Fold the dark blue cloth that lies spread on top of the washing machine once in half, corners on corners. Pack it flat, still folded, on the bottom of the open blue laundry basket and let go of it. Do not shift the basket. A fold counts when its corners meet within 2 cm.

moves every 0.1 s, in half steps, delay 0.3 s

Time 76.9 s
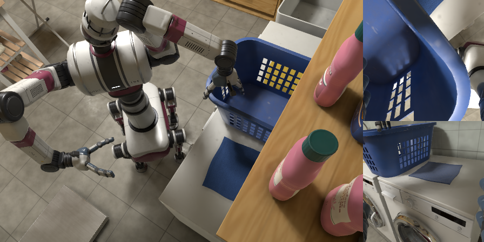C563 R402760341598516509509502400126t500425645i523574647m500574647r477574647e341673355 L521740399500600500402500479126t500576645i523426647m500426647r477426647e451647417

hold
R500494500 L501494502
R501480502e504482509 L499482503e502480514
R499464503498500501500e507466512 L499466503497500499500e507460527
R499452503e506456515 L500452504e510448530
R499446503e507452517 L501446502e509448527
R501450497e506454515 L501450497e508452520
R501458497e504460509 L500456496e508454514
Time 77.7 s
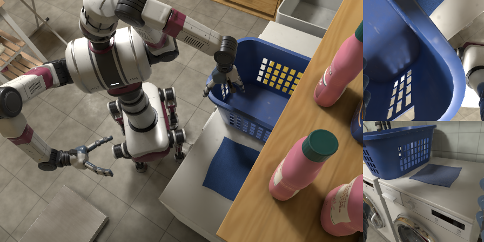C563 R401752342598516509509501400126t500425645i523574647m500574647r477574647e342666358 L521733400501600499402500479126t500576645i523426647m500426647r477426647e452640421

R500458500e504462505 L499458498e509454511
R500458500e503460503 L500458500e508454510
R500458500e503460503 L500458500503500501500e508454510
R501460497502500499500e505462502 L499460498e510456509
R499462498e506464500 L501462497e507456508
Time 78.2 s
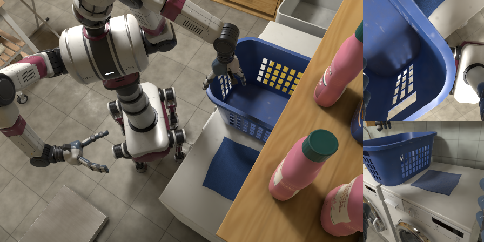C563 R402740341598516509509501400126t500425645i523574647m500574647r477574647e343655361 L521720399501600499402500479126t500576645i523426647m500426647r477426647e454627426

R500470500e507468495 L500468500e509456505
R500482500e505480491 L500482500e510466504
Le508484503
hold
R500500500
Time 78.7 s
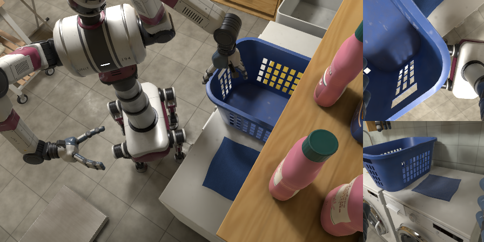C563 R402731341598516510509502400126t500425645i523574647m500574647r477574647e345646360 L521712399500600500402500479126t500576645i523426647m500426647r477426647e456616427

hold
hold
hold
Li500495498r500495498
Li500485492r500485492
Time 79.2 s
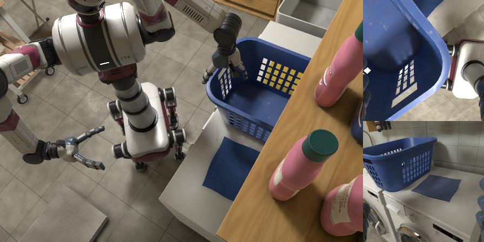C563 R402732341598516509509502400126t500425645i523574647m500574647r477574647e345647360 L521712399500600500402500479126t500576645i523426647m500426647r477426647e457616427

Li500481490r500481490
Li500478486r500478486
hold
Li500490492r500490492
hold
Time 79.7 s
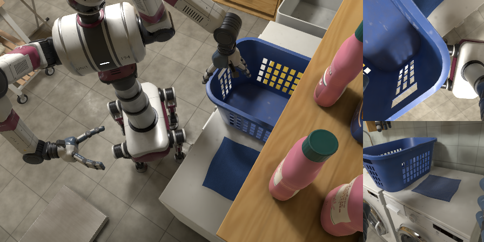C563 R402732341598516509509502400126t500425645i523574647m500574647r477574647e345647360 L521712399500600500402500479126t500576645i523407637m500426647r477407637e457616427

hold
hold
Ri500506498r500506498
Ri500516492r500516492
Ri500516491r500516491
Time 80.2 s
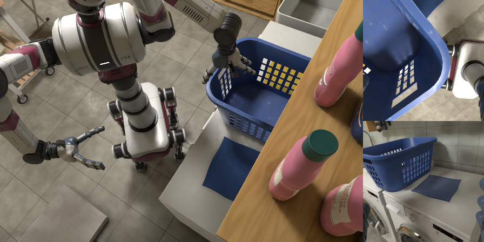C563 R402732341598516509509502400126t500425645i523574647m500574647r477574647e345646360 L521712399500600500402500479126t500576645i523398629m500426647r477398629e457616427

Ri500522486r500522486
hold
Ri500511491r500511492
hold
Ri500503497r500502498
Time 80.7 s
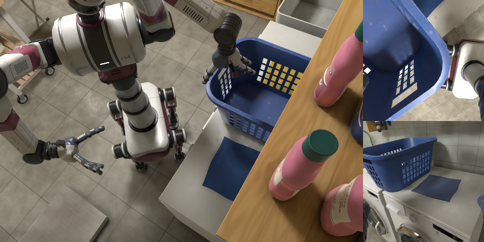C563 R402731341598516509509502400126t500424645i523599633m500574647r477599633e345646360 L521712399500600500402500479126t500576645i523397629m500426647r477397629e457616427

Ri500502498
R504504498501500502500
R510514498500500504500e500504496
R521528498501498508500e497510493
R529542497502498514500i500502498e495516489
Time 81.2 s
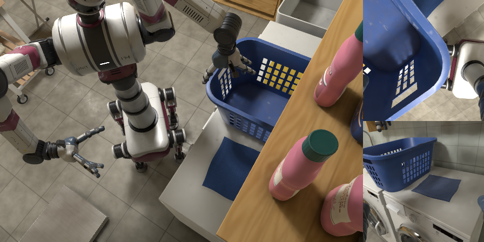C563 R402732341598516509509502400126t500424645i523599633m500574647r477602630e345646360 L521712399500600500402500479126t500576645i523397629m500426647r477397629e457616427

R537554496501500519500e498522486
R545562494502500521500i500505496e498526484
R553570491501500523500e496532480
R557572487500502526500e496534480
R561572486499506529500e496536480
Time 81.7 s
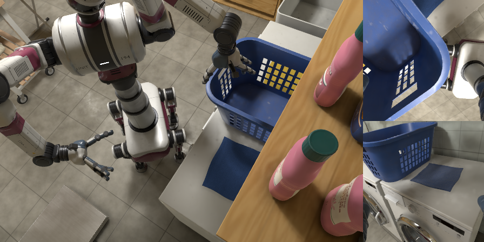C563 R410744340595528511510505401126t500424645i523597634m500574647r477602629e345652356 L521712399500600500402500479126t500576645i523397629m500426647r477397629e457616427

R562568483498508531500i500502498e494536481
R560562478496512532500e492540480
R558554472496516532500e490544480
R552546468498518531500i500503498e491546482
R545534462497520529500e489548483
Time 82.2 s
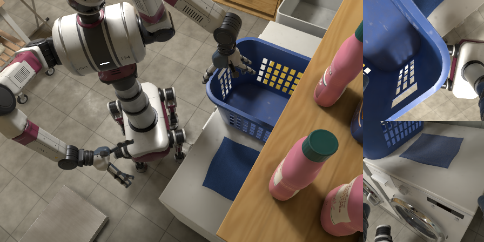C563 R426763336585552506504506400126t500424645i523601631m500574647r477602629e344663351 L521712399500600500402500479126t500576645i523397629m500426647r477397629e457616427

R535524458499524529500i500502498e487550484
R525514455501526528500e486546486
R513506453500528526500e482548488
R504502457502526525500e481544490
R495498457503526523500e491536493
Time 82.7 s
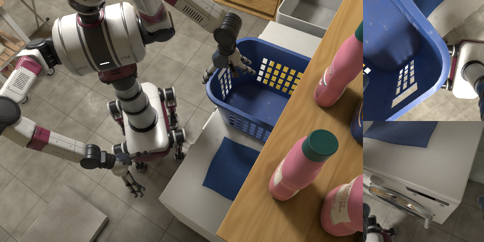C563 R437772328571571493486503401126t500424645i523603629m500574647r477602629e342672347 L521712399500600500402500479126t500576645i523397629m500426647r477397629e457616427

R490494465504524520500e491530495
R486494471505524517500e490530496
R484494476504520516500e492526497
R484496483503514512500e495518498
R487496490504510509500e499512498
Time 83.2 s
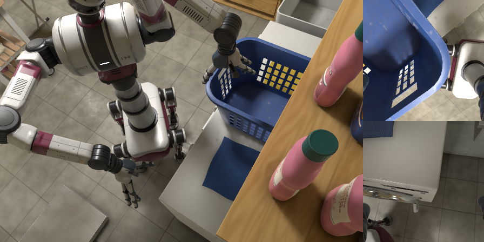C563 R436772317550585480462501408126t500424645i523603629m500574647r477602629e338685344 L521712399500600500402500479126t500576645i523397629m500426647r477397629e457616427

R493496492502506506500e496506500
hold
hold
hold
L501500497
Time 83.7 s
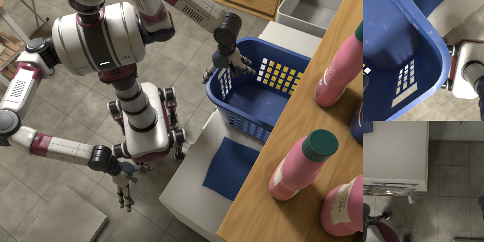C563 R433771314542588479454500411126t500424645i523603629m500574647r477602629e337688344 L521712399500600500402500479126t500576645i523397629m500426647r477397629e457616427

L501506487497502499500
L503518464490506497500
L502532436483508496500
L501544411477510496500
L497552387472510494500
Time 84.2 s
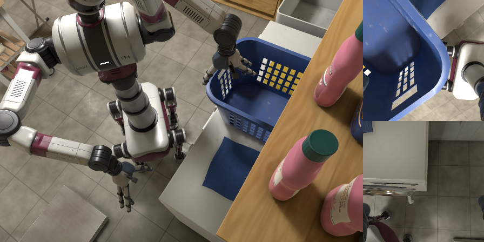C563 R433771314542588479454500411126t500424645i523603629m500574647r477602629e338688344 L521713396501600497402500481126t500576645i523397629m500426647r477397629e458616427

L489556368465508493500e552514474
L480556357460504492500e560518473
L473554355457498494500e570520476
L468548362457490496500e580524478
L466542375460482497500e583528481
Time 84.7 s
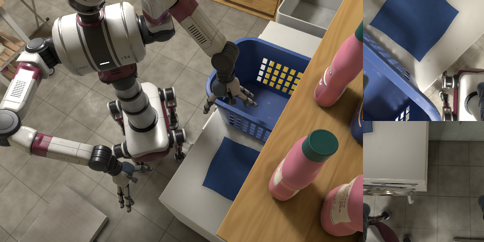C563 R433771314542588479454500411126t500424645i523603629m500574647r477602629e338688344 L520725369504597475401501488126t500576645i523397629m500426647r477397629e468618422

L465534393466474497500
L469528418473466498500e591538489
L471522440481462501500e595542494
L477520466493460503500e589544496
L478518489502462506500e581544497
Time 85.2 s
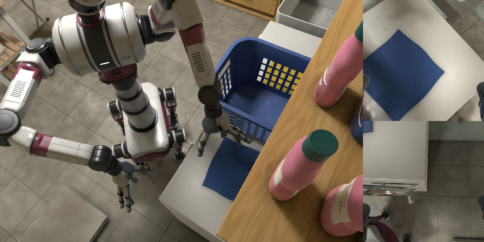C563 R433771314542588479454500411126t500424645i523603629m500574647r477602629e337688344 L513737336515584448404500473126t500576645i523397629m500426647r477397629e485625414

L479516506509466507500e568542498
L482514518512470508500e553538498
L482510525514474507500e541534500
L484506524515480505500e532528500
L487504521513488505500e523520499
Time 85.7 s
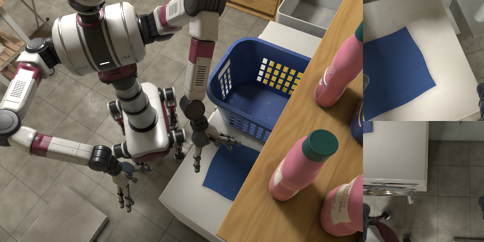C563 R433771314542588479454500411126t500424645i523603629m500574647r477602629e338688344 L506742332529585456420497441126t500576645i523397629m500426647r477397629e507638412

R500500500 L493502514508492503500e515512500
L497502508
hold
hold
hold
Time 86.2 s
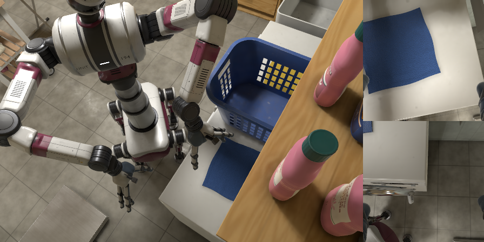C563 R433771314542588479454500411126t500424645i523603629m500574647r477602629e338688344 L503743336530590468427500432126t500576645i523397629m500426647r477397629e513643412

L506522500503504501500t500498500m500502500
L513548501503508503500t500490500m500510500
L520572502503510503500t500488500m500512500
L525588503503512501500t500489500m500511500
L528600504503516503500t500492499m500511499
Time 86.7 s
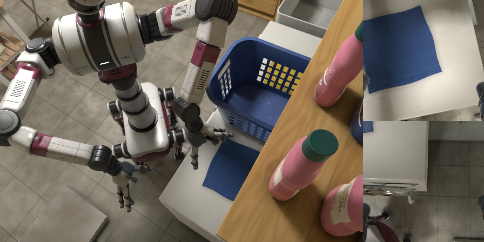C563 R433771314542588479454500411126t500424645i523603629m500574647r477602629e338688344 L505748336529590468425500434125t500572645i523397629m500430647r477397629e514645411

L528604504503516503500t500493500m500511500
L530606505502516504500t500494500m500511500
L530604505502516504500t500493500m500512500
L528596504503514503500t500493499m500512500
L523584504503512501500t500492499m500511500
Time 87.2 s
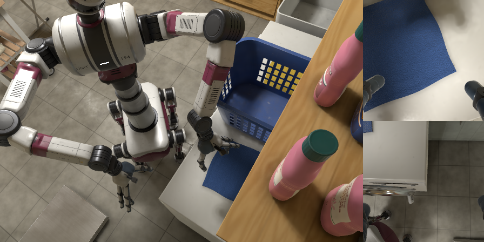C563 R433771314542588479454500411126t500424645i523603629m500574647r477602629e338688344 L512774337522592468417500444093t500559645i523397629m500448647r477397629e520660403

L514568503501510502500t500492500m500505500
L507556501t500491500m500503500
L504546500t500491500
L502540499t500499500
L500526500t500497500i500502502m500511499r500502502
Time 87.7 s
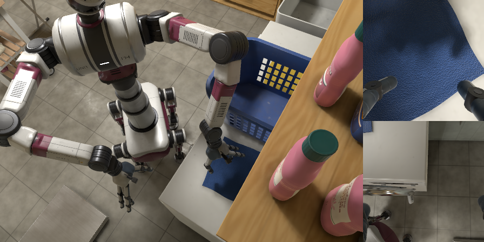C563 R433771314542588479454500411126t500424645i523603629m500574647r477602629e338688344 L516794338517593468412500452072t500550645i523397629m500460647r477397629e523672399

Lt500498500i500501500m500501500r500501500
Lt500496500i500500499r500500499
Lt500495500i500499499r500499499
hold
L500502500
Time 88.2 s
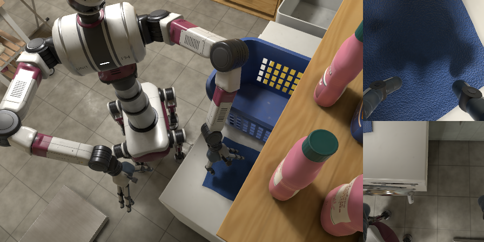C563 R433771314542588479454500411126t500424645i523603629m500574647r477602629e338688344 L517801338517593468412500452062t500544645i523399630m500464647r477399630e523680397

L500506500
L500510500
L500512500
L500512500
L500512500
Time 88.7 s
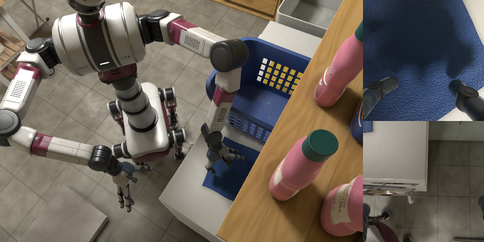C563 R433771314542588479454500411126t500424645i523603629m500574647r477602629e338688344 L517801338517593467412500452060t500540645i523397629m500462647r477397629e523680397

L500512500
L500512500
L500512500
L500512500
L500500500
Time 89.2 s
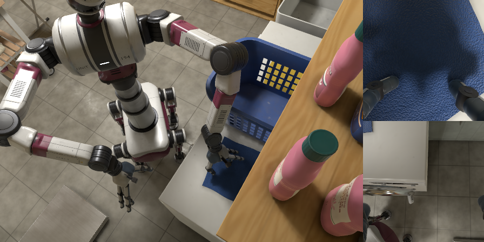C563 R433771314542588479454500411126t500424645i523603629m500574647r477602629e338688344 L517805338517593468412500452060t500540645i523397629m500462647r477397629e523683396

hold
hold
hold
hold
hold
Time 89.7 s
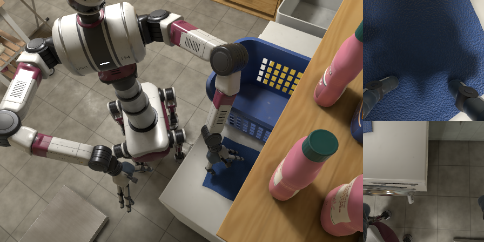C563 R433771314542588479454500411126t500424645i523603629m500574647r477602629e338688344 L516805338517593467412500452060t500539645i523397629m500462646r477397629e523683396

L493500499
L475502491500502500500
L455502484500504500500
L442502480500506500500
L438504480500506500500
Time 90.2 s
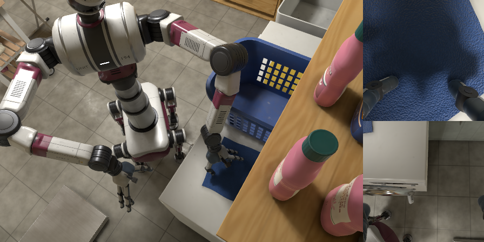C563 R433771314542588479454500411126t500424645i523603629m500574647r477602629e338688344 L514805337517593467412500453060t500539645i523397629m500462647r477397629e522684395

L437504478500506500500t500501499
L437504478500504500500
L435504479500504500500t500502500
L435504479500506500500m500502500
L435504479500506500500
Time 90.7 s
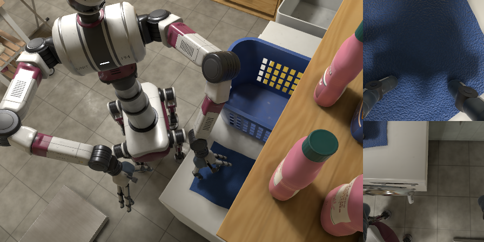C563 R433771314542588479454500411126t500424645i523603629m500574647r477602629e338688344 L500805332516593467410500457060t500539645i523397629m500461647r477397629e516684389

L440504479500506500500
L448504483
L462504487
L483504494500502500500
hold
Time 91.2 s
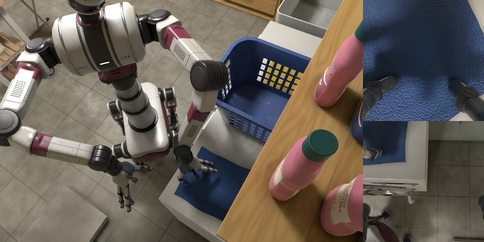C563 R433771314542588479454500411126t500424645i523603629m500574647r477602629e338688344 L484805327515593466408501461061t500540644i523397629m500461646r477397629e506686381

Lm500502501
Lt500502501
Rt500502500m500498500
R511506500500494500500t500511500m500489500 L502494504
R525512498501488502500t500512500m500488500 L505480507t500499501m500504500
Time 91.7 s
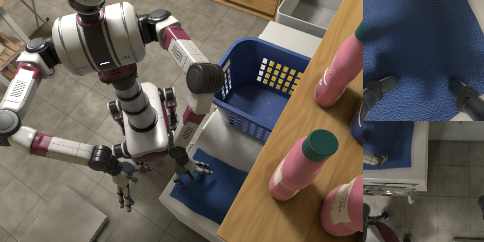C563 R433771314542588479454500411126t500424645i523603629m500574647r477602629e338688344 L481805326515593466408501462060t500540645i523397629m500462647r477397629e503686379

R540518499501480502500t500511499m500489499 L509466511t500495500m500506499
R552520500499474503500t500508499m500490499 L512458519498502501500m500506499
R558524500499470503500t500507500m500489500 L516458528498504501500t500495499
R562526498500466504500t500506500m500488500e561550501 L521460537500506500500t500495499
R565528500502466504500t500506500m500487500e561558506 L528468547500510500500t500493499i500502501m500510498r500502501
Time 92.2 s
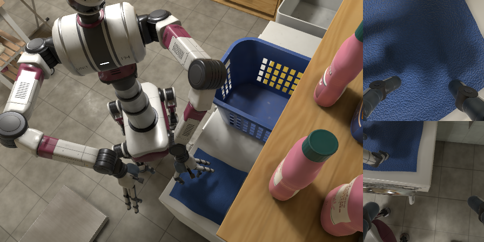C563 R439774314543589484464500407105t500437645i523603629m500560647r477602629e342690343 L482800328515593465407500462055t500539646i523397629m500466647r477397629e504682381

R565530500501466502500t500507500m500488500 L531476554499512498500t500499500i500500501m500500501r500500501
R565530500499466503500t500508500m500488500 L532484558497512499500t500499500m500498500
R566524497499466503500t500509500m500488500 L530484553498512501500m500496501
R560526499499470503500t500509500m500495500 L528488547500510500500m500498500
R554524500499472503500t500510500m500495500 L524490542499508498500
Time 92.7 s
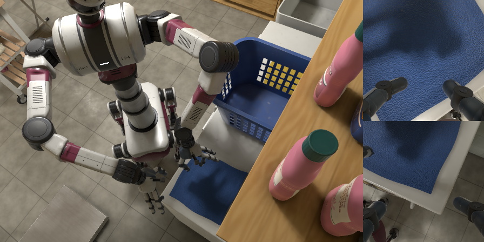C563 R455781314543590498495500400079t500446645i523603629m500542647r477602629e358703345 L488791339512592463405500470043t500533645i523399630m500472646r477399630e514674390

R542518498498478501500t500509500m500496500 L518492534499506498500
R532514498498484501500t500509500 L515494526500506500500
R517508500t500507500m500499500 L509496516
R506504500498498501500t500505499i500498502m500491498r500499501
Rt500502500i500499500m500499500r500501500
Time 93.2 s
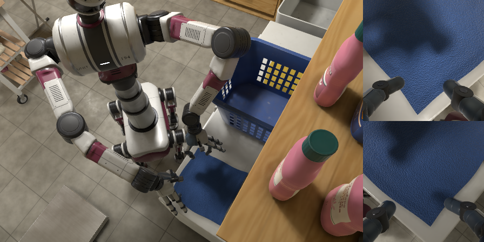C563 R470787314540591509521501402055t500459645i523603629m500532647r477602629e385715355 L494788351509591460402500478046t500533645i523398629m500469647r477398629e526671403

R499500498t500502500m500499500
Rt500510498i500497502m500490498r500498502
R498506501500504500500t500501500i500501499m500501500r500499500 L500508500
R496526502499510498500t500502500i500501500m500504501 L498528501497496499500
R495544504500516496500r500502498 L497546503496494500500
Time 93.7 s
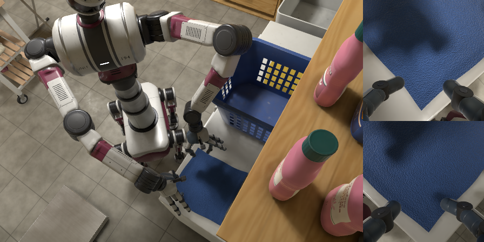C563 R471788314540591509522500402047t500464645i523601630m500528646r477603629e387715356 L495788352509591461402500479046t500533645i523398629m500469647r477398629e526670404

R495554504500520496500i500501500r500502498 L497556503496494500500
R495552504500518496500 L497552503496496500500
R497540503501512497500 L499538503
R498528501 L499526503497498499500
R500524500500502500500r500503498 L500522500
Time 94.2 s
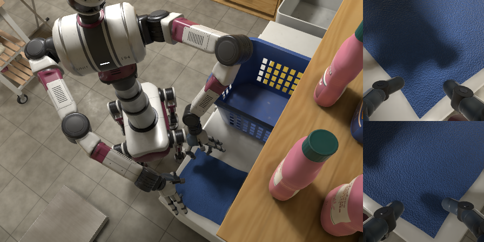C563 R470798315543590503509500400046t500467645i523602630m500530647r477599633e382720355 L494799352511590458403500475046t500533645i523398629m500469647r477398629e528682401

R500518500 L500518500
R500508500r500504496
hold
hold
R500504500 L500502500
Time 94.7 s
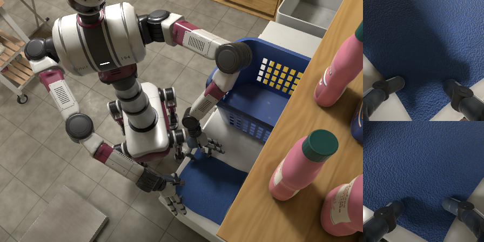C563 R470804315544590503506500400046t500467645i523601630m500530647r477600631e384723357 L494804352512590458403501474046t500533645i523398629m500469647r477398629e528687400

R502508499 L500506500
R503510501 L500508500
R503508501 L500506500
R506506504 L498502496
R509506511 L494502490
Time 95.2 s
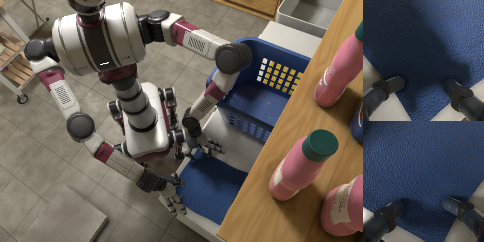C563 R470805315543590503506500400046t500467645i523601630m500530647r477602629e385724358 L494805353512590458403500474046t500533645i523398629m500469646r477398629e528688400

R512504519m500501500 L491502482
R513502521 L487500479
R512502519t500505500m500495500 L489500483t500496500m500505500
R507502512 L494500491
Lt500496500
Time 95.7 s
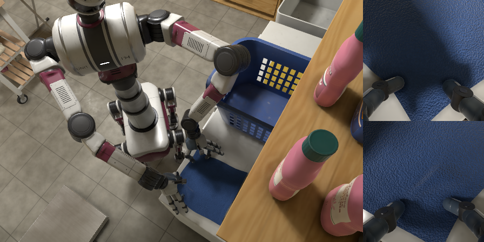C563 R471805318544590502506500400046t500468645i523601630m500531647r477602629e385724358 L493805350512590458403501474046t500533645i523398629m500469646r477398629e527688398

Rt500505500m500495500 L499502498t500496500m500505500
R500504500m500495500 Lt500496500m500505500
Rt500505500m500495500 Lt500496500
R501506502t500504500m500495500 L502504499t500496500m500505500
Rt500504500m500495500 Lt500496500m500505500
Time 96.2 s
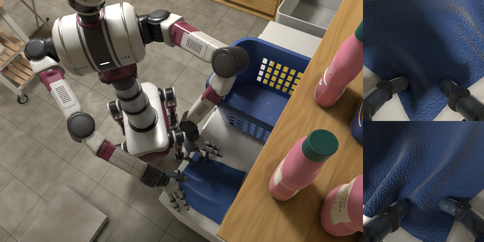C563 R473805320544590502506500400034t500474645i523601630m500525647r477602629e385723358 L491805349512590458403500474035t500528645i523398629m500475646r477398629e525688396

R500506500500500500500t500504500m500495500 Lt500496500
Rt500504500m500495500 Lt500496500m500504500
Rt500504500m500495500 Lt500496500m500504500
Rt500504500m500495500 Lt500496500m500504500
Rt500504500m500495500 L502506499t500496500m500504500
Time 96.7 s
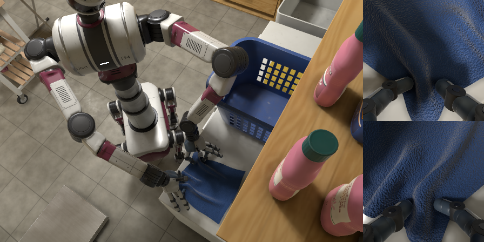C563 R473805320544590502506500400023t500479645i523601630m500519646r477602629e385723358 L491805348512590457403500474025t500523644i523398629m500481646r477398629e525688396

R502506499t500504500m500496500 Lt500496500m500504500
Rt500504500m500496500 L500504500m500504500
R501506502t500504500m500496500 Lt500496501m500504501
Rt500504501m500496501 Lm500504501
R500508500m500496501 L502506499t500496500m500504500
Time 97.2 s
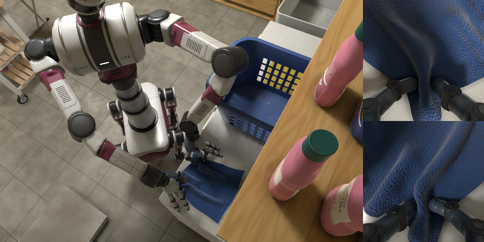C563 R473805320544590502506500400013t500483644i523601630m500513646r477602629e385724358 L492805348512590457403500474015t500518644i523398629m500485646r477398629e525688396

Rt500504500m500495500 L502506499t500495500m500506500
Rt500505500m500494500 Lt500495500
R500508500t500505500m500494500 Lt500495500m500505500
Rt500507497i500501499m500489495r500499501 Lt500495500m500506500
R500508500t500517492i500498502m500476487r500496504 Lt500496499m500506498
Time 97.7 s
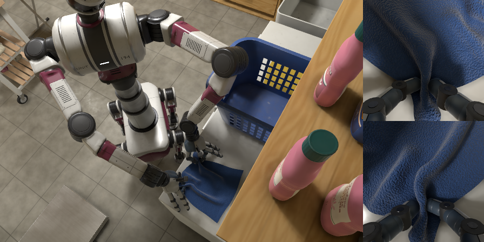C563 R473805320544590502506500400004t500487645i523601630m500509647r477602629e385724358 L491805348512590457403500474005t500514645i523398629m500491647r477398629e525688396

Rt500525487i500495504m500465477r500494505 L502506499t500487494i500503503m500520490r500503503
Rt500525487i500492506r500494505 Lt500478489i500506505m500531481r500506505
Ri500493506r500494505 Lt500475487i500506505m500535477r500506505
Ri500493505r500494505 Li500506505r500506505
Ri500493504r500493505 Li500506505r500506505
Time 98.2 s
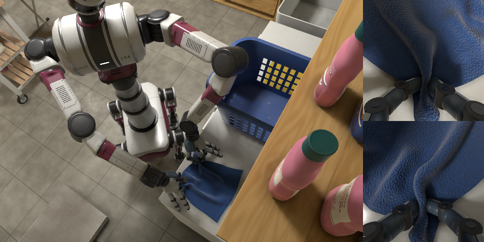C563 R473805320544590502506500400001t500488645i523598634m500507647r477598633e385723358 L491805348512590457403500474002t500512645i523399630m500493647r477399630e525688396

Ri500494504 Li500507505r500507505
Ri500494503 Li500507505r500507505
Ri500494503r500496503 Li500506504r500506504
Rr500495503 Li500506503r500506503
Ri500495502r500496502 Li500504502r500504502
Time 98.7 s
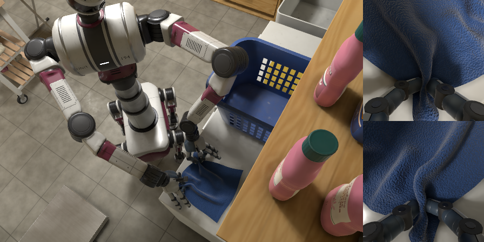C563 R473805320544590502506500400001t500488645i523587641m500507647r477589640e385723358 L491805348512590457403500474001t500512645i523409638m500493647r477409638e525688396

Ri500495502r500499500 Li500503502r500504502
Rr500497501 Li500505502r500506503
Rr500495503 Li500504502
Rr500494503 Li500502501
Rr500494503 Li500503501r500506503
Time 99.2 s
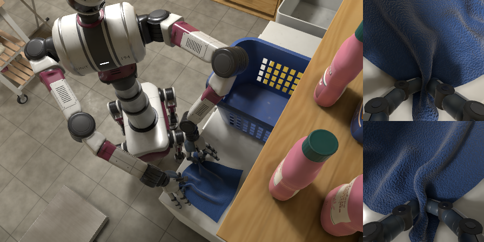C563 R473805320544590502506500400001t500488645i523579644m500507647r477587641e385723358 L491805348512590457403500474001t500512645i523415642m500493647r477414641e525688396

Li500502501
Rr500494503 L500504500501500502500
Li500502500r500506503
hold
Li500501500
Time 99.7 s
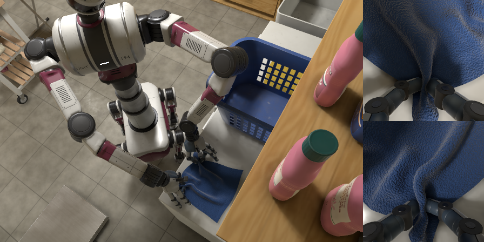C563 R473805320544590502506499400001t500488645i523578645m500507647r477584642e385723358 L491805348512590458403501474001t500512645i523421645m500493647r477416642e525688396

hold
R499498503 L500498500
R499480503 L501478502
R498458501r500495502 L499456503r500505502
R494442502t500520490i500499501m500471483r500496502 L495442504t500480490i500501501m500529483r500503501
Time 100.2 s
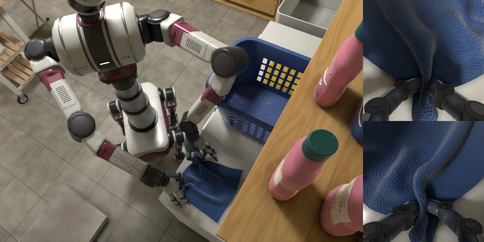C563 R473805320544590502506499400001t500488645i523578645m500507647r477584642e385723358 L491805348512590458403501474001t500512645i523422645m500493647r477416642e524688396

R488434507501502497500t500514494i500498501m500479490r500496501 L490436506503500501500t500486494i500502501m500521490r500503501
R477426514500504496500t500512495m500482492r500498501 L479428511507500501500t500488495m500518492
R469418519500506496500t500514494i500499500m500479490e432426465 L468420517509500501500t500486494i500501500m500521490r500500501
R460410525501506493500t500517492i500501500m500475486r500501500e427424469 L462412522509500501500t500483492i500499500m500525486r500499500
R459404527501506493500t500519491m500472484e424420477 L460410525510500503500t500481491m500528484
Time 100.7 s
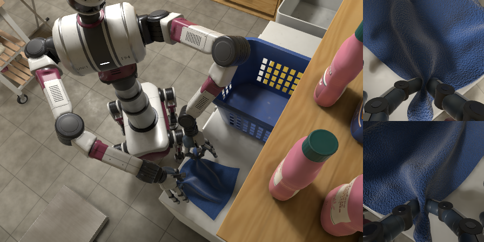C563 R471792321545589501504499400002t500488645i523577645m500507647r477576646e379714352 L490792350511590459403500474002t500512645i523423646m500493647r477423645e525678399

R457404528501506493500t500521489m500469481e427420486 L460408525510502503500t500479489m500531481
R457406528501508493500t500523488m500466479e434426492 L459408526512502502500t500477488m500533479
R457404526501508493500t500524487m500465477 L459406526512500502500t500476487m500535477
R456406529501506493500 L456412524512500504500
R452416530501506493500 L453430528512502504500
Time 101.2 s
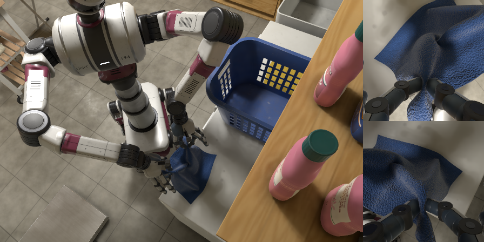C563 R460766328550586497497499400001t500488645i523578645m500507647r477577646e357688345 L479766356509594467403500475001t500512645i523422646m500493647r477423645e515650406

R454450530501506493500e437460509 L455460527512502502500
R463514521 L462500522510500503500
R479568513 L473538513t500477488m500533479
R493592505t500520490i500499500m500471483e509544490 L489570505t500483492i500501500m500525486r500501500e488538444
R506590498502502499500t500514494i500498500m500479490r500499500 L502582499t500488495m500518492e499554440
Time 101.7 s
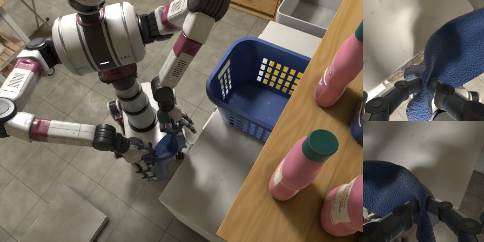C563 R448751335555583494491499400001t500488645i523578645m500507647r477577646e342675346 L467752364507597475403500475001t500512645i523423646m500493647r477422645e507638411

R520582485500508496500t500512495i500499500m500482491 L516580491496500500500t500486493m500521489
R536568477498516494500t500514494i500501500m500479489r500500499 L530570483490500497500t500483492i500499500m500525487r500499500
R549548471497522493500t500517492m500475486 L545556473486500497500t500481491m500528484
R557530466496526491500t500519491m500472484r500502500 L557540466484500498500t500479489m500531481
R560520461496528491500t500521489m500469481 L564528461483500496500t500477488m500533479
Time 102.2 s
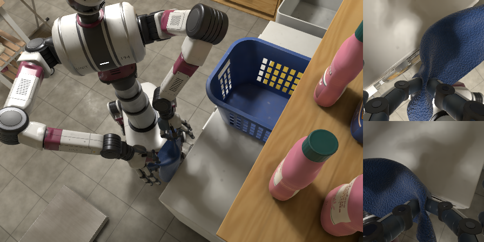C563 R451773333557582492486500401002t500488645i523577646m500507647r477576646e349686344 L469771362507596474403501475002t500512645i523423646m500493647r477423645e507651398

R560516461496528491500t500523488m500466479 L565520458485500495500t500476487m500535477
R560512461496528491500t500524487m500465477 L565514458488500496500
R561506460495526489500 L563508459488500498500t500478488m500532480
R563504459494526490500r500500499 L561504460488500498500t500482491m500526485r500501500
R563502459494526491500 L562504462490500497500t500488495i500501500m500518492
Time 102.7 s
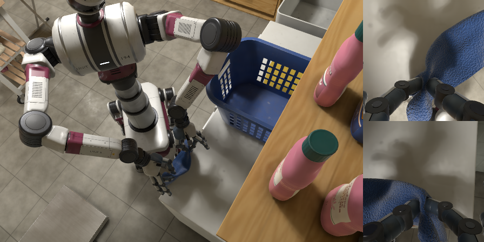C563 R465779324559578478466500406001t500489645i523577646m500507647r477578645e360694345 L484778353510592463403500475001t500512645i523422646m500493647r477422645e516659399

R563500459494526491500 L562502462492500497500m500518491
R560500462494522491500 L557502464492500497500
R548500470495518493500 L544502469493500499500r500499500
R534498477496514495500r500500501 L533502480i500499499
L518500491497500499500
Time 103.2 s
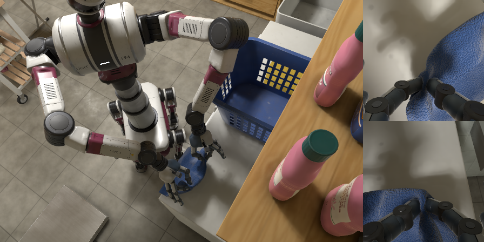C563 R481780314558572463446500416001t500489645i523577646m500507647r477578645e374704349 L500780343512589455403500475002t500512645i523424646m500493647r477424646e522663404

R505498496t500519490m500470482r500498501 L503498497
R499500498499502498500t500513494i500499500m500479489
R500500500t500511495m500481491
hold
Ri500501500r500501500
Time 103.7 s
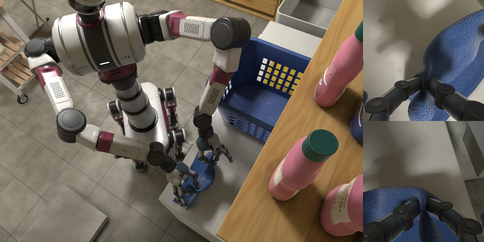C563 R487780310557570457440500420001t500489645i523577646m500508647r477577646e383708353 L506780339512587453403500475002t500512646i523423645m500493647r477422646e524664405

hold
hold
hold
Ri500500499
hold
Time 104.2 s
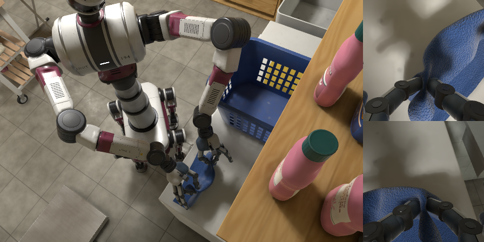C563 R487780310557569456439500421002t500489645i523578646m500508648r477577646e382709353 L506780339512587453403500475002t500512646i523423645m500493647r477422646e524664405

hold
hold
hold
hold
hold
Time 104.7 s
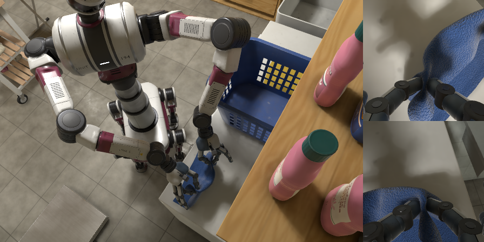C563 R487780310557569456439500421002t500489645i523577645m500508648r477577646e382709353 L506780339512587453403500475002t500512646i523423645m500493647r477422646e524664405

hold
hold
hold
hold
hold
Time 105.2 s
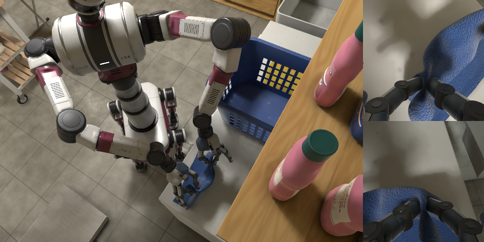C563 R487780310557569456439500421002t500489645i523577645m500508648r477577646e382709353 L506780339512587453403500475002t500512646i523423645m500493647r477422646e524664405

hold
hold
hold
hold
hold
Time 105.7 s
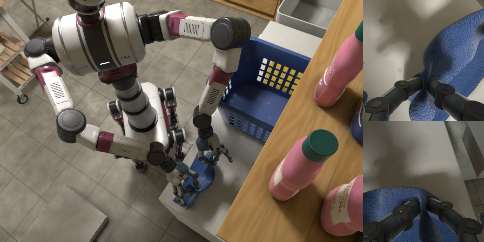C563 R487780310557569456439500421002t500489645i523577645m500508648r477577646e382709353 L506780339512587453403500475002t500512646i523423645m500493647r477422646e524664405

hold
hold
hold
hold
hold
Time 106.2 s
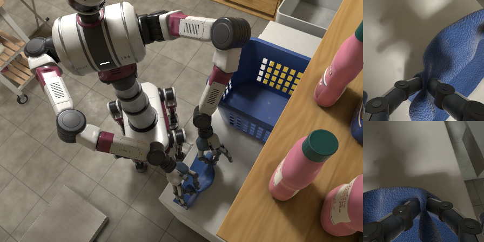C563 R487780310557569456439500421002t500489645i523577645m500508648r477577646e382709353 L506780339512587453403500475002t500512645i523423645m500493647r477422646e524664405

hold
hold
hold
hold
hold
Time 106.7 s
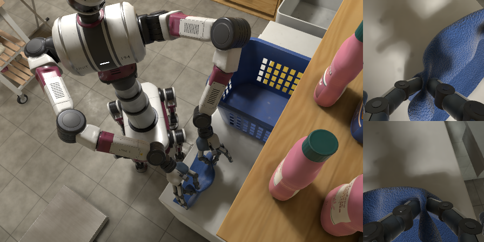C563 R487780310557569456439500421002t500489645i523577645m500508648r477577646e382709353 L506780339512587453403500475002t500512645i523423645m500493647r477422646e524664405

hold
hold
hold
hold
hold
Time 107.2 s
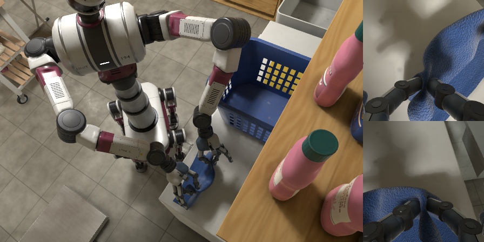C563 R487780310557569456439500421002t500489645i523577645m500508648r477577646e382709353 L506780339512587453403500475002t500512645i523423645m500493647r477422646e524664405

hold
hold
hold
hold
hold
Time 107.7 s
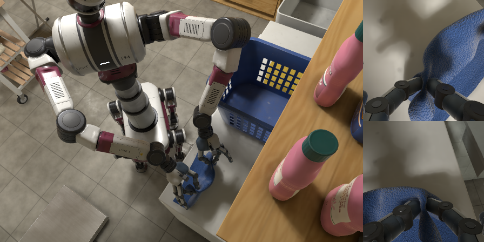C563 R487780310557569456439500421002t500489645i523577645m500508648r477577646e382709353 L506780339512587453403500475002t500512645i523423645m500493647r477422646e524664405

hold
hold
hold
hold
hold
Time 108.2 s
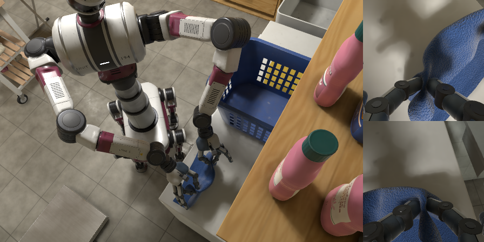C563 R487780310557569456439500421002t500489645i523577645m500508648r477577646e382709353 L506780339512587453403500475002t500512645i523423645m500493647r477422646e524664405

hold
hold
hold
hold
hold
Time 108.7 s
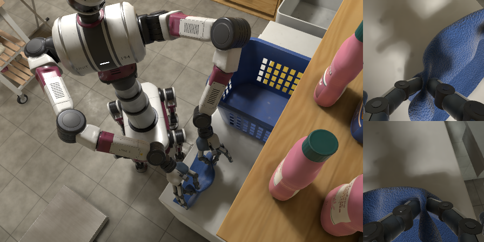C563 R487780310557569456439500421002t500489645i523577645m500508648r477577646e382709353 L506780339512587453403500475002t500512645i523423645m500493647r477422646e524664405

hold
hold
hold
hold
hold
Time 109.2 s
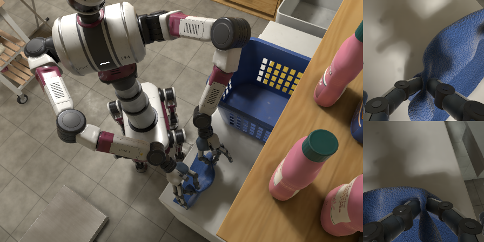C563 R487780310557569456439500421002t500489645i523577645m500508648r477577646e382709353 L506780339512587453403500475002t500512645i523423645m500493647r477422646e524664405

hold
hold
hold
hold
hold
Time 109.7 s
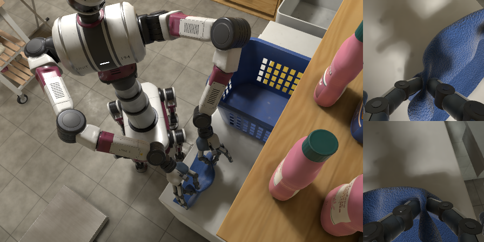C563 R487780310557569456439500421002t500489645i523577645m500508648r477577646e382709353 L506780339512587453403500475002t500512645i523423645m500493647r477422646e524664405

hold
hold
hold
hold
hold
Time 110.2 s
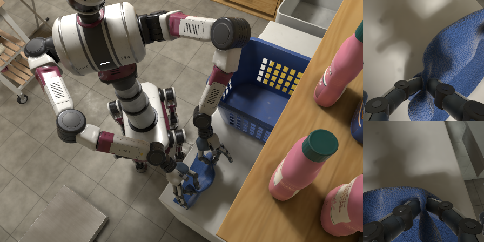C563 R487780310557569456439500421002t500489645i523577645m500508648r477577646e382709353 L506780339512587453403500475002t500512645i523423645m500493647r477422646e524664405

hold
hold
hold
hold
hold
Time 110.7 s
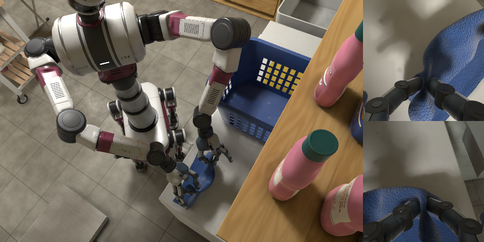C563 R487780310557569456439500421002t500489645i523577645m500508648r477577646e382709353 L506780339512587453403500475002t500512645i523423645m500493647r477422646e524664405

hold
hold
hold
hold
hold
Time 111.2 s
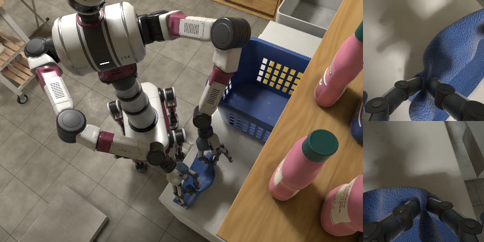C563 R487780310557569456439500421002t500489645i523577645m500508648r477577646e382709353 L506780339512587453403500475002t500512645i523423645m500493647r477422646e524664405

hold
hold
hold
hold
hold
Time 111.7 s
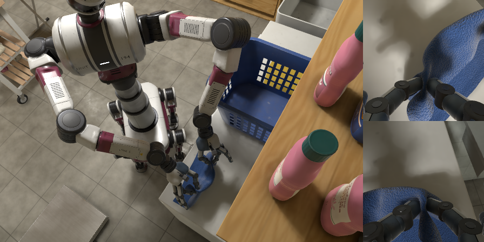C563 R487780310557569456439500421002t500489645i523577645m500508648r477577646e382709353 L506780339512587453403500475002t500512645i523423645m500493647r477422646e524664405

hold
hold
R502498499e497506499
Re497508497 L500498500e498502505
Re495508493 Le495500509
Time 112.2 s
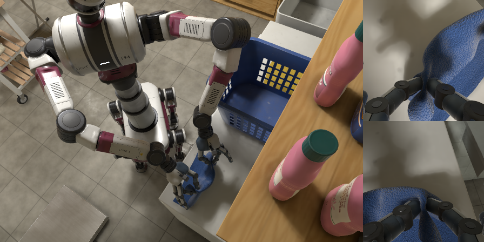C563 R487780310557569456439500421002t500489645i523577645m500508648r477577646e382709353 L506780339512587453403500475002t500512645i523423645m500493647r477422646e524664405

Re493508492 Le491500510
Re492512490 Le489502509
Re492512490 Le489502509
Re494510491 L500500500e490502506
R500500500e495508493 L500502500e491502504
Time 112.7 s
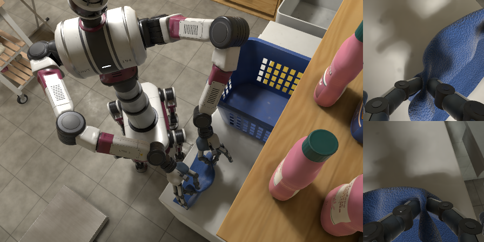C563 R487780310557569456439500421002t500489645i523577645m500508648r477577646e382711352 L506780339512587453403500475002t500512645i523423645m500493647r477422646e523665407

R500502500e498506496 Le494502500
R500502500
hold
hold
hold
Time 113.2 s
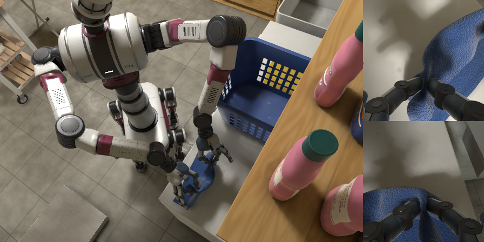C563 R487780310557569456439500421002t500489645i523577645m500508648r477577646e380713350 L506780339512587453403500475002t500512645i523423645m500493647r477422646e521665409

hold
hold
hold
hold
hold
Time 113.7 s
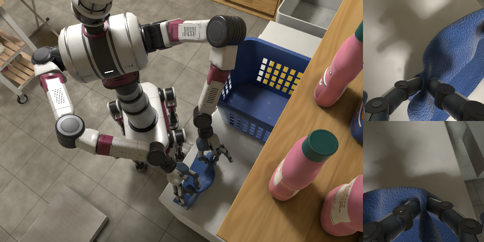C563 R487780310557569456439500421002t500489645i523577645m500508648r477577646e380713350 L506780339512587453403500475002t500512645i523423645m500493647r477422646e521665408

hold
R496504502500494504500 L494508502
R492510501500486506500 L489514505502498499500
R491512499503482507500 L487518505503496501500
R492510501503482507500 L487518505503496501500
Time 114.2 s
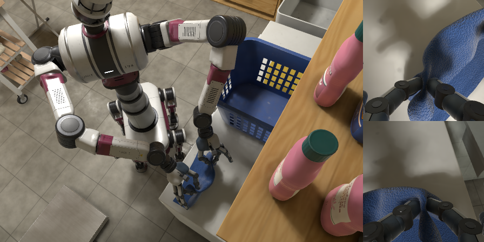C563 R487781311557570457440500420002t500489645i523577645m500508648r477577646e380713350 L505780339512587453403500475002t500512645i523423645m500493647r477422646e521666408

R493510503503482507500 L485520506
R493512503501482508500 L485518506501498502500
R490514502502482510500 L485520506503496501500
R490514502504482509500 L483520507
R490512502503482507500 L483522507502496499500
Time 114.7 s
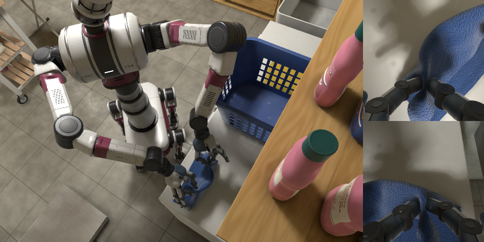C563 R485784311558575468454497411002t500489645i523578645m500508648r477577646e379713349 L502785341513588455404500473002t500512645i523423645m500493647r477422646e522670405

R493512503503480507500t500512495 L486522508503496501500
R492512501503480507500 L483520507
R492514501502482510500 L485520506503498501500
R492512501502482510500 L485520506
R493512503503482507500 L487518505500496500500
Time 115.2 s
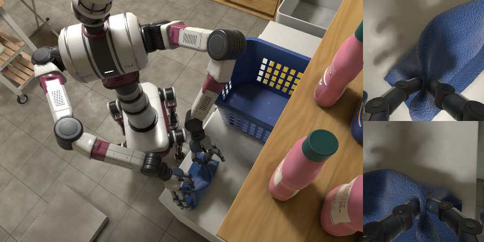C563 R483787312557579479469497405002t500488645i523578645m500508648r477577646e378716349 L498790342514589457405500469002t500512645i523423645m500493647r477422646e521673402

R491514504503482507500 L487518505
R492514501501482508500 L489516505501498502500
R493514503501482508500 L491514506
R493512503502482510500 L493512505
R492512501502480510500 L493510503502500499500
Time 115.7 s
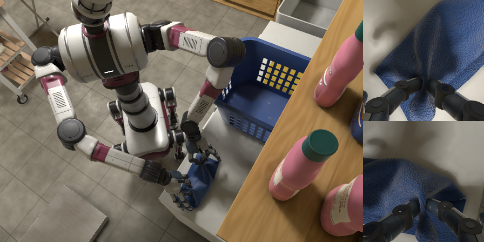C563 R480790312553584489485497401002t500488645i523578645m500508647r477577646e379720350 L494795344515590458405500467002t500512645i523423645m500493647r477422646e521678398

R492512501503480507500 L494510502
R490514502503482507500 L494510502
R490512502501484508500 L495510504
R491518506501486508500 L495510504
R489522505502490506500 L494510502
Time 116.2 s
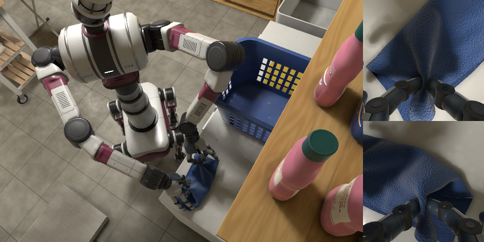C563 R478794313547588501505499400002t500488645i523578645m500507647r477577646e384725354 L492799345515590459406500467002t500512645i523423645m500493647r477422646e520681396

R488524507502494504500 L494510502
R487524505 L494510502
R487524505 L493512503
R488522507 L494510502
L499506503
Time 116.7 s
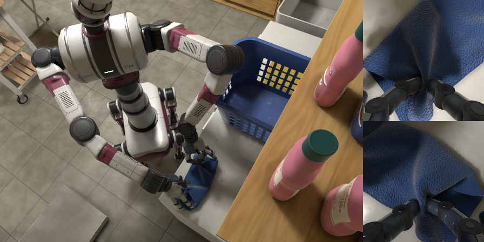C563 R475800315543590505513500401002t500488645i523578645m500507647r477577646e386727355 L491801345515590459406500467002t500512645i523423645m500493647r477422646e520684395

R496504502
R500500500
hold
hold
hold
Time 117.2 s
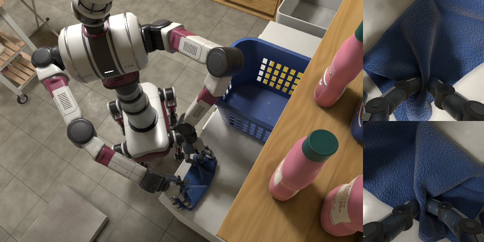C563 R473803316543590505512500401002t500488645i523578645m500507647r477577646e384728354 L490803346515590459406500467002t500512645i523423645m500493647r477422646e520685394

L500500500
hold
hold
hold
hold
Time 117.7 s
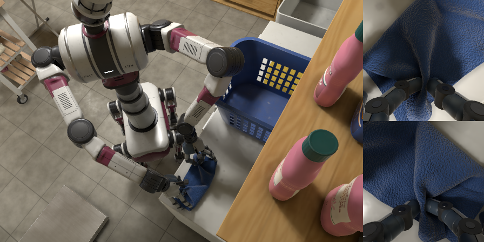C563 R473803315543590505512500401002t500488645i523578645m500507647r477577646e384728354 L490803346515590459406500467002t500512645i523423645m500493647r477422646e520685394

hold
hold
hold
hold
hold
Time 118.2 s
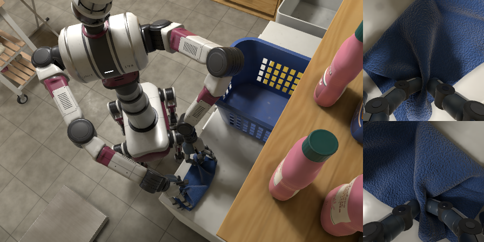C563 R473803315543590505512500401002t500488645i523578645m500507647r477577646e384728354 L490803346515590459406500467002t500512645i523423645m500493647r477422646e520685394

hold
hold
hold
hold
hold
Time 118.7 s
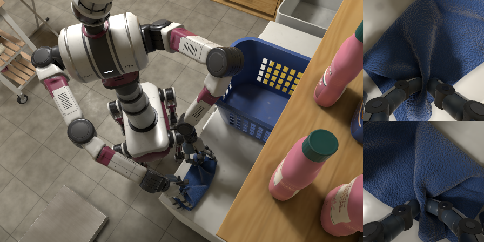C563 R473803315543590505512500401002t500488645i523578645m500507647r477577646e384728354 L490803346515590459406500467002t500512645i523423645m500493647r477422646e520685394

hold
hold
hold
hold
hold
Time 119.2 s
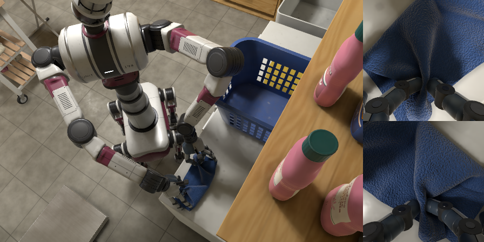C563 R473803315543590505512500401002t500488645i523578645m500507647r477577646e384728354 L490803346515590459406500467002t500512645i523423645m500493647r477422646e520685394

hold
hold
hold
hold
hold
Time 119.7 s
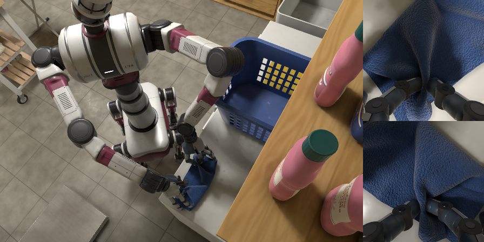C563 R473803315543590505512500401002t500488645i523578645m500507647r477577646e384728354 L490803346515590459406500467002t500512645i523423645m500493647r477422646e520685394

hold
hold
hold
hold
hold
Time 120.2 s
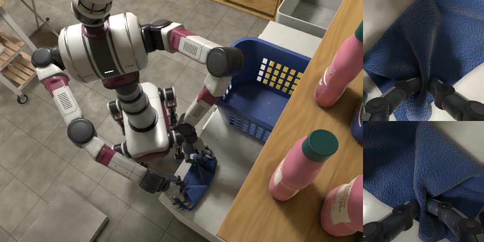C563 R473803315543590505512500401002t500488645i523578645m500507647r477577646e384728354 L490803346515590459406500467002t500512645i523423645m500493647r477422646e520685394

hold
hold
hold
hold
hold
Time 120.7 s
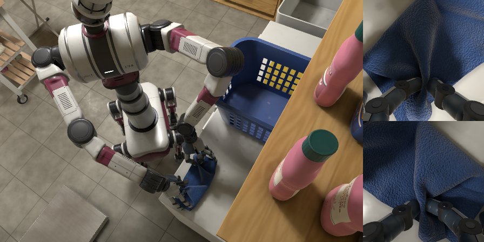C563 R473803315543590505512500401002t500488645i523578645m500507647r477577646e384728354 L490803346515590459406500467002t500512645i523423645m500493647r477422646e520685394

hold
hold
hold
hold
hold
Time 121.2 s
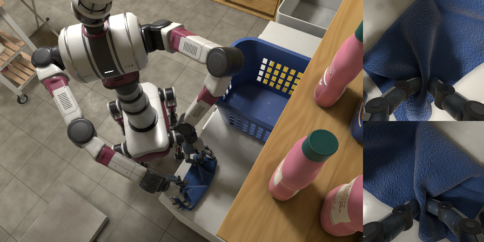C563 R473803315543590505512500401002t500488645i523578645m500507647r477577646e384728354 L490803346515590459406500467002t500512645i523423645m500493647r477422646e520685394

R496502500 L498500496
R493502499 L498502494
R493506499 L496504495
R497508499m500482491r500500499 L497506499m500518491
R497506499t500509496i500506498m500487493r500506497 Lt500491496i500494498m500513493r500494497
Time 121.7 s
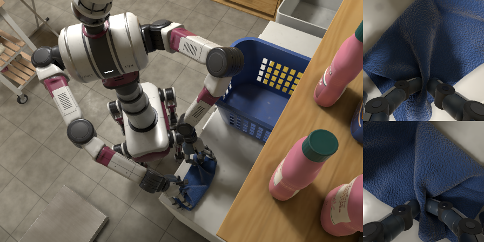C563 R472803315543590505513500401002t500488645i523578645m500507647r477577646e383728354 L490803345515590459406500467002t500512645i523423645m500493647r477422646e520685394

Rt500504498i500512494m500495497r500514492 L503502501t500495498i500487493m500505497r500484490
R496500495t500494499i500518489m500508499r500518490 Lt500505499i500482489m500492499r500482489
Rt500499500i500517489m500503500 L502500504t500501499i500483489m500497499r500484489
R498500494t500491500i500512491m500511499r500513490 L502500506t500509500m500489500r500487491
R498500494t500494500i500508494m500505500 L502500506t500505500i500492494m500495500
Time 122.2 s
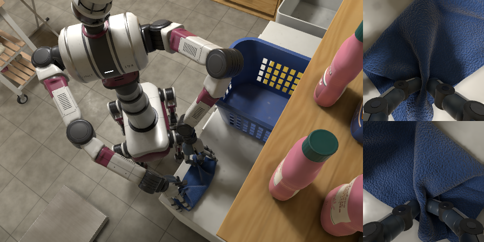C563 R472804315543590505513500401004t500488645i523588640m500509647r477589639e383729354 L490804345515590459406500467004t500512645i523412639m500491647r477410638e520686394

R498500494t500488500m500509500 L503500503t500512500m500491500
R498500496t500495500i500504496m500503500 L503500503t500505500m500497500
R498500496t500494500i500502498m500506500 L502500506t500507500m500494500
R498500496t500497500 L502500506t500503500
R496500495t500495500i500503497m500506500 L502500504t500505500m500494500
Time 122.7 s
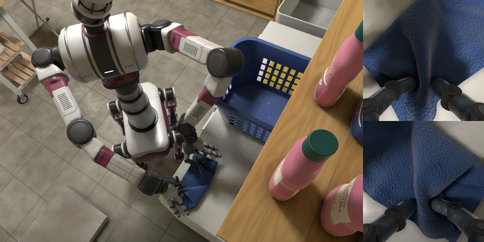C563 R471804314543590505512500401024t500477645i523601630m500519646r477602630e383729354 L491804346515590459406500467024t500522645i523398630m500481646r477398629e521686394

R498500494t500497500 L502502504t500503500
R498500494t500495500m500506500 L502502504t500505500m500495500
R498500496m500504500 L502500506
R497500497t500495500m500505500 Lt500506500m500495500
R496500495 L502500504t500505500
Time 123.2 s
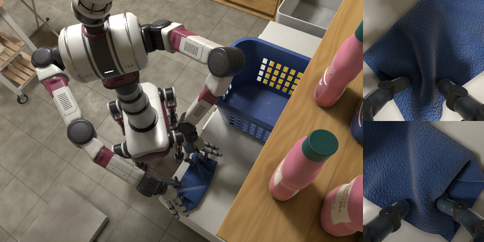C563 R470804312543590505513500401034t500473645i523600631m500525646r477602629e383729354 L491804347515590459406500467034t500527645i523398630m500475646r477398629e521686395

R498500494t500495500m500505500 L502500504t500506500m500495500
R498500496 L502500506t500503500
R499500498t500495500m500505500 Lt500504500m500495500
hold
hold
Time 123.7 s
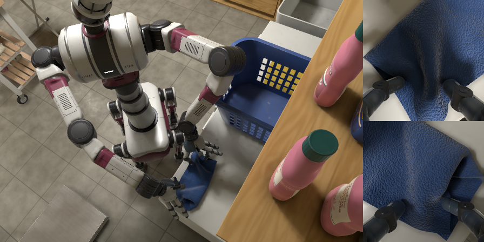C563 R470804311543590505513500401047t500467645i523600631m500531646r477602629e384729354 L492804349515590459406500467048t500534645i523398630m500468646r477398629e522686396

Lm500499500
hold
hold
R500484500t500502500i500502498m500498500 L500480500t500498500m500502500
R500468500t500505499i500500499m500493499r500497502 L500456500t500495500i500501501m500508499r500503502
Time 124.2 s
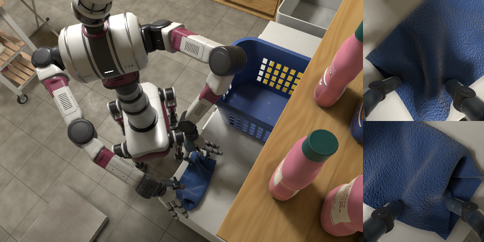C563 R470804311543590505513500401053t500464645i523600631m500534646r477602629e384729354 L492804349515590459406500467053t500536645i523398630m500465646r477398629e522686396

R500458500t500508499i500497503m500488498r500494505 L499440498500496500500t500491499i500505504m500513498r500506505
R497458499t500500501i500503498m500500501r500501499 L501440497500492500500t500500501i500500499m500499500r500499499
R496458495500504500500t500498501r500503498 L503452497500486500500t500502500i500498498m500495501
R498474494 L503474497500488500500
R498490496i500503497m500503500 L500492500502494499500
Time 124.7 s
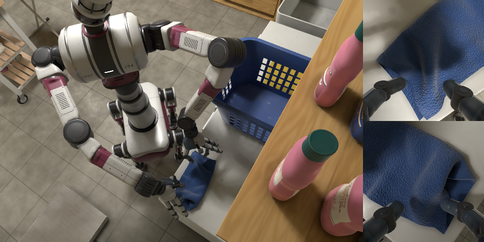C563 R470797311543590505512500401041t500469644i523597634m500527645r477599632e382726352 L492794349515590459406500465040t500531644i523401632m500474645r477401632e522679399

Ri500503497 L500500500m500499500
Ri500503497
Ri500504496
R498494496500504500500 L500498500500496500500
R494488491500508500500 L502494499500488500500
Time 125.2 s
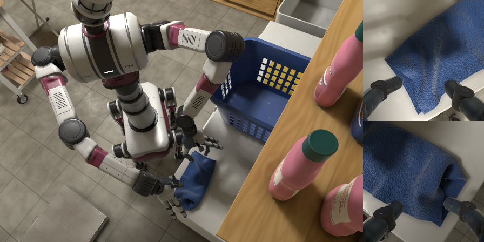C563 R469793310543590505511500401049t500466645i523600632m500533647r477603629e380722351 L492789348518590461409500459050t500534645i523397629m500467647r477398629e520673400

R490480487499512498500 L503488497500480500500
R489474483499516498500 L502484495501474502500
R487468479499518498500 L501482493501468502500
R486466477501520497500 L503480492502466499500
R483464474501522497500 L504480494502466499500
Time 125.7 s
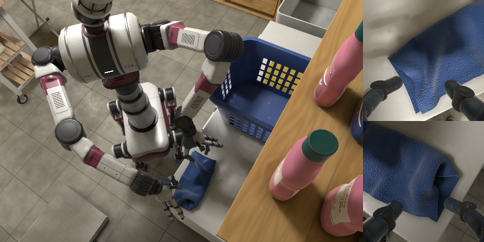C563 R468789308544590500502499400049t500466645i523600631m500533647r477603629e376718349 L493787348522590463415500448050t500534645i523397629m500467647r477398629e518672399

R482460473499524498500 L504480494501464502500
R484462476499524498500 L504480494501464502500
R486466477501522497500 L506480493501466502500
R487468479501518497500e487484495 L503482492502468499500
R488472481500516500500 L504484494502470499500
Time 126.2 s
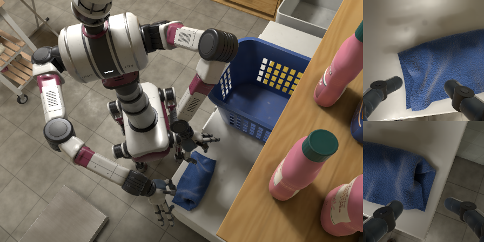C563 R464780301545589492484499401049t500466645i523600631m500533647r477603629e372712347 L494782347531591472434500425050t500534645i523397629m500467647r477398629e514669398

R491476484500514500500 L502486495500476500500
R494482490499510498500 L503488497501482502500
R495488493499506498500 L502494499501488502500
hold
hold
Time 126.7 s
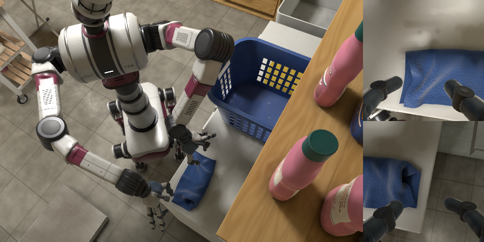C563 R461772296544588485468500405049t500466645i523600631m500533647r477603629e368706345 L495778345537591482457500410050t500534645i523397629m500467647r477398629e511667396

hold
L498514496502500506500
L497530493507500512500
L495546489510500520500
L494554485510500524500
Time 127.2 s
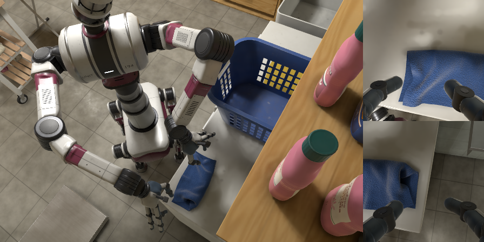C563 R460771296545588484467500406049t500466645i523600631m500533647r477603629e368705345 L495778345535592484459500409050t500534645i523397629m500467647r477398629e511668396

L493560483511500528500
L494560485511500528500
L495552487510500524500
L496542491508500519500
L495530493505500513500
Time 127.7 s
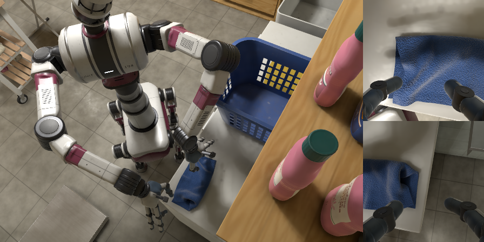C563 R461771296545588484467500406049t500466645i523600631m500533647r477603629e368705345 L493793342515599494459500409050t500534645i523397629m500467647r477398629e517681393

L497524497
L499520498
L500518500
L500510500
hold
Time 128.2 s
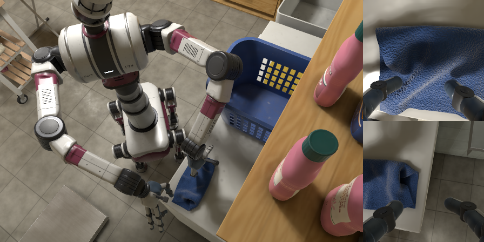C563 R461771296545588484467500406049t500466645i523600631m500533647r477603629e368705345 L492801340505600498459500409050t500534645i523397629m500467647r477398629e519690392

hold
L500502500
L500506500
L500512500
L500512500
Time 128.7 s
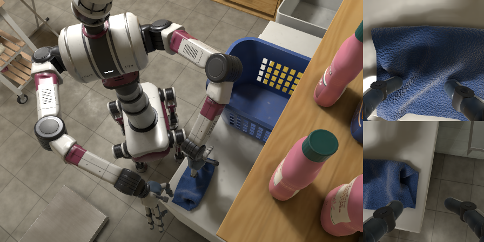C563 R461771296545588485467500406049t500466645i523600631m500533647r477603629e368705345 L492803340505600498459500409050t500534645i523397629m500467647r477398629e519690391

L500508500t500496500m500504500
Lt500495500m500505500
hold
L500506500t500495500m500505500
Lt500495500m500505500
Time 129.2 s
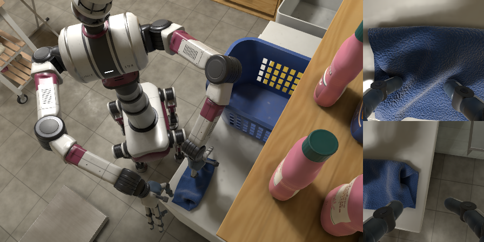C563 R460771296545588484467500406049t500466645i523600631m500533647r477603629e368705345 L492804340505600498459500409046t500533645i523397629m500469646r477398629e519691391

hold
Lt500495500m500504500
Lm500504500
L503504501t500495500m500504500
Lm500504500
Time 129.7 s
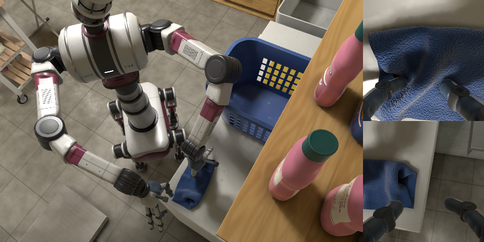C563 R460771296545588484467500406049t500466645i523600631m500533647r477603629e368705345 L492804340505600498459500409038t500528645i523397629m500473646r477398629e519691391

Lt500496500m500504500
Lt500496500m500504500
Lt500496500
L500506500t500496500m500504500
Lt500496500
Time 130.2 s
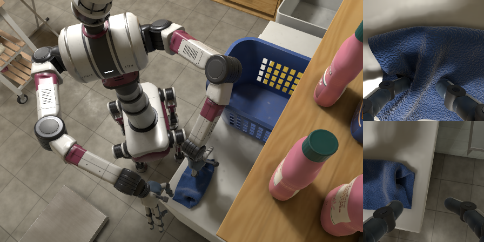C563 R460771296545588485467500406049t500466645i523600631m500533647r477603629e368705345 L492804340505600498459500409028t500523645i523397629m500478646r477398629e519691391

L501504502t500496500m500503500
Lt500496500m500503501
Lt500496500m500503501
Lt500496500m500504500
L500506500t500496500m500505500
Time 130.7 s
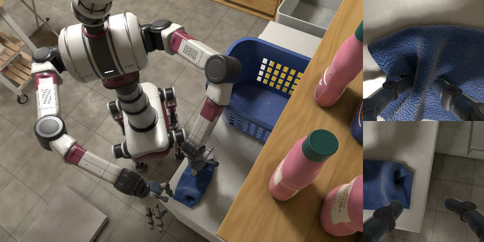C563 R460771296545588484467500406049t500466645i523600631m500533647r477603629e368705345 L492804340505600497459500409020t500519645i523397629m500481646r477398629e519691391

Lt500496500
Lt500496500m500504500
Lt500496500m500504500
Lt500496500m500505500
Lt500495500
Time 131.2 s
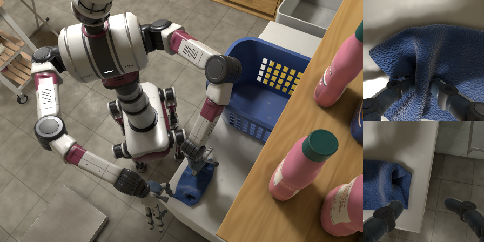C563 R460771296545588484467500406049t500466645i523600631m500533647r477603629e368705345 L492804340505600498459500409012t500515645i523397629m500485646r477398629e519691391

Lt500496499i500501501m500506498
L501506502t500487494i500505504m500519491r500504504
Lt500479489i500506505m500531483r500506505
L503504501t500477488i500506505m500534481r500506505
Li500506505m500532481r500506505
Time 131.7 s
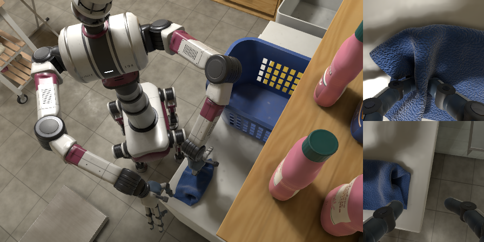C563 R460771296545588484467500406049t500466645i523600631m500533647r477603629e368705345 L492804340505600497459500409008t500513645i523398629m500487647r477398629e519691391

Li500506505r500506505
Li500507505r500507505
Li500507504
Li500506504
Li500506504r500505503
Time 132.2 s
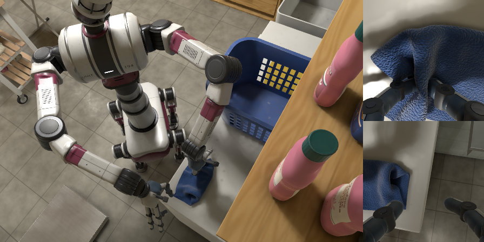C563 R460771296545588484467500406049t500466645i523600631m500533647r477603629e368705345 L492804340505600498459500409004t500511644i523408638m500489646r477407638e519691391

Li500507504r500505503
Li500503502r500505503
Lr500504502
Li500501500
Li500500499r500502501
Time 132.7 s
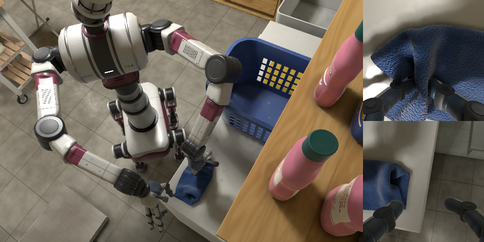C563 R460771296545588484467500406049t500466645i523600631m500533647r477603629e368705345 L492804340505600498459500409004t500511644i523417643m500489646r477415642e519691391

Lr500503501
Li500503501
Li500505502
Lr500503501
hold
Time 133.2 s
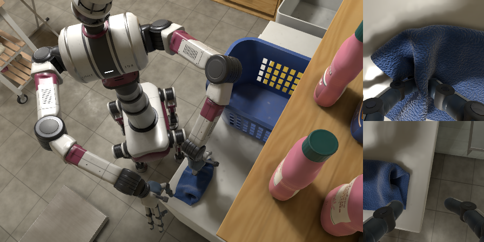C563 R460771296545588484467500406049t500466645i523600631m500533647r477603629e368705345 L492804340505600498459500409004t500511644i523417643m500489646r477419644e519691391

hold
hold
hold
hold
hold
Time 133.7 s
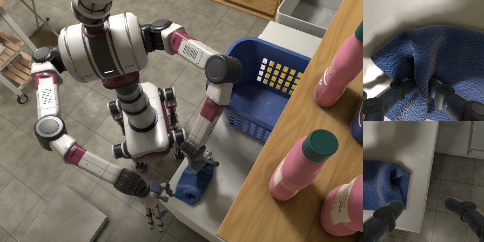C563 R460771296545588484467500406049t500466645i523600631m500533647r477603629e368705345 L492804340505600498459500409004t500511644i523422645m500489646r477422645e519691391

hold
hold
hold
L500484500
L500462500
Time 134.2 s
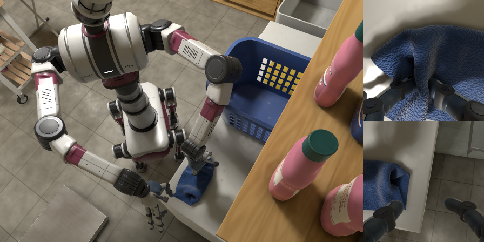C563 R460771296545588484467500406049t500466645i523600631m500533647r477603629e368705345 L492804340505600498459500409004t500511644i523422645m500489646r477422645e519691391

L500448500
L500444500500502500500
L499440498499504498500
L499436498498504494500
L497424497496506491500
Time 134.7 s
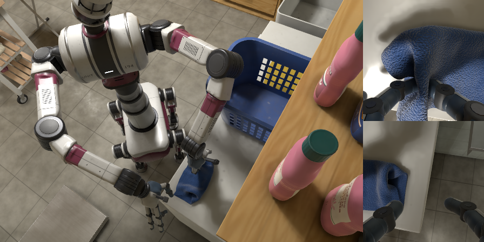C563 R461771296545588485467500406049t500466645i523600631m500533647r477603629e368705345 L492796340505600497459500409004t500511644i523422645m500489646r477422645e520687393

L497414497494508490500
L496410495493510488500
L496408495492510486500
L496408495492510486500
L496408495494510485500
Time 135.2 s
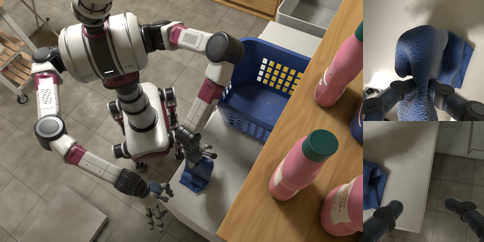C563 R461771296545588485467500406049t500466645i523600631m500533647r477603629e368705345 L491774339513599492453499412004t500511644i523422645m500489646r477422645e519673400

L496408495495510487500
L496408495493508488500
L496412495493508488500
L496418495493508488500
L498436496495508489500
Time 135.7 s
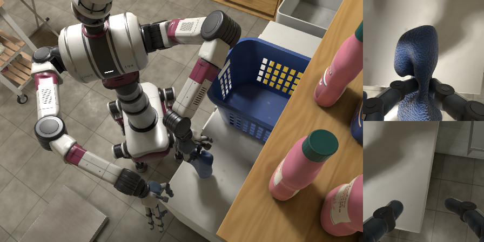C563 R461771296545588485467500406049t500466645i523600631m500533647r477603629e368705345 L491749338524596484445499416004t500511644i523422645m500489645r477422645e516660408

L499456498497506493500
L499476498
L499492498499500498500
hold
hold
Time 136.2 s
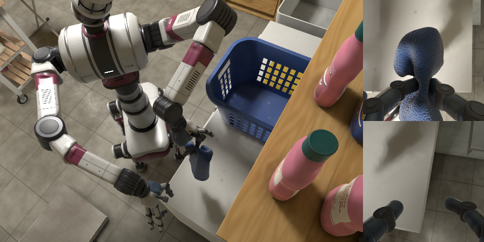C563 R461771296545588485467500406049t500466645i523600631m500533647r477603629e368705345 L490734337530593478441500419004t500511644i523422645m500489645r477422645e513653413

L500500500
hold
hold
hold
hold
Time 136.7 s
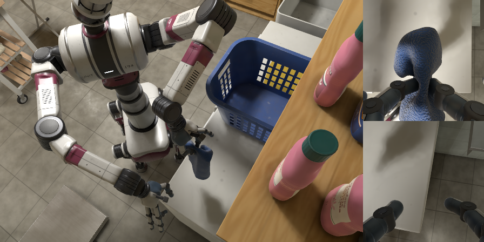C563 R461771296545588485467500406049t500466645i523600631m500533647r477603629e368705345 L490734337530593478441500419004t500511644i523422645m500489645r477422645e513653412

hold
hold
hold
hold
hold
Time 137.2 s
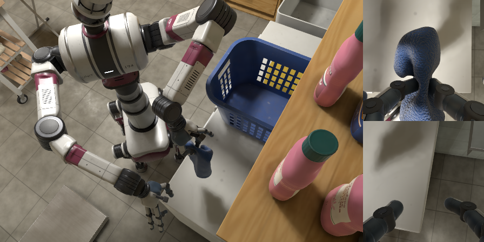C563 R461771296545588485467500406049t500466645i523600631m500533647r477603629e368705345 L490734337530593478441500419004t500511644i523422645m500489645r477422645e513653412

hold
hold
hold
hold
hold
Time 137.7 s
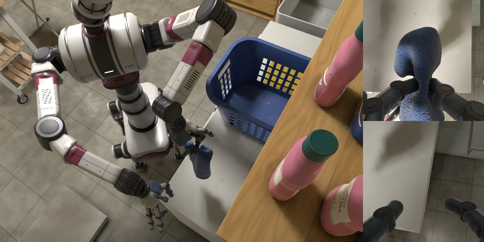C563 R461771296545588485467500406049t500466645i523600631m500533647r477603629e368705345 L490734337530593478441500419004t500511644i523422645m500489645r477422645e513653412

hold
hold
hold
hold
hold
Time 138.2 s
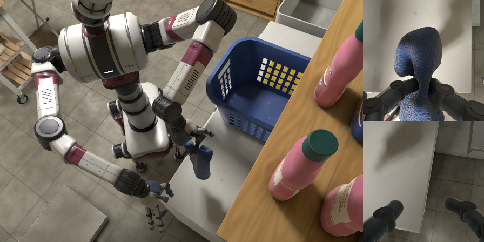C563 R461771296545588485467500406049t500466645i523600631m500533647r477603629e368705345 L490734337530593478441500419004t500511644i523422645m500489645r477422645e513653412

hold
hold
hold
hold
hold
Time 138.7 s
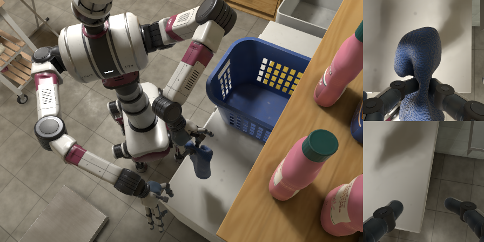C563 R461771296545588485467500406049t500466645i523600631m500533647r477603629e368705345 L490734337530593478441500419004t500511644i523422645m500489645r477422645e513653412

hold
hold
hold
hold
hold
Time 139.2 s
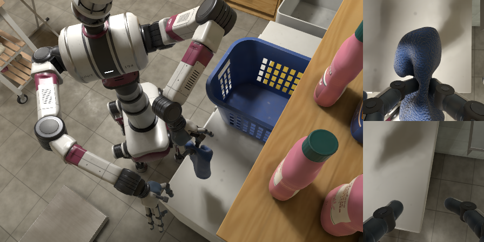C563 R461771296545588485467500406049t500466645i523600631m500533647r477603629e368705345 L490734337530593478441500419004t500511644i523422645m500489645r477422645e513653412

hold
hold
hold
hold
hold
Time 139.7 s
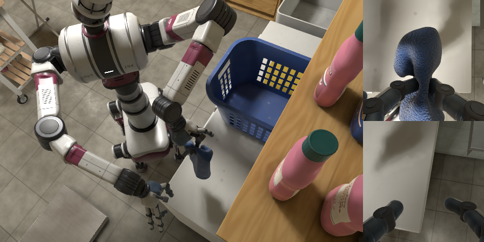C563 R461771296545588485467500406049t500466645i523600631m500533647r477603629e368705345 L490734337530593478441500419004t500511644i523422645m500489645r477422645e513653412

hold
hold
hold
hold
hold
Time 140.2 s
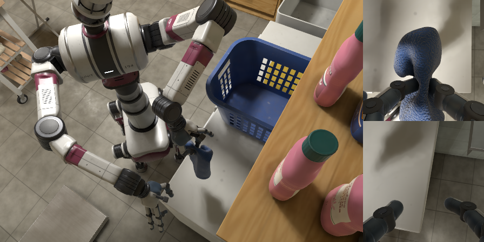C563 R461771296545588485467500406049t500466645i523600631m500533647r477603629e368705345 L490734337530593478441500419004t500511644i523422645m500489645r477422645e513653412

hold
hold
hold
hold
hold
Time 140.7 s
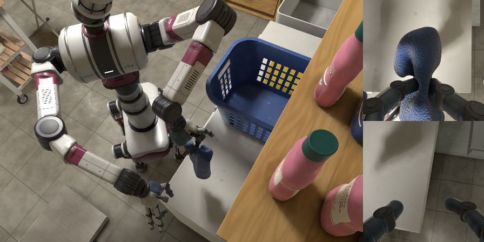C563 R461771296545588485467500406049t500466645i523600631m500533647r477603629e368705345 L490734337530593478441500419004t500511644i523422645m500489645r477422645e513653412

hold
hold
hold
hold
hold
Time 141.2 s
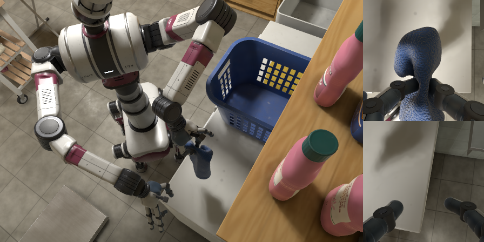C563 R461771296545588485467500406049t500466645i523600631m500533647r477603629e368705345 L490734337530593478441500419004t500511644i523422645m500489645r477422645e513653412

hold
hold
hold
hold
hold
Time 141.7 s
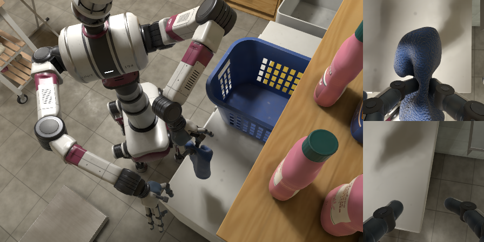C563 R461771296545588485467500406049t500466645i523600631m500533647r477603629e368705345 L490734337530593478441500419004t500511644i523422645m500489645r477422645e513653412

hold
hold
hold
L512484513498506496500
L525464524498512490500
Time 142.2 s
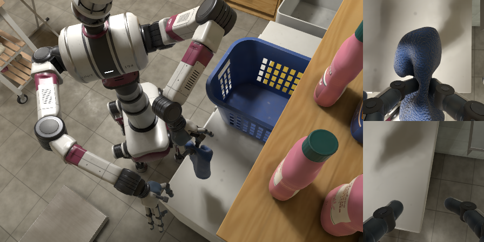C563 R461771296545588485467500406049t500466645i523600631m500533647r477603629e368705345 L490734337530593478441500419004t500511644i523422645m500489645r477422645e513653412

L539446538498518486500
L547434548497522482500
L554428553496524480500
L557424555495524478500e554520584
L557422555497524477500e570552575
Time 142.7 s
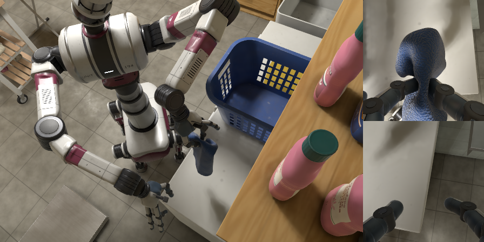C563 R460771296545588485467500406049t500466645i523600631m500533647r477603629e368705345 L497724344536589472432504427004t500511644i523422645m500490645r477422645e518650425

L559424554497524477500m500531482e572572566
L559424554497524477500e567580559
L557422555497526477500e558582552
L558428558500526478500e549584547
L561438559500528478500e542588544
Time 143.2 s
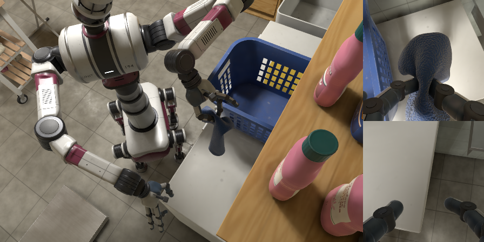C563 R461771296545588485467500406049t500466645i523600631m500533647r477603629e368705345 L512703358544580459419516444003t500511644i523422645m500490645r477422645e535664445

L560454558503530481500e536590541
L558470556506532483500e528586543
L553484556509534485500e519578542
L549494556512534487500e512570540
L548498554513532488500e508564540
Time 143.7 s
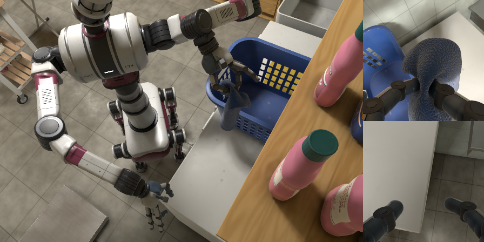C563 R461771296545588485467500406049t500466645i523600631m500533647r477603629e368705345 L526689372545573448411529465003t500511644i523422645m500490645r477422645e544682455

L549498551511532489500
L549498551511534489500
L547500552512534487500
Re500498500 L547500552512534487500e496538532
L545500553513534488500
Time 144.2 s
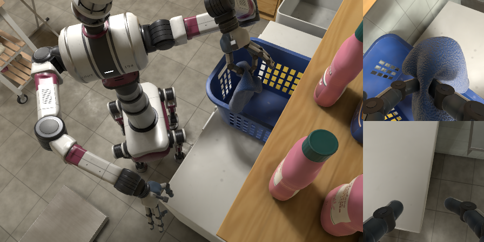C563 R461771296545588485467500406049t500466645i523600631m500533647r477603629e368705345 L539688387535574442409541496003t500511645i523422645m500491645r477422645e547701466

L545508557515532489500
L542518554517530493500e493520531
L530538548523522497500e490510543
Re500498500 L516552543527514502500e485504549
R500500500 L506564541528508506500e485502549
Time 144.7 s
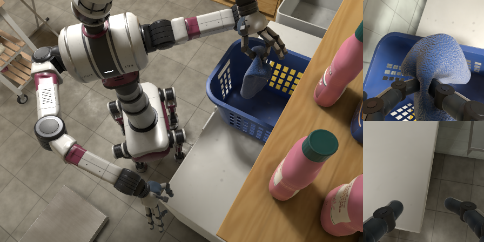C563 R461771296545588485467500406049t500466645i523600631m500533647r477603629e368705345 L551690403523578442418548531003t500511645i523422645m500491645r477422645e545713475

L498580538532502509500e483500552
L493592535534498510500e478494557
Re500504500 L489596537535496512500e471482557
L489594537535496512500e473468554
L491592536535496512500e475460545
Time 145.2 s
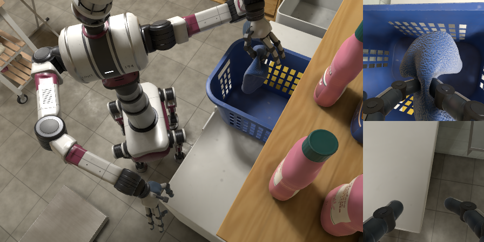C563 R461771296545588485467500406049t500466645i523600631m500533647r477603629e368705346 L553709414515592464418532547003t500512645i523422645m500491645r477422645e540713489

L493582531531498511500e478454535
L493566526525498509500e486466523
L497544519517498506500e493478509
L499522507e498492501
hold
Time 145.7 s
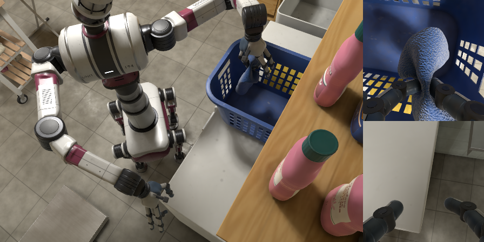C563 R461771296545588485467500406049t500466645i523600631m500533647r477603629e368705345 L550731423506599492414509550003t500512645i523422645m500492644r477422645e534704500

hold
hold
hold
hold
hold
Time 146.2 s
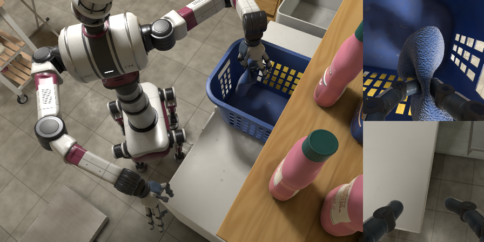C563 R461771296545588484467500406049t500466645i523600631m500533647r477603629e368705345 L550734424505600495414507550003t500512645i523422645m500492644r477422645e534703500

hold
hold
hold
hold
hold
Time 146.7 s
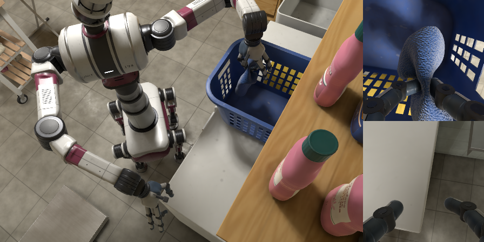C563 R461771296545588485467500406049t500466645i523600631m500533647r477603629e368705345 L550734424505600495414507550003t500512645i523422645m500492644r477422645e534703500

hold
hold
hold
hold
hold
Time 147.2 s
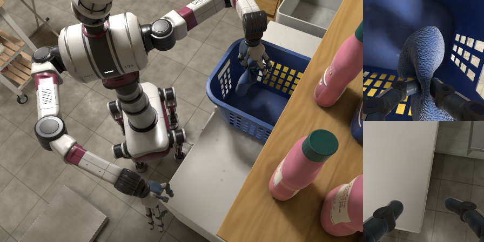C563 R461771296545588485467500406049t500466645i523600631m500533647r477603629e368705345 L550734424505600495414507550003t500512645i523422645m500492644r477422645e534703500

hold
hold
hold
L498524501497500499500
L497550503
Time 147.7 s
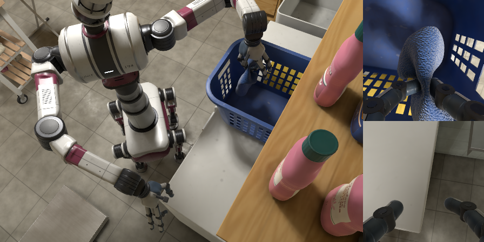C563 R461771296545588485467500406049t500466645i523600631m500533647r477603629e368705345 L550734424505600495414507550003t500512645i523422645m500492644r477422645e534703500

L498574505495502498500
L503586501492502497500
L513586495491500495500
L527576487491500495500e494500507
L540564477493500494500
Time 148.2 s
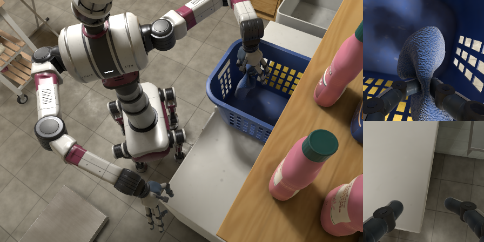C563 R461771296545588485467500406049t500466645i523600631m500533647r477603629e368705345 L550749424506599492414510550003t500512645i523422645m500492644r477422645e530705506

L549554471493500494500
L554546467495500493500
L555544467495500493500
L557542466
L557542466496500495500
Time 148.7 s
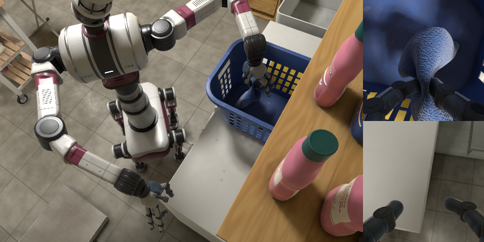C563 R461771296545588484467500406049t500466645i523600631m500533647r477603629e368705345 L560765418511598487415516550003t500512645i523422645m500492644r477422645e532706503

L555540467
L555540467
L555540467
L555542467
L554540467
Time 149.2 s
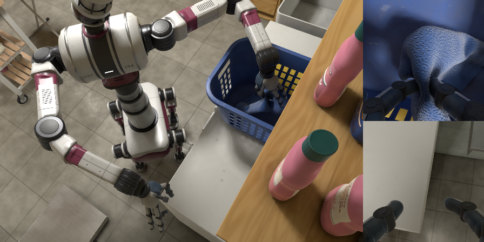C563 R461771296545588484467500406049t500466645i523600631m500533647r477603629e368705345 L575777410513598484415519549003t500512645i523422645m500492644r477422645e539708492

L554540467
L554540467502500499500
L553540465
L547540468501500502500
L540538475502500504500
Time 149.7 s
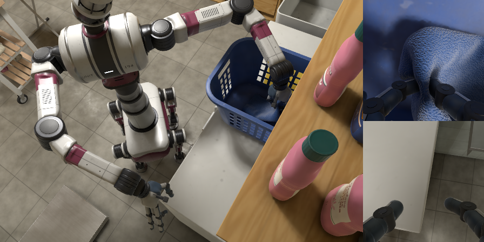C563 R461771296545588484467500406049t500466645i523600631m500533647r477603629e368705345 L589788402513598485415519549003t500512645i523422645m500492644r477422645e545710478

L526530485503500503500
L512522493504500505500
L503516497505500507500
L497514499505500507500
L494512502505500507500
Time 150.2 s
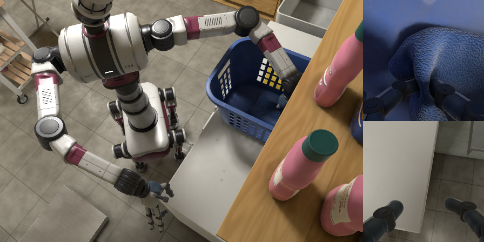C563 R461771296545588484467500406049t500466645i523600631m500533647r477603629e368705345 L598797397509599488414514550003t500512645i523422645m500492644r477422645e547712464

L493512505505500507500
L493510505506500509500
L493510505507500508500
L493512503506500509500
L493510503505500507500
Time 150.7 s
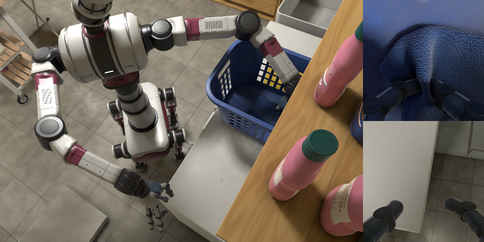C563 R461771296545588484467500406049t500466645i523600631m500533647r477603629e368705345 L597800397503600491414507550003t500512645i523422645m500492644r477422645e548713460

L495506504
Lm500528484
L500502500
hold
hold
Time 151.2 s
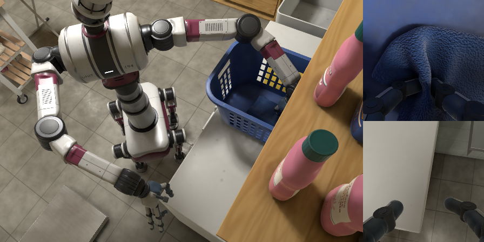C563 R461771296545588485467500406049t500466645i523600631m500533647r477603629e368705345 L595802398498600495413501550003t500512645i523422645m500492644r477422645e548714457

hold
hold
L500504500
L500508500
L500508500501500502500t500479489i500498499m500525486r500498499
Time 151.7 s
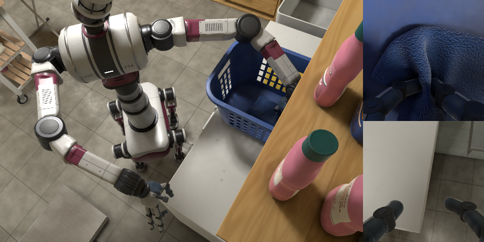C563 R461771296545588485467500406049t500466645i523600631m500533647r477603629e368705345 L595802398498600495413501550003t500512645i523422645m500492644r477422645e548714456

L502506499t500489494i500490495m500513494r500489494
L504504498t500503499i500482490m500496501r500483490
L507504497t500508500i500483489m500490503r500481488
L509504496t500509500i500487491m500487503r500484489
L509504496t500511500i500491492m500485503
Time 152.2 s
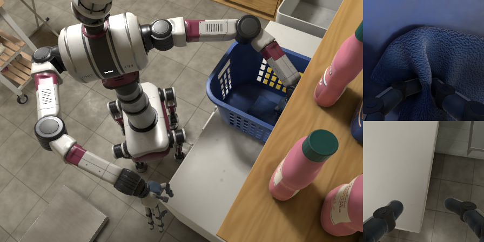C563 R461771296545588485467500406049t500466645i523600631m500533647r477603629e368705345 L595803398497600495413500550005t500514645i523413640m500491644r477414640e548714455

L507502497t500511500i500494495m500486502
L507502495t500511500m500486501
L509502494t500512499m500487500
L509504494t500510499m500488499
L507504497t500511499m500488499
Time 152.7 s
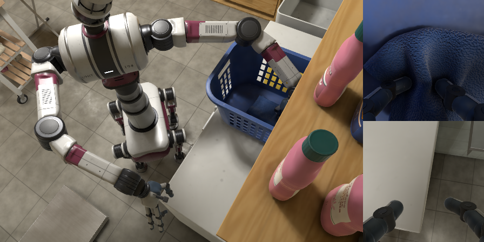C563 R461771296545588484467500406049t500466645i523600631m500533647r477603629e368705345 L597803397497600496414500550031t500525645i523398630m500476647r477398629e548715453

L509502496t500509500
L509502494t500510500m500490500
L509502494t500504500m500496500
Lt500501501m500499501
Lt500495500i500501501m500507500
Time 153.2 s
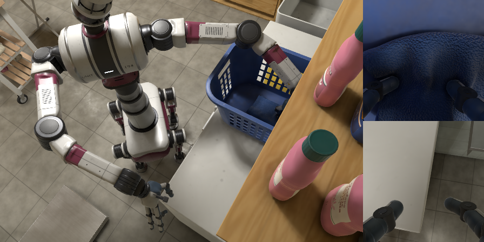C563 R461771296545588484467500406049t500466645i523600631m500533647r477603629e368705345 L599803396497600496413500550059t500538644i523397629m500462646r477397629e548715450

L502502499t500488500i500504504m500516499r500503503
Lt500483498i500506505m500524496r500506505
Li500506505m500518497r500506505
Lt500490499i500506505m500509499r500506505
Lt500494500i500506505r500506505
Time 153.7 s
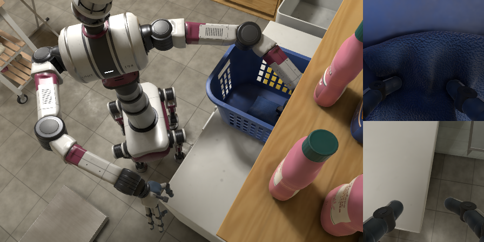C563 R461771296545588485467500406049t500466645i523600631m500533647r477603629e368705345 L600803395497600496413500550041t500532644i523400632m500474645r477400631e548716448

L500502500i500507505m500499502r500506505
Lt500498501i500503502m500498502r500503502
Li500499499m500498502r500499499
Li500498498m500498501r500495496
Li500498498r500493495
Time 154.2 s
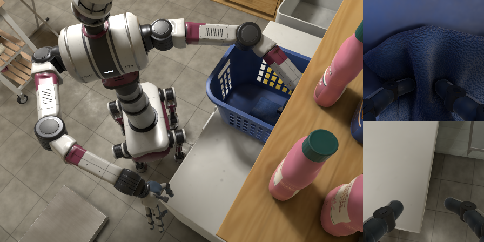C563 R461771296545588485467500406049t500466645i523600631m500533647r477603629e368705345 L600803395497600496413500550023t500523643i523409639m500482644r477408638e548716448

Lt500500501i500498498m500498501r500492494
Li500496497r500493494
Li500495497r500495496
L499504498i500496497r500496497
Li500497498
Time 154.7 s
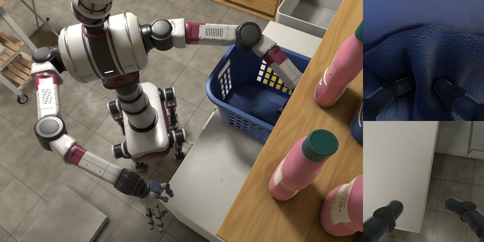C563 R461771296545588485467500406049t500466645i523600631m500533647r477603629e368705345 L600803395497600496413500550025t500523644i523406636m500480646r477403635e548716448

Li500498498r500497497
Li500496496
L500502500r500497497
L500500500t500504501i500496496m500495501r500497498
L500498500t500512501i500496497m500487501r500497498
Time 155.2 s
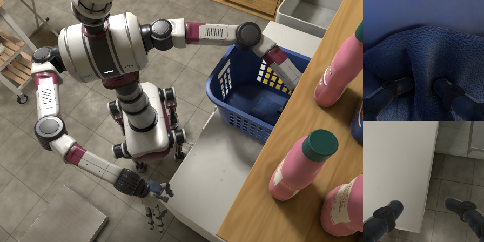C563 R461771296545588485467500406049t500466645i523600631m500533647r477603629e368705345 L600803395497600496413500550025t500522645i523402634m500480646r477402633e548716448

L500496500t500516500m500483500r500496496
L500496500t500516500m500485500r500497497
L500494500t500513499i500496496m500488500r500496496
L500492500t500510499m500495500r500496496
L498486501t500503500i500496497m500499500
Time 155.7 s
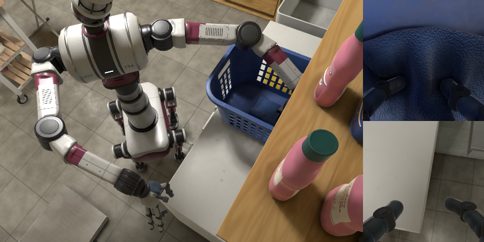C563 R461771296545588485467500406049t500466645i523600631m500533647r477603629e368705345 L600802395497600496413500550052t500535645i523401632m500466646r477401633e548716449

L496478502t500499500i500498498
L495462504i500496497
L495448504m500501500
L493442505i500499499r500496496
L493442503
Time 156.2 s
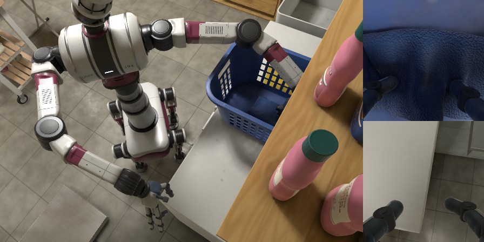C563 R461771296545588485467500406049t500466645i523600631m500533647r477603629e368705345 L600798395497600496413500550063t500541645i523399631m500461646r477402633e548714450

L494450502i500499499
L496460502
L499478503r500496496
hold
hold
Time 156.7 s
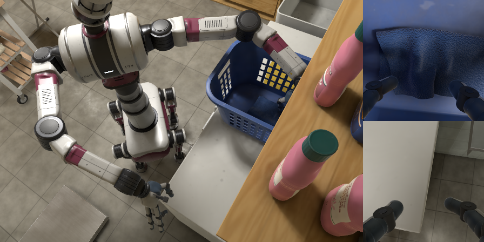C563 R461771296545588485467500406049t500466645i523600631m500533647r477603629e368705345 L598783396497600495413500550061t500540645i523399631m500461646r477402633e548711458

L499500498
Lr500496496
hold
L499500498
hold
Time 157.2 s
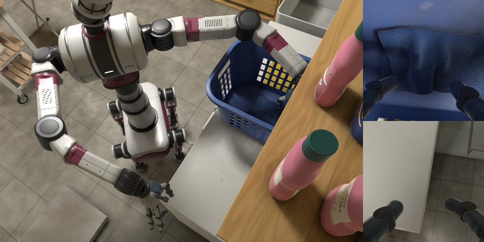C563 R461771296545588485467500406049t500466645i523600631m500533647r477603629e368705345 L598782396497600496413500550061t500540645i523399631m500461646r477402633e548711458

Lr500496496
hold
hold
L507516512500494500500t500505500m500495500
L513534527500486500500
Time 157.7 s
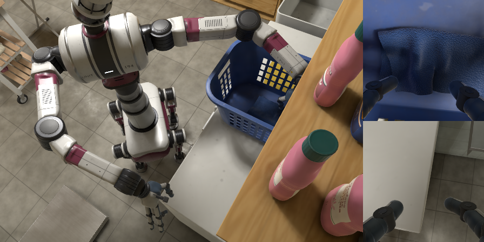C563 R461771296545588485467500406049t500466645i523600631m500533647r477603629e368705345 L598782396497600496413500550061t500540645i523399631m500461647r477403634e548711458

L519546536500480500500m500495500r500496496
L519546536500480500500
L513540527500486500500
L509534518499490498500
L504530509r500496497
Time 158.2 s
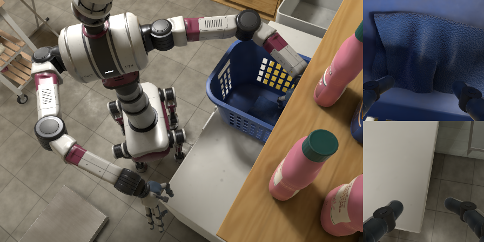C563 R461771296545588484467500406049t500466645i523600631m500533647r477603629e368705345 L601790402498600496409500541070t500544645i523399631m500457647r477403634e548711459

L502528504500498500500
L500526500
L500524500r500496496
L500514500
Lr500496497
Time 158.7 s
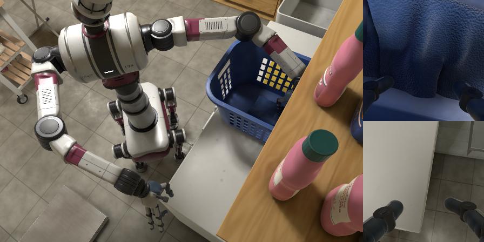C563 R461771296545588485467500406049t500466645i523600631m500533647r477603629e368705345 L602799405498600495406500535071t500545645i523399631m500456647r477401632e548713458

L500500500r500498498
Lr500496497
hold
L500504500499500498500r500499499
L500510500498500496500
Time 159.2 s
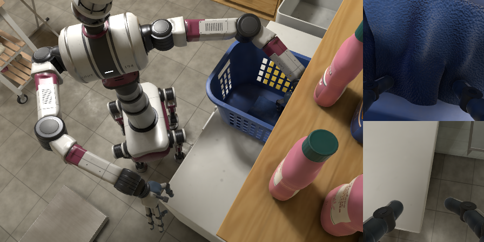C563 R461771296545588485467500406049t500466645i523600631m500533647r477603629e368705345 L602801405498600495406500535071t500545645i523399631m500456647r477398630e548714457

L500514500498500496500r500499499
L500512500
L500508500
hold
Lt500503500m500497500
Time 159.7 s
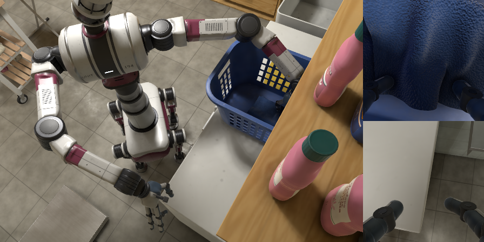C563 R461771296545588485467500406049t500466645i523600631m500533647r477603629e368705345 L602803405500600494406502535071t500545645i523399631m500456647r477399631e548714457

L502502499t500504500
L504502498t500506500m500495500
L504502498t500506500m500495500
L504502498t500507500m500493500
L504502498t500506500
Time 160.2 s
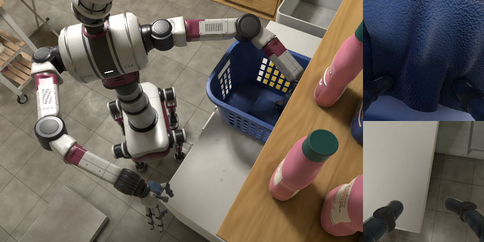C563 R461771296545588485467500406049t500466645i523600631m500533647r477603629e368705345 L603803405500600494406502535076t500548645i523399631m500454646r477399631e548714457

L506502498t500508500m500493500
hold
L504502498t500507500m500493500
L506502500t500506500i500498498
L506502500t500507499m500494499
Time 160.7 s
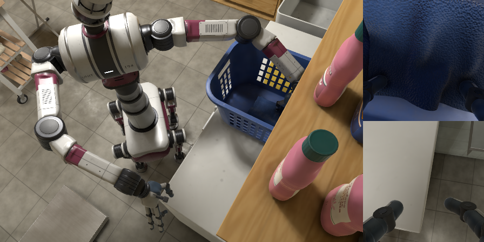C563 R461771296545588485467500406049t500466645i523600631m500533647r477603629e368705345 L604803404500600494406502535091t500555645i523399631m500446647r477399631e548714455

L506502498t500506499
L506502498t500507499m500494499
hold
L504502498t500506499m500495500
L506502498
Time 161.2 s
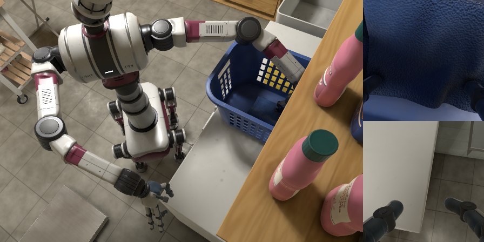C563 R461771296545588485467500406049t500466645i523600631m500533647r477603629e368705345 L605803404500600494406502535104t500562644i523399631m500440646r477399631e548715453

L506502498t500506499m500495500
L506500498m500497500
L504500498
Lt500498501i500498498m500501501
Lt500491502i500499499m500509502r500500499
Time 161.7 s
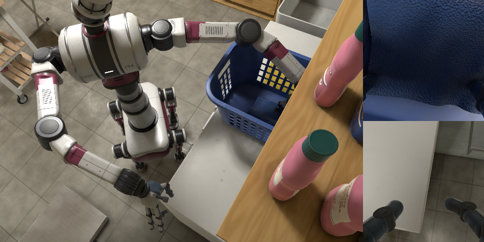C563 R461771296545588485467500406049t500466645i523600631m500533647r477603629e368705345 L606803403500600495406502535116t500567644i523399631m500434646r477399631e548715452

Lt500485503i500502502m500517503r500502502
Lt500481503i500504504m500526502r500505504
Lt500481502i500506505m500525501r500506504
Lt500487501i500507505m500514500r500506505
Lt500490499i500506505m500506498r500507505
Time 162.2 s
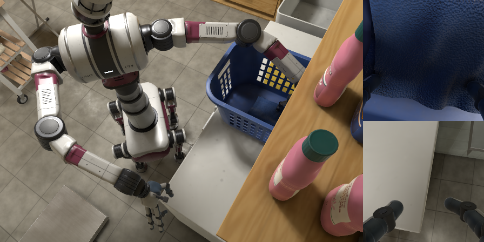C563 R461771296545588484467500406049t500466645i523600631m500533647r477603629e368705345 L606803403500600494406502535092t500558646i523402633m500448649r477402633e548715452

Lt500489498i500505504m500503498r500507504
Li500506504m500501498r500506504
Lt500492499i500502501m500501499
Lt500493499i500497498m500502499r500502501
Li500492494r500498498
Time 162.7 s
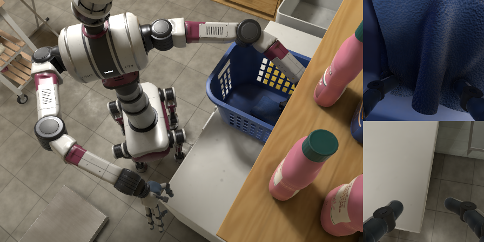C563 R461771296545588485467500406049t500466645i523600631m500533647r477603629e368705345 L606803403500600494406502535062t500543645i523410640m500463647r477413641e548715452

Li500490493m500501500r500495497
Lt500497500i500492494r500493495
Li500492494r500493495
L500496500t500501501i500496497m500498501r500495496
L500488500t500513502i500496497m500487502r500494495
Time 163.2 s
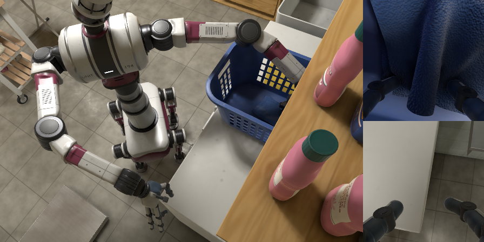C563 R461771296545588485467500406049t500466645i523600631m500533647r477603629e368705345 L606803403500600494406502535056t500537645i523407637m500464646r477409639e548715452

L500480500t500524501i500496496m500475501r500492494
L498478501t500526500i500496496m500473499r500493494
L496478502t500492499i500495496m500507498
L494478502t500485498m500507498
L494480502t500485498m500509499
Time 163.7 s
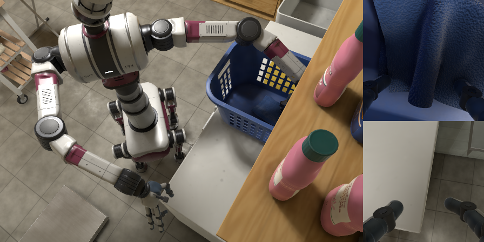C563 R461771296545588485467500406049t500466645i523600631m500533647r477603629e368705345 L606800404500600494406502535095t500555647i523403634m500443648r477398630e548714454

L493480503t500494499m500508500
L493482503499500498500t500499500m500512500
L491486506499502498500m500512500
L490492508t500497500m500512500
L490496508499502498500t500491500m500512500
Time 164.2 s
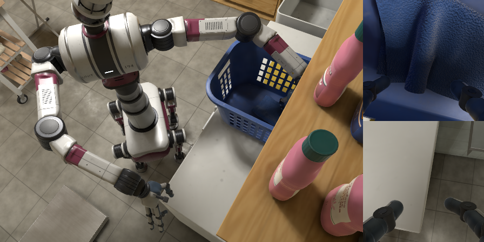C563 R461771296545588485467500406049t500466645i523600631m500533647r477603629e368705345 L605794404501600494406503535068t500542645i523399631m500457647r477402633e548712459

L490498506499502498500t500489500m500512500
L490498506499502498500t500488500m500512500
L490500508499504498500t500488500m500513500
L490500508t500487500m500506500
L490500508499502498500t500487500m500506500
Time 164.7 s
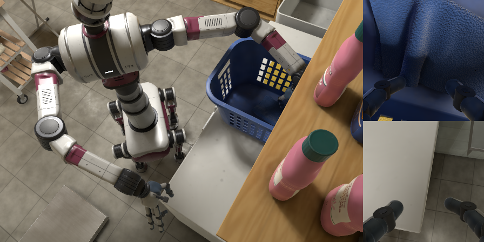C563 R461771296545588485467500406049t500466645i523600631m500533647r477603629e368705345 L602793406503600494407505537041t500533645i523399631m500474647r477402633e547712464

L490500506499502498500t500494498i500499499m500509497r500496496
L492500507497502499500t500487495i500501501m500523491r500499499
L492500507497502499500t500496499i500498498m500504499r500496496
L490500506498504496500t500491497i500501500m500508497r500498498
L490500508t500502502i500497498m500489504r500494495
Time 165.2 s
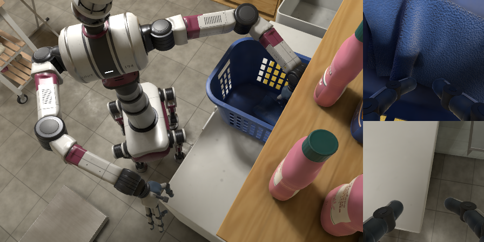C563 R461771296545588485467500406049t500466645i523600631m500533647r477603629e368705345 L599793408504600492408507539010t500518644i523400631m500490644r477402633e547712469

L490500508499502498500i500496496m500491503
L492500507499502498500i500496496r500494494
L492500507499504498500i500496496r500497497
L490500506499504498500
L490500508499502498500i500496496r500497497
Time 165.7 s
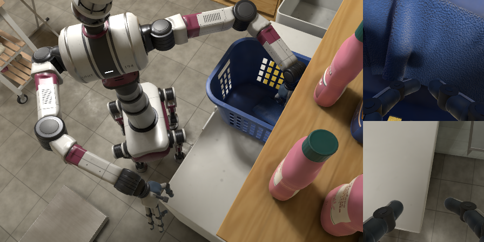C563 R461771296545588485467500406049t500466645i523600631m500533647r477603629e368705345 L597793410506599491409509541011t500515644i523400632m500487645r477399631e546712473

L490500508499502498500
L490502508497502499500
L490502506497502499500
L490502508499502498500
L492502507499504498500
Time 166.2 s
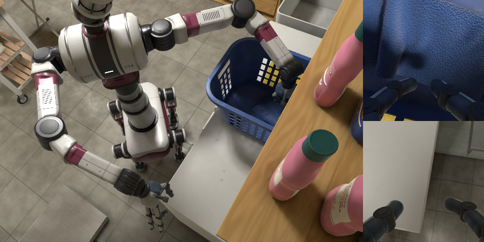C563 R461771296545588485467500406049t500466645i523600631m500533647r477603629e368705345 L595793412508599490411511543014t500517645i523401632m500485646r477400631e544712478

L492506507499504498500
L492512507499502498500
L493520505
L496524502499500498500
L500526500
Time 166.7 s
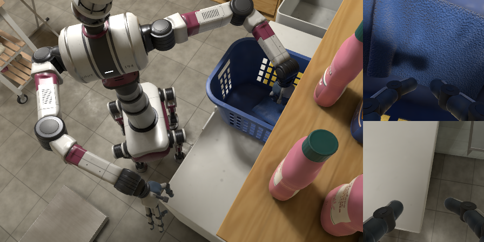C563 R461771296545588485467500406049t500466645i523600631m500533647r477603629e368705345 L592794414510599489412514545014t500517645i523401632m500485646r477400631e543712482

L500528500
L500522500
hold
hold
hold
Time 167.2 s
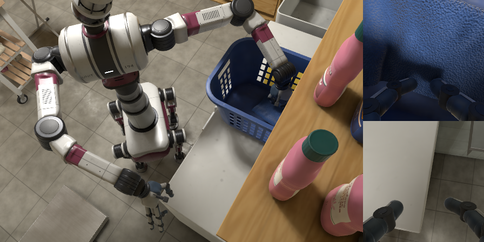C563 R461771296545588485467500406049t500466645i523600631m500533647r477603629e368705345 L592801414511599489412515545014t500517645i523401632m500485646r477400631e544712480

L506502498
L516504491
L518504491
L509504496
L502504499
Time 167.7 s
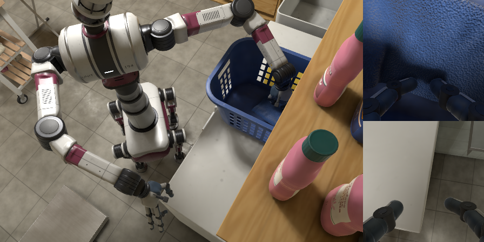C563 R461771296545588484467500406049t500466645i523600631m500533647r477603629e368705345 L593802413511599489412515545014t500517645i523401632m500485646r477400631e544712479

hold
L502502499501500502500t500504500m500497500
L504502498502500504500
L505502496502500504500t500507500m500495500
L505500496503500503500t500507500
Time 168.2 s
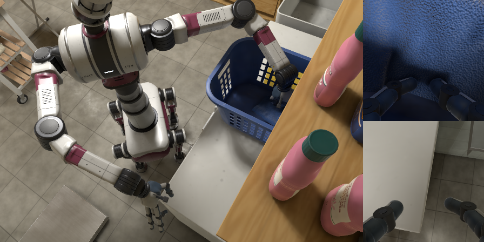C563 R461771296545588485467500406049t500466645i523600631m500533647r477603629e368705345 L595802413510599489412514545015t500517645i523401632m500484646r477400631e545712477

L507500497503500503500t500509500m500495500
L507502497502500504500
L506502498t500509500m500495500
L506500498501500502500
L506500498t500508500m500495500
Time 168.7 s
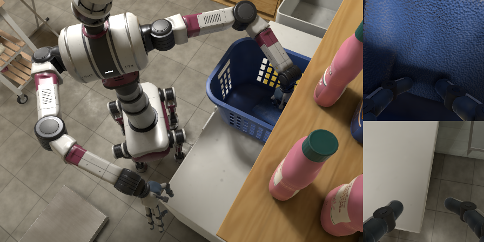C563 R461771296545588485467500406049t500466645i523600631m500533647r477603629e368705345 L596803412507599491412510546030t500526644i523401632m500478646r477400631e546712473

L505502496501500502500t500506500
L506502498501500502500t500508500m500495500
L506502498503500501500
L506502498503500501500t500507500m500495500
L505502496501500502500t500505501
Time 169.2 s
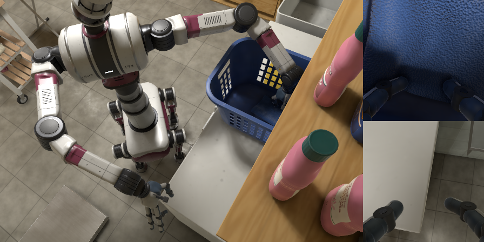C563 R461771296545588485467500406049t500466645i523600631m500533647r477603629e368705345 L598803411505600491411508546044t500534644i523401632m500472646r477400631e546713471

L505500496t500506501m500494501
L506500498
L506502498501500502500t500507500m500493500
L506502498t500505500m500496500
L506502498t500507500m500495500
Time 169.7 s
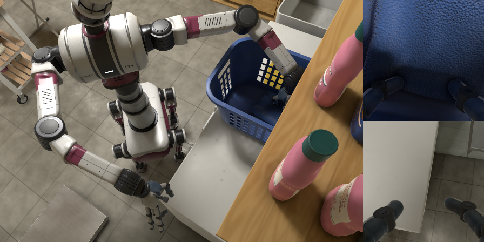C563 R461771296545588484467500406049t500466645i523600631m500533647r477603629e368705345 L599803410503600492411507546056t500540645i523401632m500467647r477400631e547713468

L506502498t500505500m500495500
L506502498t500507500m500494500
L506502498t500505500m500496500
L506502498t500507500m500495500
L505502496501500502500
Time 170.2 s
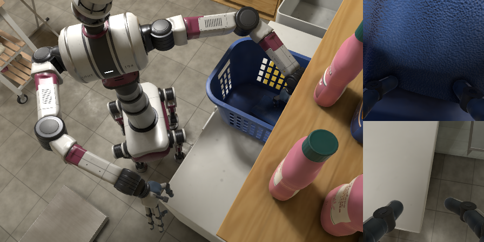C563 R461771296545588484467500406049t500466645i523600631m500533647r477603629e368705345 L600803410502600493411506546068t500546645i523401632m500460647r477400631e547713466

L505502496t500507500m500495500
L506502498m500496500
L506500498t500506499m500494500
L506502498
L507502497t500506499m500494500
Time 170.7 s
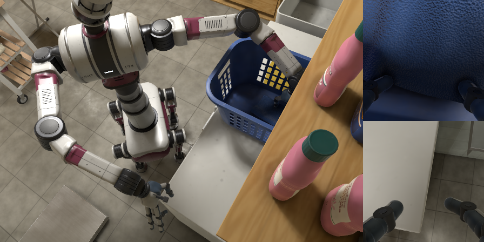C563 R461771296545588485467500406049t500466645i523600631m500533647r477603629e368705345 L602803409501600493411504546082t500553645i523401632m500454647r477400631e547713463

L507502495m500496500
L505502496t500505500m500495500
L506500498500500500500
L506500498t500505500m500494500
L505502496
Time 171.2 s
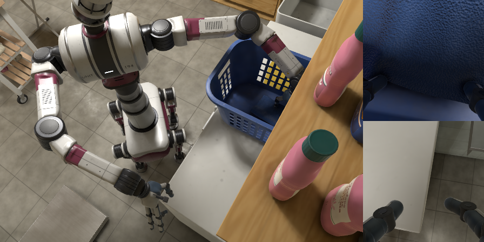C563 R461771296545588485467500406049t500466645i523600631m500533647r477603629e368705345 L603803408501600493411504546095t500560644i523401632m500447647r477400631e548713460

L505502496t500505500m500495500
L506502498500500500500
L506502498t500505500m500495500
L507502497
L506502498t500505500m500495500
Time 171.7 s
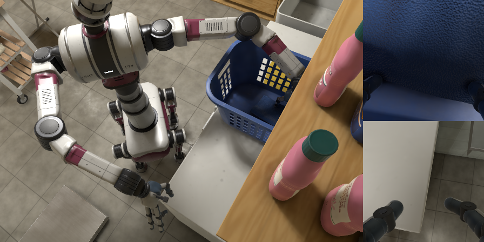C563 R461771296545588484467500406049t500466645i523600631m500533647r477603629e368705345 L604803408501600493411504546107t500565644i523401632m500441647r477399631e548713458

L506502498502500499500t500504500
L506502498t500505500m500495500
L505502496500500500500t500503500
L506502498t500503500m500495499
L506500498t500500501
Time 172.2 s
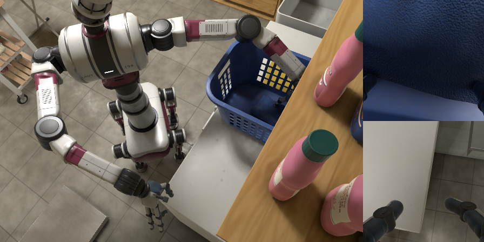C563 R461771296545588485467500406049t500466645i523600631m500533647r477603629e368705345 L606803407501600494411503546120t500572644i523401632m500434647r477399631e548714455

L505500496t500498501
Lt500497502m500499500
Lt500497502
Lt500497502
Lt500496501
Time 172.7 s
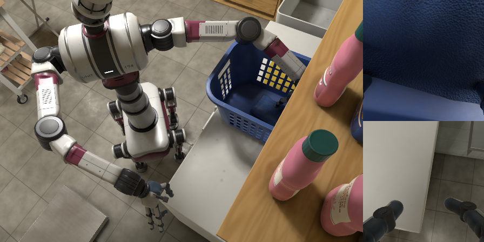C563 R461771296545588485467500406049t500466645i523600631m500533647r477603629e368705345 L607803406500600494411503546126t500574644i523401632m500430646r477399631e548714453

L500500500t500499501m500498500
L498482501t500499501
L496462502t500499501m500498500
L494446502t500500501
L493440503t500502499
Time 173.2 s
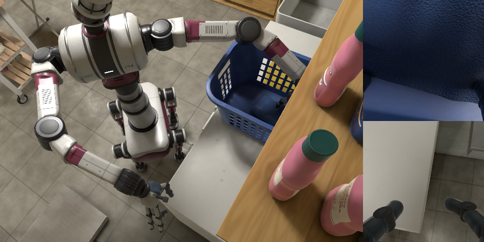C563 R461771296545588485467500406049t500466645i523600631m500533647r477603629e368705345 L607803406500600494411503546126t500573645i523401632m500428646r477399631e548714453

L488438503496502500500t500502499
L482434503494502500500
L474424504489502500500
L465416504484504498500
L460410503482506499500
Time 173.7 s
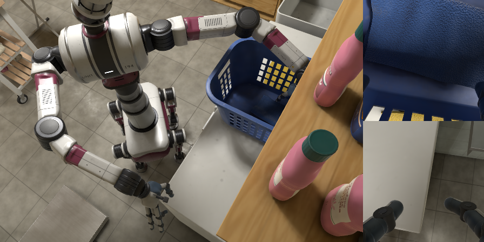C563 R461771296545588485467500406049t500466645i523600631m500533647r477603629e368705345 L605788407501600492412505546126t500574645i523401632m500427646r477399631e548712463

L460408503482506499500
L460410503482504499500
L460410503480504499500e484506545
L460410503480506499500
L460410503480506499500
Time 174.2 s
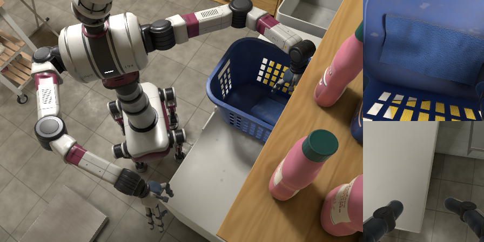C563 R461771296545588485467500406049t500466645i523600631m500533647r477603629e368705345 L595764407503597477414514548126t500575645i523401632m500427646r477399631e544714480

L462418502482504499500
L466428501485504500500
L474444500489504500500
L483460500492504501500
L491480499
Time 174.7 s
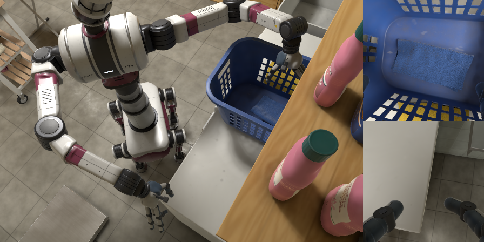C563 R461771296545588485467500406049t500466645i523600631m500533647r477603629e368705345 L584740408505591460416526548126t500575645i523401632m500427646r477399631e539717491

L497494499
hold
hold
hold
hold
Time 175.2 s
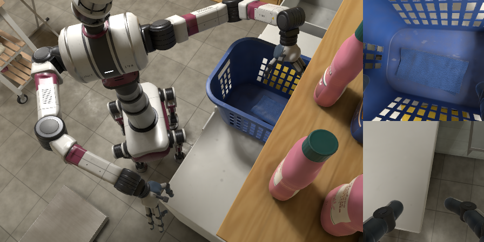C563 R461771296545588485467500406049t500466645i523600631m500533647r477603629e368705345 L582734408504590456417527548126t500575645i523401632m500427646r477399631e539718491

hold
L501502502
hold
hold
hold
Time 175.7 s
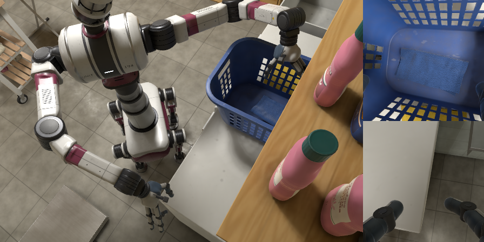C563 R461771296545588485467500406049t500466645i523600631m500533647r477603629e368705345 L582734408504590456417527549126t500575645i523401632m500427646r477399631e539718491

L480492499498498501500
L459484500497496499500
L436474502496494500500
L421468502496492502500
L411466499494492502500e488504522
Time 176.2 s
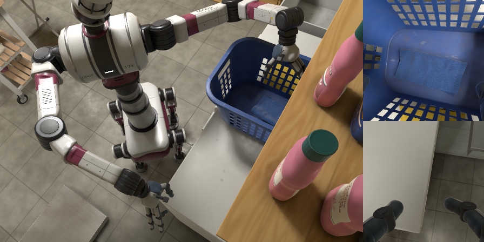C563 R461771296545588485467500406049t500466645i523600631m500533647r477603629e368705345 L579733408504590456416527547126t500575645i523401632m500427646r477399631e538718492

L407466499494492502500
L403464501494492502500
L405464500494492502500
L412468501494492502500
L423472501497492503500
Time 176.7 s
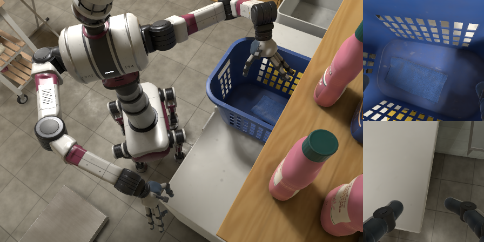C563 R461771296545588485467500406049t500466645i523600631m500533647r477603629e368705345 L555724408509587452413530539126t500575645i523401632m500427646r477399631e535720498

L439476499497496503500
L458484498497498503500
L478492498
hold
hold
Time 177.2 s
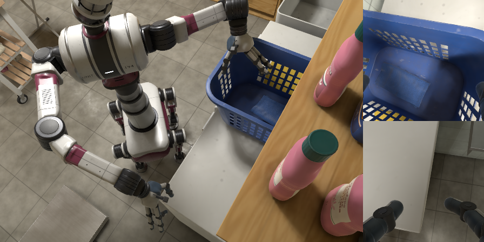C563 R461771296545588485467500406049t500466645i523600631m500533647r477603629e368705345 L537717408511585449410530532126t500575645i523401632m500427646r477399631e536720496

L500500500500500500500
hold
L506508504502500499500t500492500i500496497m500509500r500498498
L519522510508502499500t500488500m500513500
L535538516513504499500t500489500m500512500
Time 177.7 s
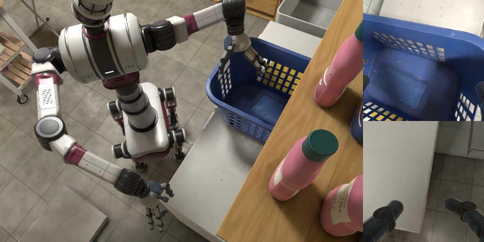C563 R461771296545588485467500406049t500466645i523600631m500533647r477603629e368705345 L536717408510585449410530532126t500575645i523401632m500427646r477399631e536720496

L550554521517506500500t500491500m500511500
L558564526522508500500t500493500m500505500
L563568528523508499500t500494500m500505500e488496522
L563572528523506499500t500502500i500501500m500505500r500498498
L561576529523506497500t500494501i500503503m500518500r500501500
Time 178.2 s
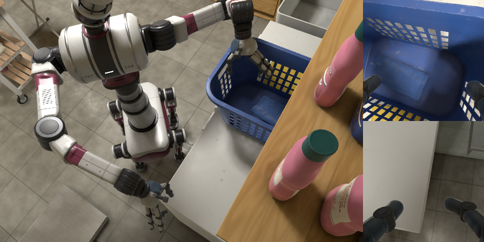C563 R461771296545588485467500406049t500466645i523600631m500533647r477603629e368705345 L544726412509590458411527538101t500561646i523397629m500443647r477400631e534722499

L559578523523506497500t500498499i500499500m500501500r500497498
L555580519521504498500t500498499m500499500
L552584516521502498500t500499499m500491500r500496496
L548588511521500498500r500496496
L543590506521500498500
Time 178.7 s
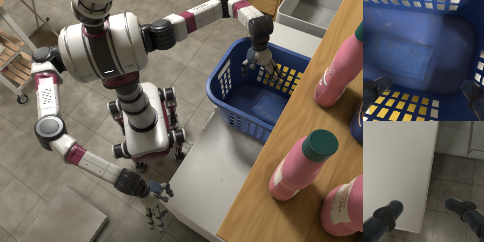C563 R461771296545588484467500406049t500466645i523600631m500533647r477603629e368705345 L560746419506597477414517548086t500556646i523398630m500453647r477402633e532720502

L543592504519500499500r500498498
L541592505519498499500
L541592505518498497500
L540588503518498497500
L536582503516498498500r500497498
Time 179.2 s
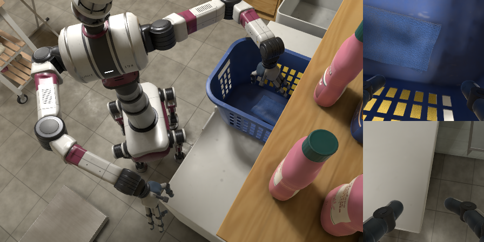C563 R461771296545588484467500406049t500466645i523600631m500533647r477603629e368705345 L572770422506600495414507551092t500556645i523398630m500446647r477401633e535718498

L529566501513500499500
L522548500510500498500r500496496
L513530501r500497497
L506514500
L502502499
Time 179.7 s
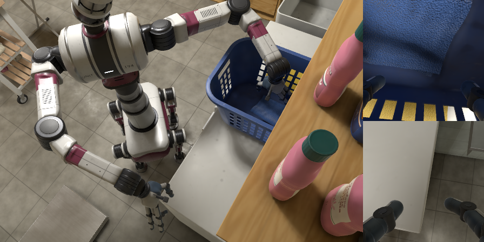C563 R461771296545588484467500406049t500466645i523600631m500533647r477603629e368705345 L582792424506599511414500551092t500555645i523398630m500446647r477400631e542715485

hold
hold
L500510500499504498500
L500520500498508496500
L500526500498510494500
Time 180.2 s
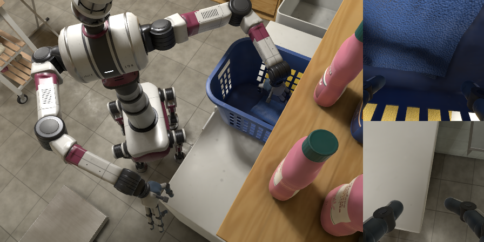C563 R461771296545588485467500406049t500466645i523600631m500533647r477603629e368705345 L583794424507599512414500551092t500555645i523398630m500446647r477398629e542715485

L500526500496508495500
L500524500
L500520500
L500518500500502500500
L500518500
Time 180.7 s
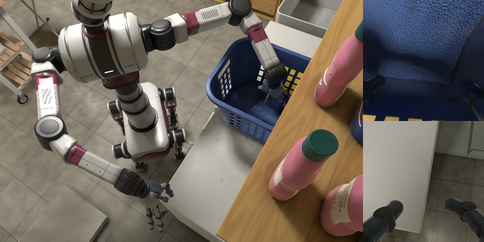C563 R461771296545588485467500406049t500466645i523600631m500533647r477603629e368705345 L583799424511599510417504556092t500555645i523398630m500446647r477398629e542715485

hold
L500504500
hold
hold
hold
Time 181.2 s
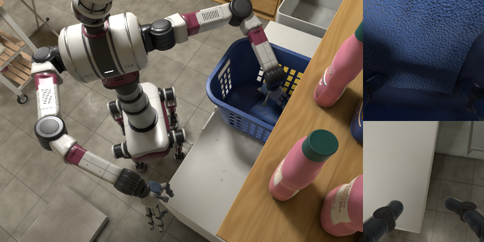C563 R461771296545588485467500406049t500466645i523600631m500533647r477603629e368705345 L583803424511599509418504557092t500555645i523398630m500446647r477398629e542715484

L500502500
L500504500m500500499
L500504500
hold
hold
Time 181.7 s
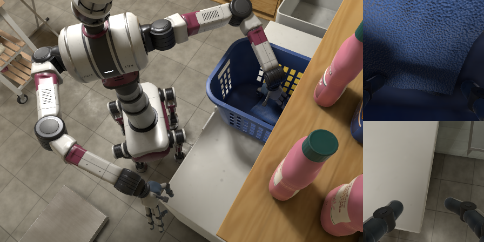C563 R461771296545588485467500406049t500466645i523600631m500533647r477603629e368705345 L583804424511599509418504557092t500555645i523398630m500446647r477398629e542715484

Lt500498500i500499499m500506501
L502500499t500494500i500501501m500511501r500504503
L504502498t500498500i500499499m500505501r500499500
L503502497t500492500i500501500m500513500r500502502
L503500497t500501500i500498498m500502500r500498498
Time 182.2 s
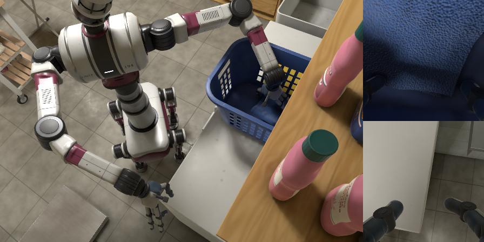C563 R461771296545588485467500406049t500466645i523600631m500533647r477603629e368705345 L583804424511599509418504557090t500555645i523399630m500447646r477398629e542715484

L504500498t500493500i500500499m500515499r500502502
L504502498t500484499i500501501m500525496r500506505
L504502498t500484499i500505504m500523497
L503502497i500506504m500513498r500506505
L503500497t500490499i500506504m500506500r500506505
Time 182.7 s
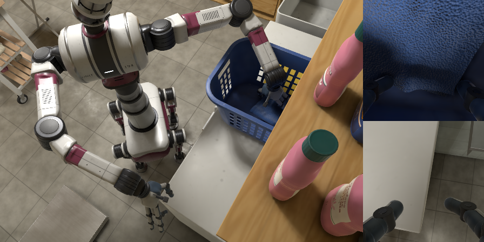C563 R461771296545588485467500406049t500466645i523600631m500533647r477603629e368705345 L584804423511599509418504557064t500546645i523402634m500464646r477400632e543715483

Li500506504m500503501r500507505
L502502499t500495500i500506504m500501502r500505503
Li500503502r500500499
Li500499499r500499499
Lt500498500i500496497
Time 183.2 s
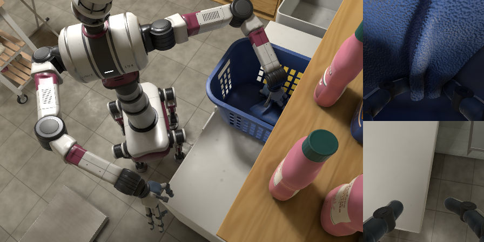C563 R461771296545588485467500406049t500466645i523600631m500533647r477603629e368705345 L585804423511599509418504557036t500532644i523410639m500478644r477409639e543715482

Li500494496m500499501r500497498
Lt500499500i500494496r500496497
Li500494496m500498501r500494496
Li500496496
L500500500t500501500i500496497m500496501r500496497
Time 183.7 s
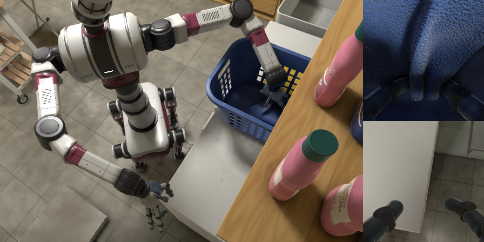C563 R461771296545588485467500406049t500466645i523600631m500533647r477603629e368705345 L585804423511599509418504557033t500530644i523407637m500479645r477407637e543715482

Lt500502500i500495496m500493501r500496496
Lt500503501i500494495m500491501r500495495
Lm500491501
Lm500492501
Lt500503500m500491501
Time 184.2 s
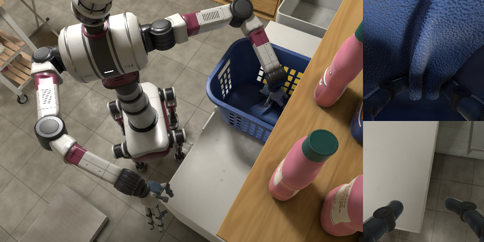C563 R461771296545588485467500406049t500466645i523600631m500533647r477603629e368705345 L585804423511599509418504557037t500531644i523400632m500476646r477401632e543715482

Lm500492501
Lm500493501
hold
Lt500503500m500494500
Lm500494500
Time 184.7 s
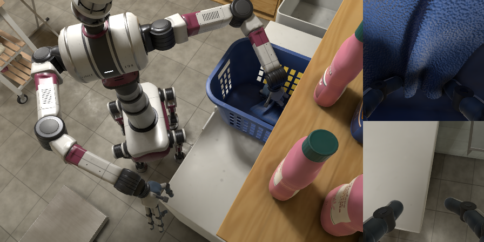C563 R461771296545588485467500406049t500466645i523600631m500533647r477603629e368705345 L585804423511599509418504557052t500535645i523397629m500465647r477398629e543715482

Lt500505500m500492500
hold
L500500500t500505500m500493500
Lt500504500
L500502500t500506500m500494500
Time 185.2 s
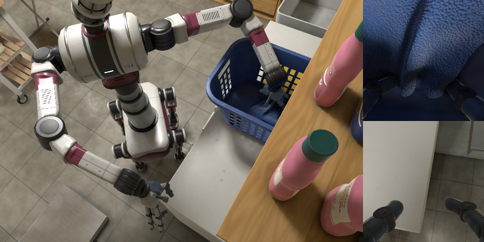C563 R461771296545588485467500406049t500466645i523600631m500533647r477603629e368705345 L585804423511599509418504557061t500538645i523397629m500459646r477398629e543715482

Lt500504500
Lt500506500m500494500
Lt500504500
Lt500506500m500494500
Lt500504500
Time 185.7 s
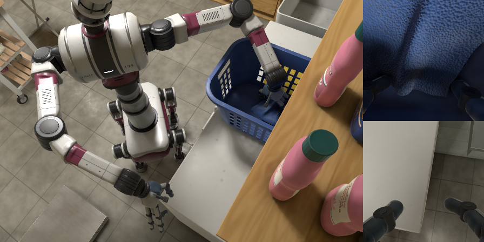C563 R461771296545588485467500406049t500466645i523600631m500533647r477603629e368705345 L585804423511599509418504557075t500545645i523397629m500452646r477398629e543715482

Lt500505500m500494500
Lt500504500m500496500
Lt500505500m500495500
Lt500504500
Lt500506500m500495500
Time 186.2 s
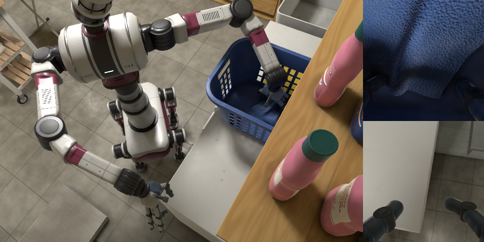C563 R461771296545588485467500406049t500466645i523600631m500533647r477603629e368705345 L585804423511599509418504557088t500551645i523397629m500445646r477398629e543715482

L500502500
Lt500506500m500495500
hold
hold
Lm500499499
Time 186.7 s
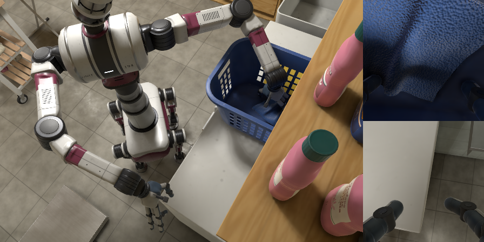C563 R461771296545588485467500406049t500466645i523600631m500533647r477603629e368705345 L585804423511599509418504557100t500557645i523397629m500440647r477398629e543715482

Lm500500499
hold
Lm500501500
Lm500502501
hold
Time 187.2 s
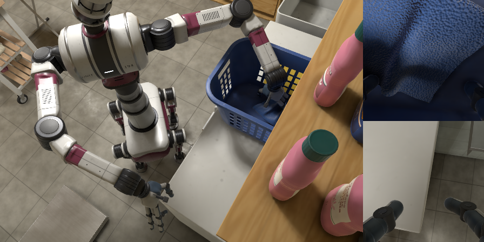C563 R461771296545588485467500406049t500466645i523600631m500533647r477603629e368705345 L585804423511599509418504557104t500560645i523397629m500438646r477398629e543715482

Lm500503501
L500490500t500503500m500500501
L500472500
L500456500
L500450500498500501500
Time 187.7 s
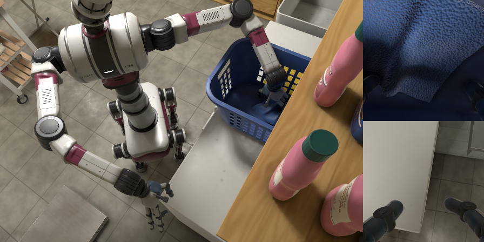C563 R461771296545588485467500406049t500466645i523600631m500533647r477603629e368705345 L585803423511599509418504557103t500561645i523397629m500440647r477398629e543715482

L498446496493498503500
L498438490485498506500
L498432484480498508500
L498426479472498511500
L499422477469498515500
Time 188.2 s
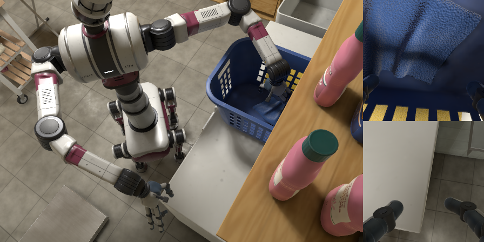C563 R461771296545588485467500406049t500466645i523600631m500533647r477603629e368705345 L584791422510599505417505556106t500563645i523397629m500439647r477398629e541716486

L499420477469498515500
L496424476470500512500
L497432477472498511500
L500444483476498510500
L499458487481500508500
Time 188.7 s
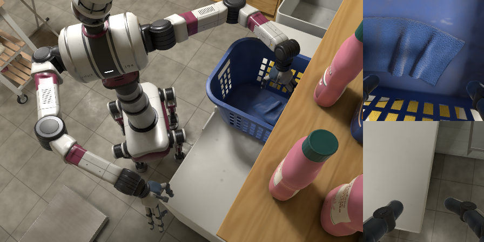C563 R461771296545588485467500406049t500466645i523600631m500533647r477603629e368705345 L583769415499597477416512552107t500563645i523397629m500439647r477398629e538719493

L499474492489500505500
hold
L499498498
hold
L500500500
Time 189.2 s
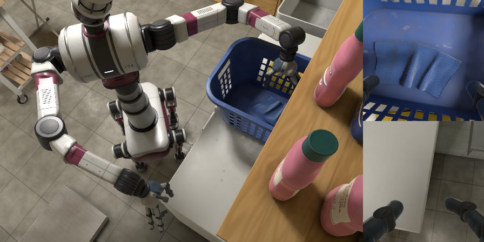C563 R461771296545588485467500406049t500466645i523600631m500533647r477603629e368705345 L583759412494593463414514550107t500563645i523397629m500439647r477398629e537721493

hold
Le502478504
Le502464506
Le501460508
Re502500499 Le499462507
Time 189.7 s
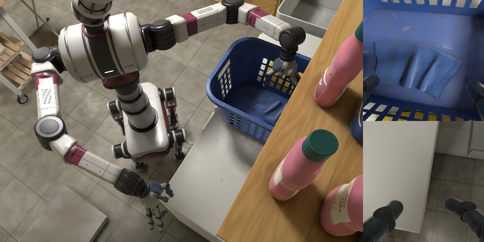C563 R461771296545588485467500406049t500466645i523600631m500533647r477603629e368705345 L583759412494593464414514550106t500563645i523397629m500439647r477398629e537719494

Le498462505
Le499462503
Le500462500
Le498462501
Le499462498
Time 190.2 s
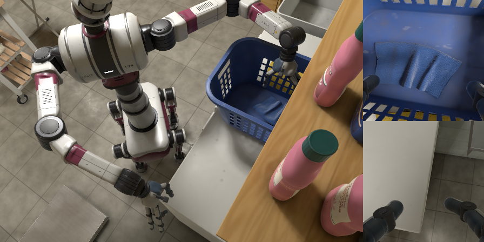C563 R461771296545588485467500406049t500466645i523600631m500533647r477603629e368705345 L583759412494593464414514550106t500563645i523397629m500439647r477398629e537711495

Le497464499
Le498468496
hold
hold
L500502500t500498500m500499500
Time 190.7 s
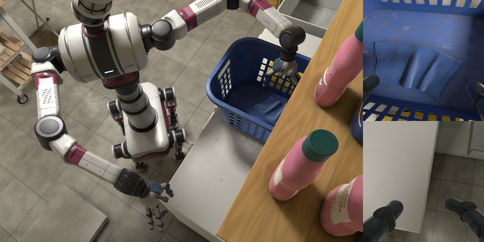C563 R461771296545588485467500406049t500466645i523600631m500533647r477603629e368705345 L583759412494593464414514550106t500563645i523397629m500439647r477398629e537701495

L502512504504500498500t500490500m500508500
L504522509509500494500t500488500m500511500
L506526510510498494500m500510500
L506526509510498494500t500494500m500510500
L504528509510500494500t500496500m500511500
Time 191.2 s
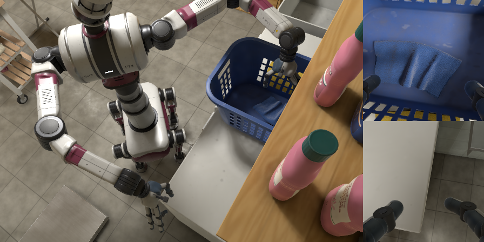C563 R461771296545588485467500406049t500466645i523600631m500533647r477603629e368705345 L583761412495594465415514550098t500558645i523397629m500442647r477398629e537699495

L505528511510500494500t500495500m500511500
L505526511510500494500t500493500m500511500
L505526511511498491500t500492500m500512500
L504528509511498491500t500492500m500512500
L504528509510500494500t500492500m500512500
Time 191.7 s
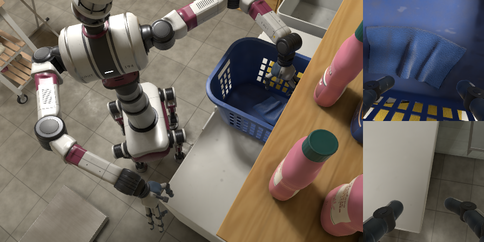C563 R461771296545588485467500406049t500466645i523600631m500533647r477603629e368705345 L585769416501597475415514551071t500548645i523397629m500460647r477398629e538699493

L506528509510500494500t500491499m500513499
L506528510510500494500t500489499m500513499
L505526511510498494500t500488500m500506500
L505526511512498493500t500488500m500505500
L505528511511500491500t500488500m500504500e505494487
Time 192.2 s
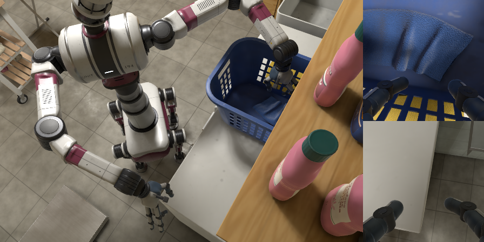C563 R461771296545588485467500406049t500466645i523600631m500533647r477603629e368705345 L586776418507599485416514552041t500537645i523397629m500478647r477398629e539699491

L504528509510500492500t500488500
L504526509510500494500t500497499i500501501m500506498r500500501
L504528509510498494500t500491497i500505504m500516494r500502502
L506530510510498494500t500498500i500499500m500501500r500500501
L506530509510500494500t500492498i500502501m500507497r500503502
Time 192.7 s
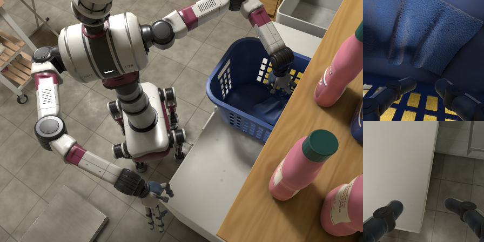C563 R461771296545588484467500406049t500466645i523600631m500533647r477603629e368705345 L588783421514599495416514553019t500521645i523397629m500485646r477397629e540698488

L503528507509500494500t500500501i500497498m500492503r500499499
L502528506507500495500t500499500i500499499m500499500r500499500
L502524504t500501502i500498499m500493503r500498498
L501522502502500499500
L501520502t500500501
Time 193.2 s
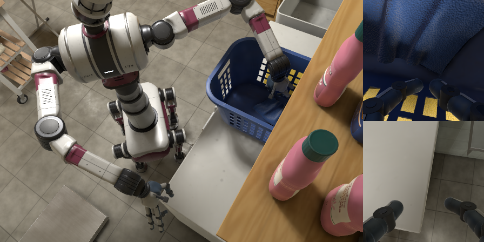C563 R461771296545588485467500406049t500466645i523600631m500533647r477603629e368705345 L589791424519598503417514553010t500517644i523398629m500489645r477398629e542700484

L501520502r500496496
L500520500m500499500r500496496
L500522500
L500522500
L500520500
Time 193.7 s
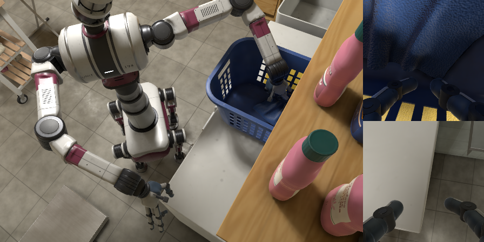C563 R461771296545588485467500406049t500466645i523600631m500533647r477603629e368705345 L589797424519598504417514553015t500517645i523397629m500485647r477401632e543702482

L500512500
Lr500496496
hold
hold
L500504500r500496496
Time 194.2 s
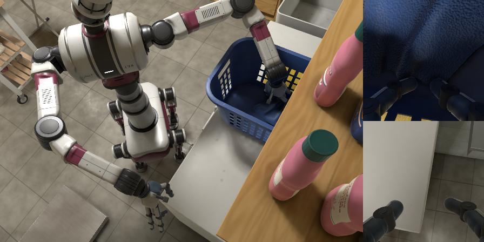C563 R461771296545588485467500406049t500466645i523600631m500533647r477603629e368705345 L589801424519598504417514553015t500517645i523397629m500485647r477401633e543703481

L500512500
L500514500
L500510500r500496496
L498502501
hold
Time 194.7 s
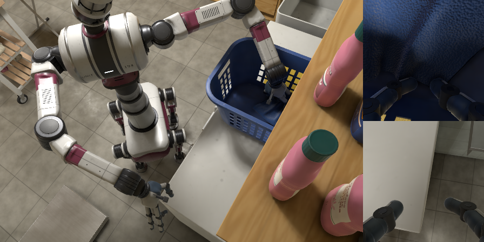C563 R461771296545588485467500406049t500466645i523600631m500533647r477603629e368705345 L589802424519598504417514553015t500517645i523397629m500485647r477402633e544703480

L496500502r500496496
L491502504500498500500
L483502507498496501500t500501500
L481504508
L479504506498498501500r500496496
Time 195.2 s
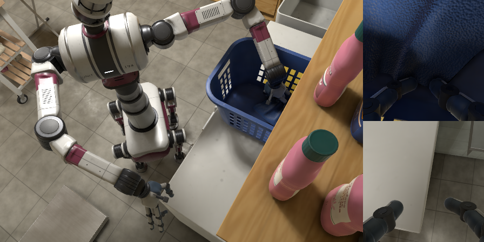C563 R461771296545588485467500406049t500466645i523600631m500533647r477603629e368705345 L588803424519598504416514553014t500516645i523397629m500485647r477402633e543703481

L478504505498498501500
L478504505498498501500t500503501
L478504505498498501500
L476504504498498501500r500496496
L474506504499498503500t500504502
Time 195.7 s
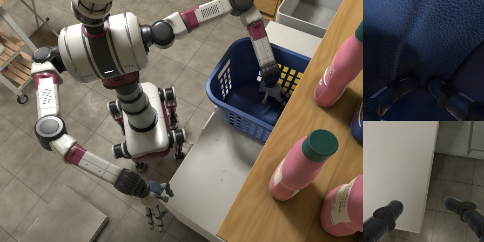C563 R461771296545588485467500406049t500466645i523600631m500533647r477603629e368705345 L583803426519598503415515551013t500515644i523397629m500485647r477402633e542702483

L471506503499496503500t500505502
L471506503
L469506504498498501500t500506502
L468506502496498502500t500507502r500496496
L475506502t500507503
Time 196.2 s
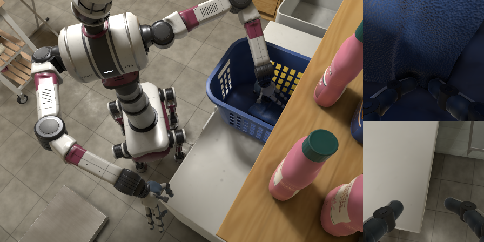C563 R461771296545588485467500406049t500466645i523600631m500533647r477603629e368705345 L576803427518598502414515548012t500515644i523397629m500485647r477403634e541700485

Lt500508503
L496508500t500508503
Lr500496497
Lt500509503
hold
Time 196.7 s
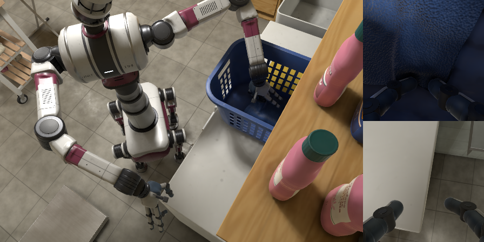C563 R461771296545588485467500406049t500466645i523600631m500533647r477603629e368705345 L571803427517598501413515547013t500515644i523397629m500485647r477403634e540699488

L500506500t500513503m500497500r500496496
L502504499502500504500t500514503
L503502497t500516503m500495500r500496497
L505502496502500504500t500515503r500498498
L506504498503500503500t500515502m500496500r500496497
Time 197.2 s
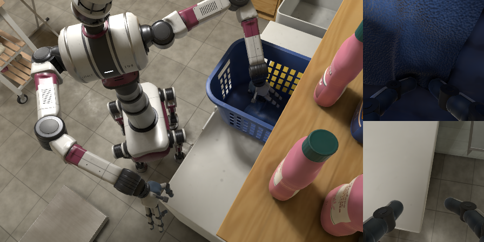C563 R460771296545588485467500406049t500466645i523600631m500533647r477603629e368705345 L571803427516599501413514547017t500518644i523397629m500483646r477401632e540699487

L506504498503500503500t500514501m500496500
L505504496502500504500t500513500m500495500r500499499
L507504497t500512500m500494500
L506502498501500502500t500512500m500491500r500499499
L506502498501500502500m500491501
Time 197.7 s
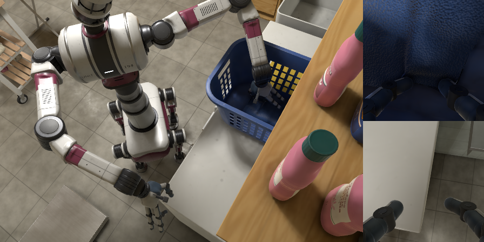C563 R461771296545588485467500406049t500466645i523600631m500533647r477603629e368705345 L572803426513599503413510547032t500529646i523397629m500479646r477398629e541700486

L507502495501500502500t500509500m500491501
L507502495t500505500m500501500
L505502496501500502500t500500499m500506499
L506502498t500496500m500498500
L507502497t500497500m500493500
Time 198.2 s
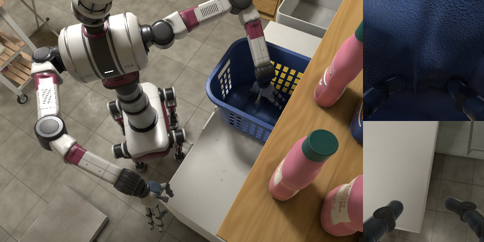C563 R461771296545588485467500406049t500466645i523600631m500533647r477603629e368705345 L573803425511599504412508547054t500540645i523397629m500469647r477399631e542701485

L507504497500500500500t500497500
L507506495t500500501m500493500
L507504495501500502500t500501500
L507502497t500503500m500495500
L507502495t500503500m500496500
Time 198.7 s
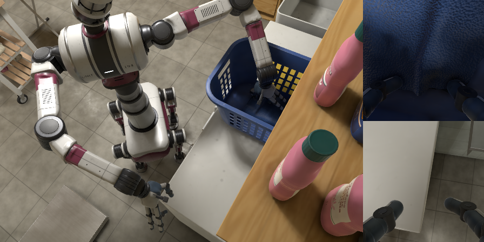C563 R461771296545588484467500406049t500466645i523600631m500533647r477603629e368705345 L575803425510599505412506548056t500538645i523397629m500465646r477399631e542702483

L505502496t500504500m500496500
L506502498t500505500m500495500
L507502497500500500500t500506500
L507502497t500508500m500495500
L505502496t500507500
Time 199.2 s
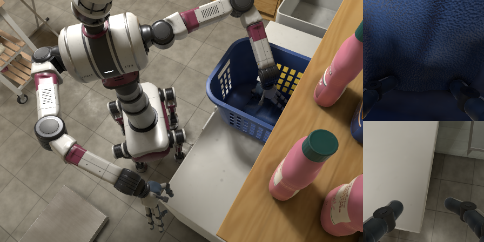C563 R461771296545588485467500406049t500466645i523600631m500533647r477603629e368705345 L576803424509600505412505548064t500542645i523397629m500460646r477399631e543703482

L505502496500500500500t500508499m500495500
L506502498t500508499m500495500
L506502498t500509499m500493500
L506502498500500500500t500507500m500495500
L505500496t500508500m500493500
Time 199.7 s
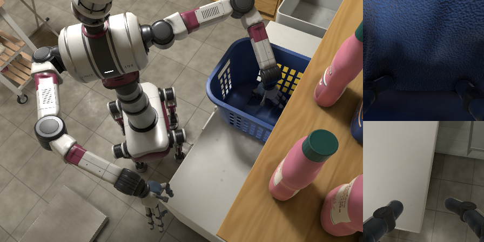C563 R461771296545588485467500406049t500466645i523600631m500533647r477603629e368705345 L578803423508600505412505547080t500551644i523397629m500454646r477399631e543704481

L505502496t500505500
L507502495500500500500t500507500m500492500
L507502497r500498498
L506502498t500507500m500492500
L506502498500500500500m500494499
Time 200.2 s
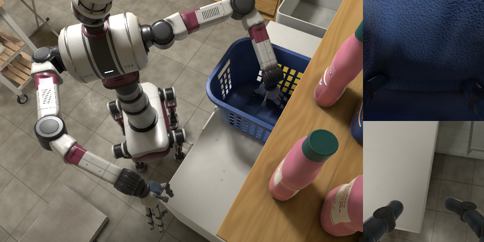C563 R461771296545588485467500406049t500466645i523600631m500533647r477603629e368705345 L579803422508600506412504548094t500558644i523397629m500447647r477399631e544704480

L506502498t500506499m500493499
L506502498t500507499m500493499
L506502498t500507499m500497500
L505502496t500507499m500498500
L505502496
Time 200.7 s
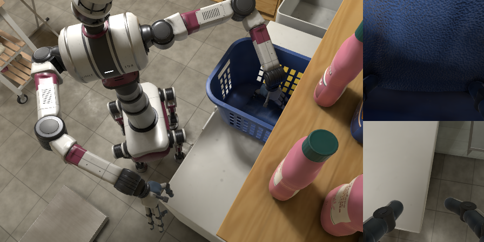C563 R461771296545588485467500406049t500466645i523600631m500533647r477603629e368705345 L581803422507600506412503548112t500566644i523397629m500436646r477399631e544705479

L506502498500500500500t500504500m500498501
L506502498m500496500
L506502498t500501501m500496500
L506502498m500494500
L506502498t500498502
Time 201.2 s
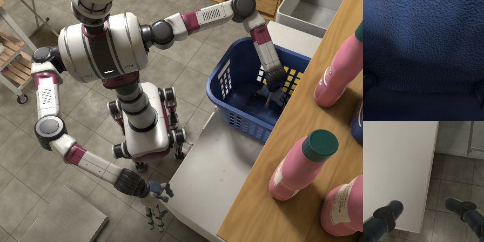C563 R461771296545588485467500406049t500466645i523600631m500533647r477603629e368705345 L582803421507600506412503547123t500574643i523397629m500433647r477399631e544706478

Lt500497502m500496500
Lt500496502
Lt500495502
L502502499t500494502m500504501r500498498
Lt500491503i500502502m500511503r500501500
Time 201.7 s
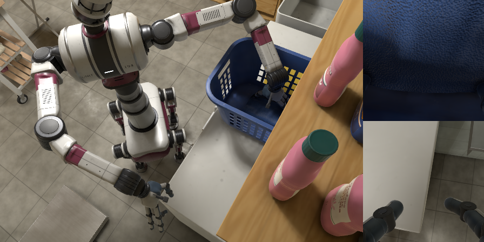C563 R461771296545588485467500406049t500466645i523600631m500533647r477603629e368705345 L583803420506600506412503548126t500575644i523397629m500427647r477399631e545706477

Lt500488504i500506505m500517505r500504503
Lt500488503i500507506m500515503r500506505
Lt500492502i500506505m500508502r500505504
Lt500495501i500506505m500502500r500504503
Lt500498500i500506504m500497499r500502501
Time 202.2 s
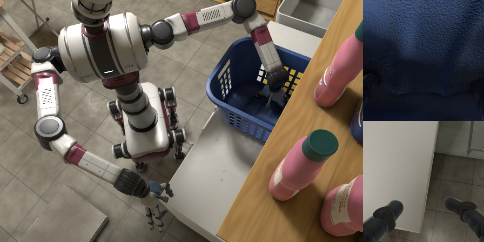C563 R460771296545588485467500406049t500466645i523600631m500533647r477603629e368705345 L583803420506600506412503548111t500568646i523402633m500439650r477406636e545706477

Lt500500499i500503502m500495498r500500499
L500500500498500494500t500499499i500499499m500495498r500497497
L500496500496500491500i500499499m500496498r500493495
L499496503494500490500i500499499r500491493
L499498503494500490500i500498498r500491493
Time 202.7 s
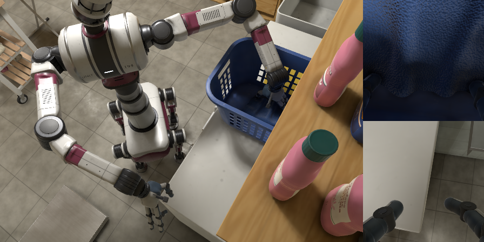C563 R461771296545588485467500406049t500466645i523600631m500533647r477603629e368705345 L583803420507600506412503548111t500567646i523409638m500438649r477412640e545706477

L495502504494500491500i500496497r500493494
L491504506i500495496r500493494
L487504510498500496500t500503500i500491493m500497499
L481506512t500508499m500494499
L502500499500500500500t500509499
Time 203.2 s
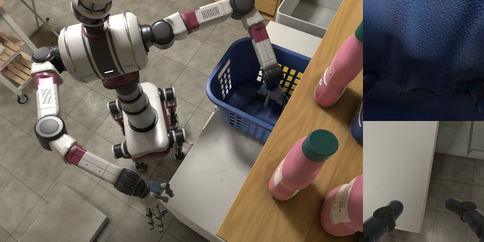C563 R461771296545588485467500406049t500466645i523600631m500533647r477603629e368705345 L582802421514599502413512547112t500565645i523404635m500435648r477406636e543704481

Lt500508499i500499499
Lt500505499
L502502499
Lt500501500
Lt500499500
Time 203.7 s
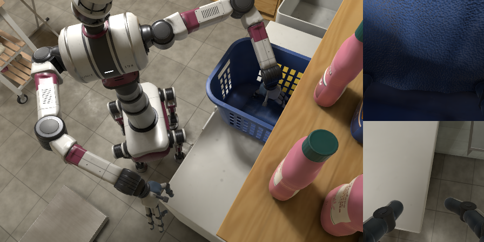C563 R461771296545588485467500406049t500466645i523600631m500533647r477603629e368705345 L581802421514599502413511547126t500575644i523398629m500430647r477405635e543704482

L500500500t500500501m500498500
L500490500t500499500
L500478500t500499501m500499500
L500470500498500501500t500498500
L500468500t500498501
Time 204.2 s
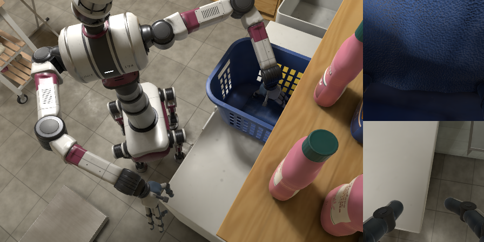C563 R461771296545588485467500406049t500466645i523600631m500533647r477603629e368705345 L581801421514599502413512547126t500576644i523397629m500428646r477405635e543704482

L498460496493502505500
L498448494486502508500
L496432491479504513500
L495420489476506514500
L495410487473506518500e479488539
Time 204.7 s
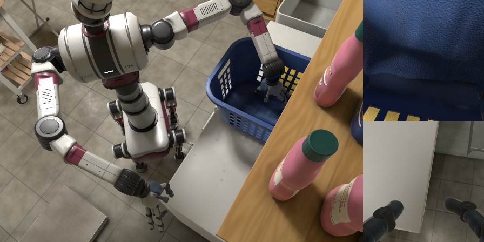C563 R461771296545588485467500406049t500466645i523600631m500533647r477603629e368705345 L581792421512599498413512548126t500574645i523397629m500428647r477405635e541702485

L495408487471506518500
L495414487473506518500
L495422487474504517500
L498440490479504513500
L499458492486504508500
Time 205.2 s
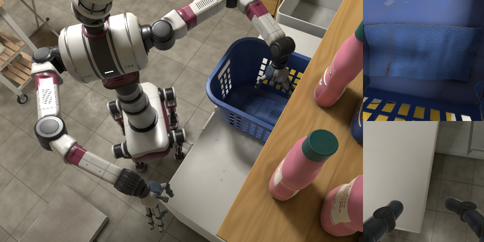C563 R461771296545588485467500406049t500466645i523600631m500533647r477603629e368705345 L579770417498597475414511549126t500573645i523397629m500428647r477405635e536699495

L498478496493502505500
L500492500
hold
hold
L487484501497498499500e489488515
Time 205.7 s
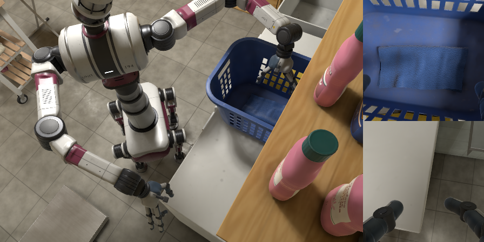C563 R461771296545588485467500406049t500466645i523600631m500533647r477603629e368705345 L578758415490592462414511550126t500573645i523397629m500428647r477405635e535701499

L472464501496496495500
L457442505494494491500
L446430505492494490500
L441422504490492491500e462486546
L439418503490492491500e463484541
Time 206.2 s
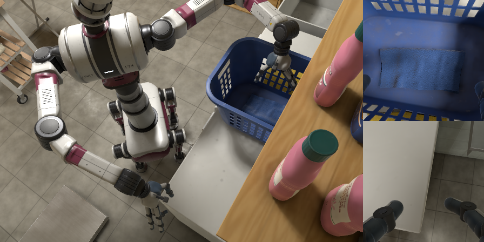C563 R461771296545588485467500406049t500466645i523600631m500533647r477603629e368705345 L575753415493591460414514548126t500573645i523397629m500428647r477405635e533700501

L437416504490492491500e465488536
L437418504490494491500e466490533
L443424504491494493500e470488527
L450432503493494492500
L461448501493496494500
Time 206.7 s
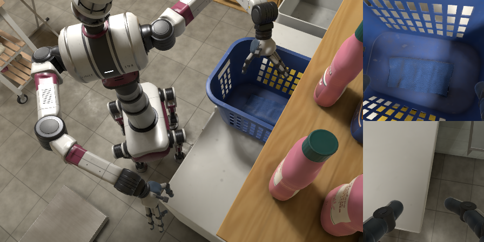C563 R461771296545588485467500406049t500466645i523600631m500533647r477603629e368705345 L557729416506587452412528539126t500573645i523397629m500428647r477405635e521696514

L472464501495498498500
L487480501
hold
L500500500500500500500
hold
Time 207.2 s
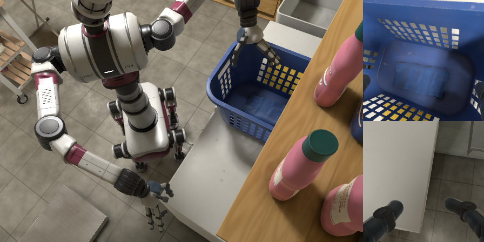C563 R461771296545588485467500406049t500466645i523600631m500533647r477603629e368705345 L549717416512584448412534534126t500573645i523397629m500428647r477405635e517694517

hold
hold
hold
hold
hold
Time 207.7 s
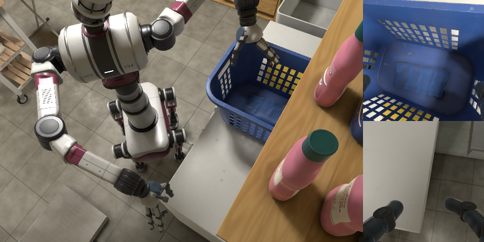C563 R461771296545588485467500406049t500466645i523600631m500533647r477603629e368705345 L548717416512584448412534534126t500573645i523397629m500428647r477405635e517694518

hold
hold
hold
hold
hold
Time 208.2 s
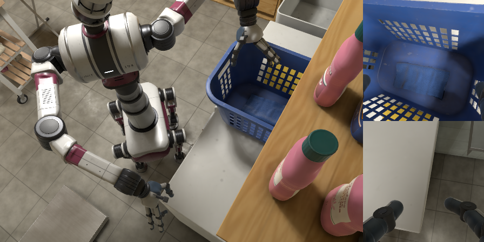C563 R461771296545588485467500406049t500466645i523600631m500533647r477603629e368705345 L548717416512584448412534534126t500573645i523397629m500428647r477405635e517694518

hold
hold
hold
hold
hold
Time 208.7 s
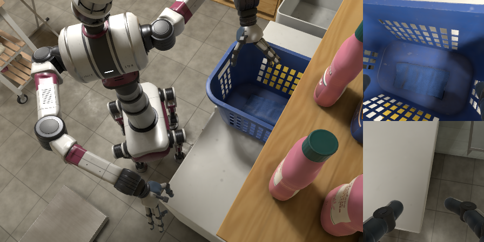C563 R461771296545588485467500406049t500466645i523600631m500533647r477603629e368705345 L548717416512584448412534534126t500573645i523397629m500428647r477405635e517694518

done
